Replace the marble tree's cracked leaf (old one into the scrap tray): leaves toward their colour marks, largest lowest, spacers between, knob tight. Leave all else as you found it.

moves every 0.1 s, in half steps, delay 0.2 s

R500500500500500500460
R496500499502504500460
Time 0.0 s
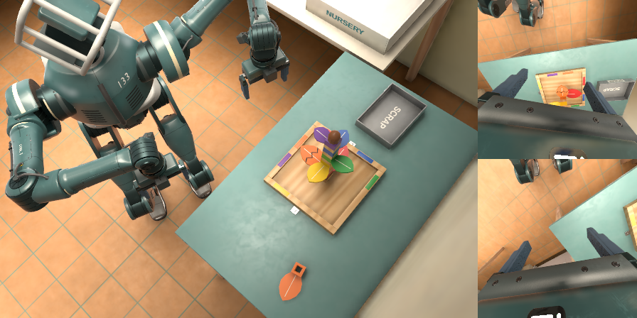C565 R424778355499600500589500545110e352733339 L496760422499600499590501544110e485721495

R491500496504510501460
R481498490509516502460
R472498488511524501465 L500500500500500500460
R466498486513530503500 L499498496498502499460
R463498484515534502500 L499494488492504494460
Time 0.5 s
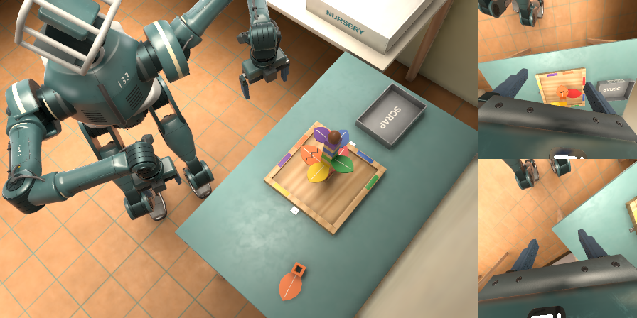C565 R422778354499600505593499537074e350733338 L496760422499600499590501544110e485721495

R461496485517536502500 L498488476485508489460
R461496485517536502500 L496482466480514484463
R463496484517534502500 L496478460475516482500
R465498482517534502500 L498476457472518478500
R465498482516534500500 L495474456472518478500
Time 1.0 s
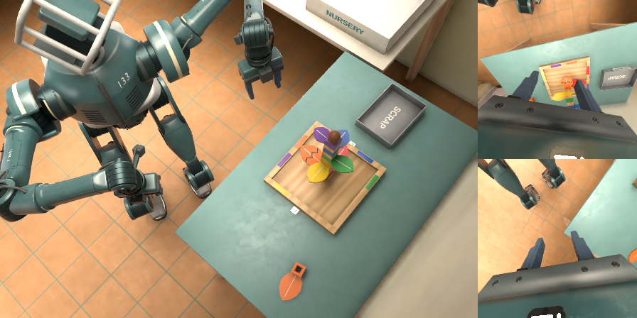C565 R412777350501598519600498506052e339736334 L495757416508599487593497538067e486722495

R465496484516534498500 L495474454472516478500
R465496484516534496500 L495474454472516478500
R465496484516534496500 L493474456472518478500
R465496482515534494500e436506501 L493474456472518478500
R467496481515534494500e437508503 L493472456472518478500
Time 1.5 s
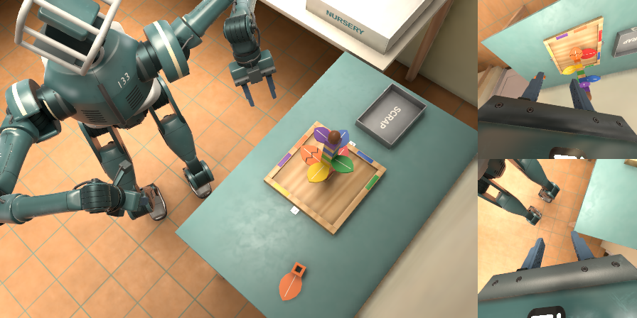C565 R402776345510594532597498474052e325740331 L494750405523589461596486525052e487725497

R467496481515534494500 L493472454472518480500
R467496481515536492500 L493472454470518481500
R468494479514536490500 L491472457470518479500
R469494481512534491500 L490470459472518478500
R468496479512534491500 L491470457472518478500
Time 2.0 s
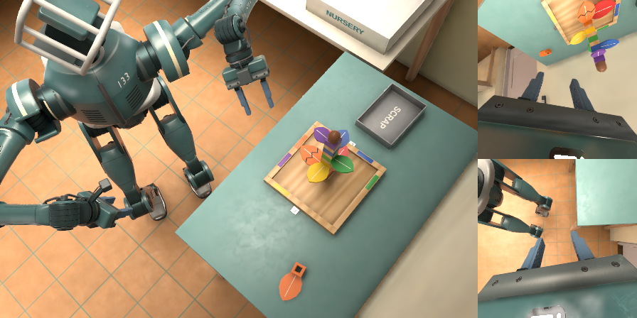C565 R393775341528588538583498444052e308743332 L492743393530570435595473515052e490731497

R466496480512534489500 L491470457472518478500
R468496479511534487500 L489472457472518478500
R468494477509534487500 L488470460472516478500
R468494477509534487500 L488470460472516480500
R468496477509534487500 L488470460472518480500
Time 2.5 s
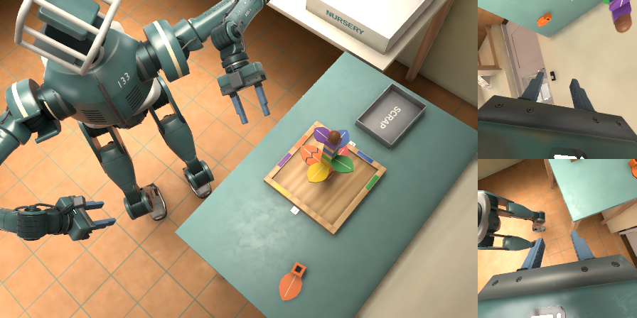C565 R385774335548580535561498421052e291748338 L490735382530544415590457509052e493740495

R468496477509532487500 L488472462472518480500
R470496479507530488500 L489472464474516480500
R475496482506526490500 L490478469479514482500
R482496486504518493500 L493484479485510487500
R490498492503510495500 L497492488490506494500
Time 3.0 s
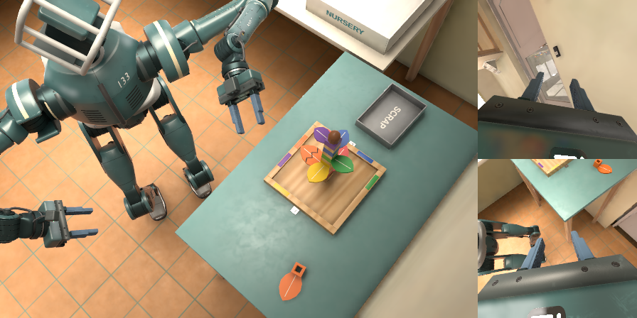C565 R377773329566572524534499406052e276751347 L487728372522517404581442508052e496744492

hold
hold
hold
L500500500
L500496500500500498500
L500490500498500492500
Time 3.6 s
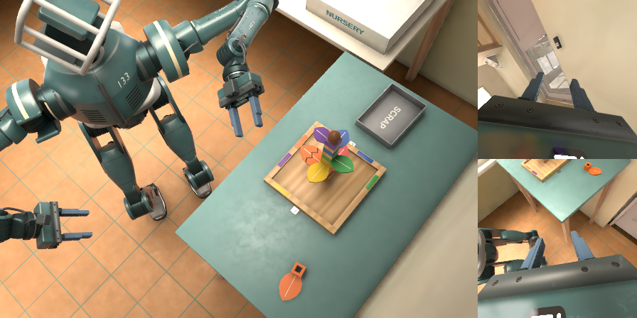C565 R375772328569569520528500404052e272752350 L486726369519511402579440509052e496745491

L500482500494502483500e499500502
L500472500491506473500e499506506
L500462502489506466500e499506506
L499454504485506456500e499508504
L495448505483506449500e501512504
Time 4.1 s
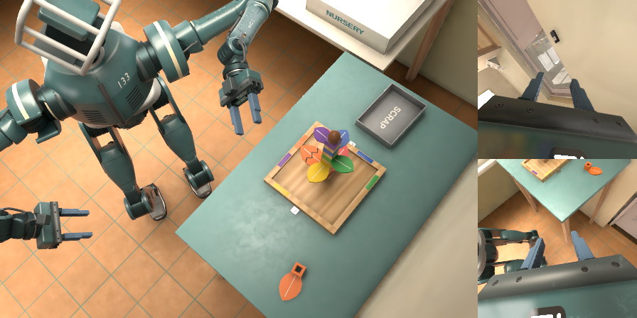C565 R375772328569569520528500404052e272753350 L486722369518505402572431510052e496745491

L492442508481506439500e500512502
L488438511479504431500e502516501
L483434516475502424500e502516500
L478436520474498418500e502514500
L473438523472496410500e502514500
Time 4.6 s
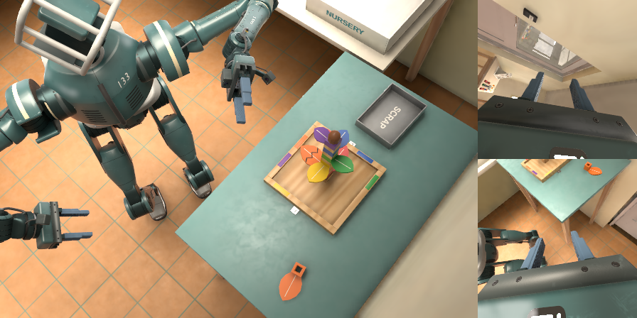C565 R375772328569569520528500404052e272753350 L484706372508479403524406522052e496747492

Re498492500 L465442525470494404500e503514497
L460448529467490401500e505514497
L454456530464486398500
L449468529464484396500
L447478528461484394500
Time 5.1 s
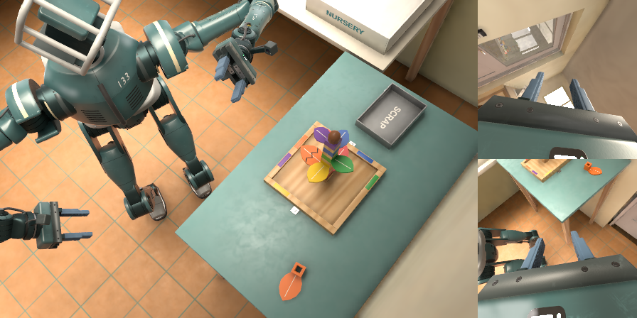C565 R375772328569569520528500404052e272752350 L475691379485456412445430545052e496750492

L445488526457482393500
L443494527453482392500
L442500525451482393500
L441502521447482396500e512504472
L442506508447488402500
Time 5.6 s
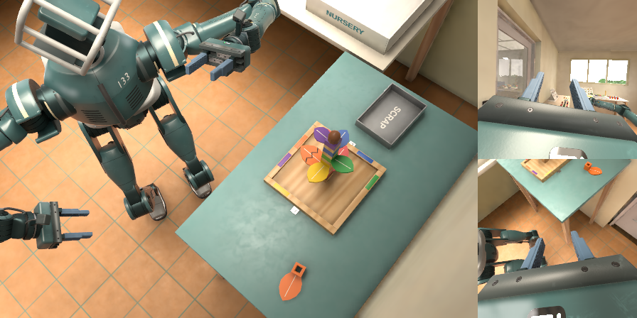C565 R375772328569569520528500404052e272752350 L461687386452455424412525540052e498753490

L444516481460504423500
L451528450486522458500
L457532432511532493500
L458532432523536509500
L458532438524534513500
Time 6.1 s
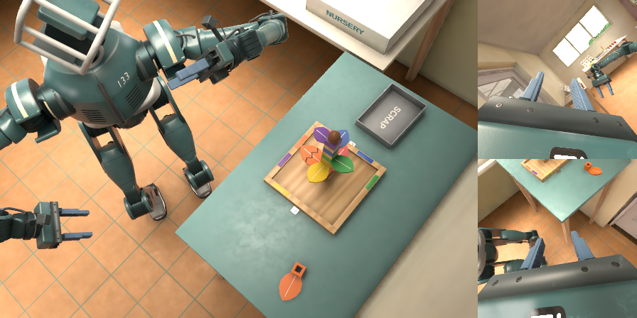C565 R375772328569569520528500404052e272751350 L446691382426471440449583523052e504757471

L459532444524530513500
L461530452521526509500
L463524460518522506500
Re500500502 L467522467516518506500e499406515
L473518474514514505500e502400526
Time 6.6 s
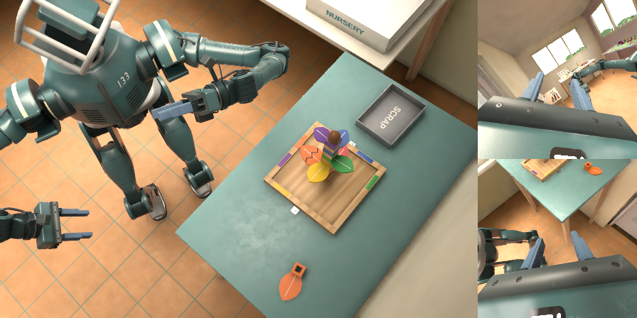C565 R375772328569569520528500404052e272751350 L436698367413474457453570553052e504761446

L488514478510508506500
L496510483507504504500
L496506491
hold
hold
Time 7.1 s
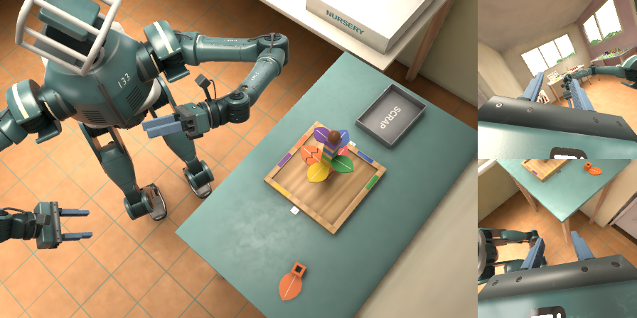C565 R375772328569569520528500404052e272752350 L430702361410475464457563564052e503749444

hold
hold
Le501514496
Le501528487
Le498532482
L498502500e497532480
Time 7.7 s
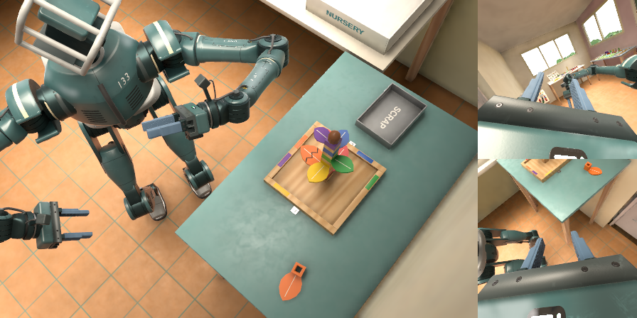C565 R375772328569569520528500404052e272752350 L430702361410475464457563564052e503750444

Le494534477
Re500492500 Le494532477
L500502500
hold
L500498500
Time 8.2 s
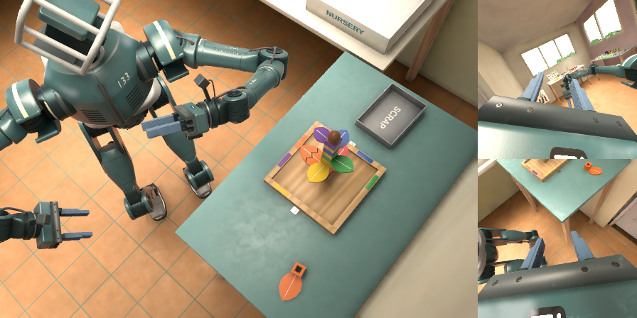C565 R375772328569569520528500404052e272752350 L430702361410475464457563564052e502758439

hold
hold
hold
B501502501
B503505503
R502500500 B505509506
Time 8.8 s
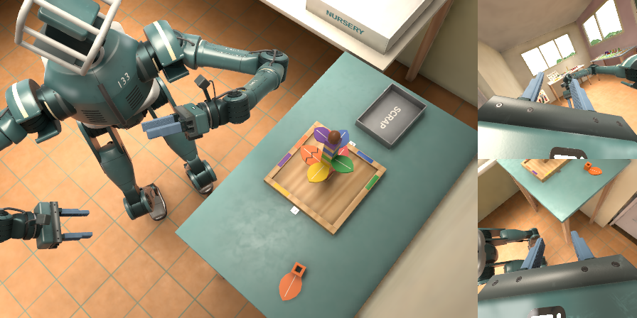C565 R375772328569569520528500404052e272752350 L430702361410475464457563564052e502759438

B507513510
B509518512
B511522514
B513525517
B514527519
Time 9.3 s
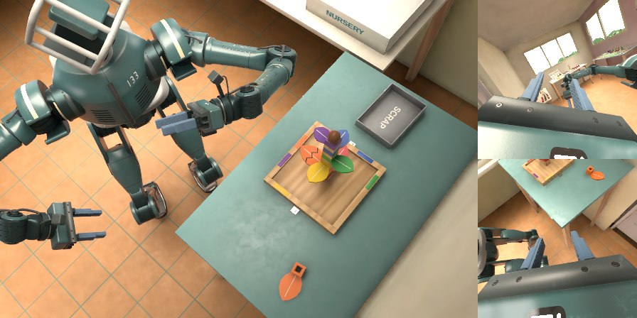C565 R386772328569569523531500405052e281752347 L440702363411475461455563563052e508759441

B516530521
B517533522
B518536524
B519537525
B519538526
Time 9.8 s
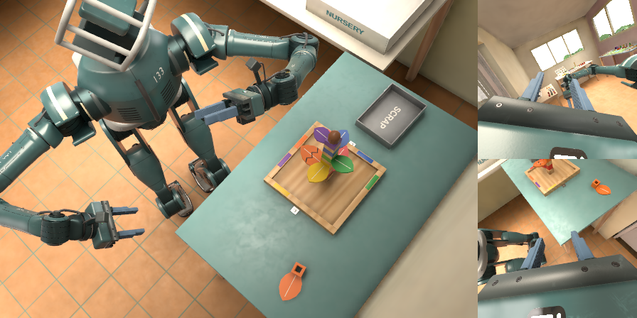C565 R412772329567569528538500408052e305752341 L464702368415475455450563559052e525759451

B520539527
B520540527
B520540527
B520539526
B519538525
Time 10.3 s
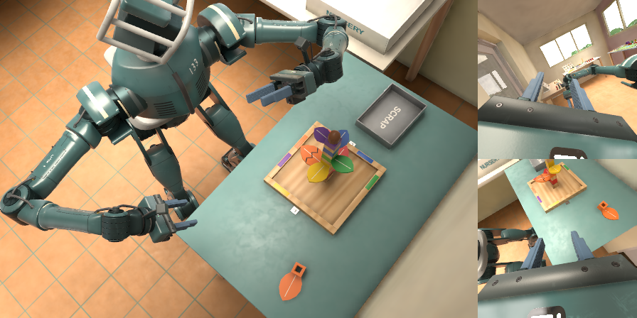C565 R447772334563569534547500412052e338752336 L494702378419475446444563554052e547759467

B519537525
B518536524
B517534523
B516531521
B514527519
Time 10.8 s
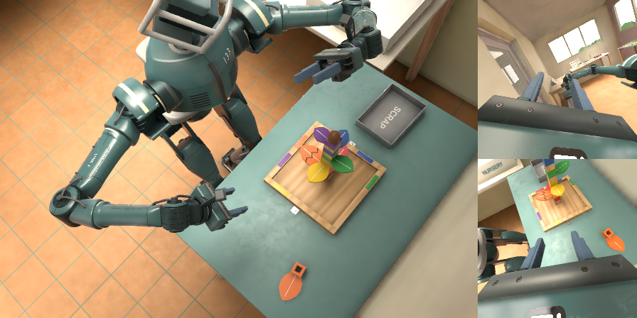C565 R479772342560569540555500417052e371752333 L522702390425475439440563549052e566759483

B513525517
B511522515
B510518512
B507514510
B505510507
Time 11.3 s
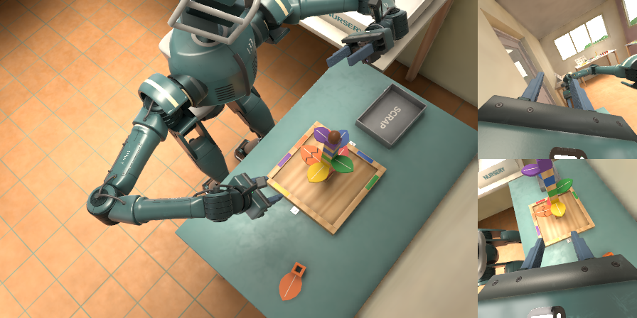C565 R500772350557569544560500420052e395752334 L540702400429475434437563545052e579759497

B503506504
hold
hold
hold
hold
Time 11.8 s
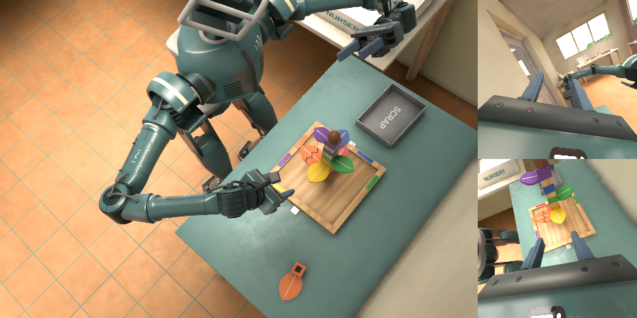C565 R506772352557569545562500421052e403752334 L545702403430475433436563543052e584759501

hold
hold
R501514485499498502500 L498504499499504494500
R504530468495494503500 L497510497499508488500
R509552446493488506500 L496518491498512482500
R510568432490486509500 L491524490498516474500
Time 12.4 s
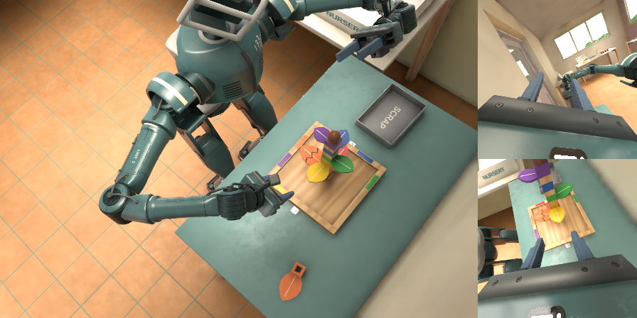C565 R506774350556570544563500422052e403752334 L545703403428476435438565544052e584759501

R511578421488484511500 L491526488497518470500
R512580417488484511500 L491526488496520468500
R512582415488484509500 L493528489496520466500
R512582415488484509500 L493528489496520466500
R512582415486482512500 L491530490496520468500
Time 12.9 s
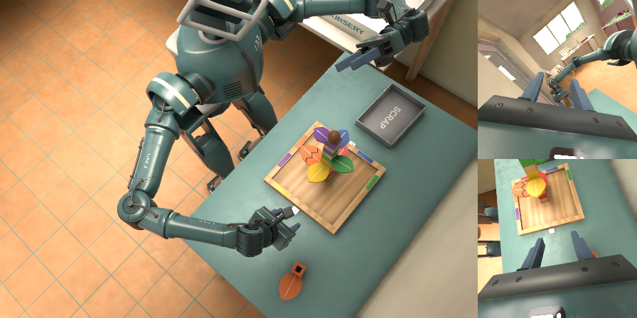C565 R509793331543578545573499432052e413755331 L543709400415494447464579550052e584757491

R512582415486482512500e583510494 L493530489496520468500
R511578419488484509500 L495528489496520468500
R512568423487486507500 L495528489498520467500e490464461
R508554442489490507500 L495528489498520466500e488464462
R507538461493492506500 L498528490496520466500
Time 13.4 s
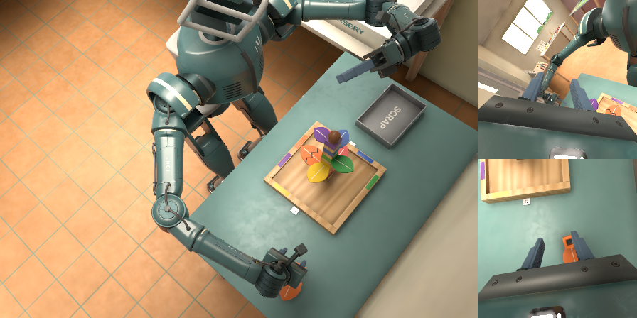C565 R512814309529586543583500444052e433760329 L541717397409519463498587550052e583752478

R503520479 L495530489496520468500
L497528488496520468500
L498526490496520468500
L498528490496520468500
L499528488496520468500
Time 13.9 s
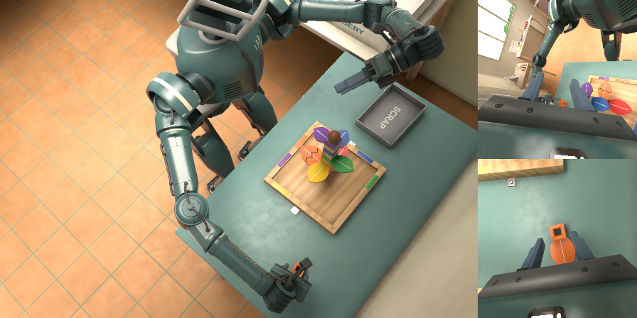C565 R513821301524588541586500449052e446762331 L540724394414546478533584543052e579744468

L499526488496520466500
L499526488496520466500
L501528487496520468500
L503528487496520468500
L503526487496520468500
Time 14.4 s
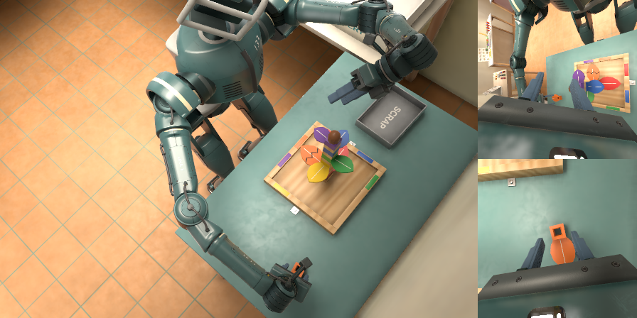C565 R513821301524588540586500448052e446762331 L540732391429569491564570531052e574737459

L501524487496520468500
L501526487496520466500
L503524487496518466500
L502524485496520468500e479470491
L502524485496520468500e478464495
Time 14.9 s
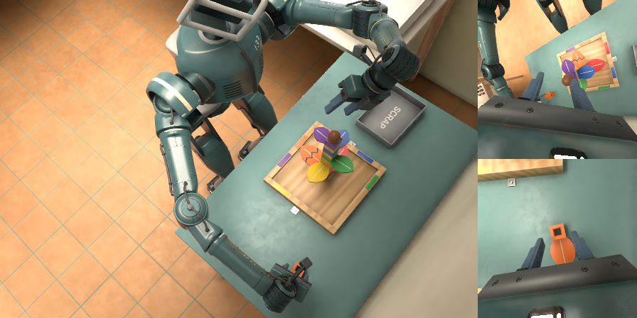C565 R513821301524588540586500448052e446762331 L540739387451587499586548515052e568732452

L505524486496520468500e482472492
L505522486496520468500
L504522484496520468500
L502520485496518468500
L502518485497516472500
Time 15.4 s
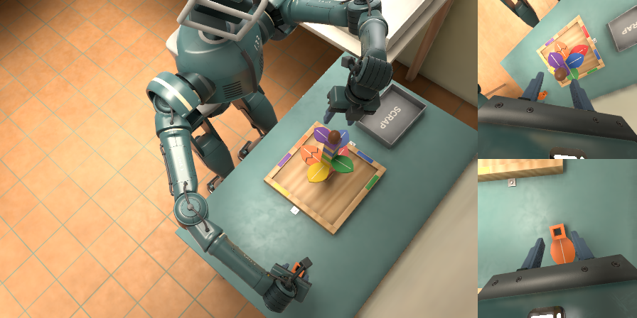C565 R513821301524588540586500448052e446762331 L541745383476597502597524499052e563725449

L501514489497514478500
L502510493497510486500
L501504496498504492500
hold
hold
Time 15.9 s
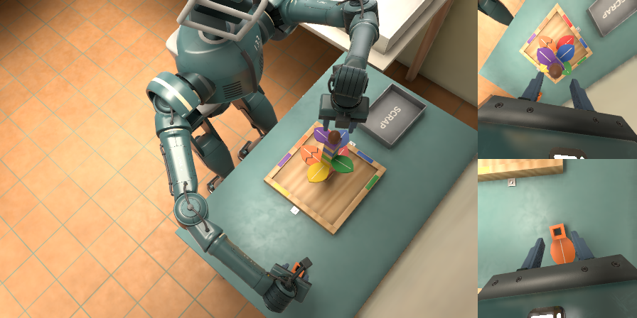C565 R513821301524588540586500448052e446762331 L541750380500600500599500484052e560723447

hold
hold
R503512505 L496516501
R507526511 L494532501
R510540516 L494546499
R513544517500498500500 L496552499
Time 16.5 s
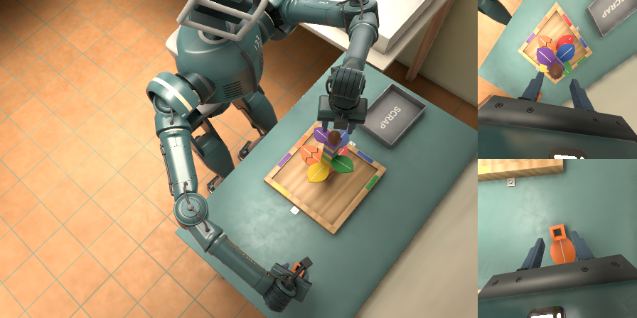C565 R513822302524588540586500448052e446763331 L541752380500600500599500485052e561723447

R510540516 L498550500
R507530511 L500538502
R503516505 L498520500
hold
L500500500
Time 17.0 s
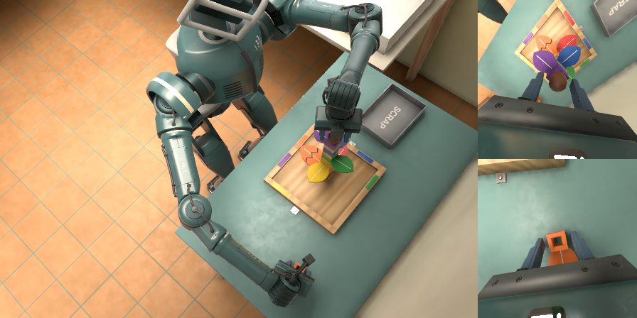C565 R516832306524588541586500449052e447767332 L540763380500600500599500485052e564729448

R500498500500500500460 L500498500500500500460
R500498500500500500460 L500498500500500500460
R500500500500500500460 L500500500500500500460
R500500500500500500461 L500500500500500500460
hold
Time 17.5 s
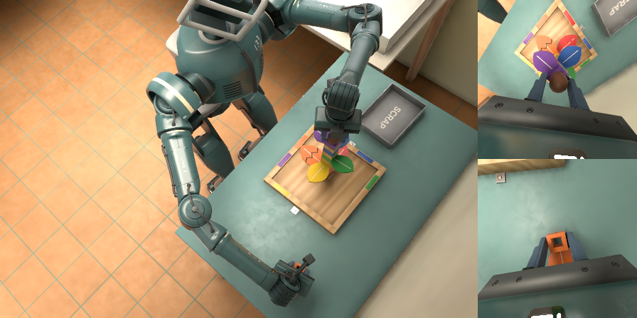C565 R516832306524588541586500449034e447768332 L540763380500600500599500485036e564730448

hold
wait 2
R500482500 L498500500500454500500
R500462500500502500500 L498500500498408500500
R499440502500510500500 L498500500498386499500e496480507
R495436505500522500500 L498500500498386499500
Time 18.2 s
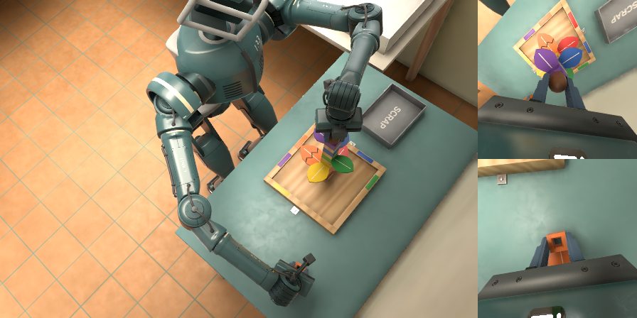C565 R516830306524588541586500449032e447767332 L540763380500600500600500507031e564729448

R496454507500530498500 L496500501497384497500
R494482508500536498500 L496500501497384497500
R494496508502538500500 L496500501497384497500e494478508
R493496506502540500500 L496500501499386496500
R494496508500540500500 L496500499499384496500
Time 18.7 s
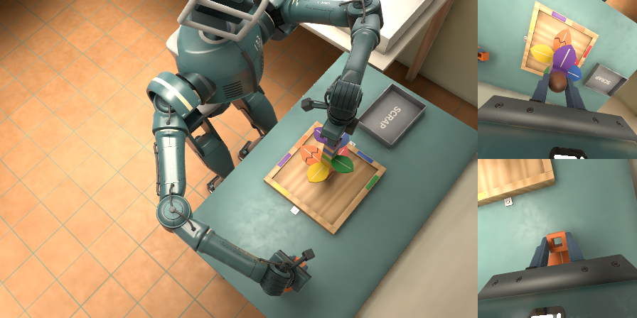C565 R515819308533588533571500430032e435761329 L541763380499600500545500590031e563725449

R494496508500538500500 L496500499499384496500
R491498506500538500500 L496500499499384496500e487472505
R491500504502538500500 L496500499499386496500
R491498506501538498500 L498500499499386496500
R493498506500540500500 L498500499499384496500
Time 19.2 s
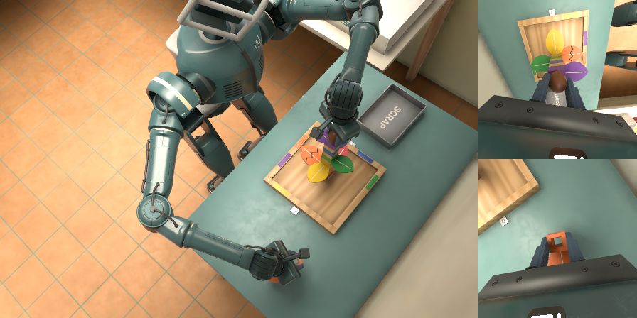C565 R513819309542589519542500409032e423759329 L540763380498600500445499583031e562720451

R491498506500540500500 L497500497499384496500
R491498506500538500500 L497500497499384494500e478470503
R491498504502538500500 L500500498501384494500
R491498504502540500500 L500500498501384494500
R491498506500540500500 L500500498501386494500e474470502
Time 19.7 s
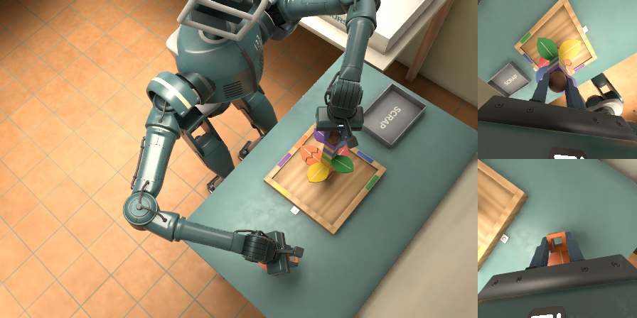C565 R511818311547588503508500400032e415758331 L540763380498600500400498494031e559714453

R491498506500538500500 L501500498501386494500
R489498505502538500500 L501498498501384494500
R489504505502540500500 L502498500501384494500
R489524507500538500500 L502498500502384493500e463468499
R491544506500532500500 L502498500502384493500
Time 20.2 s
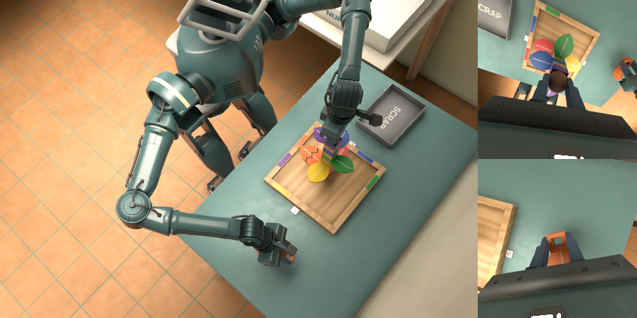C565 R509817313546588488476500403032e411756331 L540763380497600499446498416031e554708454

R495558503500520500500 L502498501502386493500
R498560500e512510497 L502498501503386495500
R500548500 L502498501503386495500
R500532500 L503498503503392497500
R500516500 L503498503503432497500
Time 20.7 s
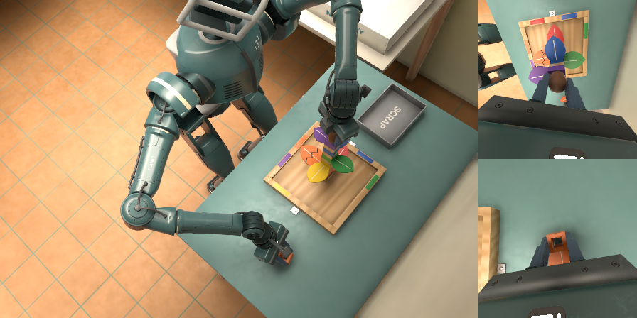C565 R507829314542588478454500411032e412759331 L540763380499600498546499411031e546701455

R500508500
hold
hold
R498506500500500500520 L501498504503500497513
hold
hold
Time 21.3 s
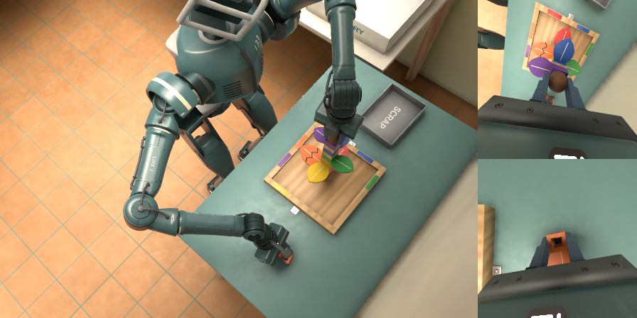C565 R507832314541588478454500411032e414760331 L540763379499600499584500445030e541698455

hold
hold
hold
hold
hold
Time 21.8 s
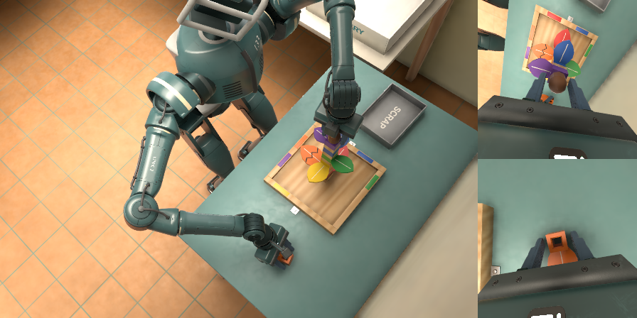C565 R507833314541588478454499411052e414760331 L540763380501600500584500445043e541698454

R500492500 L500500500500526502500
R498474500 L500500500500570502500
R497450505500498498500 L502500500500602502500e527518502
R496424509500494498500 L500502500502612501500
R495418520499484496500 L498500499502614501500
R497428530498474492500 L500500498500614502500
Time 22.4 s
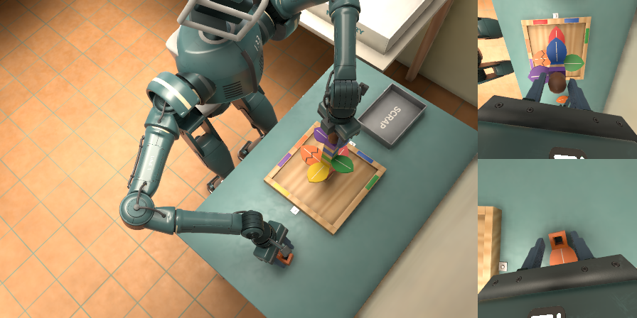C565 R506826314542588479455500411052e412758331 L540763380500600500544500410043e544700455

R498442535500468490500 L500500500500614502500
R499444537500464490500 L500502500502616501500
R499448539498462490500 L500502500502616501500
R499448537498464490500 L500500500500614502500e520520497
R499448539500464492500 L500500500500614502500
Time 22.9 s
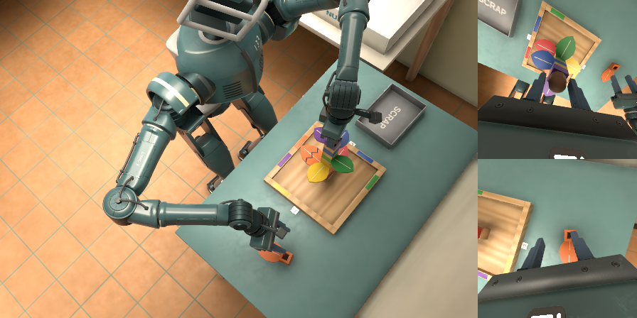C565 R506808323553584490480501402052e403755334 L540763380500600500444500417043e552707454

R497448540500464492500 L500500498500614502500
R497450538500464490500 L500502500502614501500
R497450538501464489500 L500500500502614501500
R497448540502464491500 L500500500502614501500
R496448540502464491500 L500500500500614502500e511518495
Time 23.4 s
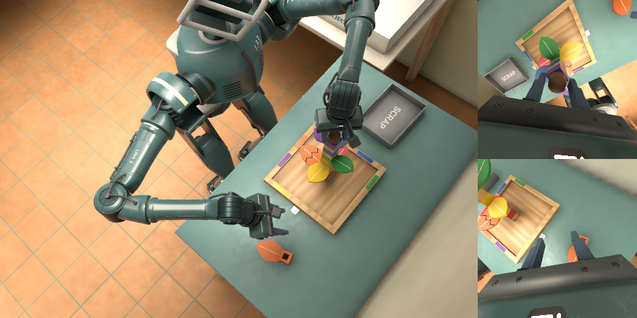C565 R505794333561579508513501401052e398754336 L540763380500600500400500506043e558713453

R496450540504464491500 L500502500500614502500
R496448540504464491500 L500500500502614501500
R495450538504464491500e508488498 L500500498502616501500
R495454536504466491500 L500500498502614501500
R495460530502472493500 L500500500500614502500
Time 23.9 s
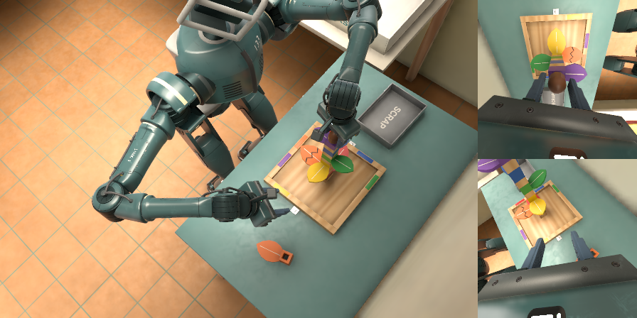C565 R504780344561573531545501411052e398753336 L540763380500600500455500589043e561719451

R497472521503480495500 L498500500500614502500e507514496
R499484513501490498500 L500500500502616501500
L500502500502614501500
R500500502500498500500 L500502500502614501500
L500500500502614501500
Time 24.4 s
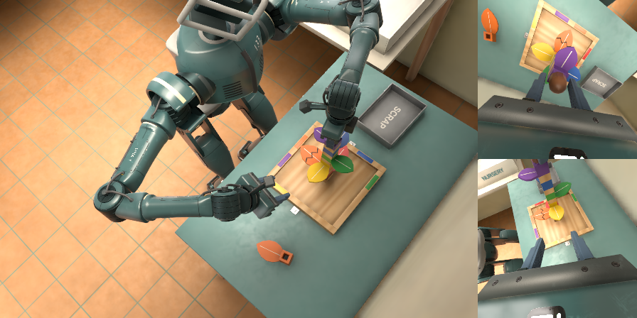C565 R503772349557570543561500420052e400751336 L540763380500600500555500583043e563724450

R500500500 L498500500500616502500
L500500500500616502500
L500500500500590500500
L500500500502544500500
hold
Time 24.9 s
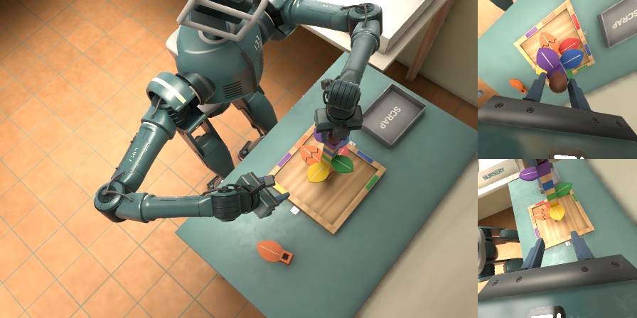C565 R503772350557570544561500421052e400751335 L540763380500600500600500496043e564729448

L500500500500500500500
L500500500500500500460
L500500500500500500460
L500500498500500500460
L498500499500500500466
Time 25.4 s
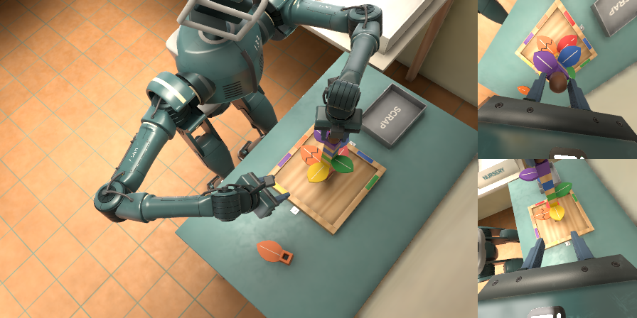C565 R503772350557570544561500421052e400751335 L540763380500600500599500484038e564730448

hold
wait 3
L498500499498454500500e497486505
L498500500498406499500
L498500500498386499500e491462513
L498500500497384497500
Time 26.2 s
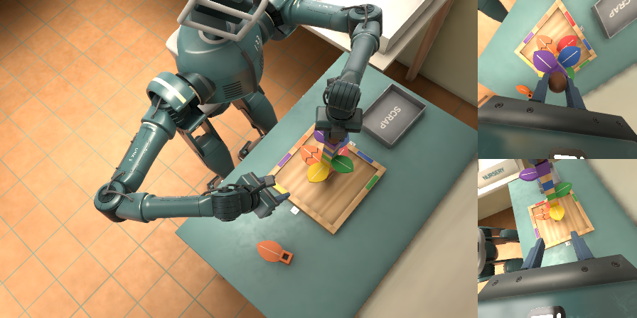C565 R503772350557570544561500421052e400751335 L540763380500600500600500496032e564729448

L498500500497384497500
L498500500497386497500e492476508
L498500499499386496500
L498500499499386494500
L498500499499384494500
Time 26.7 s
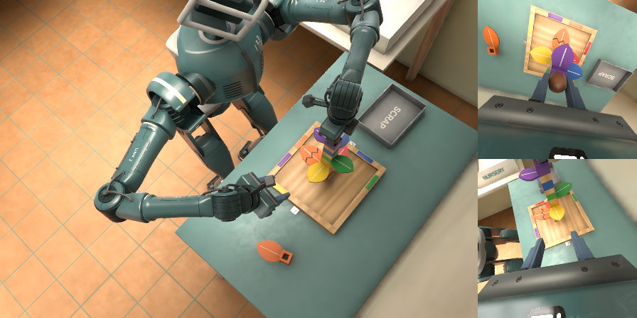C565 R503772350557570544561500421052e400751335 L540763380499600500553500585032e562722450

L498500499499386496500e485472506
L498500499499386496500
L498500499499386496500
L498500499499384496500
L498500499499386496500e481472505
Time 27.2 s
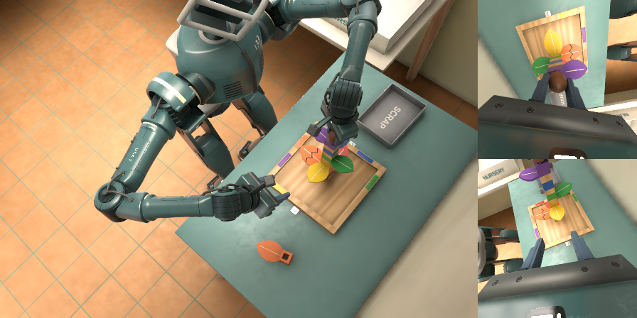C565 R503772350557570544561500421052e400751335 L540762380499600500454499589032e560716452

L500500498499384494500
L500500498499384494500
L500498498499384494500
L500498498501386494500
L500498498501386494500
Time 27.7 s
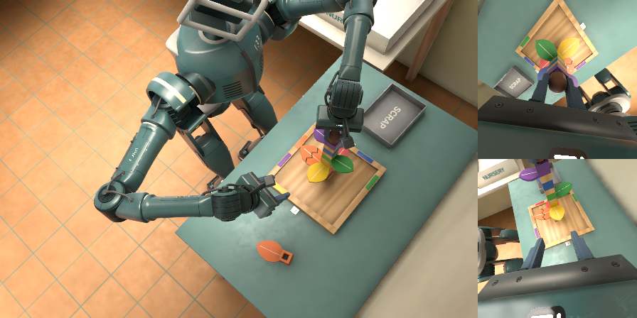C565 R503772350557570544561500421052e400751335 L540762380498600500400498504032e556710454

L500498500501386494500
L502498500501386494500
L502498500502384493500
L502498500502384493500
L502498500502386493500e458472496
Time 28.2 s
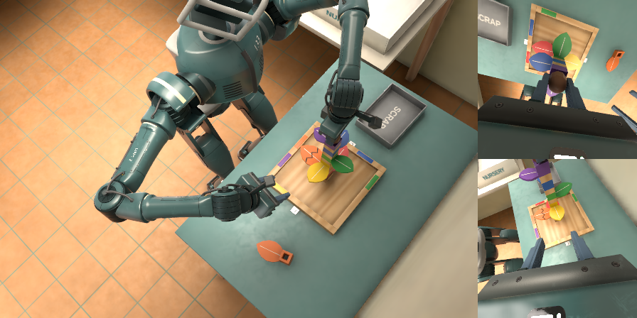C565 R503772350557570544561500421052e400751335 L540762380497600499446498416032e551705455

L502498501503386495500
L502498501503386495500e470482495
L502498501503386495500e484492494
L502498501503394497500
L500498502501430498500
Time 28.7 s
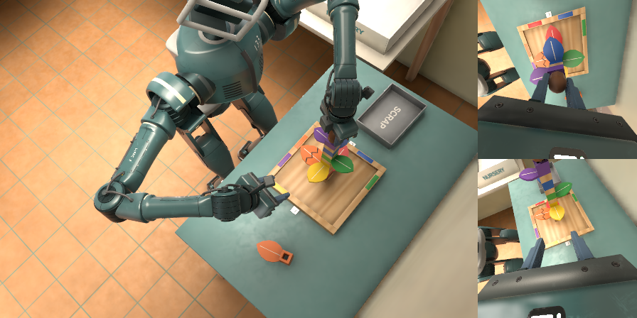C565 R503772350557570544561500421052e400751335 L540762380499600498537499407032e543699455

hold
hold
hold
L500498502503500497512
hold
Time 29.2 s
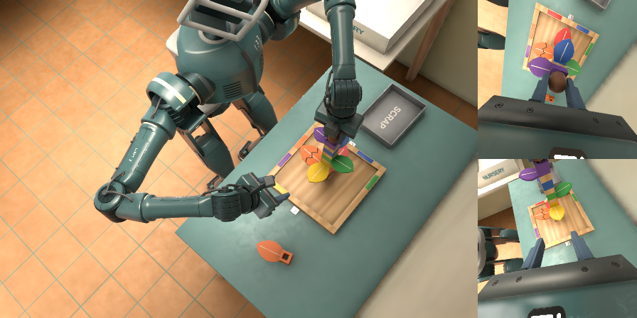C565 R503772349557570544561500421052e400750335 L540762380499600499584500445032e541697455

L500500502502500500500
hold
L500500500500526500500
L500500498500570500500
L500500498500602502500
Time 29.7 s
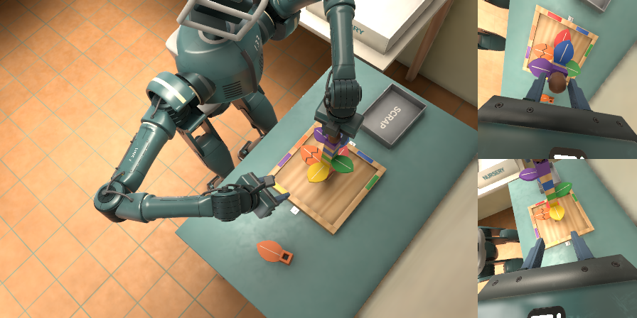C565 R503772350557570544561500421052e400750335 L540762380500600500584500445044e540697454

L500502500502612501500
L500502500502614501500
L500500500502614501500
L500500500500614502500
L500500500500614502500
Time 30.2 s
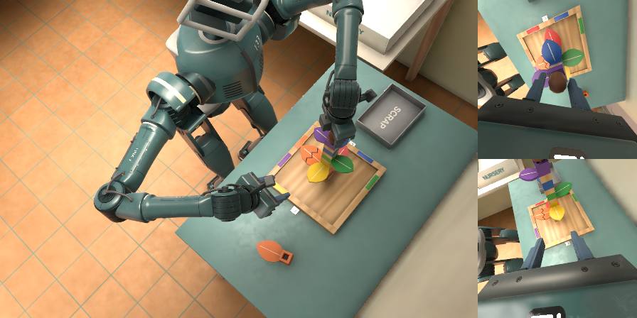C565 R503772350557570544561500421052e400750335 L540762380500600500514500401044e548703454

L500500500502614501500e520522497
L500500498502614501500
L500502498500614502500
L500502500500614502500
L500500500502616501500
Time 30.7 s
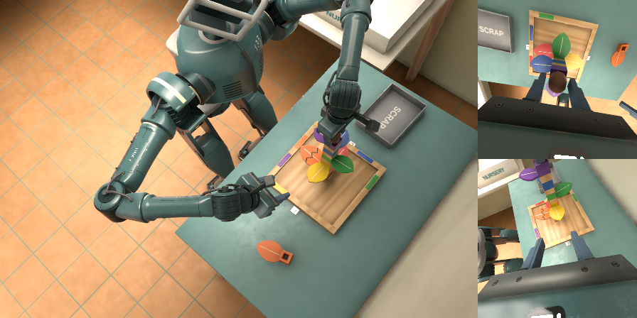C565 R503772350557570544561500421052e400750335 L540762380500600500429500430044e555709453

L498500500502616501500e511520495
L500500500500614502500
L500500500500614502500
L500500500502614501500
L500500500502612501500
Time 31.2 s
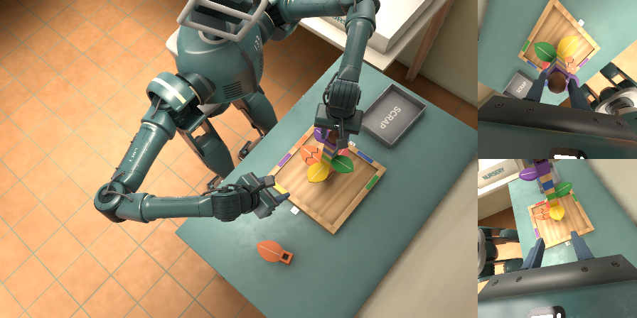C565 R503772350557570544561500421052e400751335 L540762380500600500407500537044e559716452

L500500500502612501500e507516494
L500502500502614501500
L500500498502616501500
L498500499500616502500
L500500500500614502500
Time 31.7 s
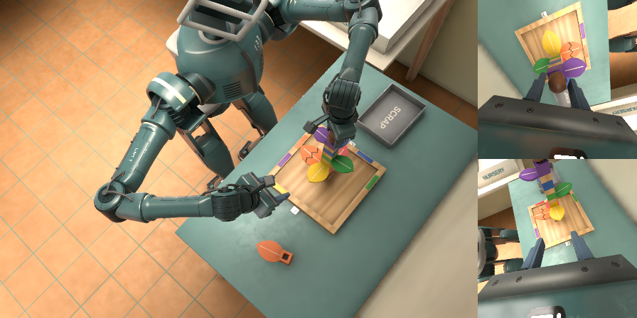C565 R503772350557570544561500421052e400751335 L540762380500600500485500599044e562721451

L500502502502614501500
L500500500502614501500e503510495
L500500498502614501500e496492501
L500500500502616501500
L500500500502616501500
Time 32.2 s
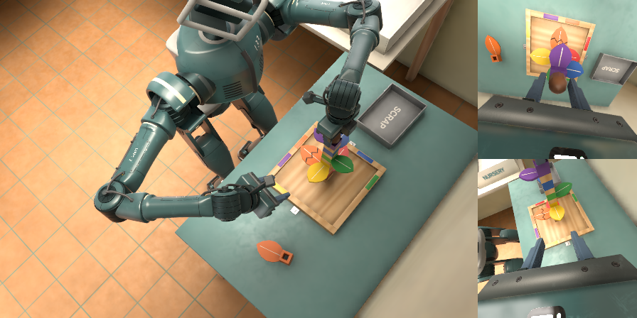C565 R503772350557570544561500421052e400751335 L540762380500600500578500563044e563726449

L500500500500590502500
L500500500500544500500
hold
hold
L500500500500500500460
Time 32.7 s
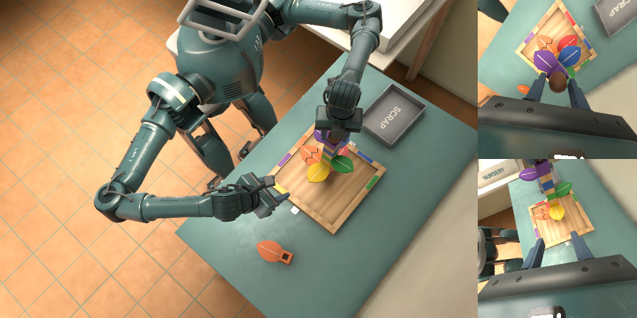C565 R503772350557570544561500421052e400751335 L540762380500600500599500485044e564727448

L500500500500500500460
L500500500500500500460
L498500500500500500467
hold
hold
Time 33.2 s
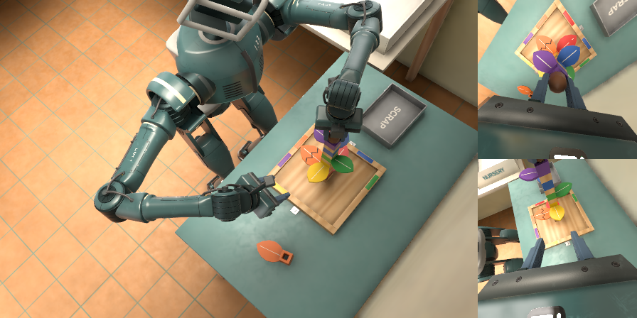C565 R503772350557570544561500421052e400751335 L540762380500600500599500484032e564727448

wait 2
L498500500500454500500e497488505
L498500500498406500500
L498500500498386499500
L498500500498384499500
L498500500497384497500e492476508
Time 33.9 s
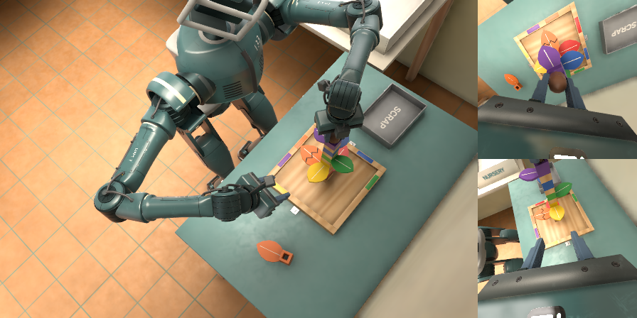C565 R503772350557570544561500421052e400750335 L540762380500600500596500526032e563726449

L498500500497384497500
L498498500497384497500
L498498500499384496500
L498498499499384496500
L498498499497384497500e487474507
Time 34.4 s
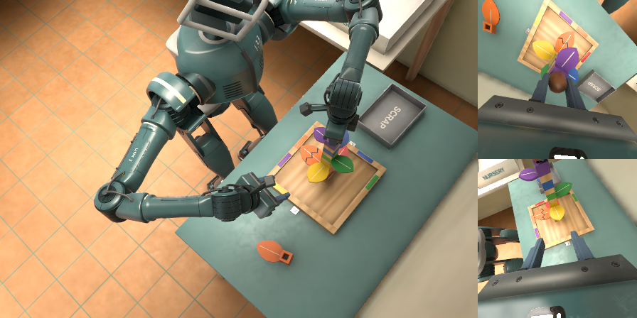C565 R503772350557570544561500421052e400751335 L540762380499600500536500593032e562721451

L498498499497384497500
L498498499497384497500
L498498499497384497500e483472508
L498498499497384495500
L500498498497384495500
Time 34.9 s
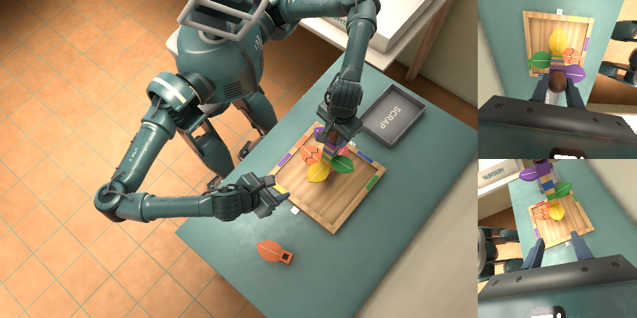C565 R503772350557570544561500421052e400751335 L540762380499600501429498570031e559716452

L500498498499386494500
L500498498499386494500e474470504
L500498498499386494500
L500498498501386494500
L502498500501386494500
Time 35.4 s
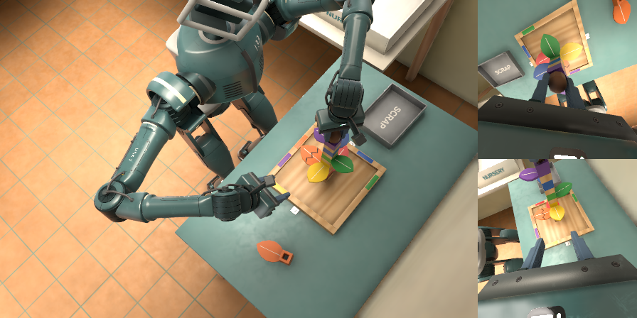C565 R503772350557570544561500421052e400751335 L540762380497600500404498473031e555709454

L502498500501384494500e463468501
L502498500502386493500
L502498500502384493500
L502498501503384495500
L502498501503386495500
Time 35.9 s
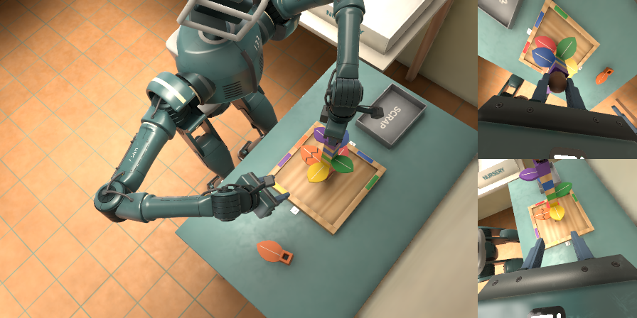C565 R503772350557570544561500421052e400751335 L540762380498600499475498403031e548702455

L502498501503386495500e478488495
L502498501501386496500e491496496
L502498501501392498500
L502498501501432498500
L500498502501474498500
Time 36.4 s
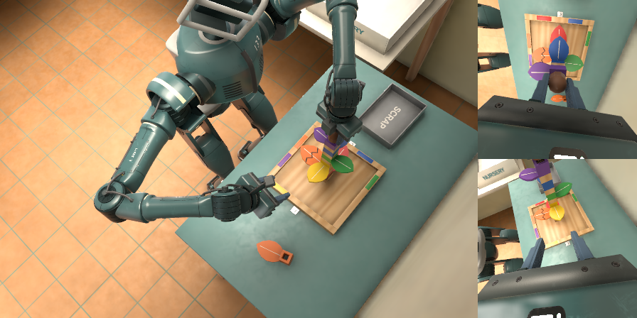C565 R503772349557570544561500421052e400751335 L540762380499600499563500423031e542698455

hold
hold
L500498502501502498513
hold
L500498502
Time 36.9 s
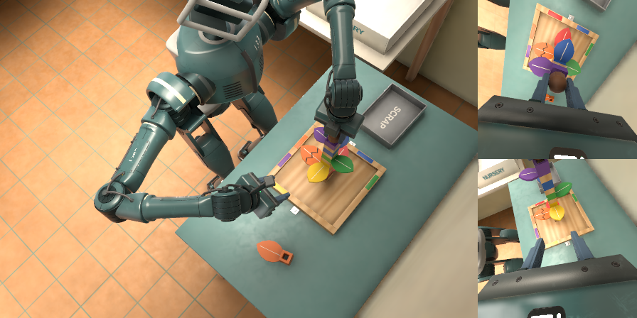C565 R503772349557570544561500421052e400751335 L540762380499600499584500446031e540698455

hold
L500500500500508500500
L500500500500546500500
L500502500502588501500
L500502500502610501500
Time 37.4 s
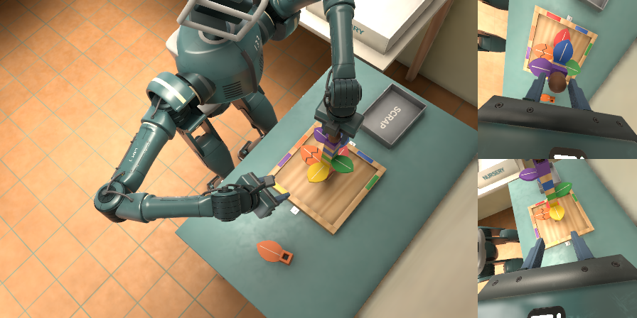C565 R503772350557570544561500421052e400751335 L540761380500600500580500441044e540697455

L500500498502614501500
L500500500500614502500
L500502500500614502500
L500502500502614501500
L500500498502614501500
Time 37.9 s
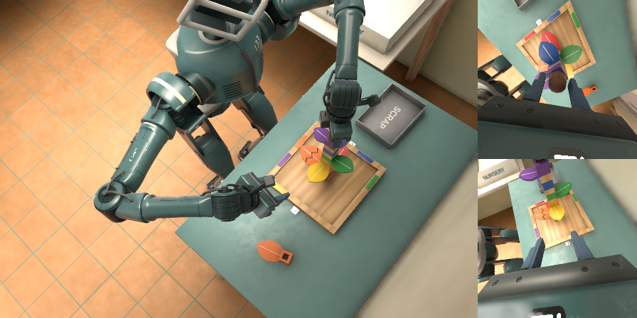C565 R503772350557570544561500421052e400751335 L540761380500600500494500400044e549703454

L500500498500614502500e520520497
L500500500500614502500
L498500500502614501500
L500500500502614501500
L500500500500614502500
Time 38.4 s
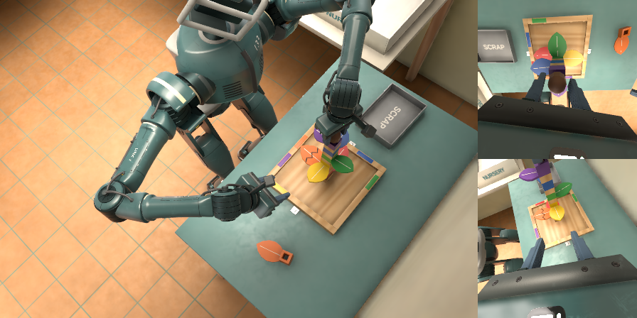C565 R503772350557570544561500421052e400751335 L540761380500600500410500455044e555710453

L500500500500614502500
L500502500502616501500e511518495
L500502498502614501500
L500500500502614501500
L500500500500614502500
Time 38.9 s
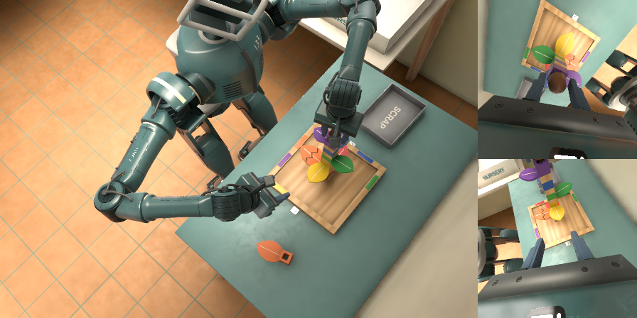C565 R503772350557570544561500421052e400750335 L540761380500600500417500555044e559716452

L500500500500614502500
L498500500502616501500
L498500500502616501500
L500500500502614501500e503514495
L500500500502614501500
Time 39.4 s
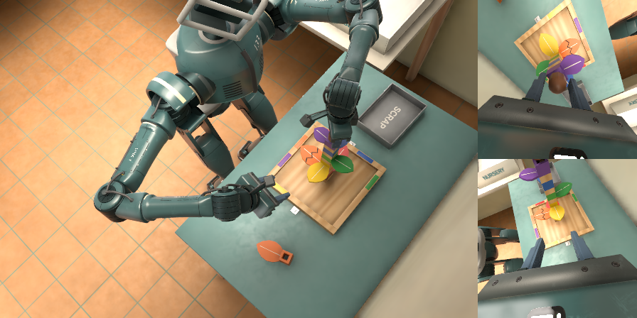C565 R503772350557570544561500421052e400750335 L540761380500600500506500600044e562722450

L500500500502614501500
L500500500502614501500e500500500
L500500500500614502500
L500498500500616502500e502502500
L500502500502608501500
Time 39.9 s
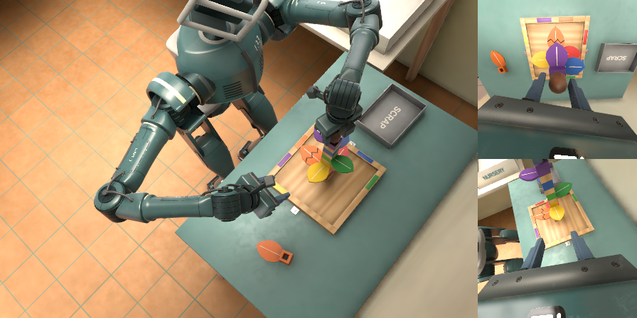C565 R503772349557570544561500421052e400751335 L540761380500600500589500545044e563725449

L500502498502568500500
L500500498500526500500
L500500500
L500500502500500500460
L500500500500500500460
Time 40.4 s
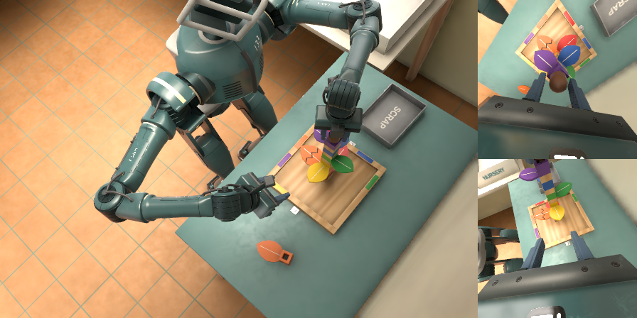C565 R503772350557570544561500421052e400750335 L540761380500600500599500484044e563727448

L500500500500500500461
hold
hold
hold
L498500500500454500500
L498500500498406499500
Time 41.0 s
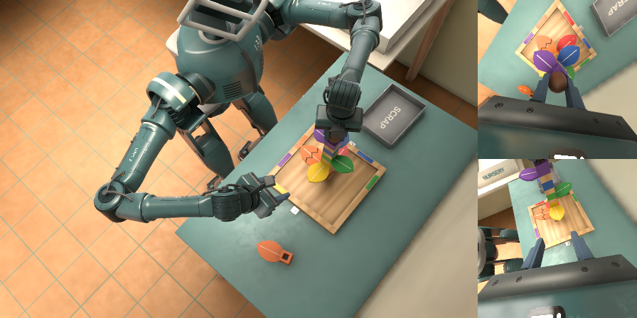C565 R503772350557570544561500421052e400750335 L540761380500600500599500485031e564727449

L498500500498386499500
L498500500498386499500e494478508
L498500500497386497500
L498500500497386497500
L498500500498384499500
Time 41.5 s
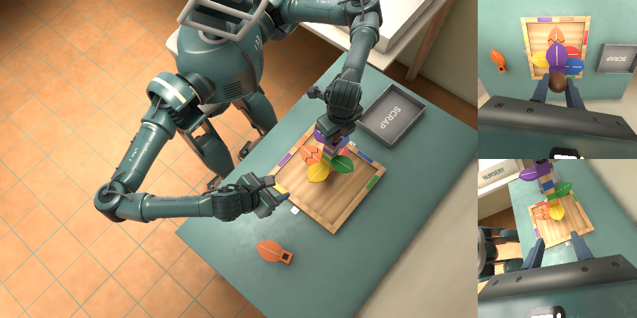C565 R503772350557570544561500421052e400750335 L540761380500600500577500564031e563724450

L498500500498384500500e489476507
L498498499498386500500
L498498499498386499500
L498498499498386499500
L498500499498386499500
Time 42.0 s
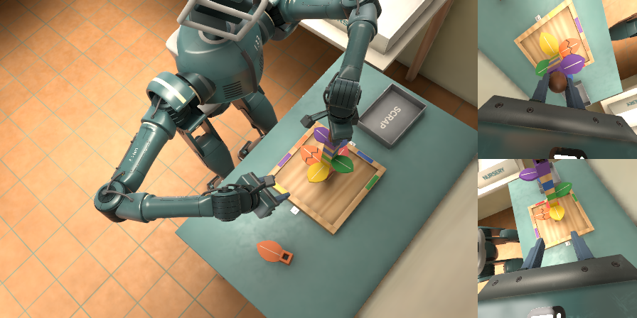C565 R503772350557570544561500421052e400751335 L540761380500600500483500599031e560718451

L498498499498386499500e485476506
L498498499498388499500
L500498498498386499500
L500498498498386499500e481474507
L500498498498386499500
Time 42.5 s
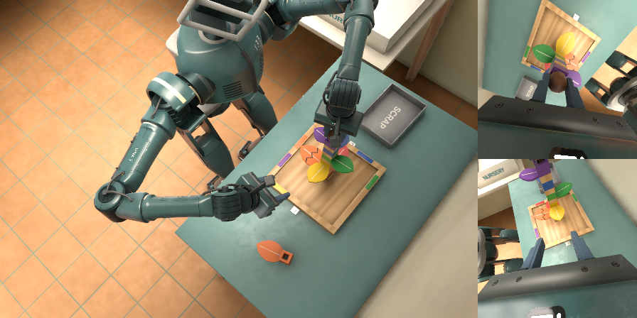C565 R503772350557570544561500421052e400751335 L540761380500600500406500535031e557712453

L500498498498384499500
L500500500498386499500e477474506
L500500500498386499500
L500498502500384498500
L500498502500386498500
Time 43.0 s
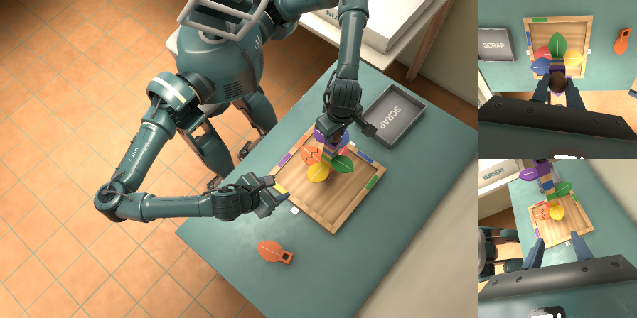C565 R503772350557570544561500421052e400750335 L540761380500600500416500445031e552706454

L502498500498386499500e466474502
L500498500498384499500
L500496500500386498500e473484500
L500494500500388498500e487492499
L500496500500386498500e496496499
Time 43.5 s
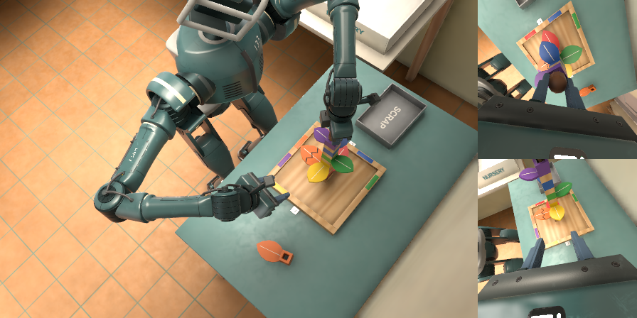C565 R503772350557570544561500421052e400751335 L540761380500600500517500401031e544699455

L500496500500394498500
L500498500500432500500
L500500500500474500500
hold
hold
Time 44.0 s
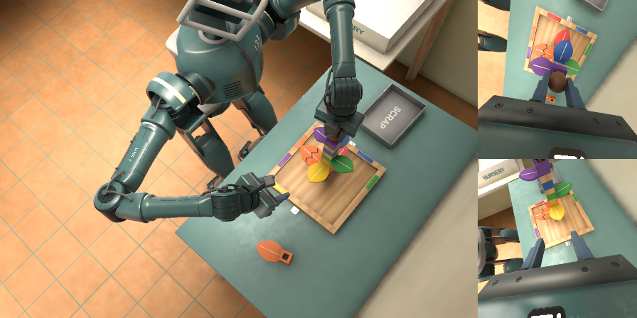C565 R503772350557570544561500421052e400750335 L540760380500600500584500445031e540697454

R513494511 L505482503500504500500
R531488525500496500500 L516470504500508500500
R554478544500492500500 L537482507500518500500
R572470556500488500500 L555508513500530500500
R584466564500488500500 L567526514500536502500e555530515
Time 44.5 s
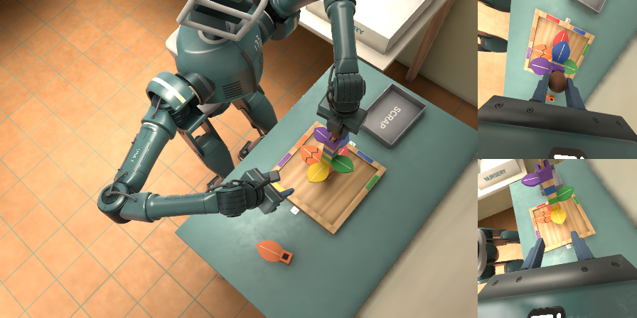C565 R506771352556570545562500422052e403750334 L541756380500600500582500443031e540697455

R585464570500488500500e600464488 L570532516500538502500e562538516
R582464566500488500500e598464496 L568538516500540500500e553536514
R575466562500488498500e594468504 L562542516500540500500
R557476548500490498500 L557548515502538500500
R538484530 L555552513502538500500
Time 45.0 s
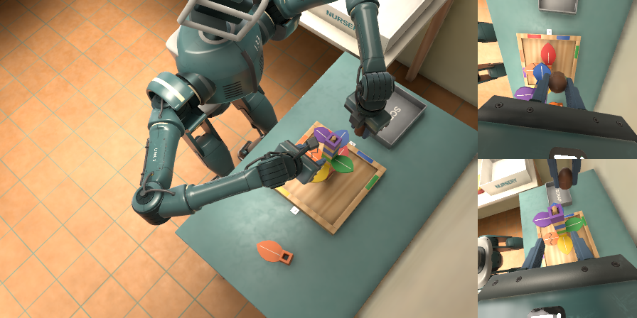C565 R529761370550570551571500430052e427742331 L560763384500600500557500418031e553704459

R518492514502498500500 L550556510500540500500
R505496505 L546560511500540500500
L544564512500540500500
L544566510500540500500
L542566510500540500500
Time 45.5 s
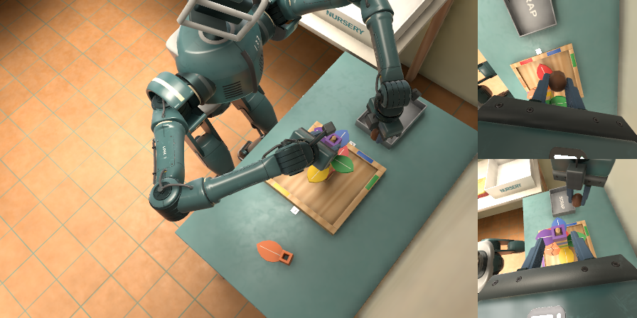C565 R536758376549569553574500432052e438739332 L573778387500600500525500403030e563713461

L542566510500538500500
L542566510500538500500e532552503
L544566510500540502500e530556505
L544566510500540502500e523552502
L544566510500538500500
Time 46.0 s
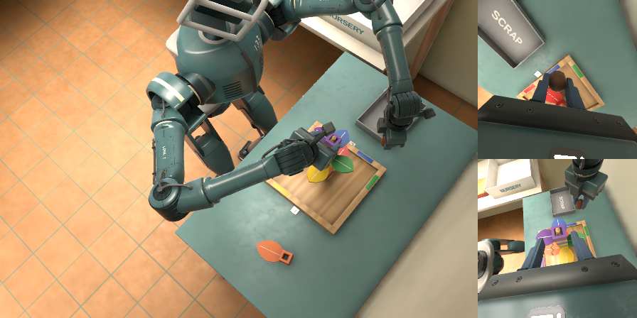C565 R536758376549569553574500432052e438739332 L585796390500600500489500401030e571725462

L542566510500538500500
L542568510500538500500
L537580509500534500500
L529590507500528500500
L516584504500516500500
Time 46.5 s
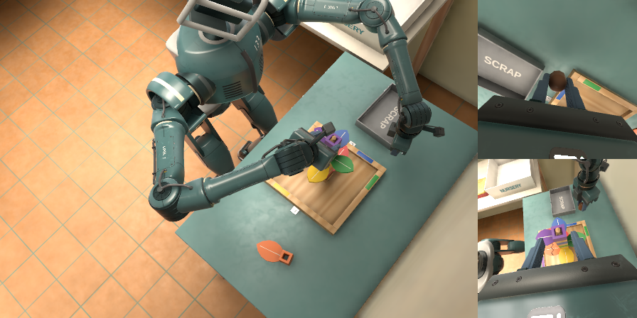C565 R536758376549569553574500432052e438739332 L597814392500600500455500411030e576738462

L507570502500506498500
L502550500500502498500
L500532500
L500516500
L498512500
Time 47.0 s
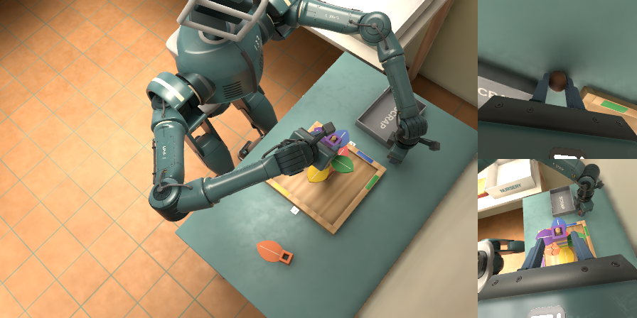C565 R536758376549569553574500432052e438739332 L600832393500600500446500416030e577750460

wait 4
R503500497
hold
hold
hold
R509512504 L498512500502500501522
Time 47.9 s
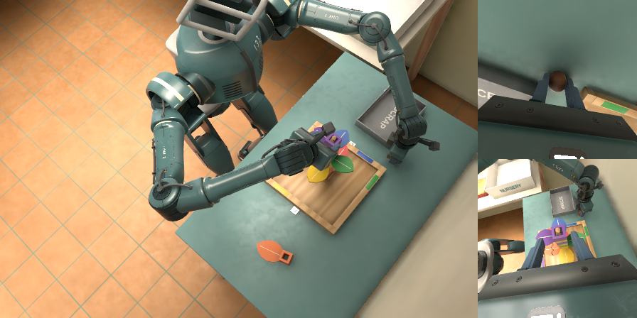C565 R536758376549569553574500432052e438739332 L600832393501600499446500416030e577751460

R517522512
R526530520
R527532524
R524532521
R516524517
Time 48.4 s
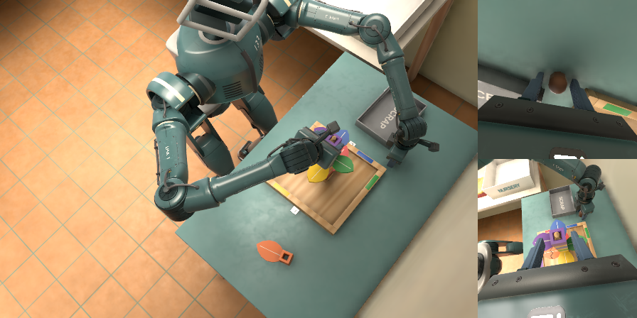C565 R540763379549569553574500432052e441740332 L600834393500600500446500416052e577751459

R510512508
hold
hold
R500500500500500500460
R500500500500500500460
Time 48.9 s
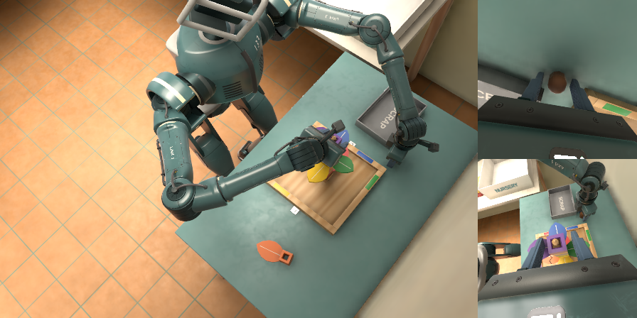C565 R543767381549569553574500432052e445741332 L600834393500600500446500416052e577751459

R500500500500500500460
R500500500500500500460
hold
hold
hold
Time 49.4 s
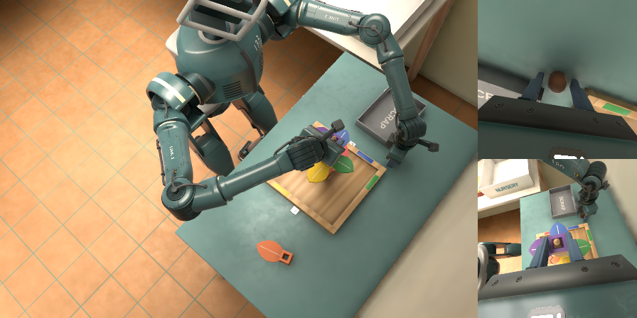C565 R543767382548570553574500433032e445741332 L599834393500600500446500416052e577751459

hold
R503480495 L502482500
R501458496 L500462500
R501428496 L498434499498504499500
R498418492e505460511 L491420498495512497500
R482448476e482478502 L484422496492522494500
R464498455 L476440496490530492500
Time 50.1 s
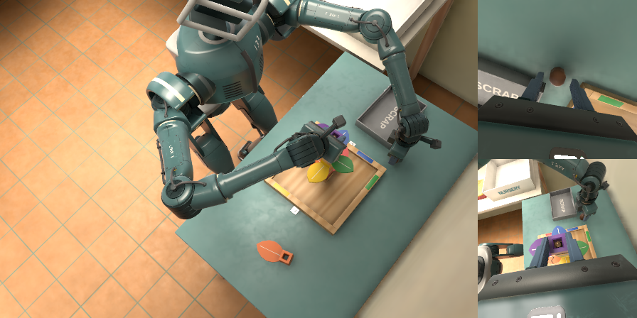C565 R543759381548569553574500432031e446738333 L599826393500600500445500416052e577747461

R454546437 L473452492489532490500
R451570436 L475454492487534491500
R452584438 L473454492487534491500e499466529
R453586442 L473454492488534493500
R455586443 L471454493488534493500
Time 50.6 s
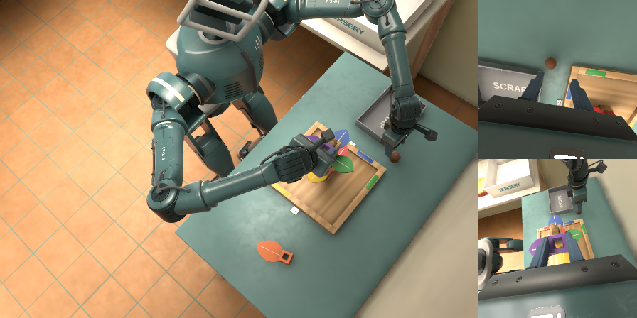C565 R534760370549569553574500432031e435741331 L594810392507599489425498434052e578736469

R457588445 L471454493488534493500
R460590446e451532502 L471454493486536493500
R460592446 L471454493484536496500
R460592448 L471454493485534498500
R461594450 L469456491485534498500
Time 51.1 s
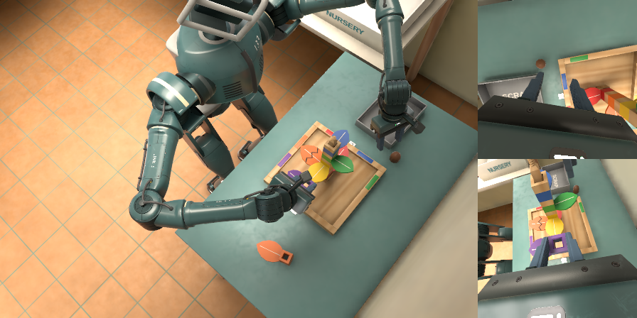C565 R522784355549569553574500433031e421753330 L586797390509596474408498461052e578729478

R461592450 L469454491485534498500
R463594449 L467454492485534499500
R470598460498500500500 L465454492484534500500
R478600470 L465458492484534500500
R488588484e508520500 L461460493484534502500
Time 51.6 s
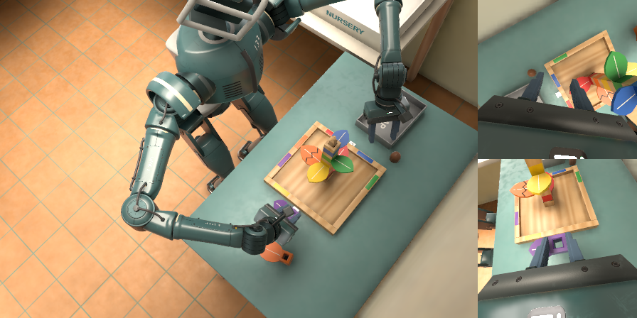C565 R511809341549569554574500433031e413761331 L578784388502591459400498492052e579728485

R496570493 L459464494484534504500
R500548498 L455468493484536504500
R500532500 L453470493484536504500
R500516500 L447474495485534506500
L445478495485534508500
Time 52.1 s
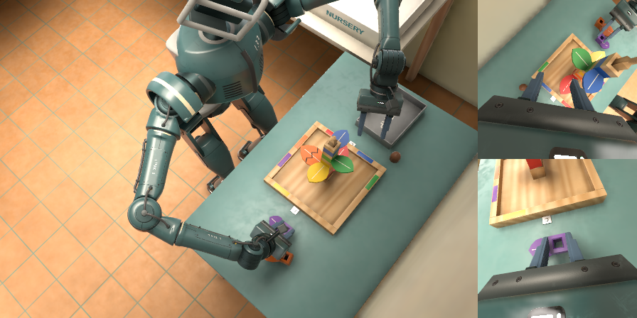C565 R508829337548569553574500433031e414767331 L567774386486584448403498524052e580731490

L445480493487534507500
L444480491487534507500
L445482493488532509500
L450484496488530509500e503514489
L462488497489524507500e502508491
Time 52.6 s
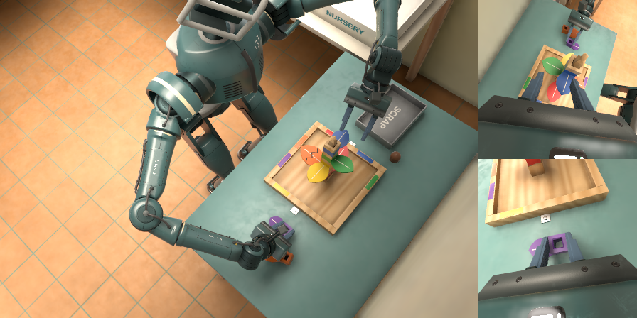C565 R508830337549569553574500433031e415768332 L553768385465576445415499553052e581736489

L475492498493516504500e501506494
L487496499e501506494
Le500500500
hold
hold
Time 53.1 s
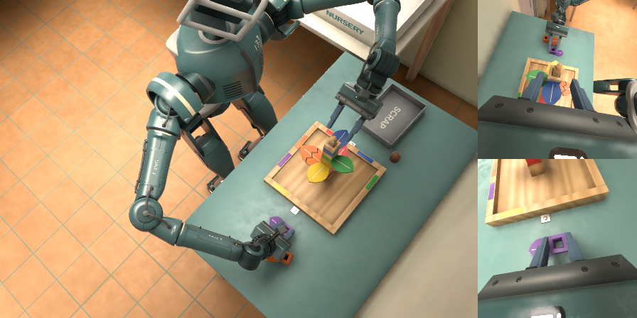C565 R508830337549569553574500433031e415768332 L544765385452569447426500567052e582738487

hold
R498506500500500500520 L493514487
L482526476
L478532470
L479528474
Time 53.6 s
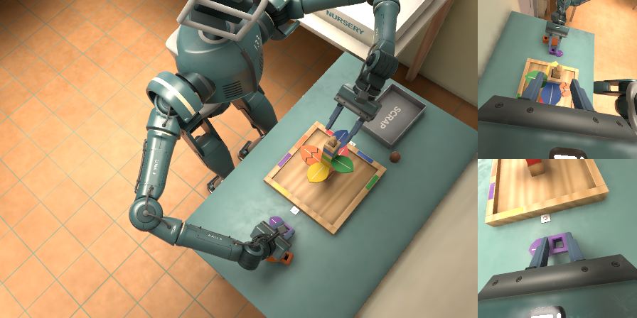C565 R508831337549569553574500433037e415768332 L543766383452569447426500567052e582738486

L488518484
hold
L500500500
L498500500500502500460
L500500500500502500460
L500500500500500500460
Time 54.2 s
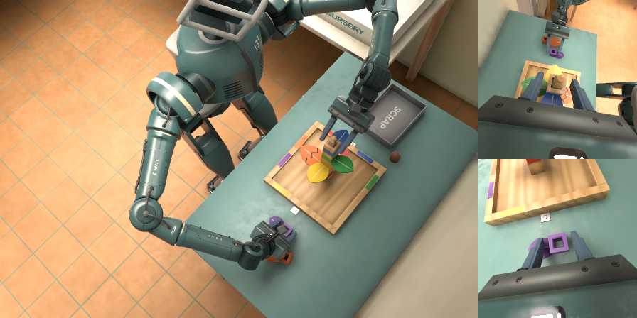C565 R508831337549569553574500433051e415768332 L540771378452569447426500567052e581740481

hold
hold
L500500500500500500460
L500500500500500500461
hold
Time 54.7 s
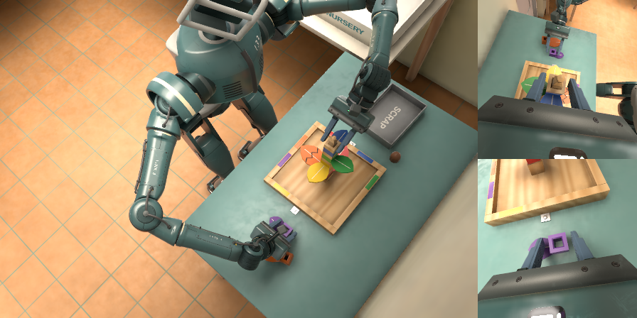C565 R508831337549569553574500433051e415768332 L539771378451569447426500567043e581740481

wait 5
R499500502
hold
R500500500
hold
R500496500 L500498500
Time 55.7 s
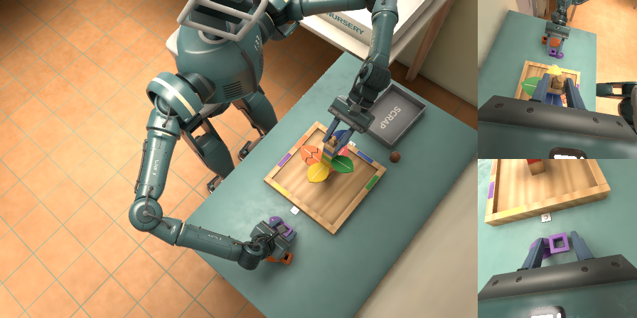C565 R508831338549569553574500433051e414768332 L539771378451569447426500567031e581740481

R498480499 L500482500
R497458497 L500460500
R503430503 L500432500
R510410516 L503414497
R525404535 L518422491500494500500
R538410552 L535450485500488500500
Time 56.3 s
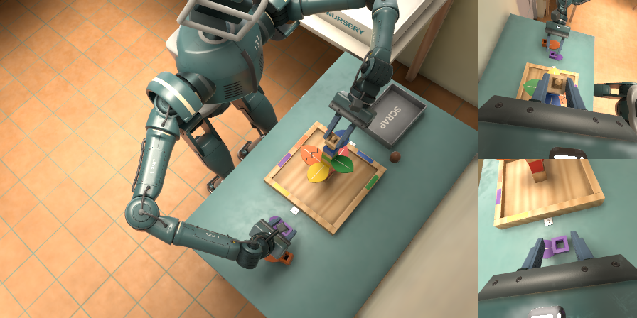C565 R508823338549569553574500433051e413765332 L539763378451569447426500568031e581737481

R549414564 L554504478500480500500
R549416564e535468491 L567554473500476500500e505514505
R549416564e541464492 L575580469500474500500e507524504
R549416564 L577584469500474498500
R549416564 L577582471500472498500
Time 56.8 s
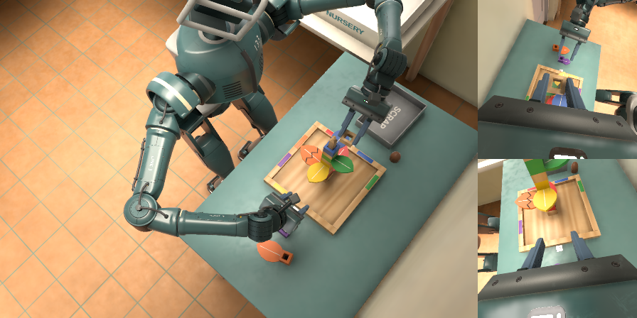C565 R518799351549570553574500433051e417758330 L550757374458570442418499558031e580734480

R549416564 L575582471500474500500
R549420566 L575580471500474500500
R552432568 L575582471500474498500
R553474565e562472507 L575580471498472499500
R550518560 L575580471500472498500
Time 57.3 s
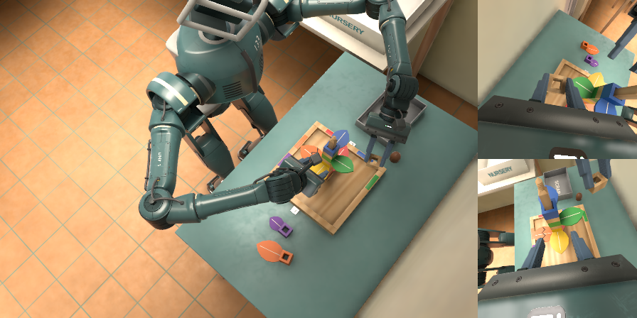C565 R531777368549570553574500432051e431748330 L570779366473570434407499537031e581742477

R540536544 L577580471500474498500
R525530527502500500460 L575578471500474498500
R512518514502500500460 L575580471500474500500e488534460
R503506503500500500460e502504500 L571582472500474500500e485540454
R500500498500500500460e500498500 L558588477500478498500
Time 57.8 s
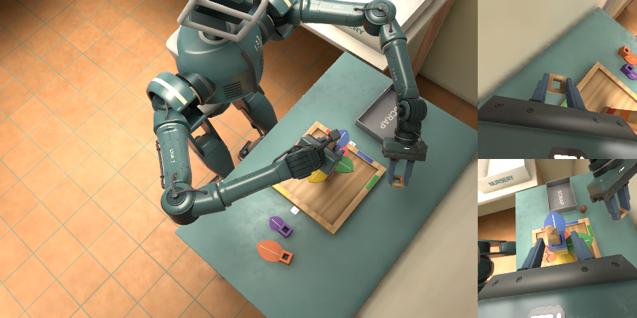C565 R542778381548570553574500433049e444746331 L591800358491569429401500513031e581752470

L543592483500484498500
L524582490
L509566496
L502546500
L498532500
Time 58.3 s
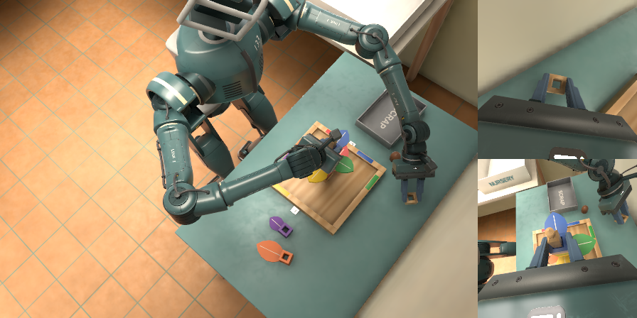C565 R543779382548569554574500433032e445746331 L605823353503570428400500496031e576766459

L500518500
L500506500
hold
hold
R501480498 L500500500500500500520
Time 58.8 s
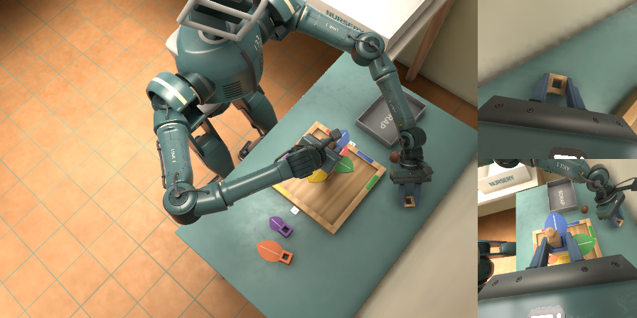C565 R543779382548569554574500433032e445746331 L605831353503569428400500496032e575771458

R501456498
R501424498
R501402496 L500498500
R501386496 L500482502
R505392486500504498500 L499462506
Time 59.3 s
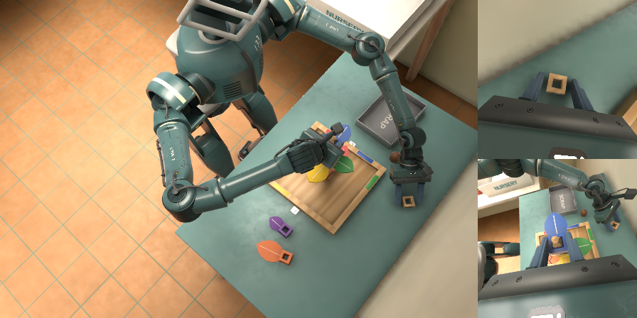C565 R543768382548570554574501433032e445743332 L605831353503569428400500496052e575771458

R514440455500510498500e502472508 L491434513500504500500
R525496420500514500500e498498500 L476416520500508500500
R531538402500518500500 L457412527500518502500
R533560401500520500500 L437416536500528502500
R531574410500520500500 L426418541500532502500
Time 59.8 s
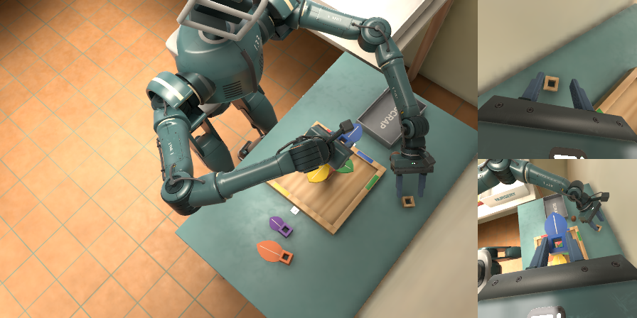C565 R547753370552569550569500427032e446735334 L601816356500569428400500500052e579762464

R527582417500520500500 L421420540500532500500
R524590424498520500500 L417422541500534500500
R522594431498518500500 L416426543500536502500
R522596437500518500500 L416430545500534502500e503470536
R522598437500520498500 L415432546500534502500
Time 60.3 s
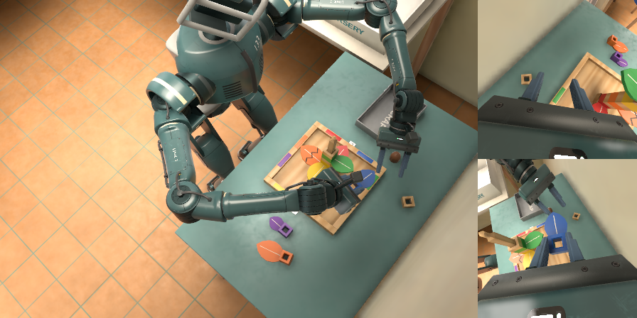C565 R554774348560570539555500416032e447745332 L581795367480569431404501528052e583751478

R520600437500520498500 L411436547500534502500
R520598439500518500500e515538502 L409440549500534502500
R520598439500518500500 L405446548500536502500
R521598441500518500500 L405460542500534502500
R516602449500516500500 L416496510500524500500
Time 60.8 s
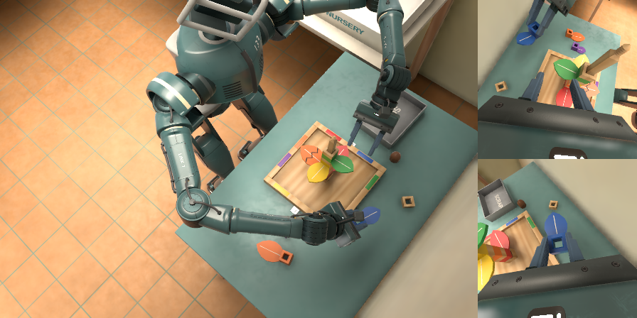C565 R559801331566569529540500408032e449757332 L558778380460570440417500556052e583744487

R513604462498512500500 L432530482500512500500e498500466
R507590478 L454540472
R502572491500504500500 L472530478500502502460
R500552498 L487516489500502500460
R500534502 L497506495500500500460
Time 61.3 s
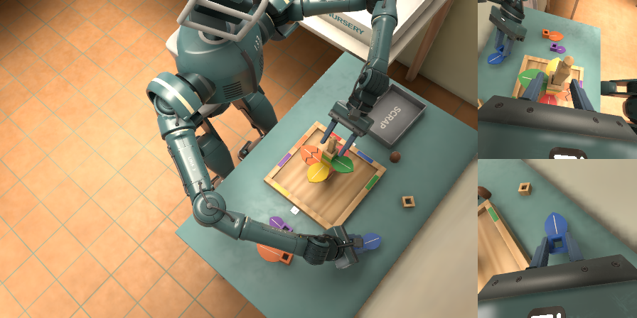C565 R562826321568570522531500405032e456770335 L540780380452570447426500567052e582743483

R500516500 L502500500500500500460
hold
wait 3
R498506500500500500520 L500480500
L500458500
R500502500 L500424500
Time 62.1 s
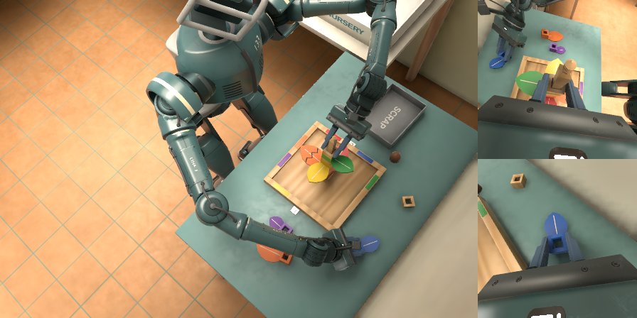C565 R563832321569569521530500405032e458774336 L540782378451570447426500568031e582744481

R500494500 L502404500
R498478500 L502390500500498500500
R494458499500498500500 L503392503e485450499
R486432510500496500500 L510426524
R478414528500492500500 L516474548
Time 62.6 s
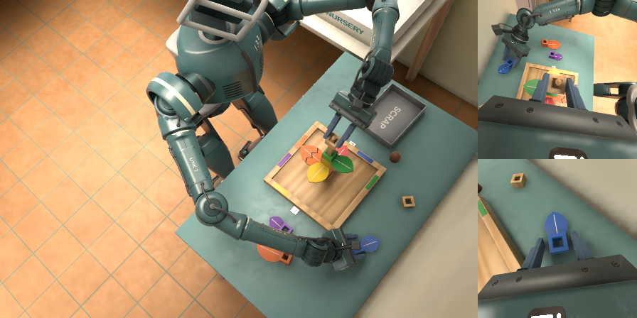C565 R562831321569569521530500404052e457774336 L539762378451570447426500568031e581737480

R468412555500484500500 L523524568
R461422578500478502500 L526562578
R458432587500474502500e460456487 L526578582
R459430591500474500500 L526580582
R457430591500474500500 L525580583500502500500
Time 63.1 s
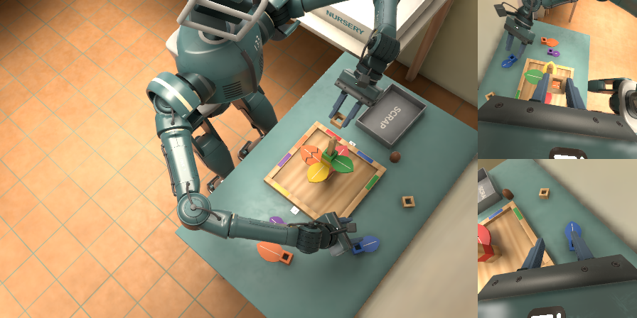C565 R556811332566570528539500408052e447763331 L544759392452569447426500567031e582737493

R457432591500474500500 L525580583
R459432591500472500500 L526578582
R459430591502472500500 L526578582
R459432591502474501500 L526578580
R465442591500476502500 L524578581502500501500
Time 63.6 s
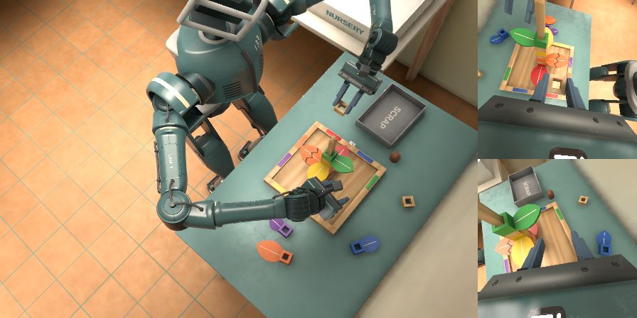C565 R544793355558570542560499420052e438754330 L551780413452569447426501567031e579750517

R491480587500480500500e519482503 L525578583
R518522574502488500500 L526576582
R527540551 L526578582500502500500
R522532530500498500460 L526580578
R512518514500500500460 L521588567
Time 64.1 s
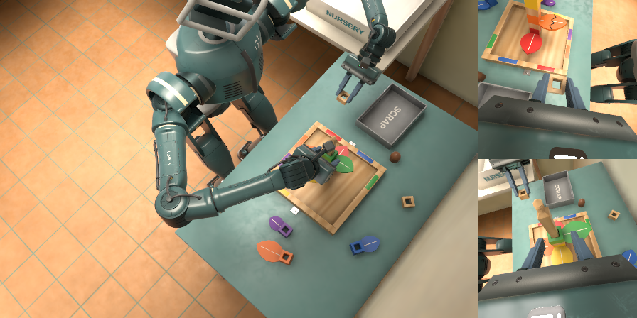C565 R540784378549570553573500432052e440749330 L558800435452569447426500567031e569757537

R505506503500500500460 L515592552
R502500500500500500461 L508586531
L503572512
L502552501
L502534500
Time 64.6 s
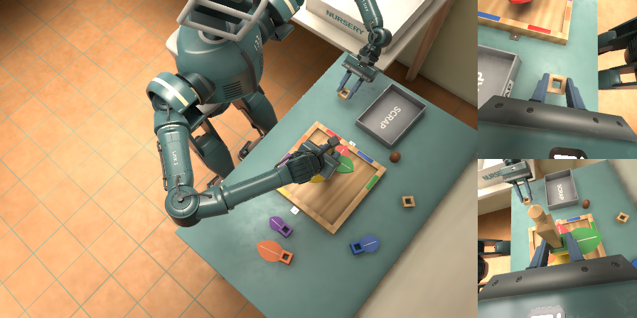C565 R542788382548570553574500433032e444750331 L563823450451569447426500567031e563759545

L500516500
hold
hold
R501482498 L500506500500500502520
R501460498
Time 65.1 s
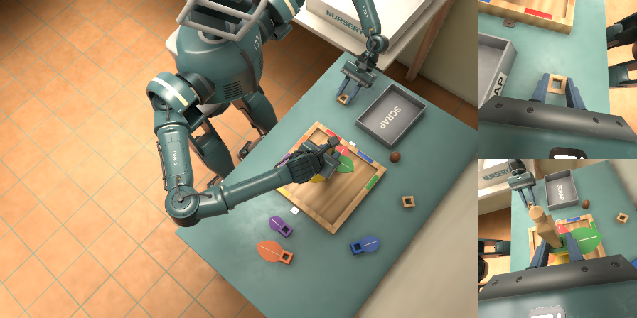C565 R543788382548570553574500433031e445750331 L564831450452570447426501567031e565760543

R501432498
R501408498 L500496500
R501390498 L502480501
R501386498e505446511 L504462501
R501386496e503444514 L502436491
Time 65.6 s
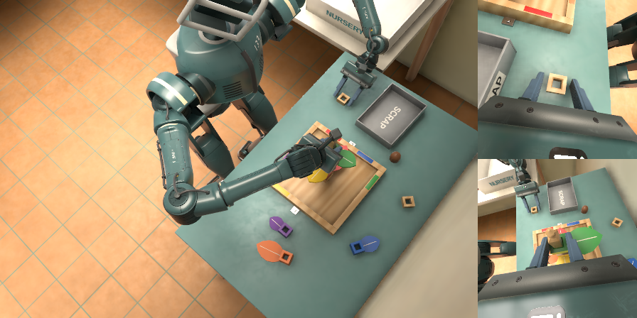C565 R542776382548570553574500433031e445745331 L564831450451569447426500567051e565761542

R500400490 L498420474
R492460467502500501500 L488424445
R488530441505500505500e492510494 L480438418e538492454
R486572425505500505500e475546483 L476446403
R484582426505500503500e477556483 L476446403
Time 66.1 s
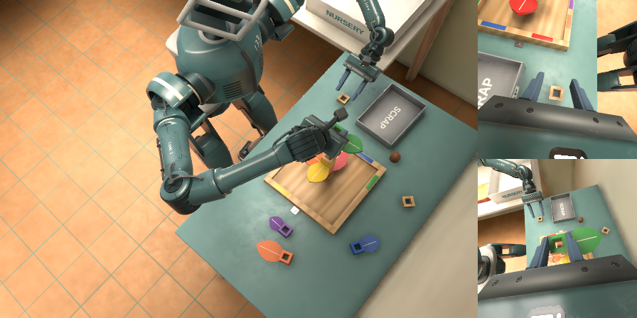C565 R542751379548570553574500433031e446735334 L563815445452569447426500568051e565759543

R484586428503500505500 L475448405500498500500
R487584429503502505500 L476448405
R487586429503502505500 L476448403
R484586428503500505500 L474448403500500498500
R484586428503500505500 L474446403e524466407
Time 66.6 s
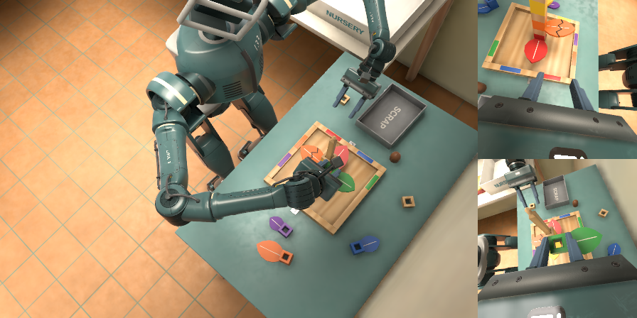C565 R538770361545569556574506433031e440747330 L557802422451569447426500567051e577756523

R487586429503500503500 L474448403
R487584429503500503500e506530501 L472454404
R487584429503500505500 L468466405
R485584430503500505500 L464500420
R486588434503500505500 L462532437
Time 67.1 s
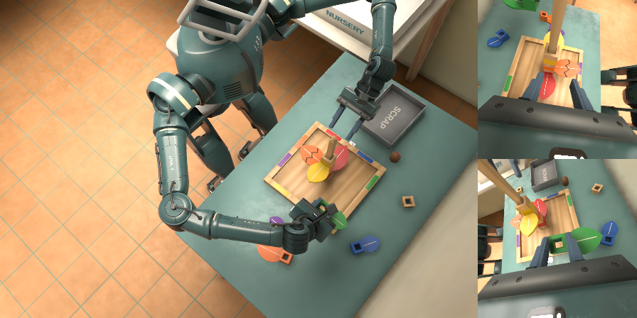C565 R534795341542569559573512433031e439758330 L549787394451570447426500568051e583748498

R488592445 L467540459
R492596459500500502500 L477532475498500500460
R496584476 L489516488498500500460
R500566492 L497506497500500500460
R500546498 L500500500500498500462
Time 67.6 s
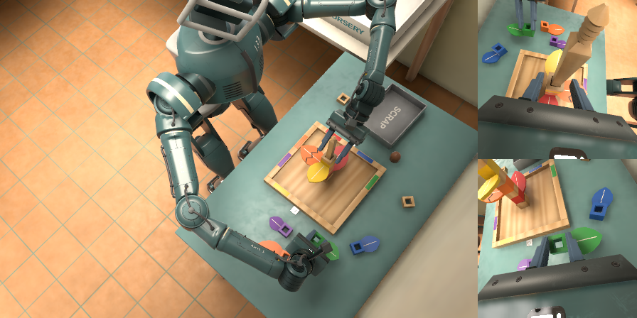C565 R531819325540568561573517434031e447769332 L540792379451569447426500568047e583749481

R500530500
R500516500 L499500502500500500500
R500508500500500502500
hold
hold
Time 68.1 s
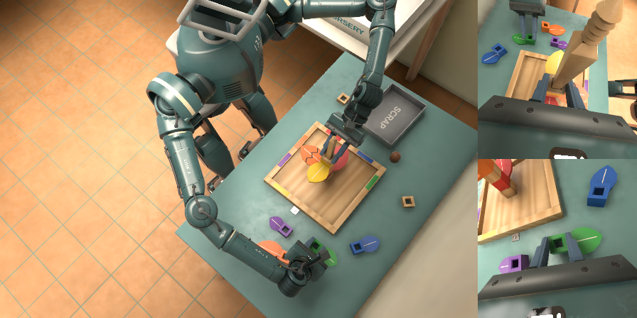C565 R531830324540568561573516434031e451774334 L540793378452569446426500567031e583749481

R498508500500500500520 L499482502
L500460502
L500428500
R500496502 L500408500e494456499
R501480498 L500396500e491450498
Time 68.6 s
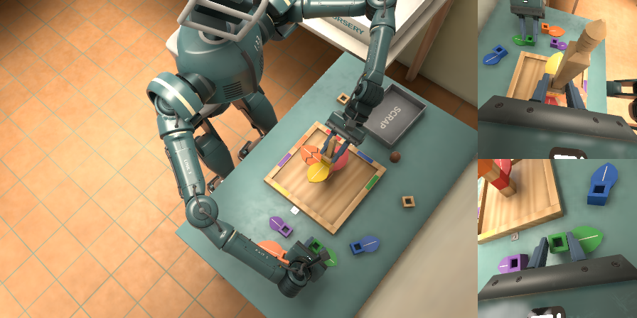C565 R530831324540568561573517434041e451774334 L540789378451569447426500567031e583748481

R502462493 L500392500e489450499
R504434499 L502390500500500500500
R505414513498500499500 L506394499
R506412540495500497500 L524426496500494500500
R506422566495500495500 L542468494500490500500
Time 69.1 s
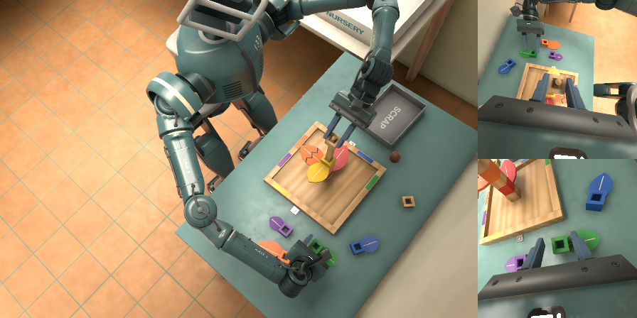C565 R531826323540568561573517434051e450771333 L539765378451569447426500568031e580735480

R506428583494500493500e445460487 L562522491500486500500
R507430585496500493500 L572562492500484500500e510528516
R507432587496500493500 L579580493500482500500
R508434591494500493500 L578580491500482498500
R506450598494500493500 L576584491500482498500
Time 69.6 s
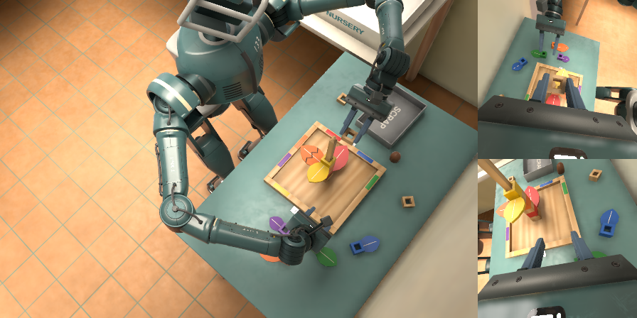C565 R533803340543569558573510433051e437760330 L551759377456570443420499561031e580736482

R509462603494500493500 L576582491500482500500
R512484606496498493500 L578582491500482500500
R517504603497498495500 L578580491500484500500
R527530584 L576580491500484500500
R536546561500500498500 L574580492500482498500e502532491
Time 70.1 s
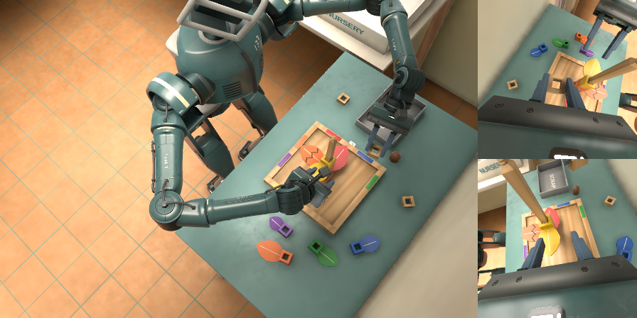C565 R535791366548570554573502432051e434753329 L572780374466569437412499547031e583746484

R530546540 L576580491500482498500e501530485
R523532525500500500460 L578580491500482500500e500538482
R511516512500500500460 L576580491500482500500
R503506503500500500460 L572584492500484498500
R500500498500500500460 L558588494500486498500
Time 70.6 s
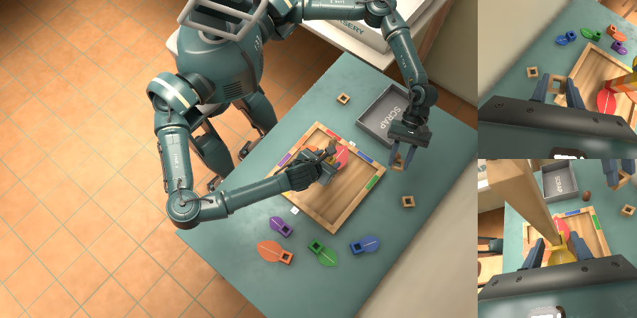C565 R542800381548570553574500432049e444755330 L593801372476569432405499532031e583756480

L542590496500490500500
L524582496500494500500
L508564498
L500546500
L500530500
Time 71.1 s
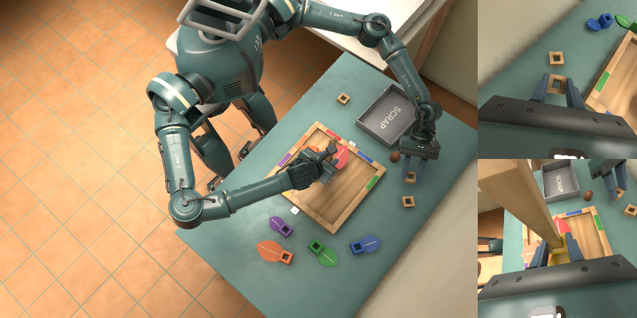C565 R542800382548570553574501433032e445756331 L607824370484569430402499522031e581769473

L500516500
hold
hold
R503482495 L500510500502500500520
R503460495
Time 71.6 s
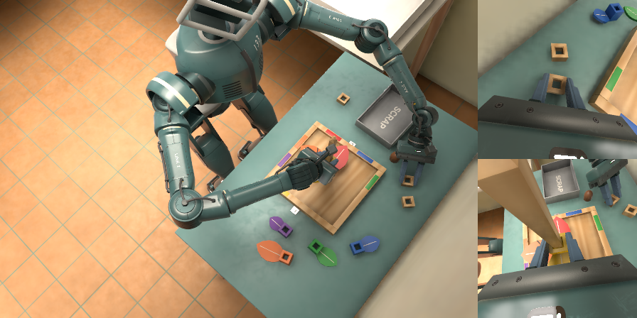C565 R542800382548570553574500433032e445756331 L607830370484569429402500521031e580773472

R501428496
R501404496 L500496500
R501392498 L501480504
R501386498 L501458506
R501384498 L494430510500504500500
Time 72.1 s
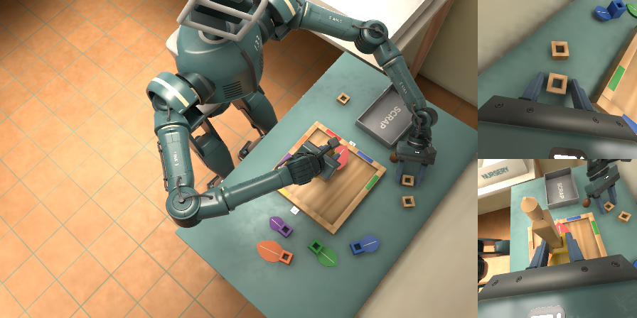C565 R543788382547570554574501433032e445750331 L607831370484570430402500521051e579773472

R501386496 L479412514500508500500
R497386497e501448512 L455406517500514500500
R488400493e492454510 L428414518500522500500e510448539
R464466488501500498500e464492495 L410428520500526502500e509456535
R445536479505500495500e434534481 L401438523500528502500e504464534
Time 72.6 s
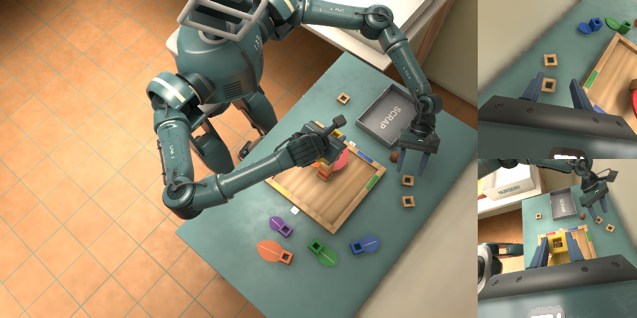C565 R543758381548570553574500432032e446738333 L602813373481570431404500527051e583763479

R433576471507500494500e417554479 L393454524500528502500
R431584472505500497500 L386464524500528500500
R434584475503498497500 L387472526500526500500
R436584475503498497500 L385478526500526502500
R434584475505500497500 L384484523500526502500
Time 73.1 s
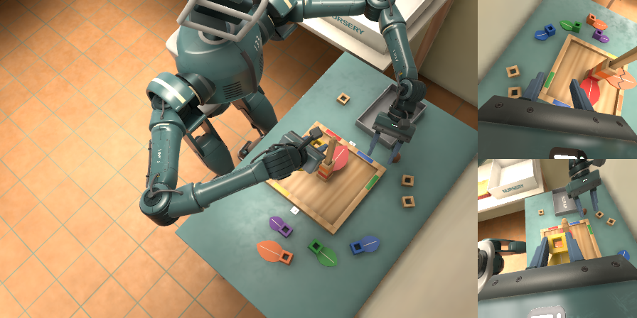C565 R531763377551566555573500432032e429745330 L579799379466570437412500547051e584754488

R434584473505500497500 L386494516499524502500
R434584473503500497500 L404518495498518500500e499500469
R436584473503500497500 L428540475500510500500e497502455
R434586473503500497500 L453544468
R434586475505500497500 L473534476500500502460
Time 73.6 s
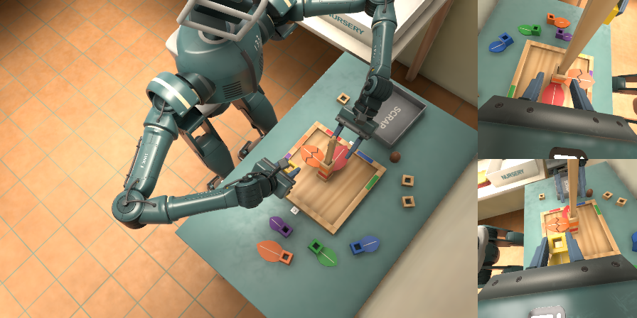C565 R511787370553562558574500432032e407756332 L547796384453569446425500566051e584752487

R436582475505500495500 L488516486500500500460
R438586476 L497506497500500500460
R448594480501498498500 L502500500500500500460
R464594486501498498500 L499500502500500500466
R480582493502500500500
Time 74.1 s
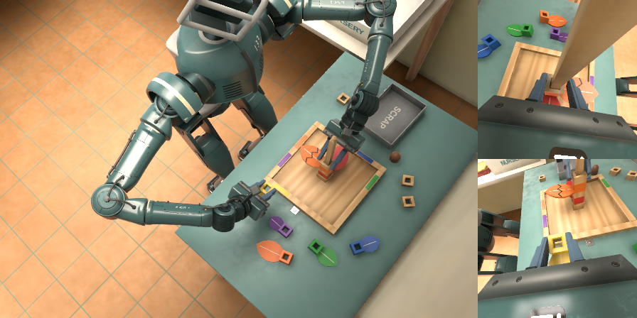C565 R494810363556557560573500432032e391761340 L540803378452570447426500567034e583754480

R493566496
R500548498e515510492
R500532500e515502492
R500514500e507500496
hold
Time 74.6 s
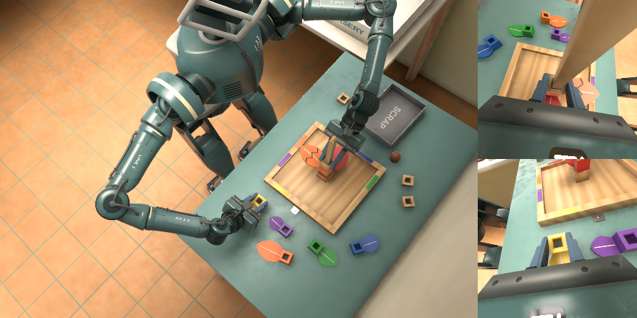C565 R489828361556556561574500432032e392765339 L540803378452569446426500567031e583754480

hold
hold
R498510500498500500520 L499482502
L499458502
L499424502
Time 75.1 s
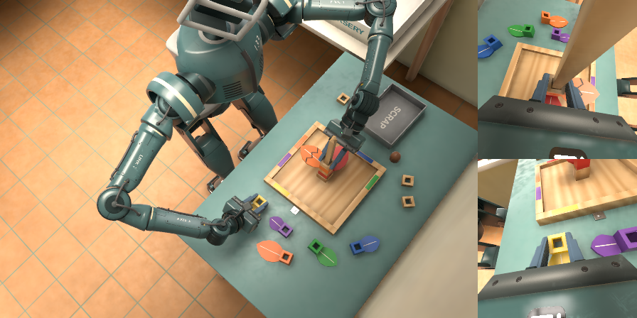C565 R489830361556556561574500432033e393765339 L540803378452569446426501567031e583754480

R500494502 L500404502
R500480498 L500388500
R498464492 L500386500
R499446478498498499500 L502384500e490446500
R502440458496494499500 L502384500e487444497
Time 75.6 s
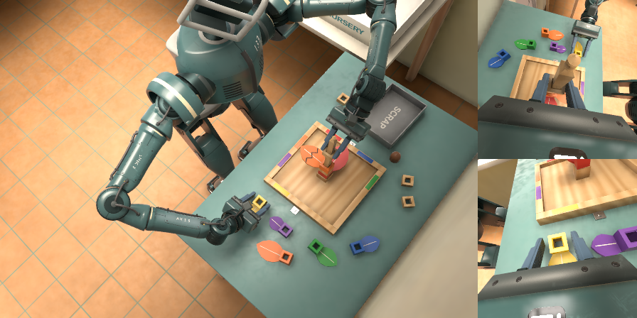C565 R489829361556556561574500432052e392765339 L539781378451569447426500568031e582746481

R514458431491490498500 L502384500
R525488409487488499500 L502398501
R531504400487486497500 L505450521
R530508398485486498500 L509510545
R531508400485486498500 L511558563
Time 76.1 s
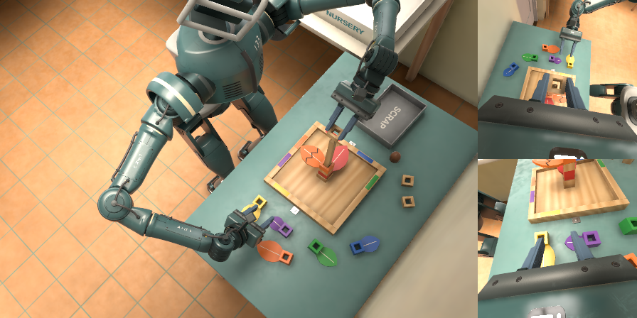C565 R492820344552560561579494438052e395763338 L540752379451570447427500568031e579733480

R533508399485486498500 L513582569500500502500
R530508404485486498500 L511590569e509540580
R526508413487488499500 L511590571e503538578
R519506436489492499500 L512586573
R514506455492494500500 L512588575
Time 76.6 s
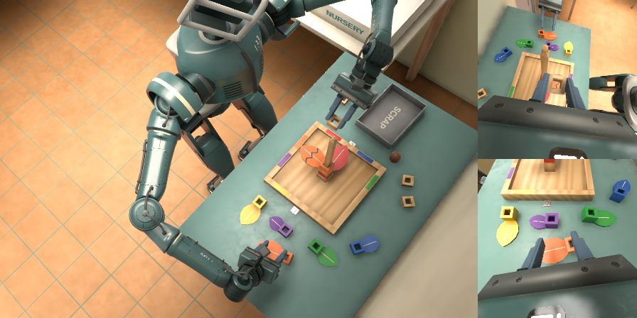C565 R500821318546566559586485451052e416767331 L543770396451569447426500567031e582740497

R507502478 L512584575
L513584577
L512584575
L512584575
L510584576
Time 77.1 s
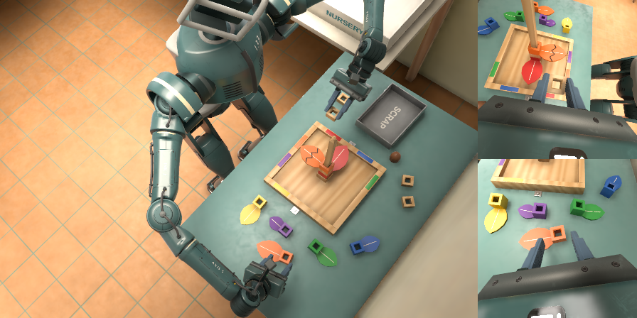C565 R502822310544568558587483455052e427768330 L547792416452569447426500567031e579752518

L512584573500502502500
L509592562
L507596546
L504584526
L501570512
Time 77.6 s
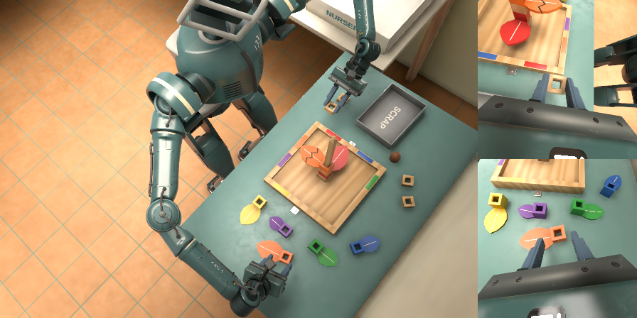C565 R502822310544569558587483454052e427768330 L550816433451569447426500568031e571759535

L500550502e509508485
L500534500e507504488
Le504500493
L500504500
hold
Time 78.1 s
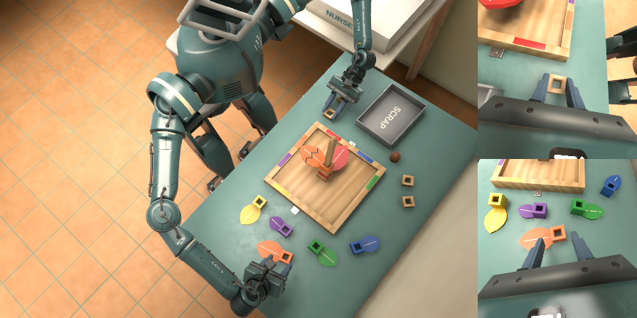C565 R502822310544569558587483454052e427768330 L550831436451569447426500567031e572762534

hold
R506508507 L500502500500500500520
R512518514
R518528522e504504501
R521530526 L500496500
R518526522 L500480502
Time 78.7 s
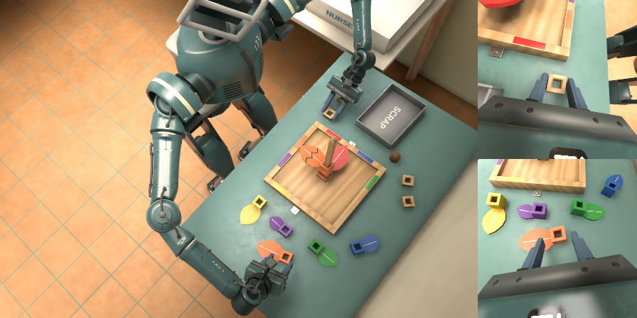C565 R503824311544569558587483454052e427769330 L550831436452569447426500567041e572762533

R513520519500500500460 L502460500
R507510511500500498460 L505436486
R503502503500500498460 L504422468
R500500498500500500460 L499430436
R500500498500500500466 L494446409
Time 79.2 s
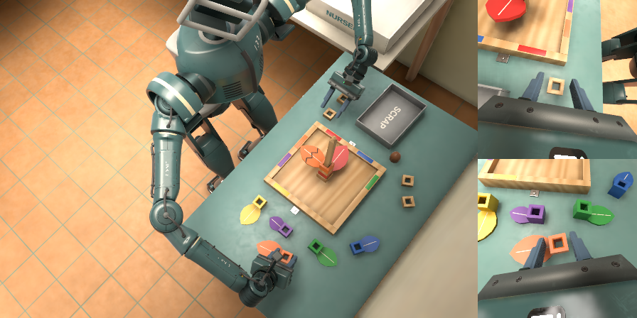C565 R507830316544569558587483455043e428770330 L551823435451569447426500567051e571760535

L493456395
L492458393e541482397
L492458393500498498500
L490460393
L488464392
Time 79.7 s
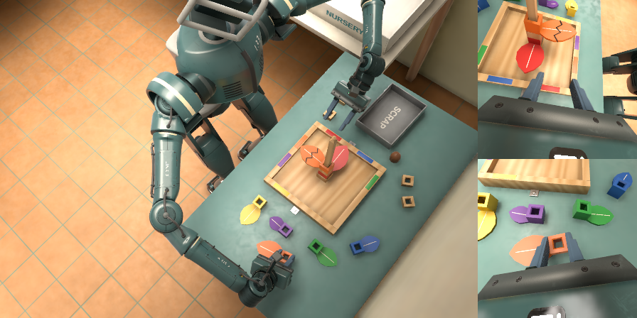C565 R507830316544568558587482455031e428770330 L549808412451569447427500568051e581757515

L484472395
L475504414e500494407
L465534434
L468542454
L479532472
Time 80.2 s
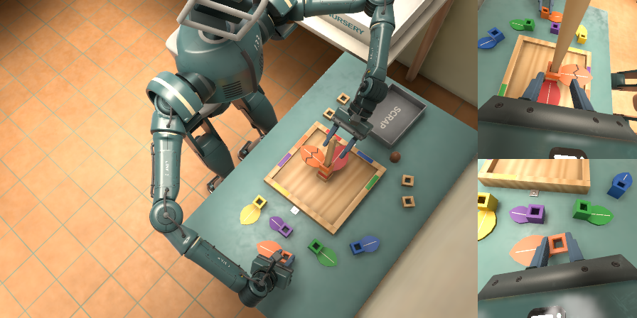C565 R507830316544568558587482454031e428770330 L545801385451570447426500568051e584754488

L489518488
hold
hold
L500500500500500500460
L500500500500500500460
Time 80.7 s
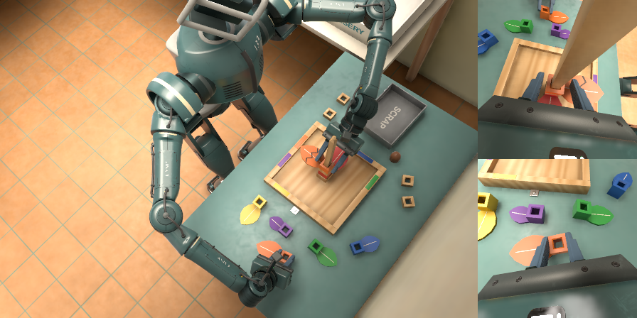C565 R507830316544568558587482455031e428771330 L539808378451569447426500567051e583756479

L500500500500500500460
L500500500500500500460
L497500503
hold
hold
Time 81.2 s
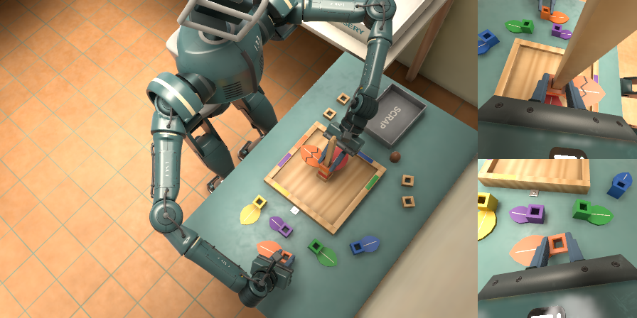C565 R507830316544568558587482454031e428770330 L540808378452569447426500567032e583756479

hold
R500482502 L497480503
R501458504 L497458503
R505428511500502502500 L499426502
R511410520 L498404500
R519402536502504501500 L500388500e495444505
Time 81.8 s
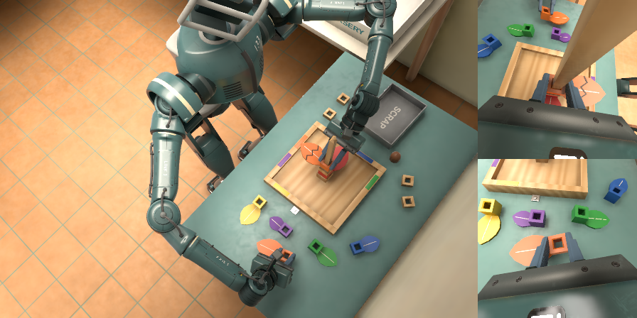C565 R507824317544569558587482454031e427769330 L540802378452569447426500567031e583754480

R525404550503506503500 L500384500
R531406558505508503500 L500384500
R533406560505508503500e496460499 L502384500e496476501
R533408560503508505500 L501384498e486448495
R531408560503508505500 L504388501500498500500
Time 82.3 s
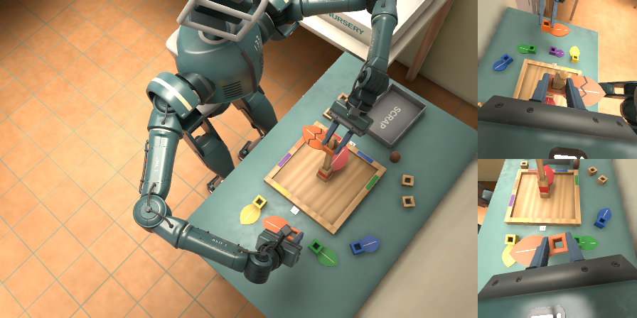C565 R513802326545569557585485450031e422760330 L539775378451569447426500568031e582741481

R532408562503508505500 L516400508500492498500
R534408562505508503500 L532428523500484498500
R534410562503508503500 L556482542497474497500
R534412564503508503500 L572532556497466495500
R538418569503508505500e534454506 L579556561497462495500
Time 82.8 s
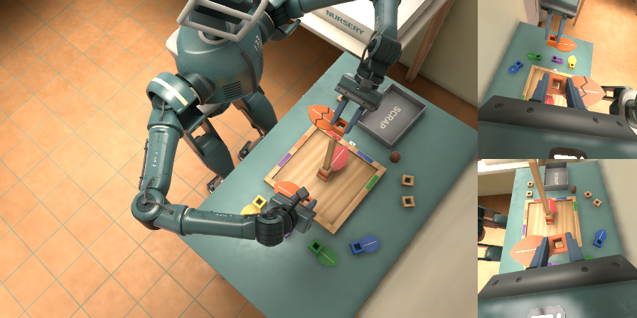C565 R522775344546569556582491443031e424750330 L544748382456570443421501562031e579730483

R542426576505508505500 L581562562499460496500
R543440584505508505500 L579564563499460496500
R547454589505508503500 L579566563499462494500e489528587
R549470591503508503500 L577568561501462494500e484526578
R546482585503508503500 L575570562501460494500e482530570
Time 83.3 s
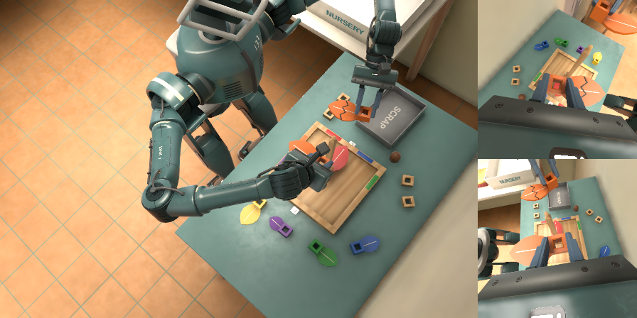C565 R533756364547570554577497437031e434739331 L565763398482569430405505530031e580736508

R537492565502506501500 L573574560501460494500e482534562
R523498544502504501500 L572576558501462494500
R512502522 L570576557501462494500
L572578558501460494500
L571576561502460493500
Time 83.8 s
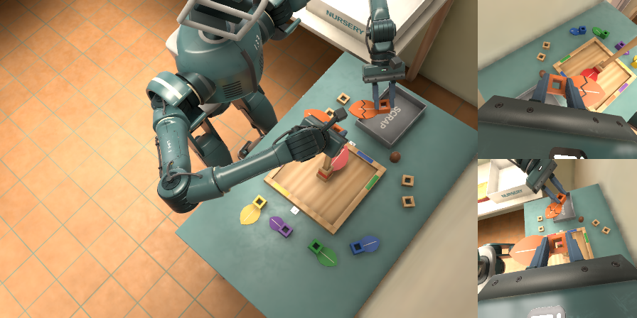C565 R543753381548570553574500432031e445732335 L585783414511570429401510495031e575744526

L571576561503462495500
L571576561501462494500
L568578559501462494500
L558586552501468494500
L545590538501474496500
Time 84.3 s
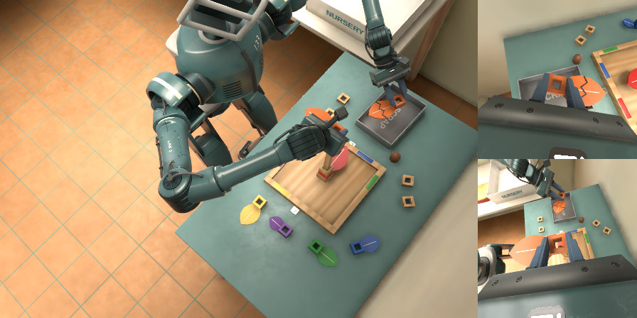C565 R543753382549570553574500432031e446732335 L602801428535569437408515464031e570753536

L524584523e511512487
L511568510500494498500e514508480
L503550503
L498534500
L500516500
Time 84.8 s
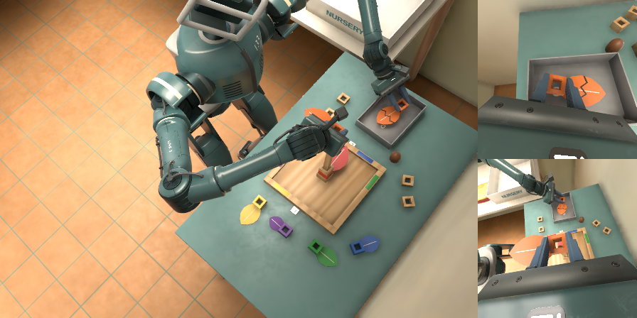C565 R543753382548570553574500432031e446732335 L612823436549568445417517447031e571757535

L500506500
R500500500
hold
R500502500 L500504500502500500520
R502516500
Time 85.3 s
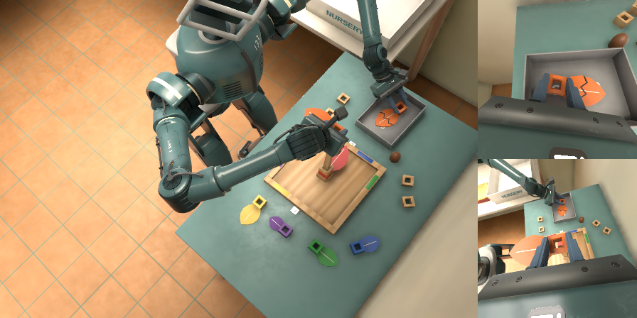C565 R543753382548570553574500432031e446732335 L612827436548568445417516447031e572758533

R502532500 L500504500501500498500
R500544500498498500500
R500552500 L500494500
R500564500500500500500e494520493 L496478501
R500576500 L490460500500502500500
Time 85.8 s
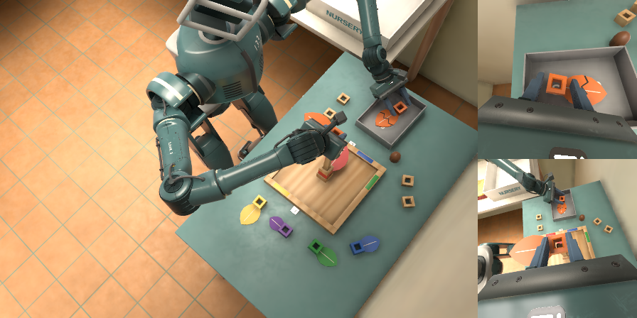C565 R543760382548570553574500433031e445734334 L612828436549568446417517447051e572758533

R501602498 L475446500500510502500
R501602498 L461442499501518504500
R501602498 L449460500499528504500
R503602497 L445490501499536504500
R503600497e505538497 L445506501499540506500
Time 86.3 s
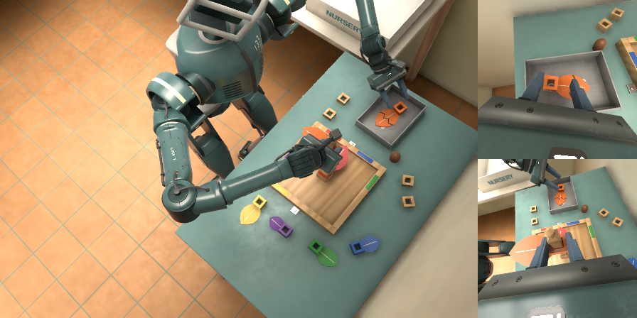C565 R543782382548570553574500433031e444743332 L605816437542569441412516455051e569757539

R503592495 L442508500499542506500
R503572495 L442506500498542507500
R503552495 L441506502499542506500
R503536497 L441506504499542506500
R503526497 L441508504499542506500
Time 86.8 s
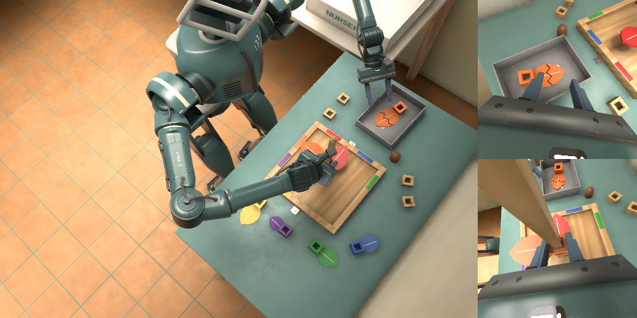C565 R542805382548570553574500433031e446754331 L590816437516569430401511489051e563758545

R503514497 L441508504499540506500
L441508504501542506500
L442510506501542506500
L442512508501542506500
L442512508501540506500
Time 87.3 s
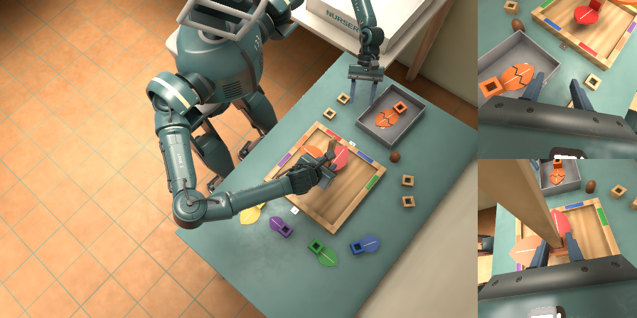C565 R542810382548570553574500433031e446757331 L575818439486570430404507526051e562758546

L444512508501540506500
L447512509501540506500
L453510510503536505500
L463508507503528503500
L476506504501518504500
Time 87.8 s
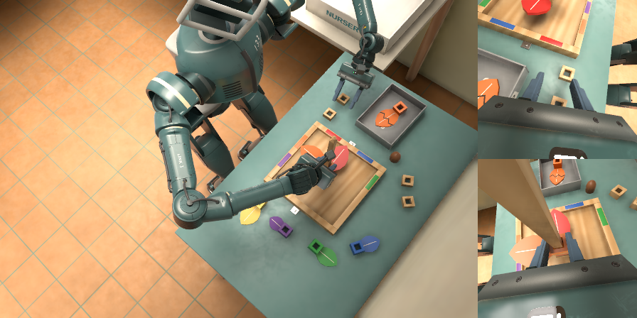C565 R542810382548570553574500433031e446757331 L562821441461569439417502556051e566758542

L488504503500510502500
hold
hold
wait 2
R503500497500502500520 L494508493
L488518486
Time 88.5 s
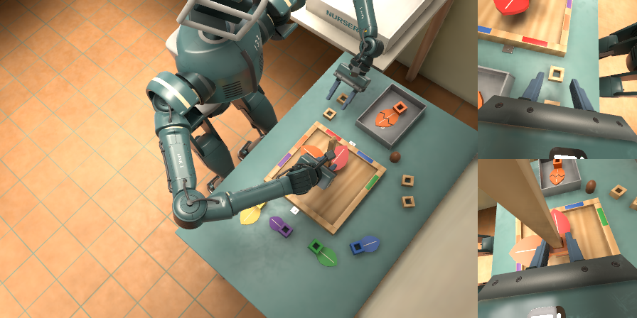C565 R542810382548570553574500433031e446757331 L556823442451569447427500568051e568758539

L483528480
R500496498 L480532478e523498470
R491484490 L481528480
R481474480 L486520485500498500460
R461468466 L492512494500498500460
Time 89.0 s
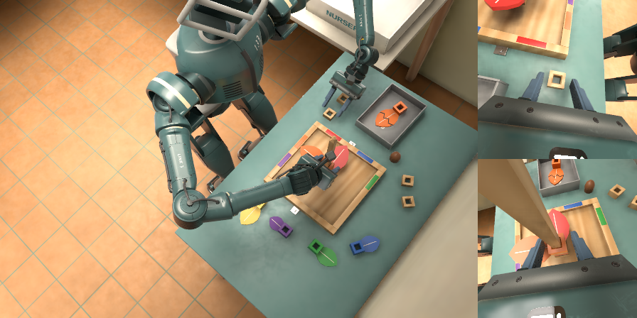C565 R543810381548570553574500433051e446757331 L552829437451569447426500568051e571758534

R442470457501500498500 L498504499500500500460
R423492455503500497500 L500500500500500500460
R412520460505498497500
R408536463507498494500
R408540463507500494500
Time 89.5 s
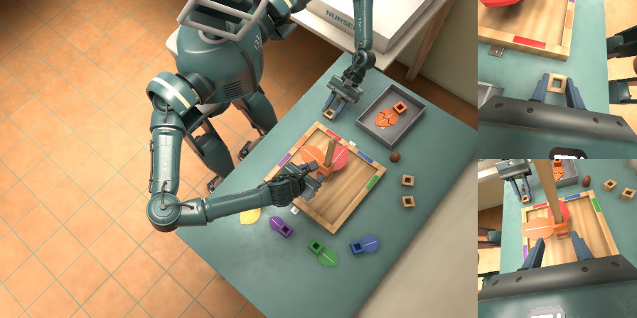C565 R528805372549568554574500432051e431756329 L551831436451569447426500567032e573758532

R409540465507500494500
R409538465507500494500
R408540463507500494500
R409540465507500494500
R413538466507500496500
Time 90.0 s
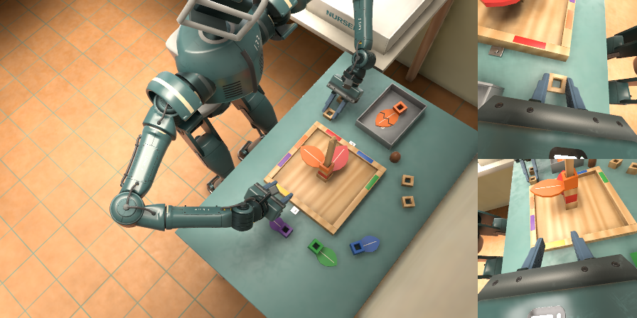C565 R504815362553562558574500432051e404762334 L551831436451569447426500567031e573758532

R422532468505500497500
R440526476503498497500
R459518485501498498500
R480508495
hold
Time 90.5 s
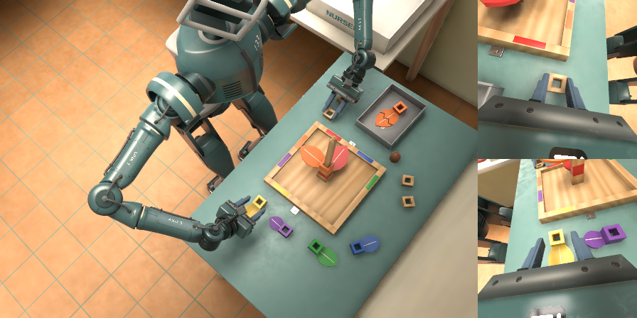C565 R484823355556556561574500432051e389762341 L551831436452569447426500567031e573758532

R502500500
hold
hold
R500500500
hold
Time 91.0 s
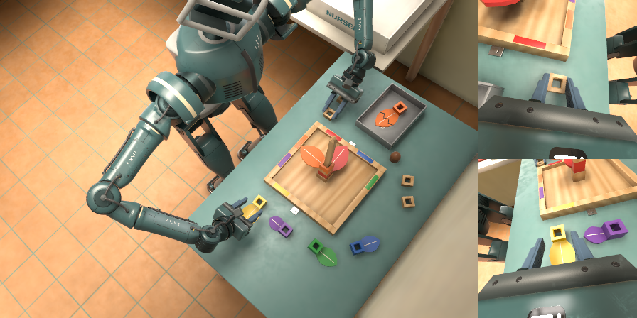C565 R483824354556556561574500433051e387761342 L551831436452569447426500567031e573758532

hold
R506508507 L500480498
R514514515 L499458496
R522522523502500500500 L499428488
R525524527 L499410478
R522524523e521504486 L494400460
R516516517500500500460e518500489 L491402447500500500500
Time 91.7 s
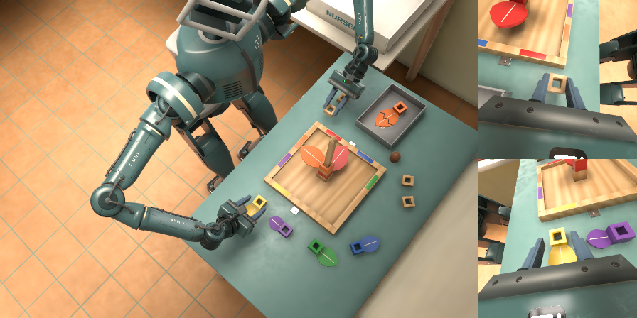C565 R486827358556556561574500433051e390763341 L550820434452569447426500567031e572757534

R510508508500500500460e507504496 L491402438
R503504503500500500460e500504500 L490404436
R500500500500500500461e498500500 L490404436
Re498498500 L490404434
L490404434
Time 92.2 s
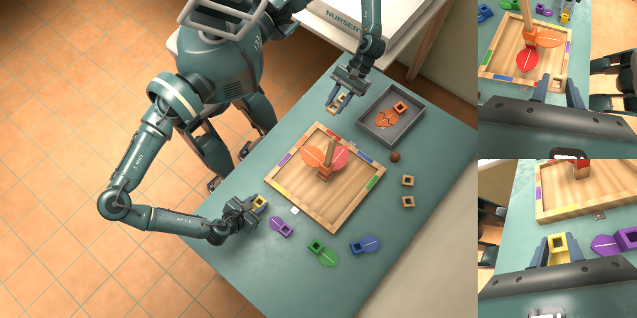C565 R489830361556556561574500433032e393764339 L548794420451570447426500567031e576749525

L489406437
L489406437500500498500e503446437
L490404436e498446435
R498500500 L490404433e493446432
L489414431e490452428
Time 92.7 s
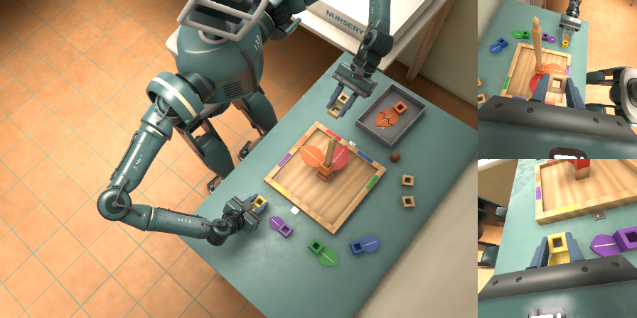C565 R489830361556556561574500433032e393764339 L544768403451570448427500568031e579736508

L486438419498498500500e488460418
L485466413
L486492427
L490506451
L496508476
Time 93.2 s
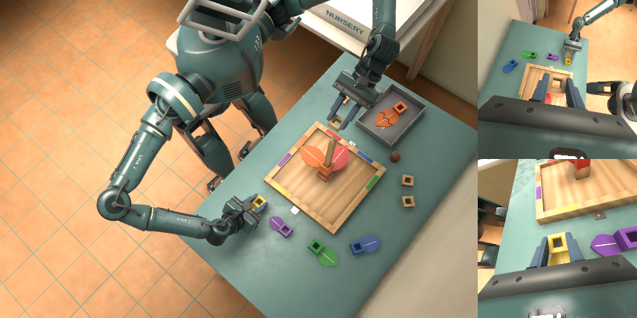C565 R489830361556556561574500433032e393764339 L540751383451570447426500568031e577724488

hold
hold
hold
L500518502502500500500
L500536502
L500550502
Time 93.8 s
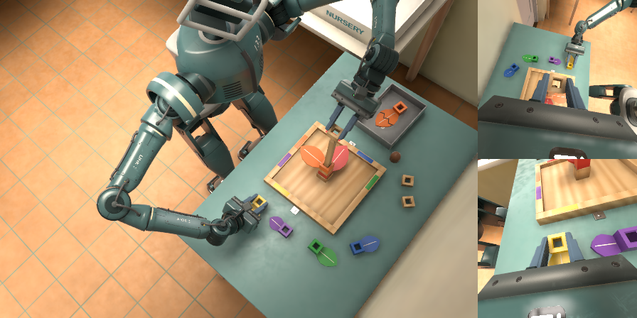C565 R489830361556556561574500433032e393764339 L539752378451569447426500567031e576724482

L500558502
L500572502e508522500
L500586502500502498500
L499600502
L499606502
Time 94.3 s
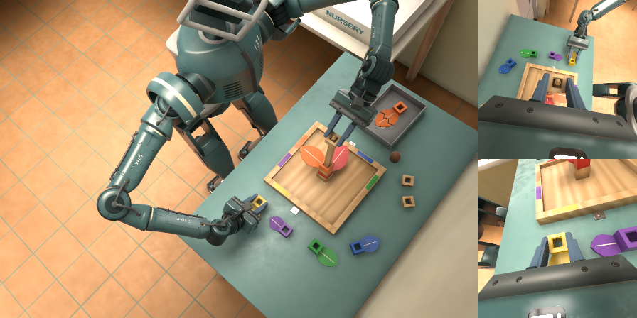C565 R489830361556556561574500433032e393764339 L540766379452570447426500567031e578729482

L499606502
L499600502e509542485
L497584503e505532486
L497564503e503526489
L497546503e502520491
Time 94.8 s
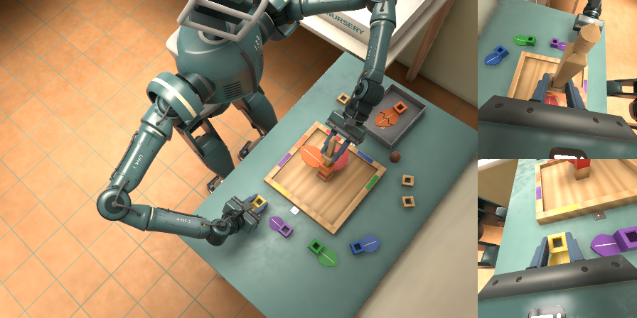C565 R489830361556556561574500433032e393764339 L540792378452570447426501567031e581740480

L497534503e502516491
L497520503e501510494
Le499502496
hold
hold
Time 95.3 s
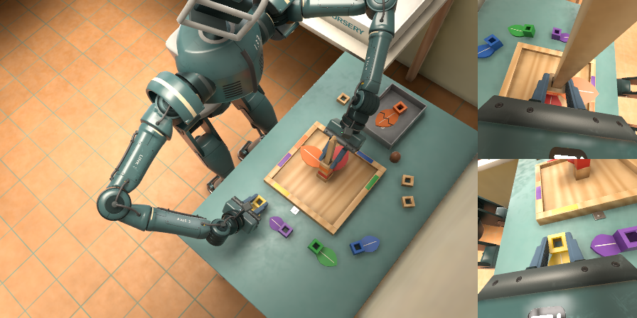C565 R489830361556556561574500433032e393764339 L540803378452569446426501567031e582745479

R502480500 L497502503502502501520
R502458501
R509430504498500500500
R520410507 L500496502
R536400514497500503500 L511486510
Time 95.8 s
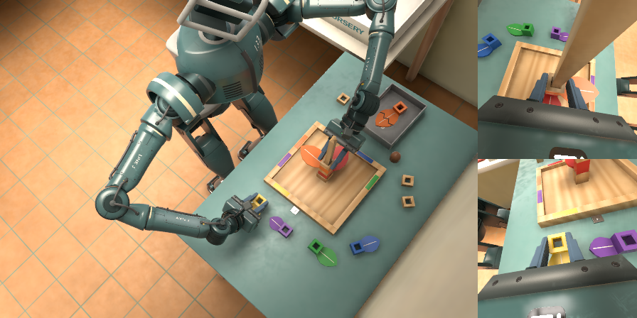C565 R489826361556556561574500433032e392763339 L540804379452570447426500567041e582746478

R548400521497500503500 L523474519
R558402525497500503500e540480478 L547468525500496500500
R558406525497500503500e551476473 L568474526500490500500
R560404524497500503500 L590500513500482500500
R560406524497500505500 L600530498500478500500
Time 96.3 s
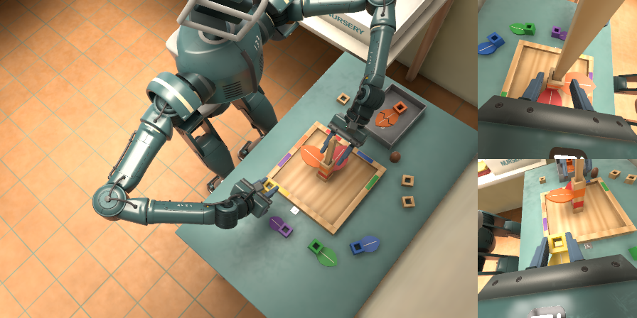C565 R499801365554559559574500433032e395759337 L545799382452570447426500567051e583744484

R559406522497500505500 L602544489500476500500
R559406522497500503500 L604548489500474500500
R557404523497502503500 L602546489500474500500e502524491
R560404524497502503500e575446494 L602546489500476500500
R562408526495500503500e581438501 L604546489500476498500
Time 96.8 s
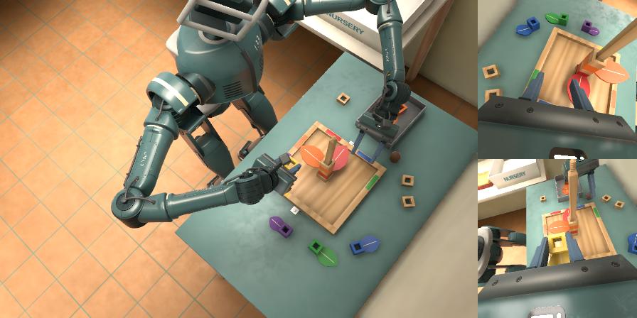C565 R515776371552563557574500433032e413751331 L571806382463570438414500551051e584750489

R564416527495500503500 L604546489500474498500
R575440529495500503500 L598544490500476498500
R580468532497500503500 L590540490500478500500
R568492526499500502500 L568530491500482500500
R546506518498500500500 L544520495500488498500
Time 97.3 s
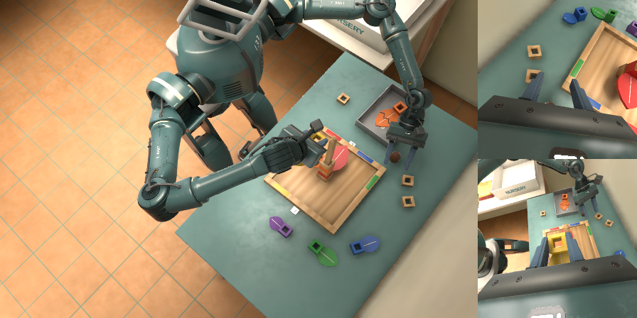C565 R532754378549568554574500433032e435737332 L598818379478569432405500531051e584758484

R520508507 L522508497500494498500
hold
R500500500
R500500500
hold
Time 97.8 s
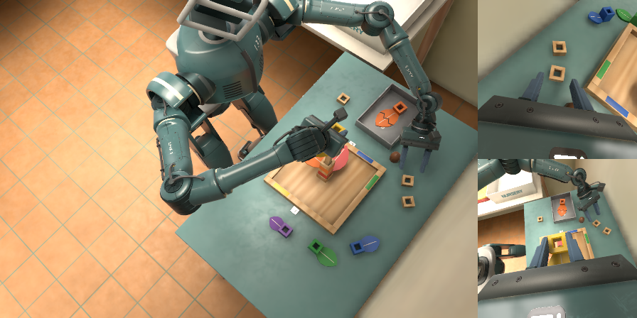C565 R543754382549569553574500433032e446734334 L609822378484569430402500522051e583763480

hold
R500516500 L498508492
R500532500499500502500 L496516483
R500546500 L493526471
R500554500500500500500 L492530467
R500566498e492526492 L493528471
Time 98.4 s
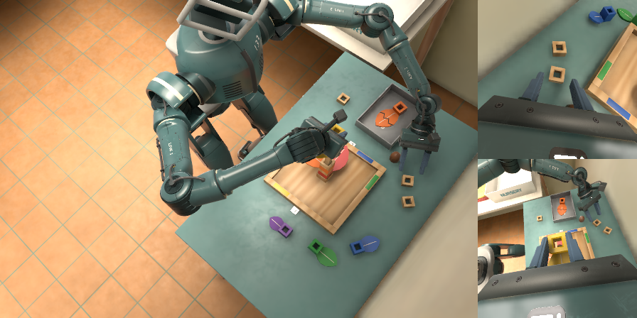C565 R543757382548570553574500433032e446736334 L608824376484569430402500522051e582764478

R500578498e492528492 L495520479500500500460
R501604498e498538492 L500512490500498500460
R501600498e496538493 L501506496500500500460
R503598497e501544494 L500500500500500500460
R503590497e501538496 L500500500
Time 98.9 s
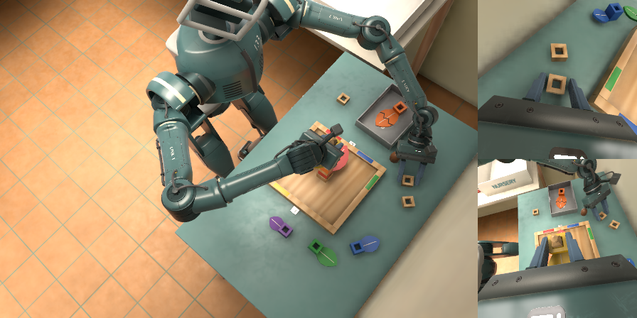C565 R543776382548570553574500433032e445743332 L607830370485569430402500521040e580768471

R501572496e501532498
R501552496
R503536497
R503526497
R503514497
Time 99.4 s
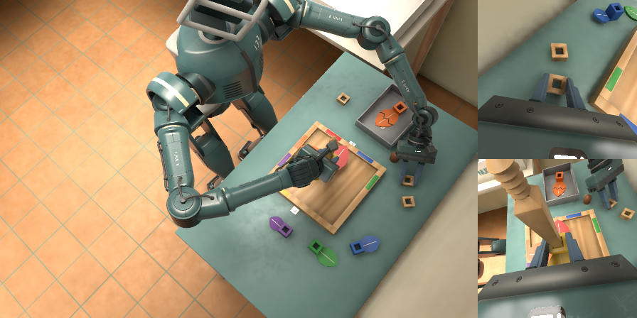C565 R542797382548570553574500433032e445752331 L607830370485569430402500521031e580768471

hold
hold
R501500496500502500520 L500484500
L500462500
L492434500500502500500
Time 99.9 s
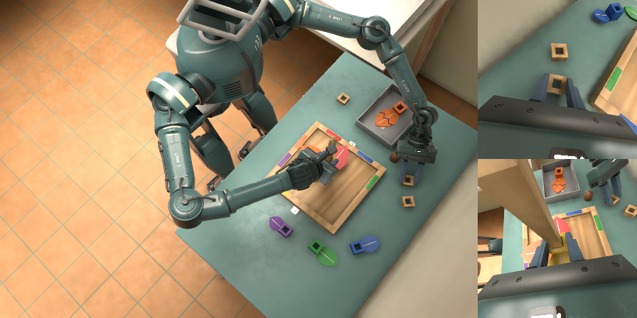C565 R542800382548570553574500433032e445754331 L607830370485569430402500521031e580768471

R500496498 L480416503500506500500
R494486491 L462408505500510500500
R485474481 L448408507500512500500e506432525
R473458465 L437410505500514500500e502434524
R465448449 L434412506500516500500
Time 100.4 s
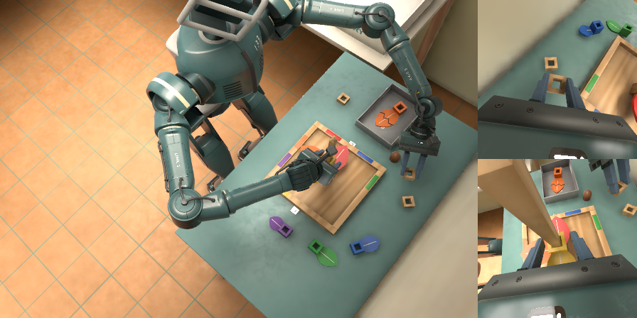C565 R542800381548570553574500432052e444754330 L604815371483569430403500524031e582758476

R469456425503500503500 L434414508500518502500
R478474411503500505500 L434412506500516502500
R481510406506500507500 L434414506500516502500
R482538410506500507500 L434412506500516500500
R485556413505500505500e500524498 L434412506500518500500
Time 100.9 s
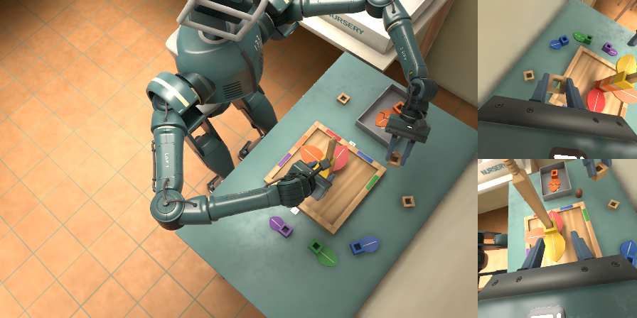C565 R536790368548570554574502432052e434752329 L587791373473569433407500537031e582743482

R486560417503500505500e508524500 L434414508500518500500
R486564417503500505500e515528501 L434412508500516502500
R486564419505500505500e521530503 L432414507500516502500
R486564419505500505500e532524503 L427420506500516500500
R486562419503500505500e538524505 L421430507500518500500
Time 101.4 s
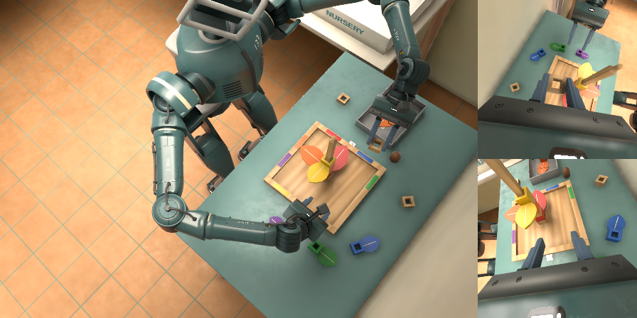C565 R531801344544569557574509433052e434759329 L569768375464570438414500551031e580732483

R487560423503500505500 L414456511500518502500
R489552431503502505500 L414478511500518500500e491478496
R491542447 L428500510500514500500e493484498
R493526465501500504500 L454508505
R496514483500500502500 L478506503499504502500
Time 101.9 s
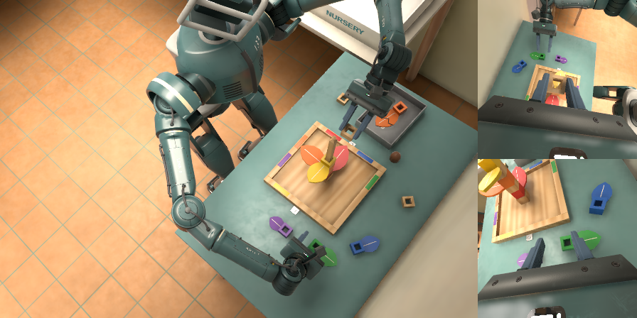C565 R527818322540568561573516434052e445767331 L546751378453570445424500565031e576724482

hold
L500500500500500500500
hold
hold
hold
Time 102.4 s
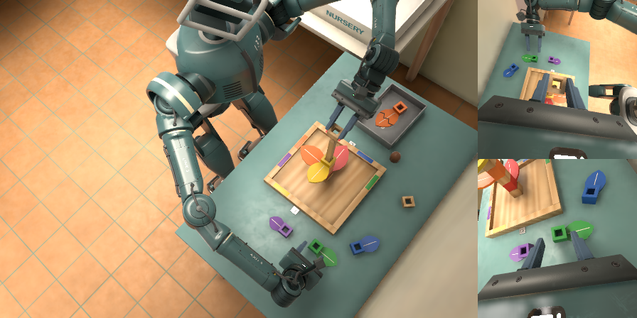C565 R526822317540568561573517434052e450769333 L539752379451569447426500568031e576723482

R506508507 L500518500501500498500
R512518514 L500536500
R518528522500498500500 L500550500
R519532526 L500558500
R516528525 L498574500502500500500
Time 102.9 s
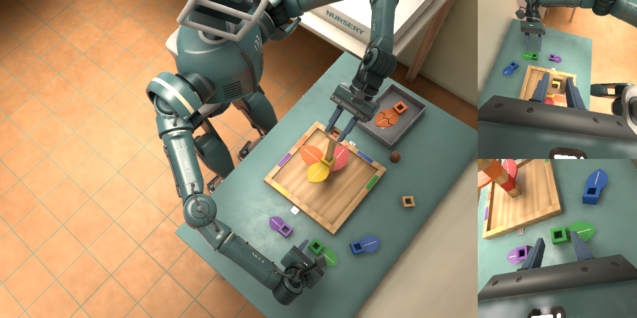C565 R527825319540568561573517434052e450770333 L539757378452570447426500567031e576724481

R513520517500500500460 L498588500
R508510508500500500460 L500600502e511534495
R503504503500500500460 L499600502e511536493
R500500500500500500460 L499582502e509532494
L499562502500502500500e507526494
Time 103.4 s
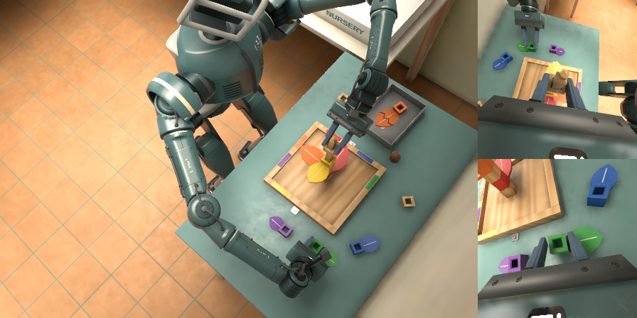C565 R531830324539568562573517434041e452773334 L539777378452571448426500567031e579732481

L499546502e504520493
L499534502
L499518502
L499506502
hold
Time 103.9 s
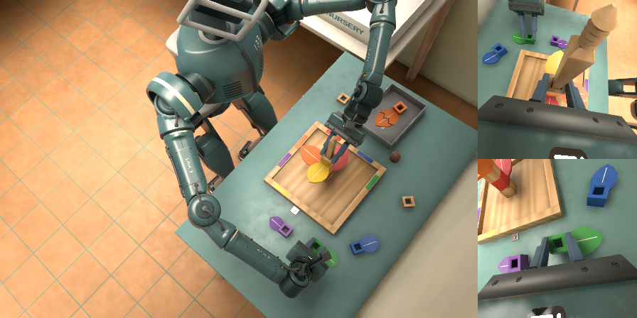C565 R531830324539568562573517434031e452772334 L540793378452570447426500567031e581739479

hold
R500480500 L499502502502500500520
R499458502
R500428510
R504408524500500498500 L500496500
R510398539497500497500 L508486508
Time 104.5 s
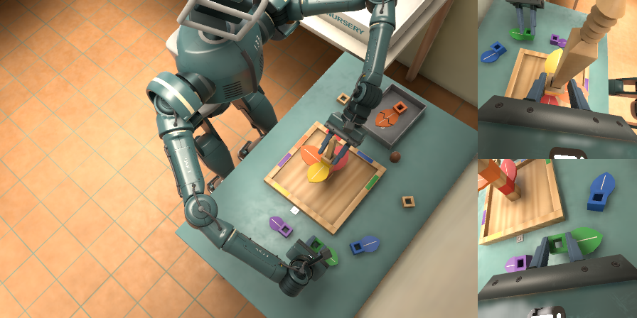C565 R531824324539569561573517434031e451770333 L539793379452571448426500567047e581739479

R511400553497500497500 L517474520
R511402563497500497500 L530468540
R512404565497500495500 L538472561
R513404563497500495500e481456498 L538498577500500502500
R513404563497500495500e492454500 L534526586
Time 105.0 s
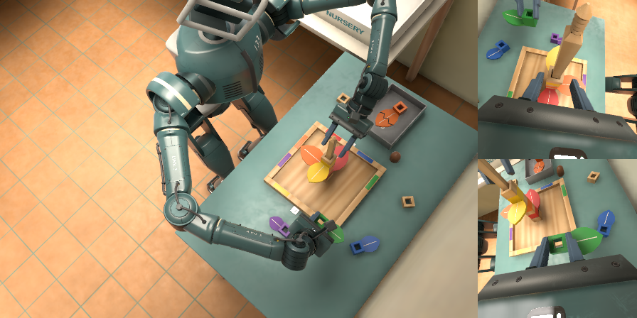C565 R533798337541569559573513433031e441759330 L544788385453571448426500567051e582738485

R514404565497500495500e499452502 L530544589
R512406565497500497500 L528550590
R512404565497500497500 L528550590500502500500
R512404565497500495500 L528548590
R514406565497500495500 L528548588500500502500e474528579
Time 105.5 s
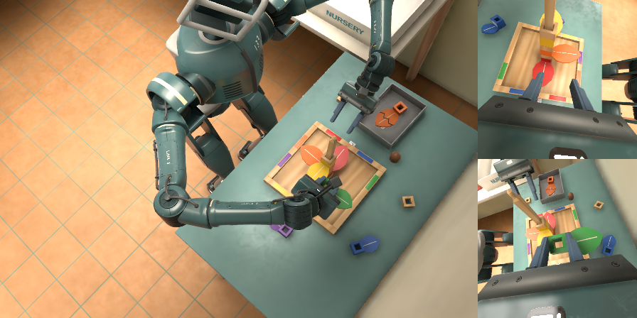C565 R537773353544570557574508433031e439747330 L553796408452571447426500567051e581745508

R515414568497500495500 L528548588500500502500e469524576
R516440581497500495500 L528546588
R518468588497500495500 L526548590
R514492573497500497500e517476510 L526548590500502502500
R510504547 L528548588
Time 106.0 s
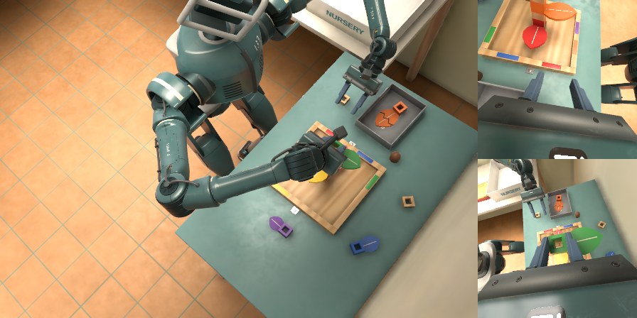C565 R541752373548570554574502432031e443736333 L561809431452570447426500567051e574753530

R505508521500500498500 L528546582
R502504508 L525540574500500500500
L518530557
L512520538
L507510519
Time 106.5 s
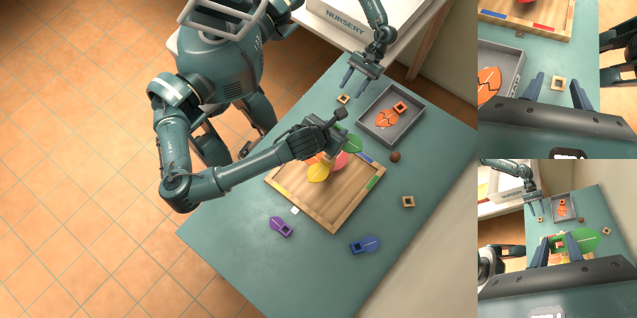C565 R543752382549569553574500432031e446733335 L568821453451569447426500568051e563758545

hold
hold
L500500498
hold
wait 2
R500508500497500503500 L494508493
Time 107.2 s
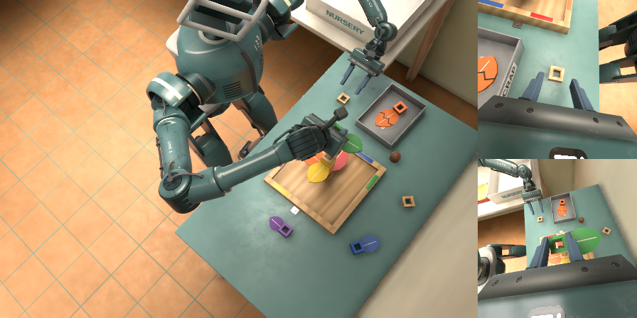C565 R543752382549569553574500432031e446733335 L569823456451570447426500568051e561759547

R500516500493500506500 L488518486
R500532500495500505500 L483528480
R500550500 L480532478
R500568498 L480526478
R500576498 L486520485500500500460
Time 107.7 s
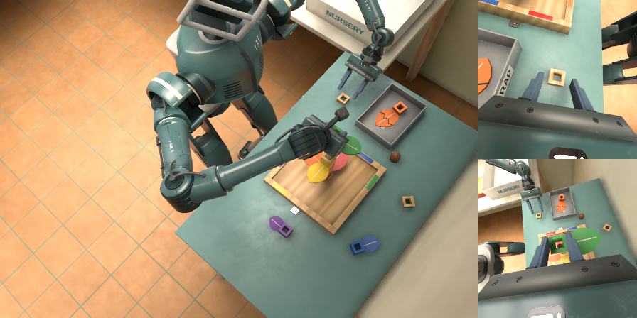C565 R543757382547573551574500432031e447732335 L566827453451570447426500568051e563759545

R501590498498500500500 L492512492500500500460
R501594498e498532492 L500504498500500500460
R501578498 L500500500500500500463
R501558498
R501540498
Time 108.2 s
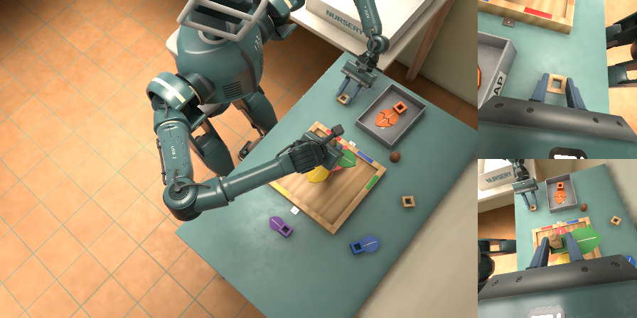C565 R543779382546573551574500433031e446741332 L564831450451570447426500568032e566759542

R501530498
R501516498
hold
hold
hold
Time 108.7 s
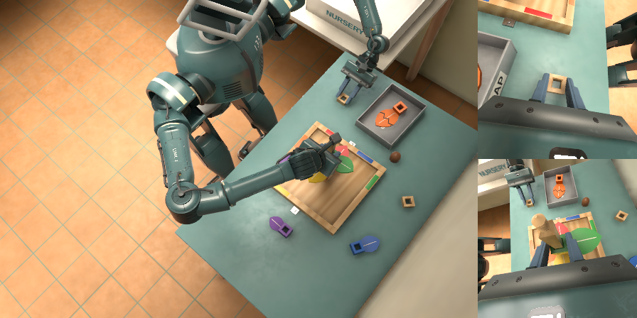C565 R543788382546573551574500433031e446746332 L564831450451570447426500568031e566759542

R501498498500502500520 L501480498
L501458496
L497432488
R500496498 L492410475
R492486492 L487402458
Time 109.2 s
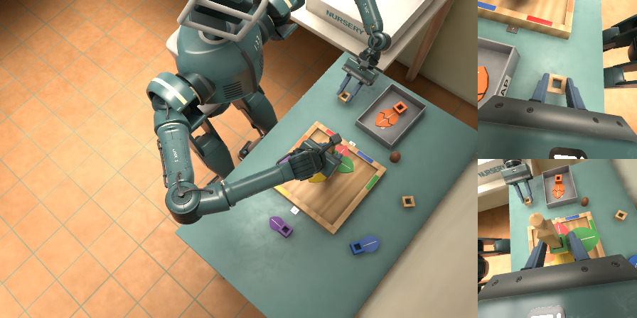C565 R543788382547573550573500432048e446746332 L564825450451570447426500568031e565759543

R485476481 L484406444
R480468460500502500500 L480408437e526476465
R480474437500506500500 L480408435e531468457
R497502422501514498500 L479408433e532462453
R516536416501520498500 L479410433500498500500
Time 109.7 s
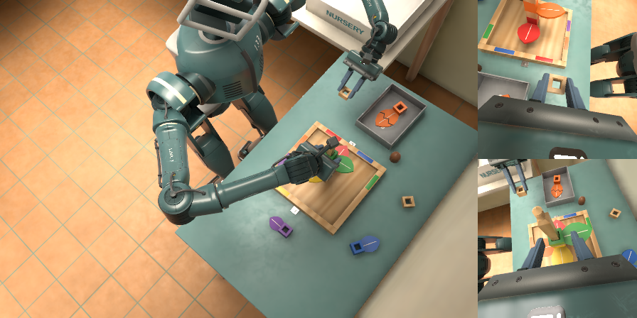C565 R540782375547573550573500431051e442745331 L560799437451570448427500568031e568755540

R528556413502522500500 L479408431
R528560413500522500500 L479408433
R527564417500520498500e506526499 L479410433
R527566417501522498500e510528500 L478410429498500499500
R525568420501522498500e513530501 L477418423
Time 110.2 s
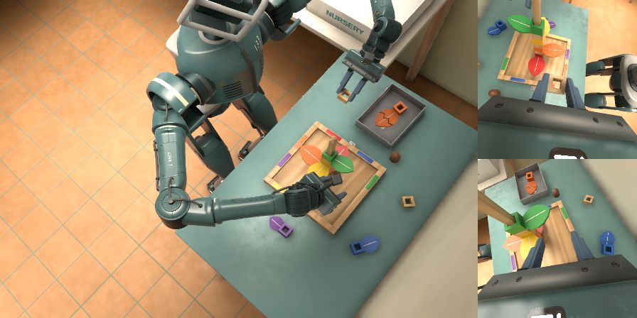C565 R544793353556572541559500419051e438750330 L554775420451570448426499568031e576744525

R524570422500522498500 L474426418
R524570422500522498500 L471440408
R524570424500522498500 L467454401
R523566428501520498500 L467470399e492462403
R519560436501518498500 L469482407498498500500e486468411
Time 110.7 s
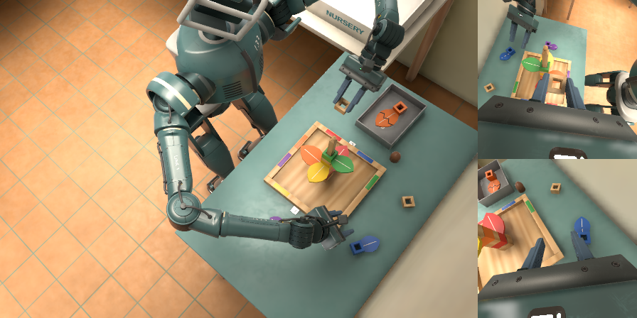C565 R551811332564570530543500409051e442759330 L546756398451570448427500568031e579731503

R515544451500516498500 L476494428
R511530468500510500500 L484500452
R506514484 L494500477
R501506496498502500500
hold
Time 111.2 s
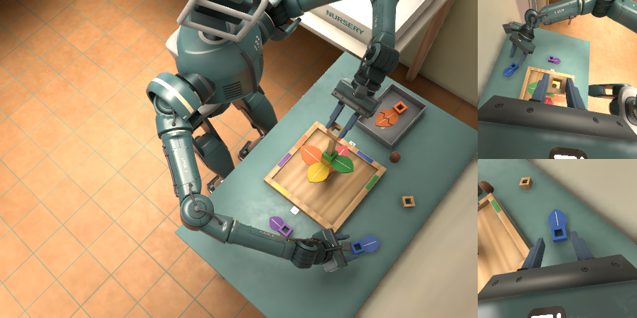C565 R555824319568569522531501405051e449768332 L539752379451569447426500568031e576724482

hold
hold
R509508502 L500518500501500498500
R518516506 L498538500
R527526510 L498552500
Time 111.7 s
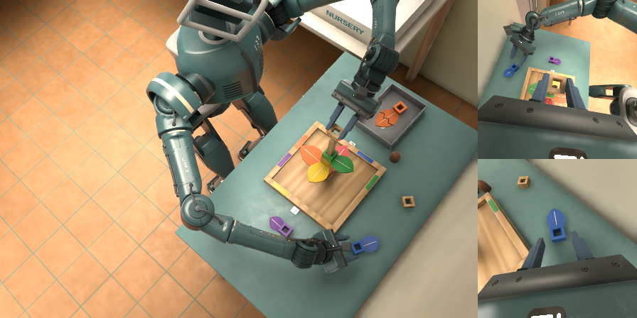C565 R555824319568570521530500405051e449768332 L540752378451569447426500568031e576724482

R532532511 L500560502
R527530510500502500500 L500574502
R520520505500502500460 L500584500e512530497
R509510502500500500460 L500578502e509526496
R502504501500500500460 L499560502e505518497
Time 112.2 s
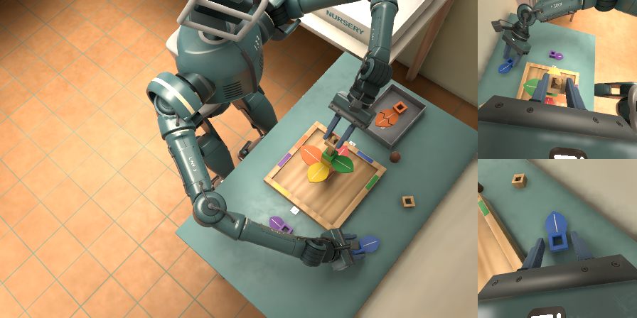C565 R562831321569570521529500404051e456772335 L539769378452570447426500567031e578730482

R500500500500502500462 L499544502
L499532502502502500500
L498518500
hold
hold
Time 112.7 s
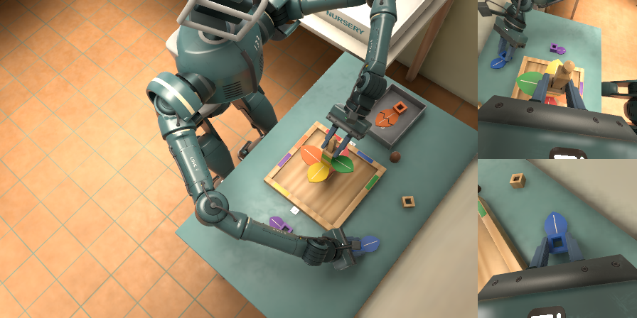C565 R562832321569570521529500404032e458773336 L540782378452570447426500567031e580735481

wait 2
R500480500 L499502502502500500520
R499456502500498500500
R495426512500496500500 L500500500500500500500
R492408525500492500500 L502496501
R488398542500488500500 L508486508
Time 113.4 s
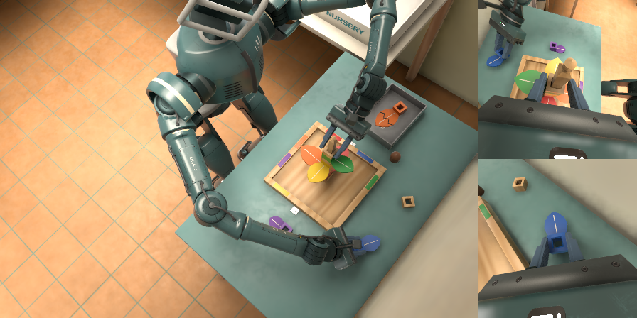C565 R562828321569570521529500404032e457770335 L539782379452570448426500568045e580735481

R483400556500484500500e470438487 L521476518
R479402565502482500500 L546470520500494500500
R478402567502482500500 L572474515500486500500
R479404567500482500500 L589502492500478500500
R479404567500480502500 L596532472500472500500
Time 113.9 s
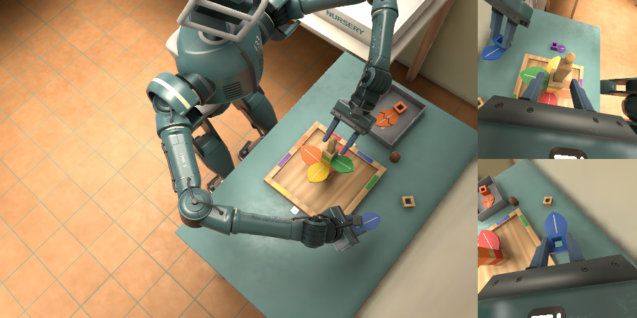C565 R559802333566569528540500408032e449755332 L544778381453570447425500566051e581735485

R479406567500480502500 L595552460500468500500e504516483
R478404567502482500500 L591556461500468500500e502516477
R478402567500482500500 L589562461500468498500e502520475
R478406567500482500500 L588568464500468498500
R478406571500480500500 L582574465500468498500
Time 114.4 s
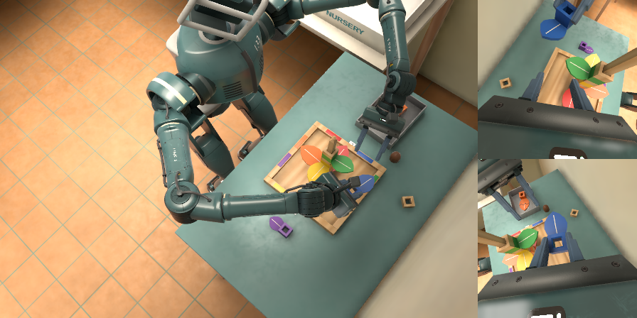C565 R553776351560570539554500416032e445743332 L569785375467570437411499546051e582739484

R477416574502480500500 L577578469500468498500
R473438583500480500500 L573582470498466499500
R470468588500480500500 L569584473498468499500
R475490574500484500500e499486504 L566584475500470498500
R483504549502490500500 L558576475500472500500
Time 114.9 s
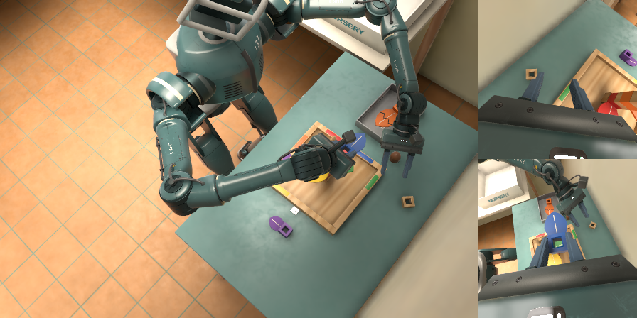C565 R547754370553570549568500427032e445734334 L590805366487570430402500518051e582748476

R492508525 L543558481500478500500
L530538486500486498500
L515518494500492498500
hold
L500500500
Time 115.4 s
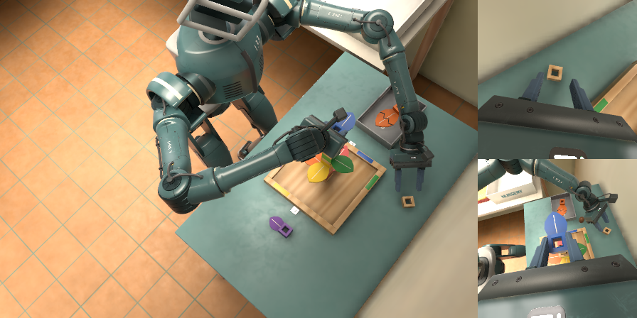C565 R543754382549569553574500432032e445733335 L604822361502570428400500497051e580757467

hold
hold
hold
R500514500 L500514484
R500532500 L502526467
R500548498 L501534461
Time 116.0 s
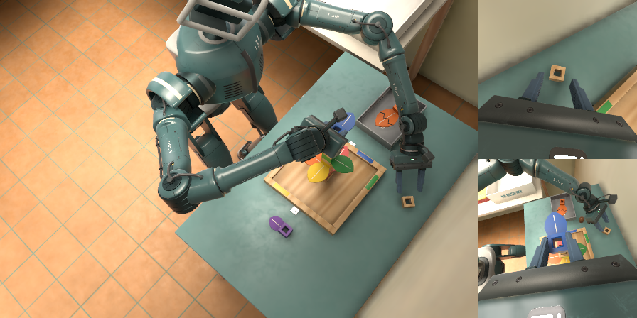C565 R543754382549569553574500432032e445733335 L605823361503570428400500496051e580758466

R500552498 L502530465500500500460
R500562500 L501518479498500500460
R500568500 L502506491500500500460
R501566498 L501500498500500500460
R501550498 L500500498500500500467
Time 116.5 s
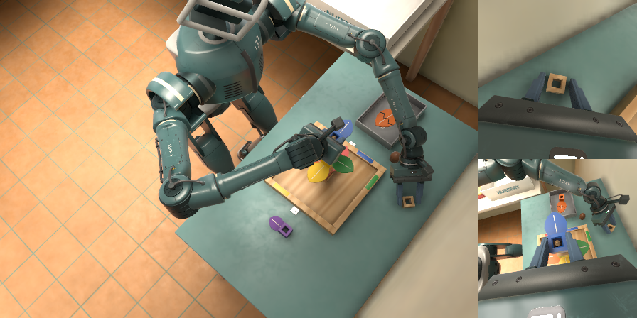C565 R542765382549569553574500432032e444738333 L605830353503570428400500496041e575766457

R501538498
R501528498e502506500
R501516498e500500500
hold
L500502500
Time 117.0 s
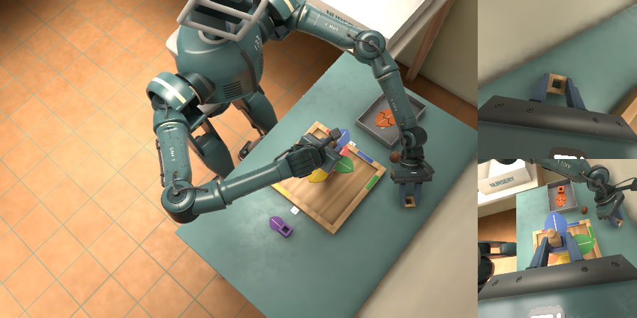C565 R542778382549569553574500433032e444744332 L605830352503569428400500496031e575767457

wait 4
L500502500
hold
hold
R501500498498500500520 L500486500
L498464500500502500500
L492434502500504498500
R498496499 L480416509500508500500
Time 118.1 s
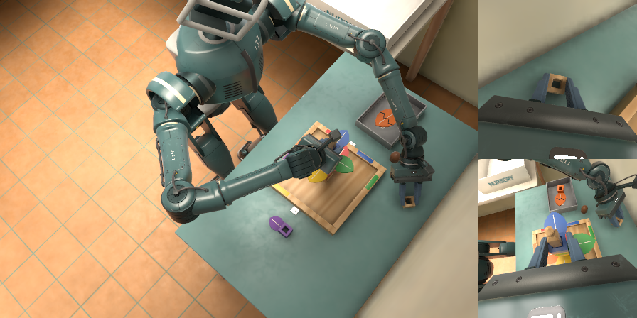C565 R543779382548570553574500433039e444743332 L605828353503569428400500496031e575766457

R492486492 L465406515500514500500e514424532
R483476480 L449408519500518502500e512430538
R466476461 L439410521500522502500e509440543
R451484444 L436414524500524502500
R447518437 L434412525500526500500
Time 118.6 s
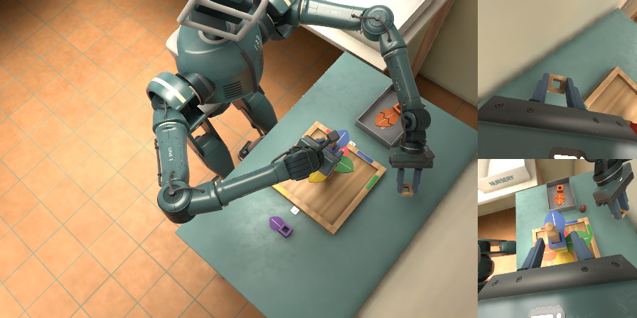C565 R540776378549570553574500433052e442743331 L596805356495569428400500507031e579750464

R449554436 L433412523500524500500
R452574438 L435414522500524502500
R452574438 L436414524500524502500
R452576438e449530502 L434412527500524500500
R452576438e458522504 L434412525500524500500
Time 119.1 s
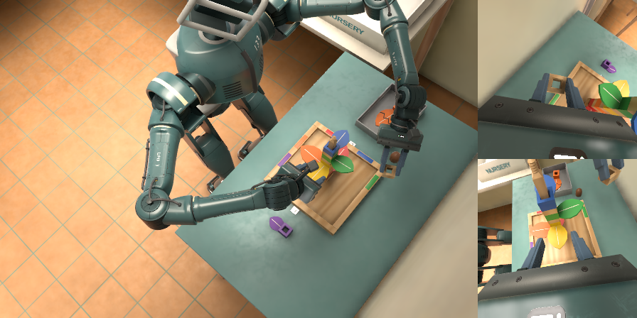C565 R528784364549569553574500433052e427750330 L580785362481569431404500527031e579737474

R454574437e460526504 L436414524500524502500
R454574437e467530506 L436416524500526502500
R452576438e470524505 L429420528500526500500
R452574440 L423430529500526500500
R455568441 L417456533500526502500e494482508
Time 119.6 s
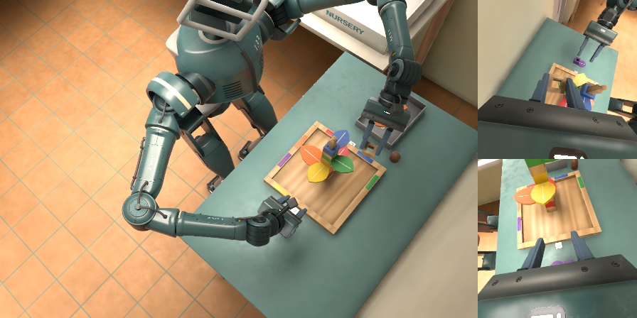C565 R514806346549569553574500433052e415758331 L561759370464569437413500550031e578728479

R460562446 L416478533500526502500e496482509
R470550460 L433498527500518500500
R479534474 L455508519500512500500
R490516486 L480506509
hold
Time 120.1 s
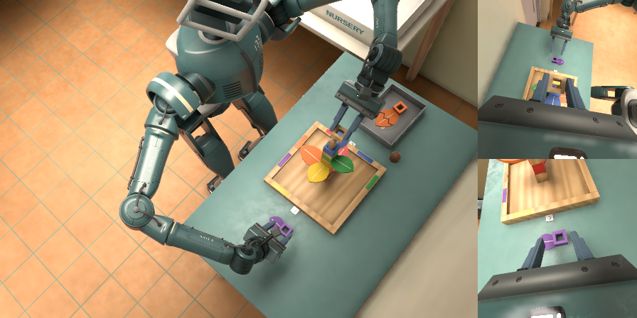C565 R503822333549569553574500433052e411762332 L541752378453570446425500566031e576724481

hold
L500502500
hold
hold
hold
R506508507 L500516500502500500500
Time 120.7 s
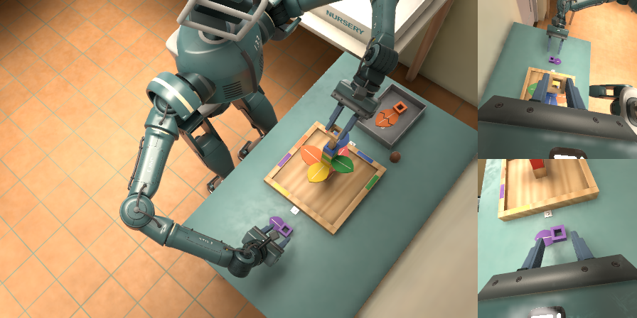C565 R503823331549569553574500433052e411763332 L539753378452569447426500567031e576724482

R514518513 L500536500503500497500
R519528520 L500550500
R524530523 L500556502
R522526521 L500554502
R516520515500500500460 L500550500
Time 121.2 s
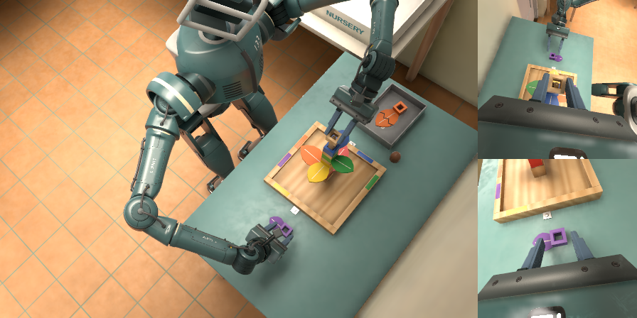C565 R506827335548569553574500433052e412764332 L539760378453571448426500567031e577726481

R508510506500500500460 L500542500
R502504501500500500460 L500530500
R500500500500500500461 L499514502
hold
hold
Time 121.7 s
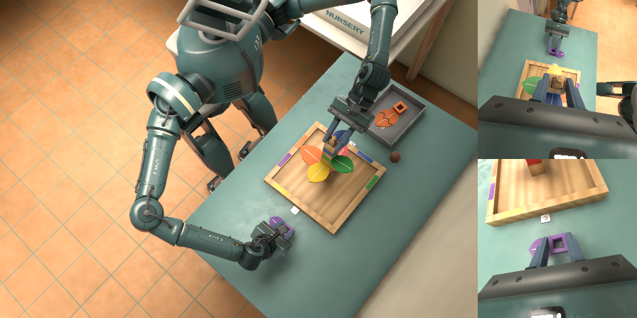C565 R508830337548569553574500433032e416766331 L539771378453571447426500567031e579731481

L500504500
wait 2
R500482500 L500504500502502500520
R500458502
R506430507
R512410514 L500498502
R521400526 L509486512
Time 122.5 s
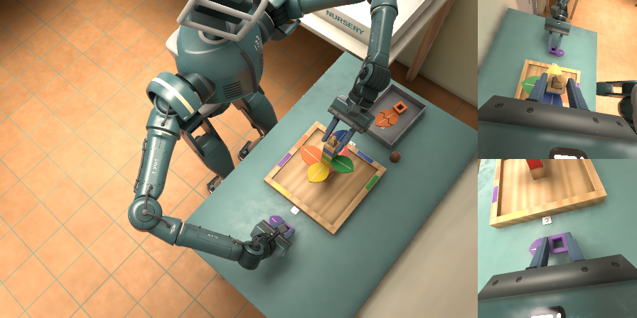C565 R508827337548569553574500433031e414765331 L539771378452571448426500568042e579731481

R528398536 L522472521500498500500
R531398544 L547468532504492499500e497482538
R534398545 L570476534511484495500
R534402545e522464497 L583500527517476492500
R533402543e526458498 L584524516520470489500
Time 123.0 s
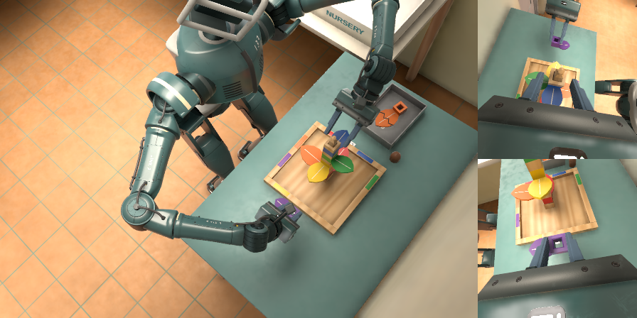C565 R514801345548570553574500433031e415757331 L544767383454572448425499566051e579730486

R533402543 L582538508522468488500
R534402545 L582540508522468488500
R536402547 L580540509522468488500
R537408551 L577544512522468488500
R545416559 L570550509522468490500
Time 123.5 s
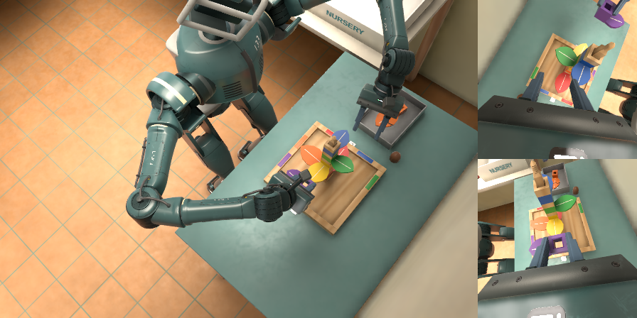C565 R523775356548570553574500433031e423747330 L566772387473584452410497544051e577725488

R552430568e559452512 L564554509523468492500
R556450575e562454516 L556560511523468494500
R555468573 L550566512523468494500
R545484557 L542572510524466496500
R530494538 L537574507524468498500e501528452
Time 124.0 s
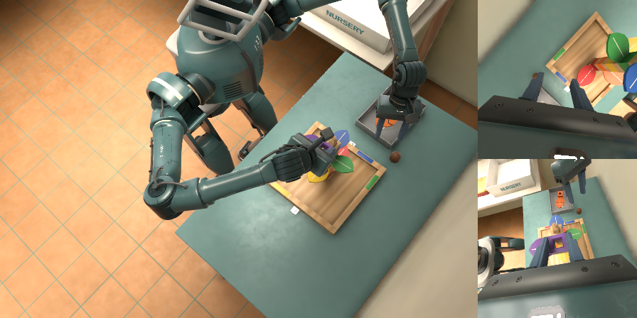C565 R536755373548570553574500433031e438735333 L585786389492594466401497515051e576725481

R515498517 L533576508525468500500e505542453
R505500505 L532578511525468500500e505550455
L529574509523470501500e501548454
L527568508521472501500e497546453
L522552505516478500500e495540464
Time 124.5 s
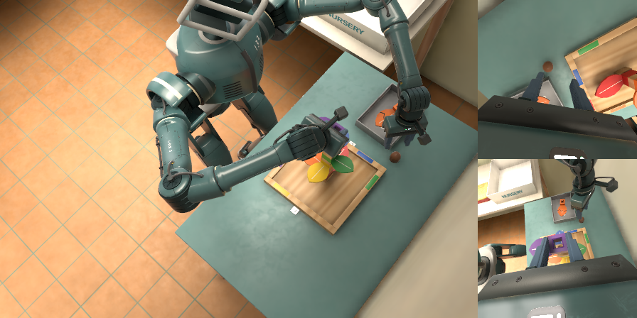C565 R543752382548570553574500433031e446732335 L595806392499599487401497485051e577733469

L513536503510486500500e499534478
L507516502506492499500e500520492
hold
L500500500
hold
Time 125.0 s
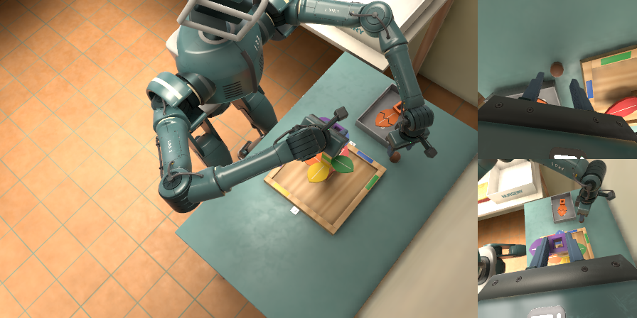C565 R543753382548570553574500433031e446732335 L599819393500600500405500467051e576743461

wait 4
L500498500
hold
hold
hold
R500520500 L502516500
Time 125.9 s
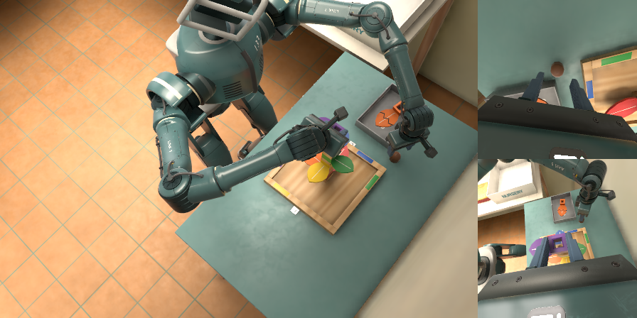C565 R543753382548570553574500433031e446732335 L599819393500600500406500467051e576743461

R500540500 L502532500
R500554500 L502548500
R500554500 L501552498
R500548500 L500548498
R500534500 L500538498
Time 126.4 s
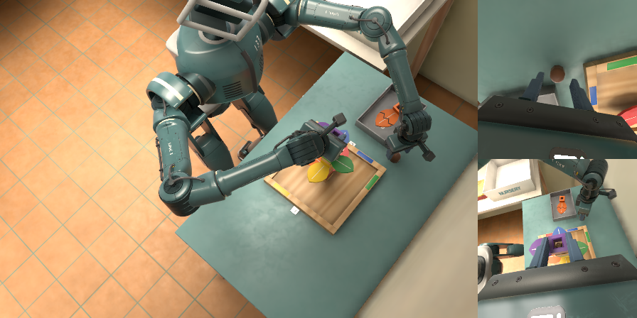C565 R543761382548570553574500433031e445735334 L600826393500600500406500467051e577746460

R501520498 L501522498
hold
hold
L500500500500502500460
L500500500500500500460
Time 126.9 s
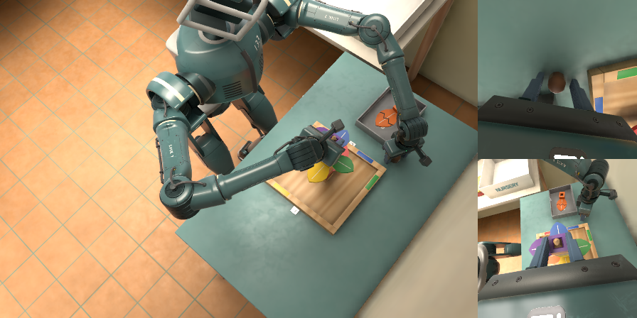C565 R543767382548570553574500433031e445739333 L600833393500600500406500467051e576751458

L500500500500500500460
L500500500500500500463
hold
hold
hold
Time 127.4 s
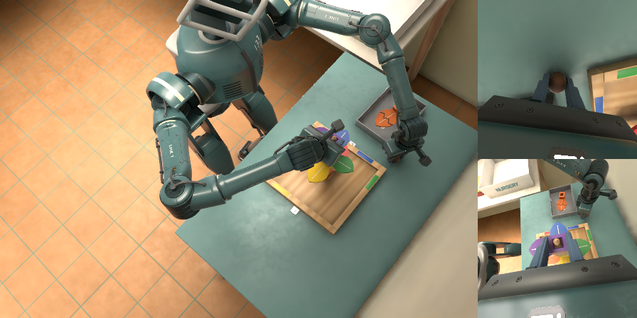C565 R543767382548570553574500433031e445739333 L600832393500600500405500467031e576751459

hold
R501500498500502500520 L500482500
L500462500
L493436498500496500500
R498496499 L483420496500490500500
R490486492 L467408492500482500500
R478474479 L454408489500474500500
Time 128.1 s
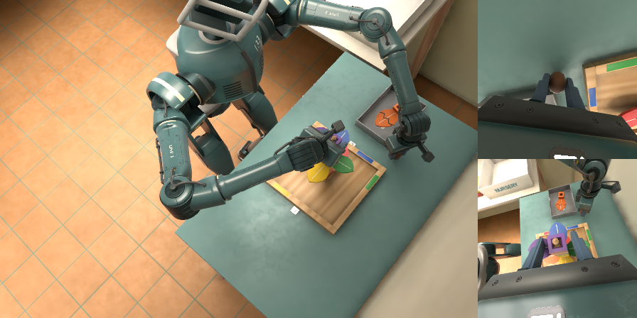C565 R543767381548570553574500432051e444739333 L599823392500600500406500466031e577747460

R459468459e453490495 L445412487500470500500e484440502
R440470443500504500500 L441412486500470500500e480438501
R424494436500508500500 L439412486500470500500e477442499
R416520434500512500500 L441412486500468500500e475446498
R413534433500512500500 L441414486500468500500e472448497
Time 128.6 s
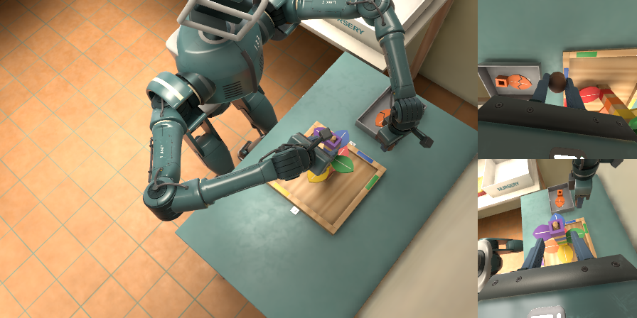C565 R533761372550569552572500431051e435737332 L586799390500600500417500444031e573731462

R416536434500512500500 L441414486500468500500
R419534438500512500500 L441412486500468500500
R426532444500512502500 L443414487500468500500
R441524455499508502500 L441412486500468500500
R462516470498506500500 L441416486500468500500
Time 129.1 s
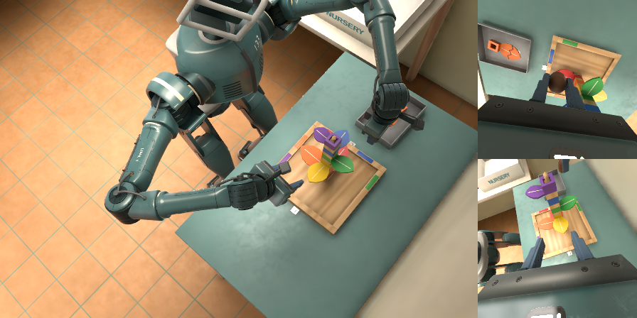C565 R510769355556569546564500423051e409746333 L570776386500600500437500422031e566717461

R482508484 L435420485500466500500
L428430485498466499500
L424456484500468498500
L423482482500470500500e456474482
L438500484500476500500
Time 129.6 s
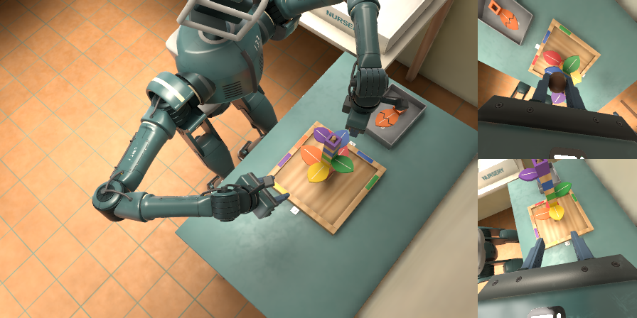C565 R503772349557570543561500421051e399750336 L552755383500600500463500407030e555706458

L458508490498486500500
L481506497499494502500
L494502499500498502500
hold
hold
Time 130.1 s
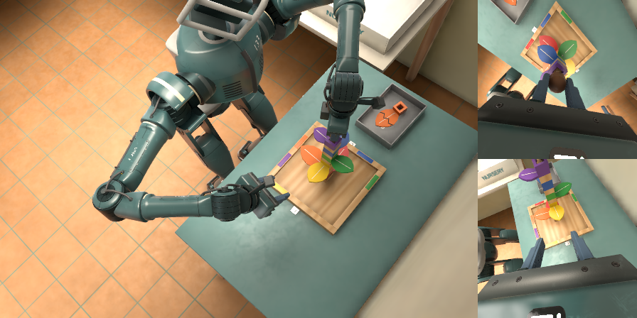C565 R503772349557570543561500421051e399749336 L540755380500600500477500403030e548702455

hold
L502514500
L503526497
L501530498
L500526500
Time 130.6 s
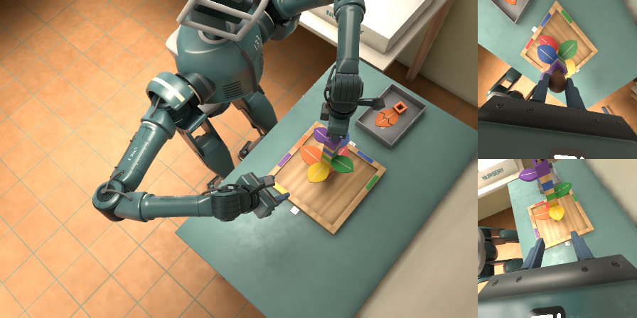C565 R503772349557570543561500421051e399749336 L540757380500600500477500403030e548703454

L500516500
hold
hold
L498506499500544500500
L498506499500588500500
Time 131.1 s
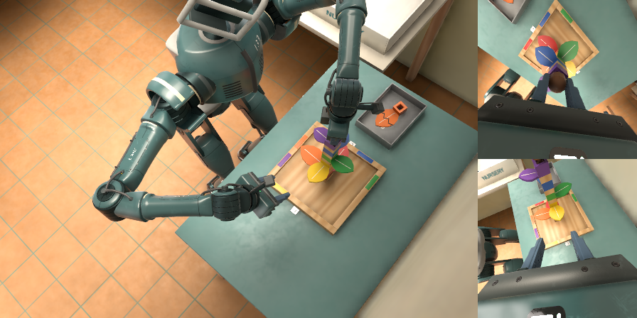C565 R503772350557570543561500421051e399749336 L540761380499600500478500403031e550704454

L498506499502606500500
L498506499502608501500
L498506500502608501500e515520494
L498506500502608501500
L498506500504610501500
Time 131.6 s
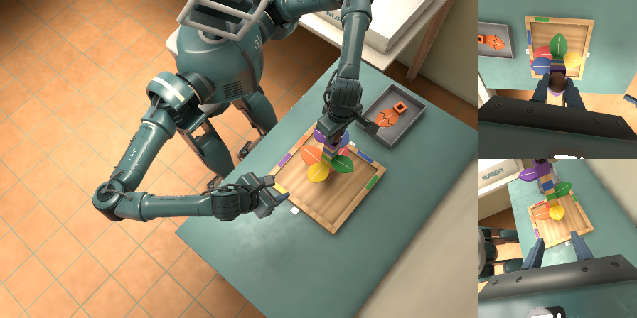C565 R503772350557570543561500421051e399749336 L540761380500600499415499447030e554709454

L500506500504610501500
L500506500504610501500
L500506500504608501500
L500506500504608501500
L500506500504608501500e508518490
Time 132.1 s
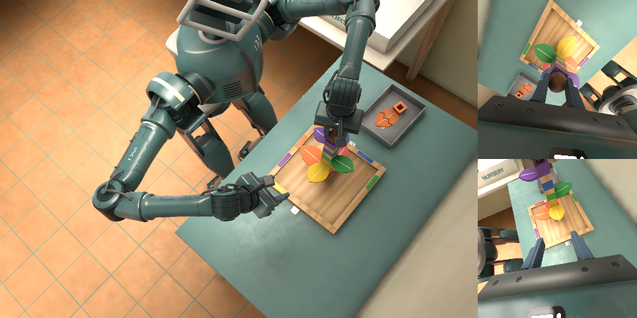C565 R503772350557570543561500421051e399750336 L540761380500600498409501541030e558714453

L502506500506608501500
L502504500506608501500
L501504498506608501500
L501502498506610501500
L501500498506610501500
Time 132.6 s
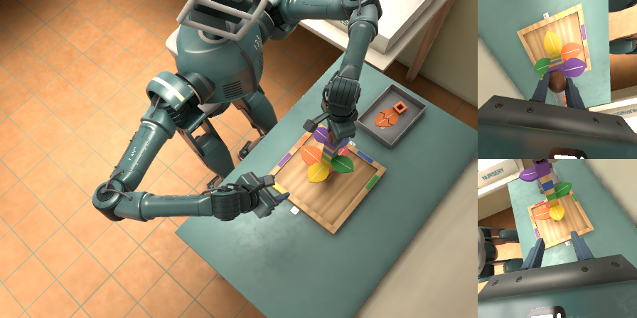C565 R503772350557570543561500421051e399749336 L540761380500600498483502598030e561719451

L501500498506608501500
L501498496506608499500e497510488
L501496496504608499500
L501496496504608499500e490492494
L501494496504608499500
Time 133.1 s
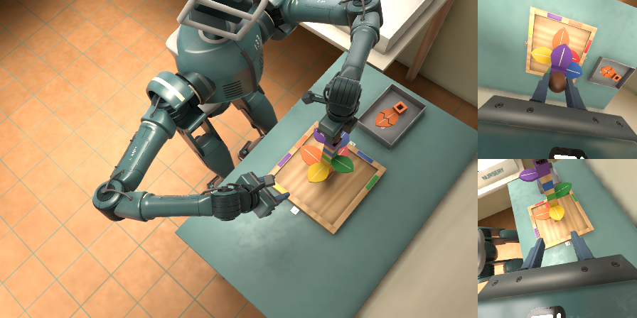C565 R503772350557570543561500421051e399749336 L540761380499600499572502569030e563725450

L501494494504608499500
L501492494504602499500
L499492494501566498500
hold
hold
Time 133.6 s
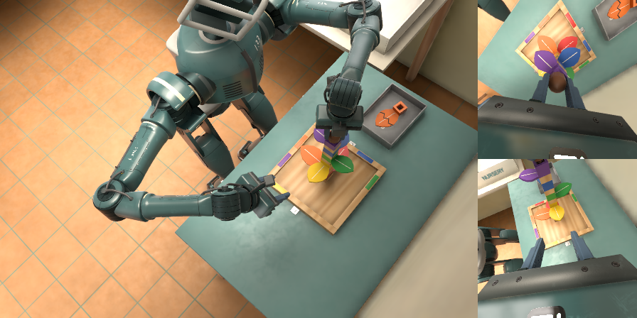C565 R503772350557570543561500421051e399750336 L540761380500600500599501484030e563726449

L499492494500502498500
hold
hold
L499492494500500498513
hold
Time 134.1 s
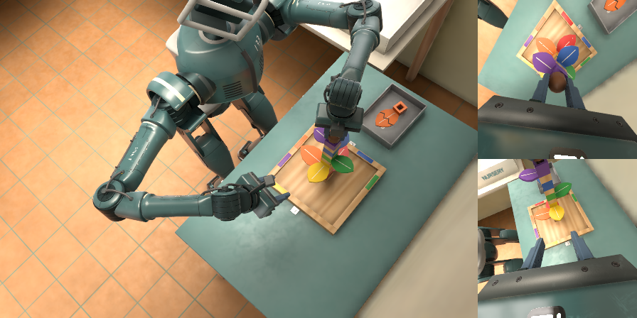C565 R503772350557570543561500421051e399750336 L540761380500600500598500479030e564727449

hold
L500500500500500500500
L500500500500492500500
L500500500500454500500e497488505
L500500500500412498500
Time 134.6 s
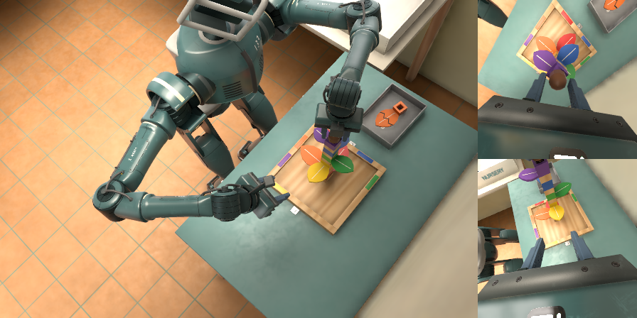C565 R503772349557570543561500421051e399750336 L540760380500600500598500479043e563726448

L500500500498390499500
L500502500498386499500
L502500500498386499500e494480508
L502500501498386499500
L500500500498384499500
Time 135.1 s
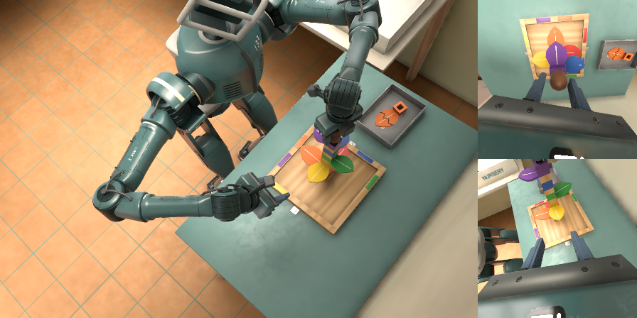C565 R503772349557570543561500421051e399750336 L540760380500600500581500559043e562723449

L500500500498386500500e491478506
L500500500498388500500
L500500502500386498500
L500500502500384498500
L500500500498386499500e485476508
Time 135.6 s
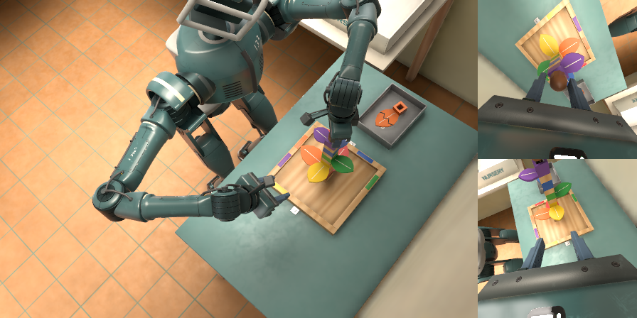C565 R503772349557570543561500421051e399749336 L540760380500600500489500599043e560717451

L500500500498386499500
L500500500498386499500
L500500500498384499500
L500500500500386498500e481474505
L500500500500386498500
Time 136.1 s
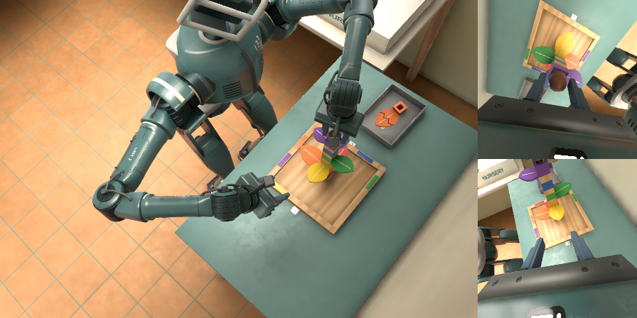C565 R503772349557570543561500421051e399750336 L540760380500600500408500540043e556712453

L500500500498386499500
L500502502498386499500e475474506
L500500500500386498500
L500498500500386498500
L500500500498386499500
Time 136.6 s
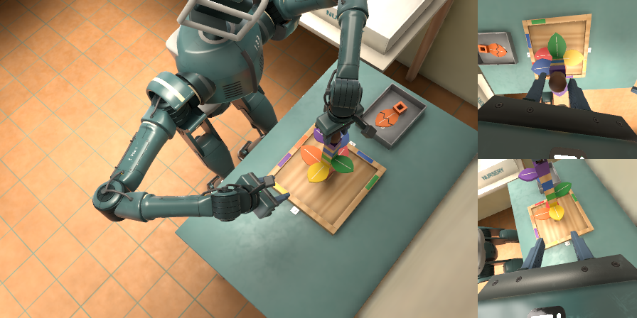C565 R503772349557570543561500421051e399749336 L540761380500600500414500449043e551705454

L500500500498386499500
L500500502500386498500e465476500
L500500500500386498500e475484500
L500500500498386499500e492496500
L500502500498386499500e494498499
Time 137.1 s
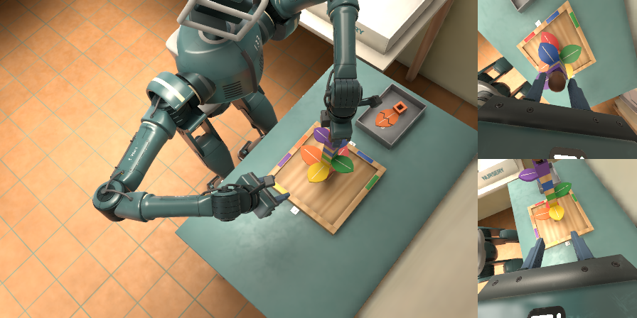C565 R503772349557570543561500421051e399749336 L540761380500600500511500401043e543699454

L500500500500394498500
L500500500500432500500
L500500500500474500500
hold
L500500500500502500460
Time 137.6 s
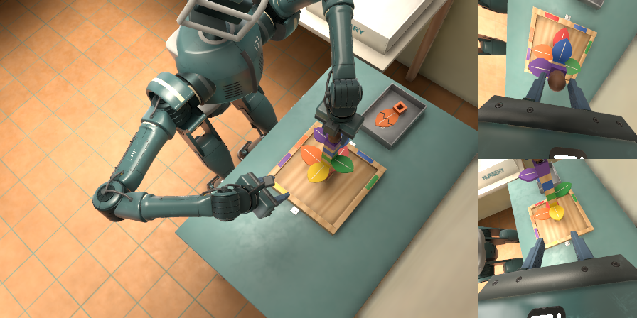C565 R503772349557570543561500421051e399750336 L540761380500600500579500439043e540698454

L500500500500502500460
L500500500500500500460
hold
hold
hold
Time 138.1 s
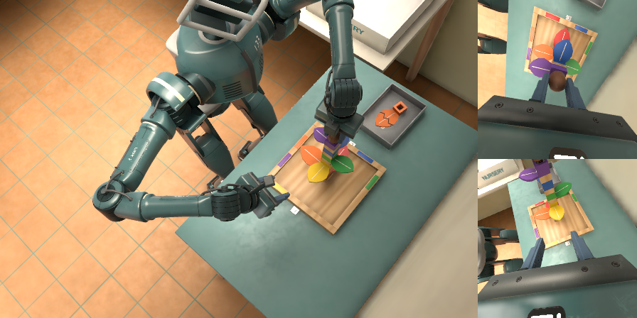C565 R503772349557570543561500421051e399750336 L540761380500600500581500441031e539697454

L502500500500548500500
L502502500500594500500
L502502500500614502500
L501502498502614501500
L501502498502614501500
L501502498502614501500
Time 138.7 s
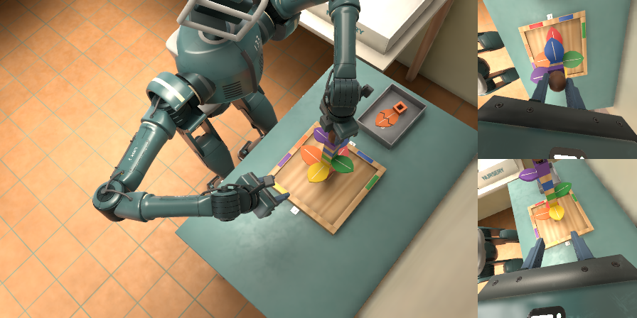C565 R503772350557570543561500421051e399750336 L540761380500600499529499404031e545700455

L501502498504614501500e523522494
L501502498505616503500
L500502498506614501500
L500502498506614501500
L500502498504616501500
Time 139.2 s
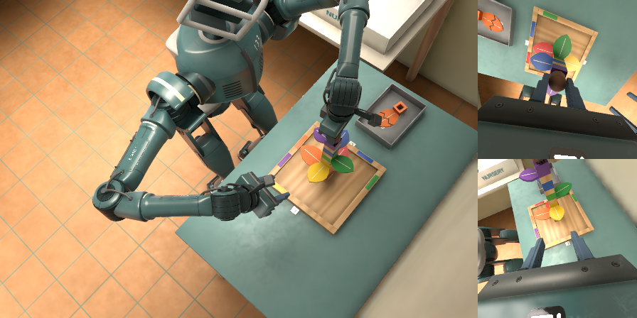C565 R503772350557570543561500421051e399749336 L540761380500600498440498420031e553706455

L501502498504614499500
L500502498504616499500e510520489
L500502498504614499500
L500502498504614499500
L500502498502614500500
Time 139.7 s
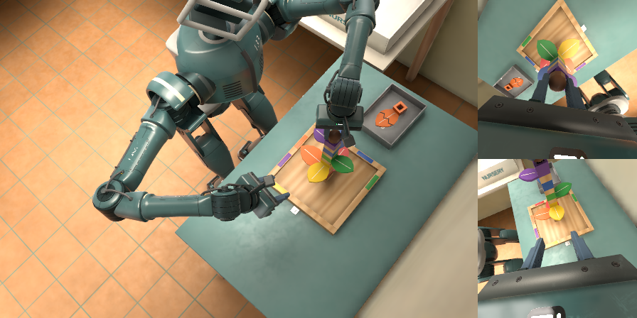C565 R503772350557570543561500421051e399749336 L540761380499600499403499522031e558713453

L499502496502616500500
L499502496502616501500e506518490
L499502496502614501500
L499502496504614501500
L499502496504616501500
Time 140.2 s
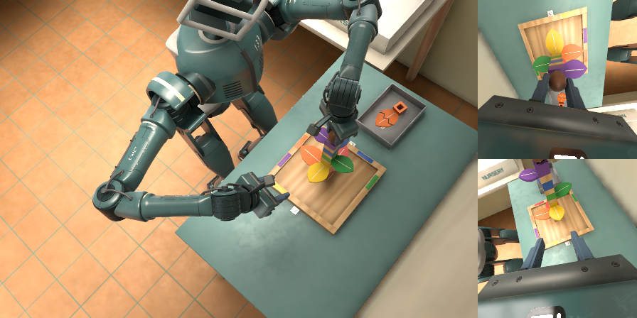C565 R503772350557570543561500421051e399749336 L540761380500600499470501595031e561719451

L499502496504616501500
L499502496506616501500
L499502496506614501500
L499502496506614501500e497512488
L499502496506616499500
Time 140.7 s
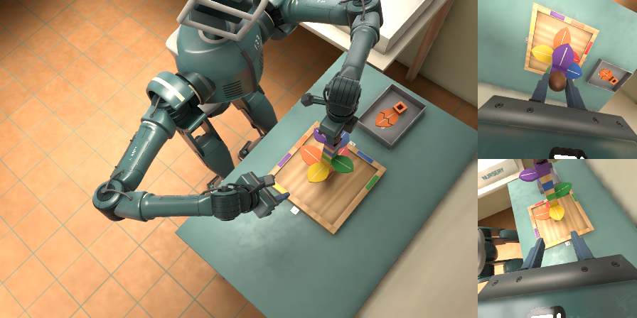C565 R503772350557570543561500421051e399749336 L540761380500600498568502574031e564725450

L499502496506616499500
L499502496504608499500
L499502496503568497500
L499502496501526498500
hold
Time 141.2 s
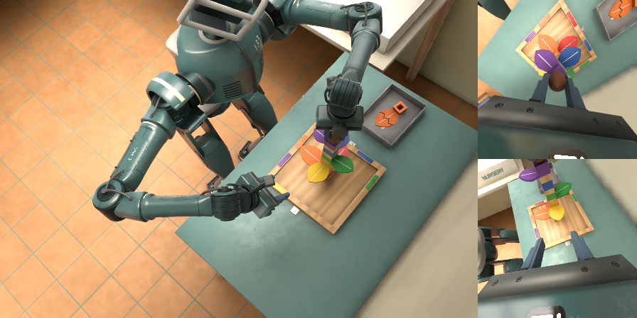C565 R503772350557570543561500421051e399750336 L540761380499600499599501484031e564729448

hold
L499502496501500498512
hold
hold
hold
L499500502500474498500
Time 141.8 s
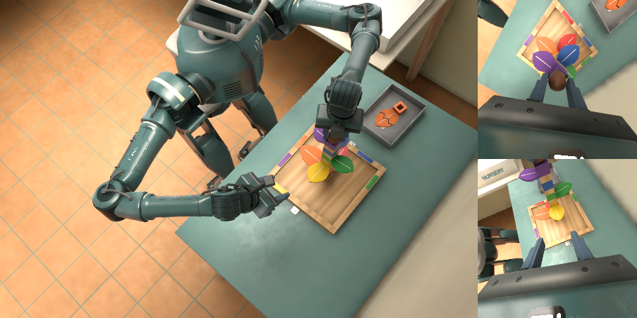C565 R503772349557570543561500421051e399750336 L540762380499600500598501479040e564729448

L500500500498430499500
L500500500498398499500e494474510
L500500500498388499500e489460515
L500498500498386499500
L500500500498386500500
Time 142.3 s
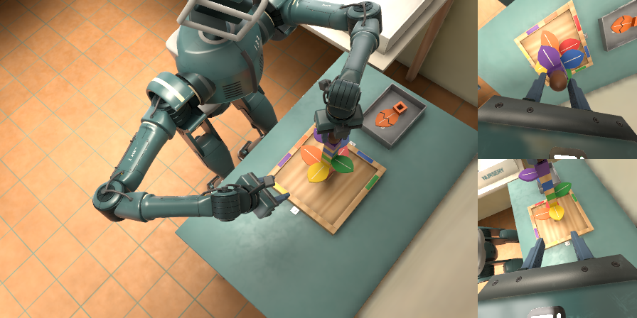C565 R503772349557570543561500421051e399750336 L540762380500600500598500521043e563727448

L502500500498384500500e491478506
L502500501500384498500
L500498502500386498500
L498500500498386499500
L500500500498386499500e489476507
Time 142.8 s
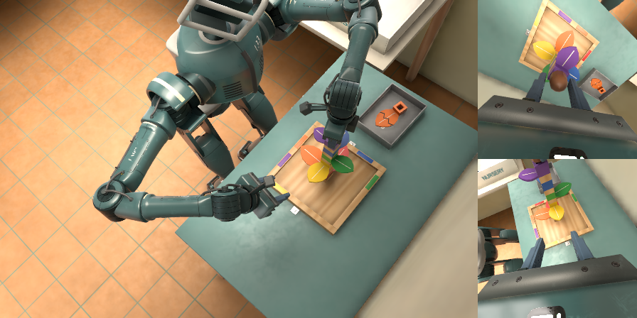C565 R503772349557570543561500421051e399750336 L540762380500600500530500595043e561719451

L500500500498386499500
L500500500498386499500
L500500500498384499500e483476506
L500500500500386498500
L500500500498386499500
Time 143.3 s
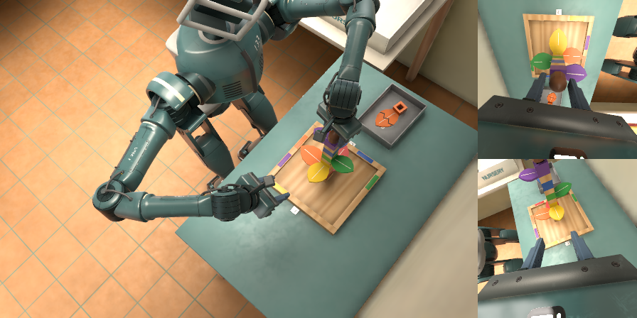C565 R503772349557570543561500421051e399749336 L540762380500600500433500574043e558714452

L500500500498386499500
L500498500498386499500
L500498500500386498500
L500500500500386498500
L500500500498386499500
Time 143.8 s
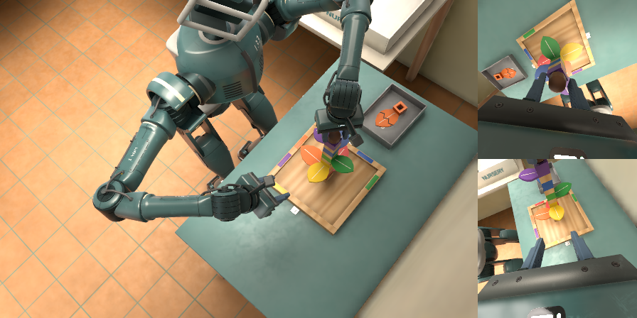C565 R503772349557570543561500421051e399750336 L540762380500600500402500479043e553708454

L500500502498386499500
L500500502498384499500
L500500500500386498500e467474500
L500498500500386498500
L500498500498386499500
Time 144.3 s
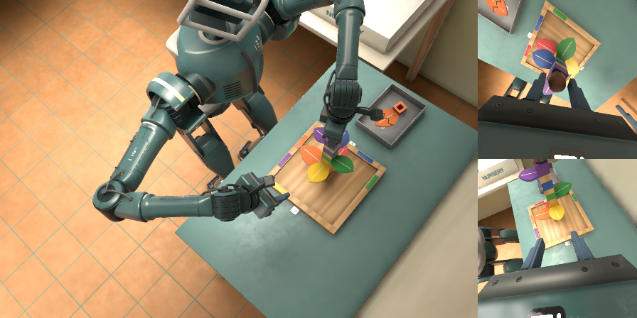C565 R503772349557570543561500421051e399750336 L540762380500600500469500405043e548703454

L500500500498386499500e490494500
L500500500500386498500
R500500500 L502500500500410500500
L500500500500454500500
hold
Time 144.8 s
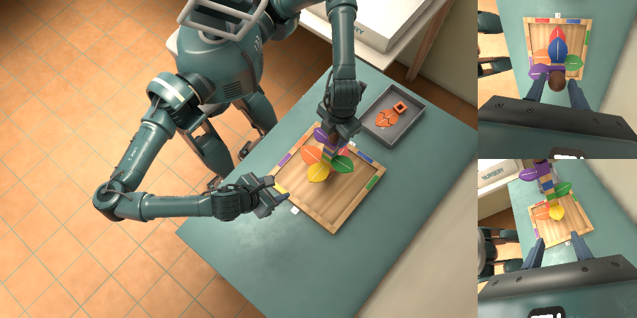C565 R503772349557570543561500421051e399750336 L540762380500600500559500419043e541699454

L500500500
L500500500500502500460
L500500500500502500460
L500500500500500500460
hold
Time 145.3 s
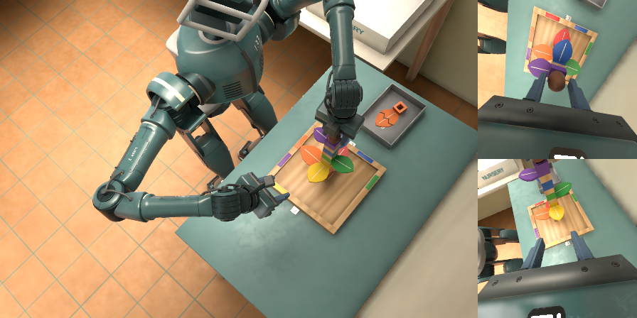C565 R503772349557570543561500421051e399750336 L540762380500600500581500441040e540698454

hold
hold
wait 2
L502500500500546500500
L501500498500594500500
L501500498500614502500
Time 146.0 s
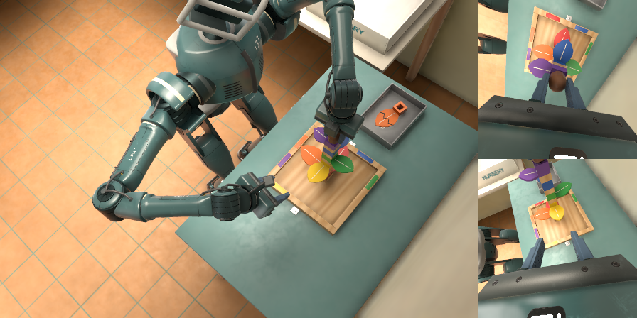C565 R503772350557570543561500421051e399750336 L540762380500600500579500438032e540698454

L501500498500614502500
L501502498502614501500
L500502498503616503500
L500502498505616503500
L500502498504614501500
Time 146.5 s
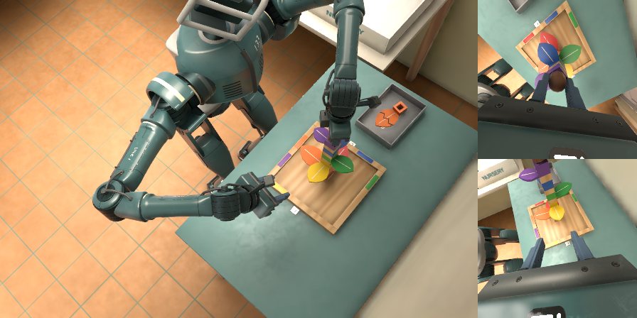C565 R503772350557570543561500421051e399750336 L540762380501600499488499401032e548703455

L500502498504614501500e518522491
L500502498504616501500
L500502498504616501500
L500502498504616501500
L500502498504616499500
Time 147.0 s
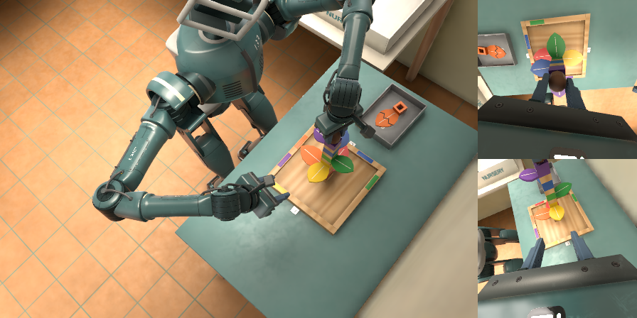C565 R503772350557570543561500421051e399749336 L540762380500600499408499460032e555709454

L500502498504614499500e508520490
L500502498504614501500
L500502498502616501500
L500502498502616501500
L500502498504616501500
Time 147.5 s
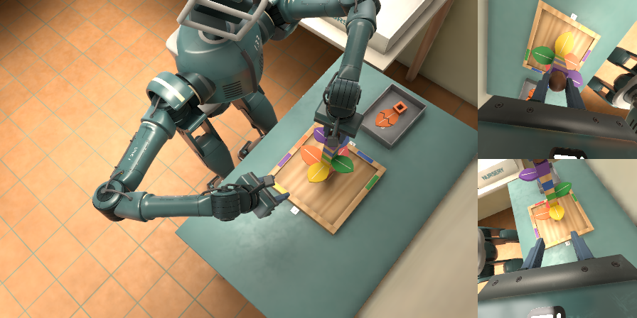C565 R503772350557570543561500421051e399750336 L540762380500600500420500560032e559716452

L500502498504616501500
L500502498505614503500e504518491
L500502498507614502500
L499502496506616501500
L499502496506616501500
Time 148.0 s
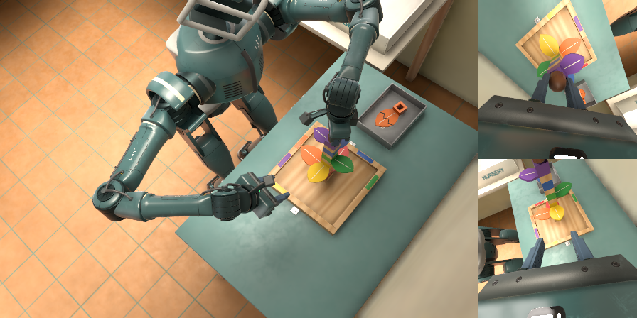C565 R503772350557570543561500421051e399750336 L540762380500600498511502599032e562722451

L499502496506614499500
L499502496506614499500
L499502496506616499500e497510488
L499502496504616499500
L499502496503608497500
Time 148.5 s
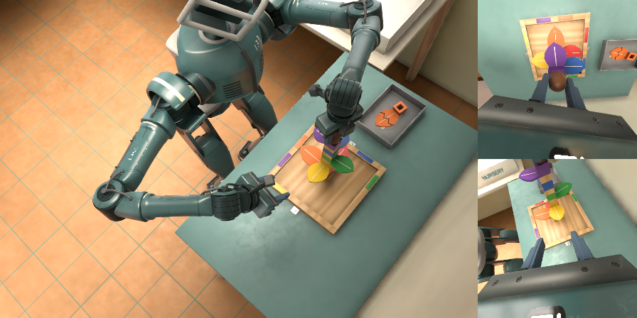C565 R503772350557570543561500421051e399750336 L540762380499600499592502540032e564727449

L499502496501570498500
L499502496501526498500
hold
hold
L499502496501500498512
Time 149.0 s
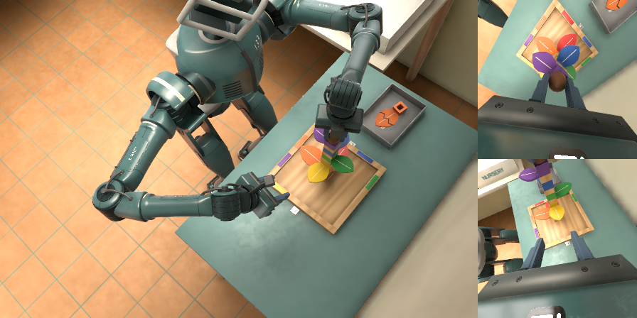C565 R503772350557570543561500421051e399749336 L540762380499600500598501479032e565729448

hold
hold
hold
L500500500500474498500
L500500500498430499500
L498500500498398499500e496482507
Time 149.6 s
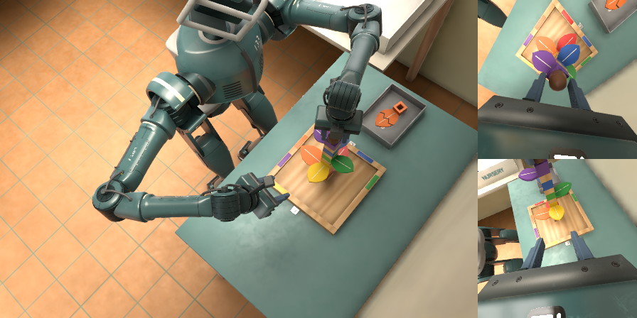C565 R503772349557570543561500421051e399749336 L540762380500600500598500479044e564729447

L500500502498388499500e491464513
L500498500498386499500e489462513
L500498500498386500500
L502500500498386500500
L502500500498386499500e491478506
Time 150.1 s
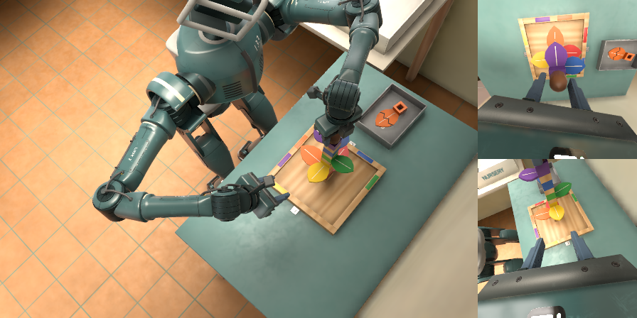C565 R503772349557570543561500421051e399749336 L540762380501600500580500560044e562723450

L500500500500386498500
L498500500500386498500
L500500500498386499500e487476507
L500500502498386499500
L500500502498386499500
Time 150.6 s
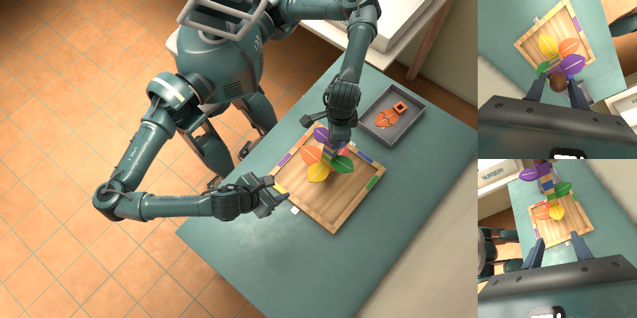C565 R503772349557570543561500421051e399749336 L540762380500600501489499599044e560718451

L500500500498384499500
L500500500498386499500e483474504
L500500500498386499500
L500498500500386498500
L500498500500386498500
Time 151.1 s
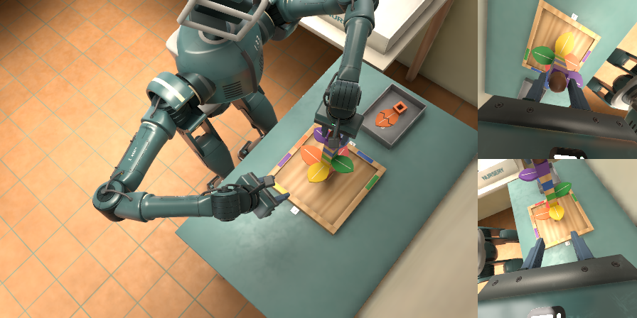C565 R503772349557570543561500421051e399750336 L540762380500600500413500549044e557712453

L500500500498386499500
L500500500498386499500
L500500500498386499500
L500498500500386498500
L500500502500386498500
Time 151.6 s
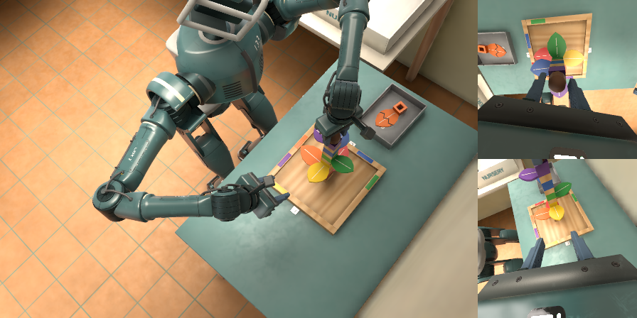C565 R503772349557570543561500421051e399750336 L540762380500600500414500449044e552706454

L502500500498386499500
L500500500498386499500e467474502
L500498500500386498500
L500498500500386498500e484490500
L500500500498386499500
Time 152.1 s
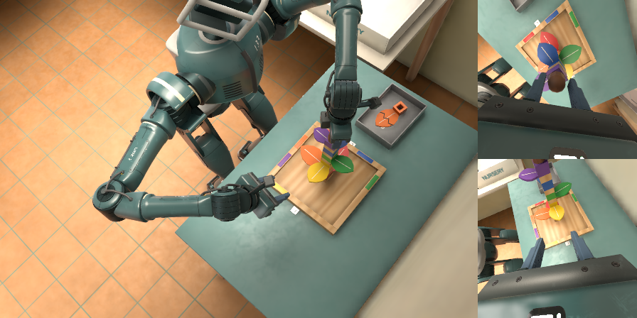C565 R503772349557570543561500421051e399749336 L540762380500600500511500401044e545700454

L502502501498410499500
L500500500500454500500
hold
L500500500
L500500500500502500460
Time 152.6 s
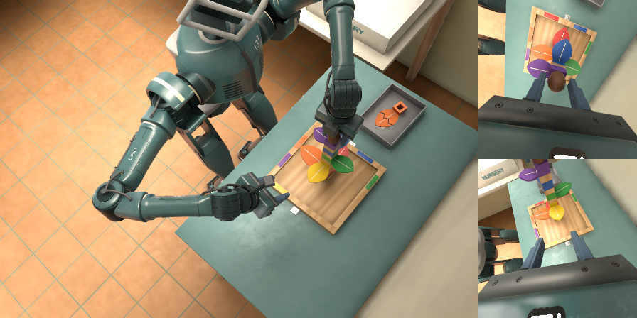C565 R503772349557570543561500421051e399750336 L540762380500600500580499440044e540698454

L498500500500502500460
L500500500500500500460
hold
hold
hold
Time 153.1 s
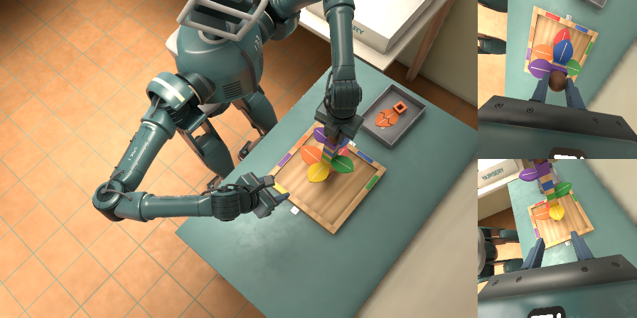C565 R503772349557570543561500421051e399750336 L540762380500600500580500441031e540698454

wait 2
L502500500500546500500
L502500500500594500500
L502500500500612502500
L501502498502614501500
L501502498502614501500
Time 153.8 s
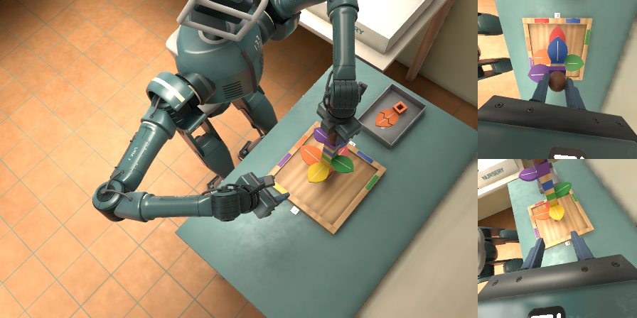C565 R503772349557570543561500421051e399750336 L540762380500600500548500412031e543699454

L501502498502614501500
L501502498504616501500
L501502498504614501500
L501502498504614501500
L500502498504616501500
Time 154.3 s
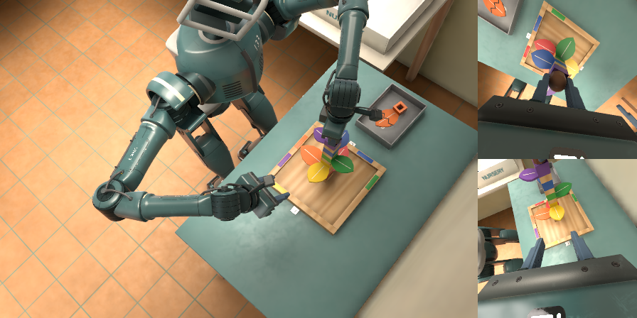C565 R503772350557570543561500421051e399750336 L540762380500600498458499409031e552706455

L500502498504614501500e512522491
L500502498504614499500
L500502498504614499500
L500502498504614501500
L500502498504616501500
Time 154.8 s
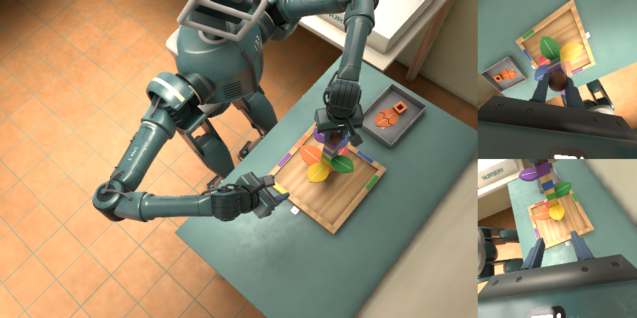C565 R503772350557570543561500421051e399750336 L540762380500600499400500501031e557713453

L500502498502616501500
L500502498502622501500e508520492
L502504500502626500500
L502504500502622500500
L504504499502624501500
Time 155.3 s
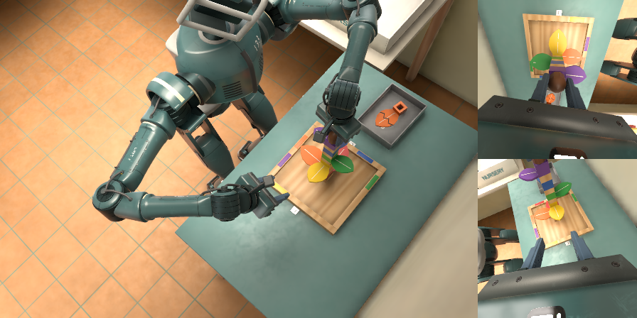C565 R503772350557570543561500421051e399750336 L540762380500600500448500585032e561719451

L501504498502624501500
L501504498502622501500
L499504496504626501500e502516491
L497504497504626501500
L498504499504622501500
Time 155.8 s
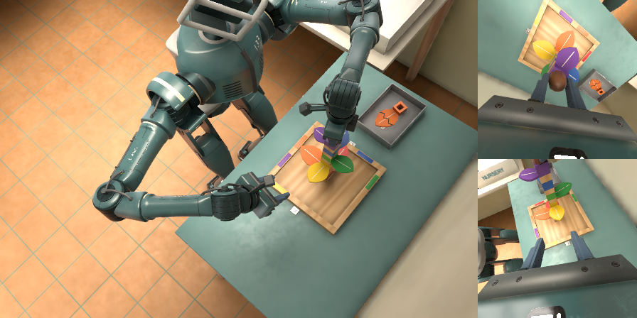C565 R503772350557570543561500421051e399750336 L541762380500600499547501588033e563724450

L496504499506624501500
L496504501504626501500
L496504501504616499500
L498504500504578499500
L498504500502538500500
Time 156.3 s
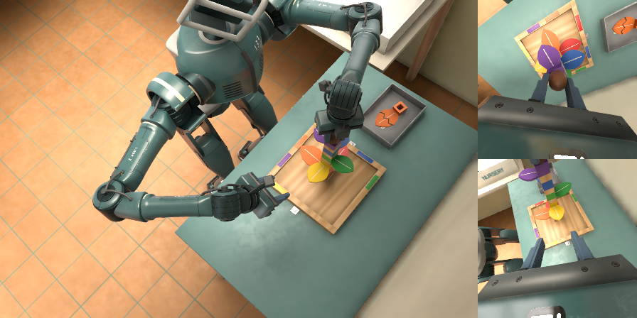C565 R503772349557570543561500421051e399750336 L540763380499600499600501505033e564729448

hold
hold
L500504502501504498520
hold
hold
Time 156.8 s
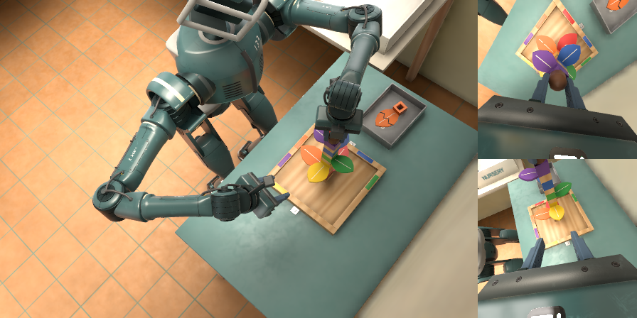C565 R503772349557570543561500421051e399750336 L540763380499600499598501481031e564730448

L498500500
L498498500500502500500
hold
L500496500
L500482500
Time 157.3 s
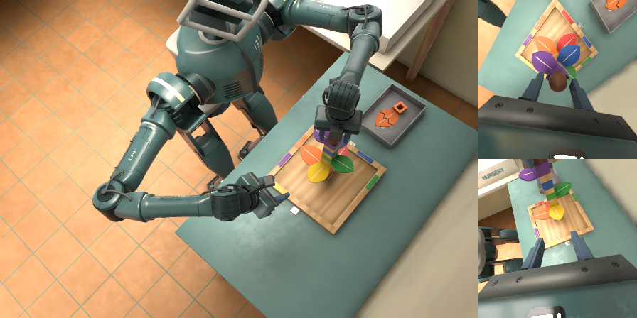C565 R503772349557570543561500421051e399750336 L540763380500600500598500479052e564730447

L500464502
L503444520
L509436545e506454540
L517454576e524456572
L520482598e543480590
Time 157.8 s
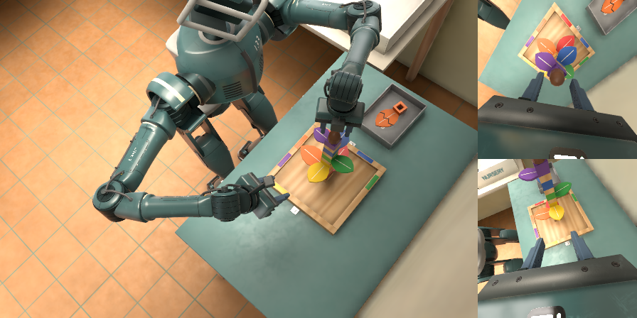C565 R503772349557570543561500421051e399750336 L540756381500600500598500479052e563727448

L523496608e548502595
L521496610e542508595
L520498606e535512592
L518498597e527514584
L514498575e518512566
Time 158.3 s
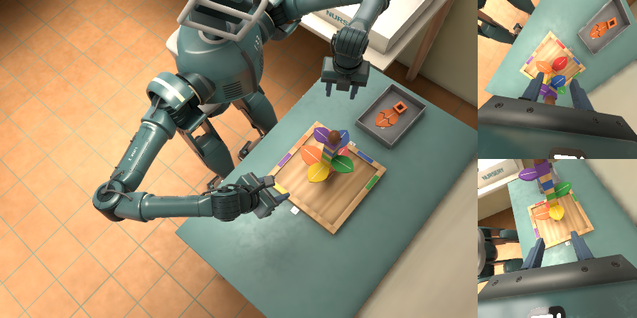C565 R503772349557570544561500421051e399750336 L546750409501600499598499479052e573722471

L510500547e509508543
L503500522
hold
L500500502
L500500500500500502500
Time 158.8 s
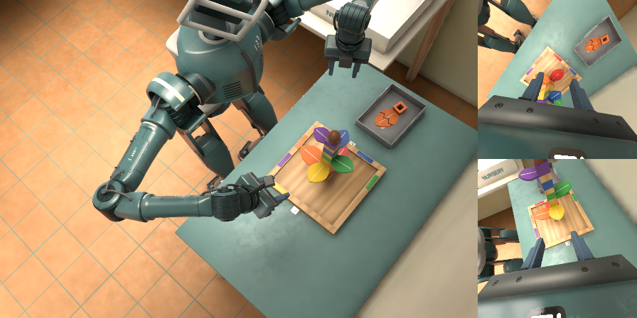C565 R503772349557570543561500421051e399750336 L549749423501600500598499479052e577724486

hold
hold
hold
hold
hold
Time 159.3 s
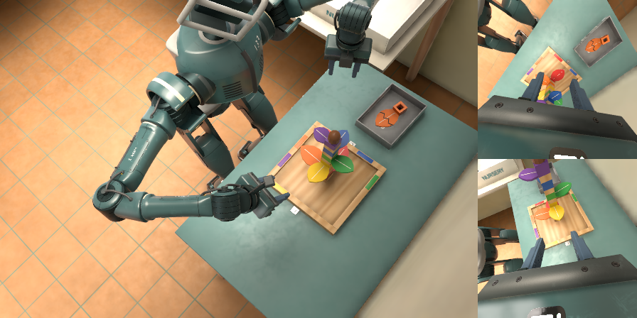C565 R503772349557570543561500421051e399750336 L549749423500600500598500479052e577725486

hold
hold
hold
hold
hold
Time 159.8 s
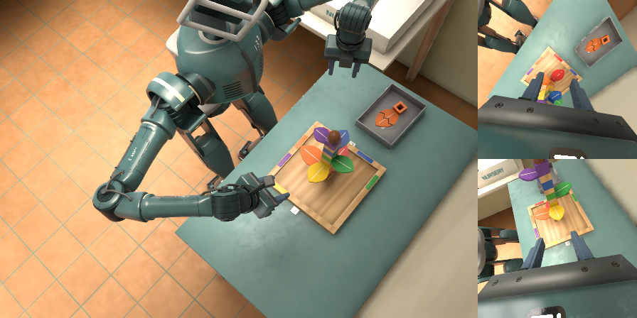C565 R503772349557570543561500421051e399750336 L549749423500600500598500479052e577725486

done
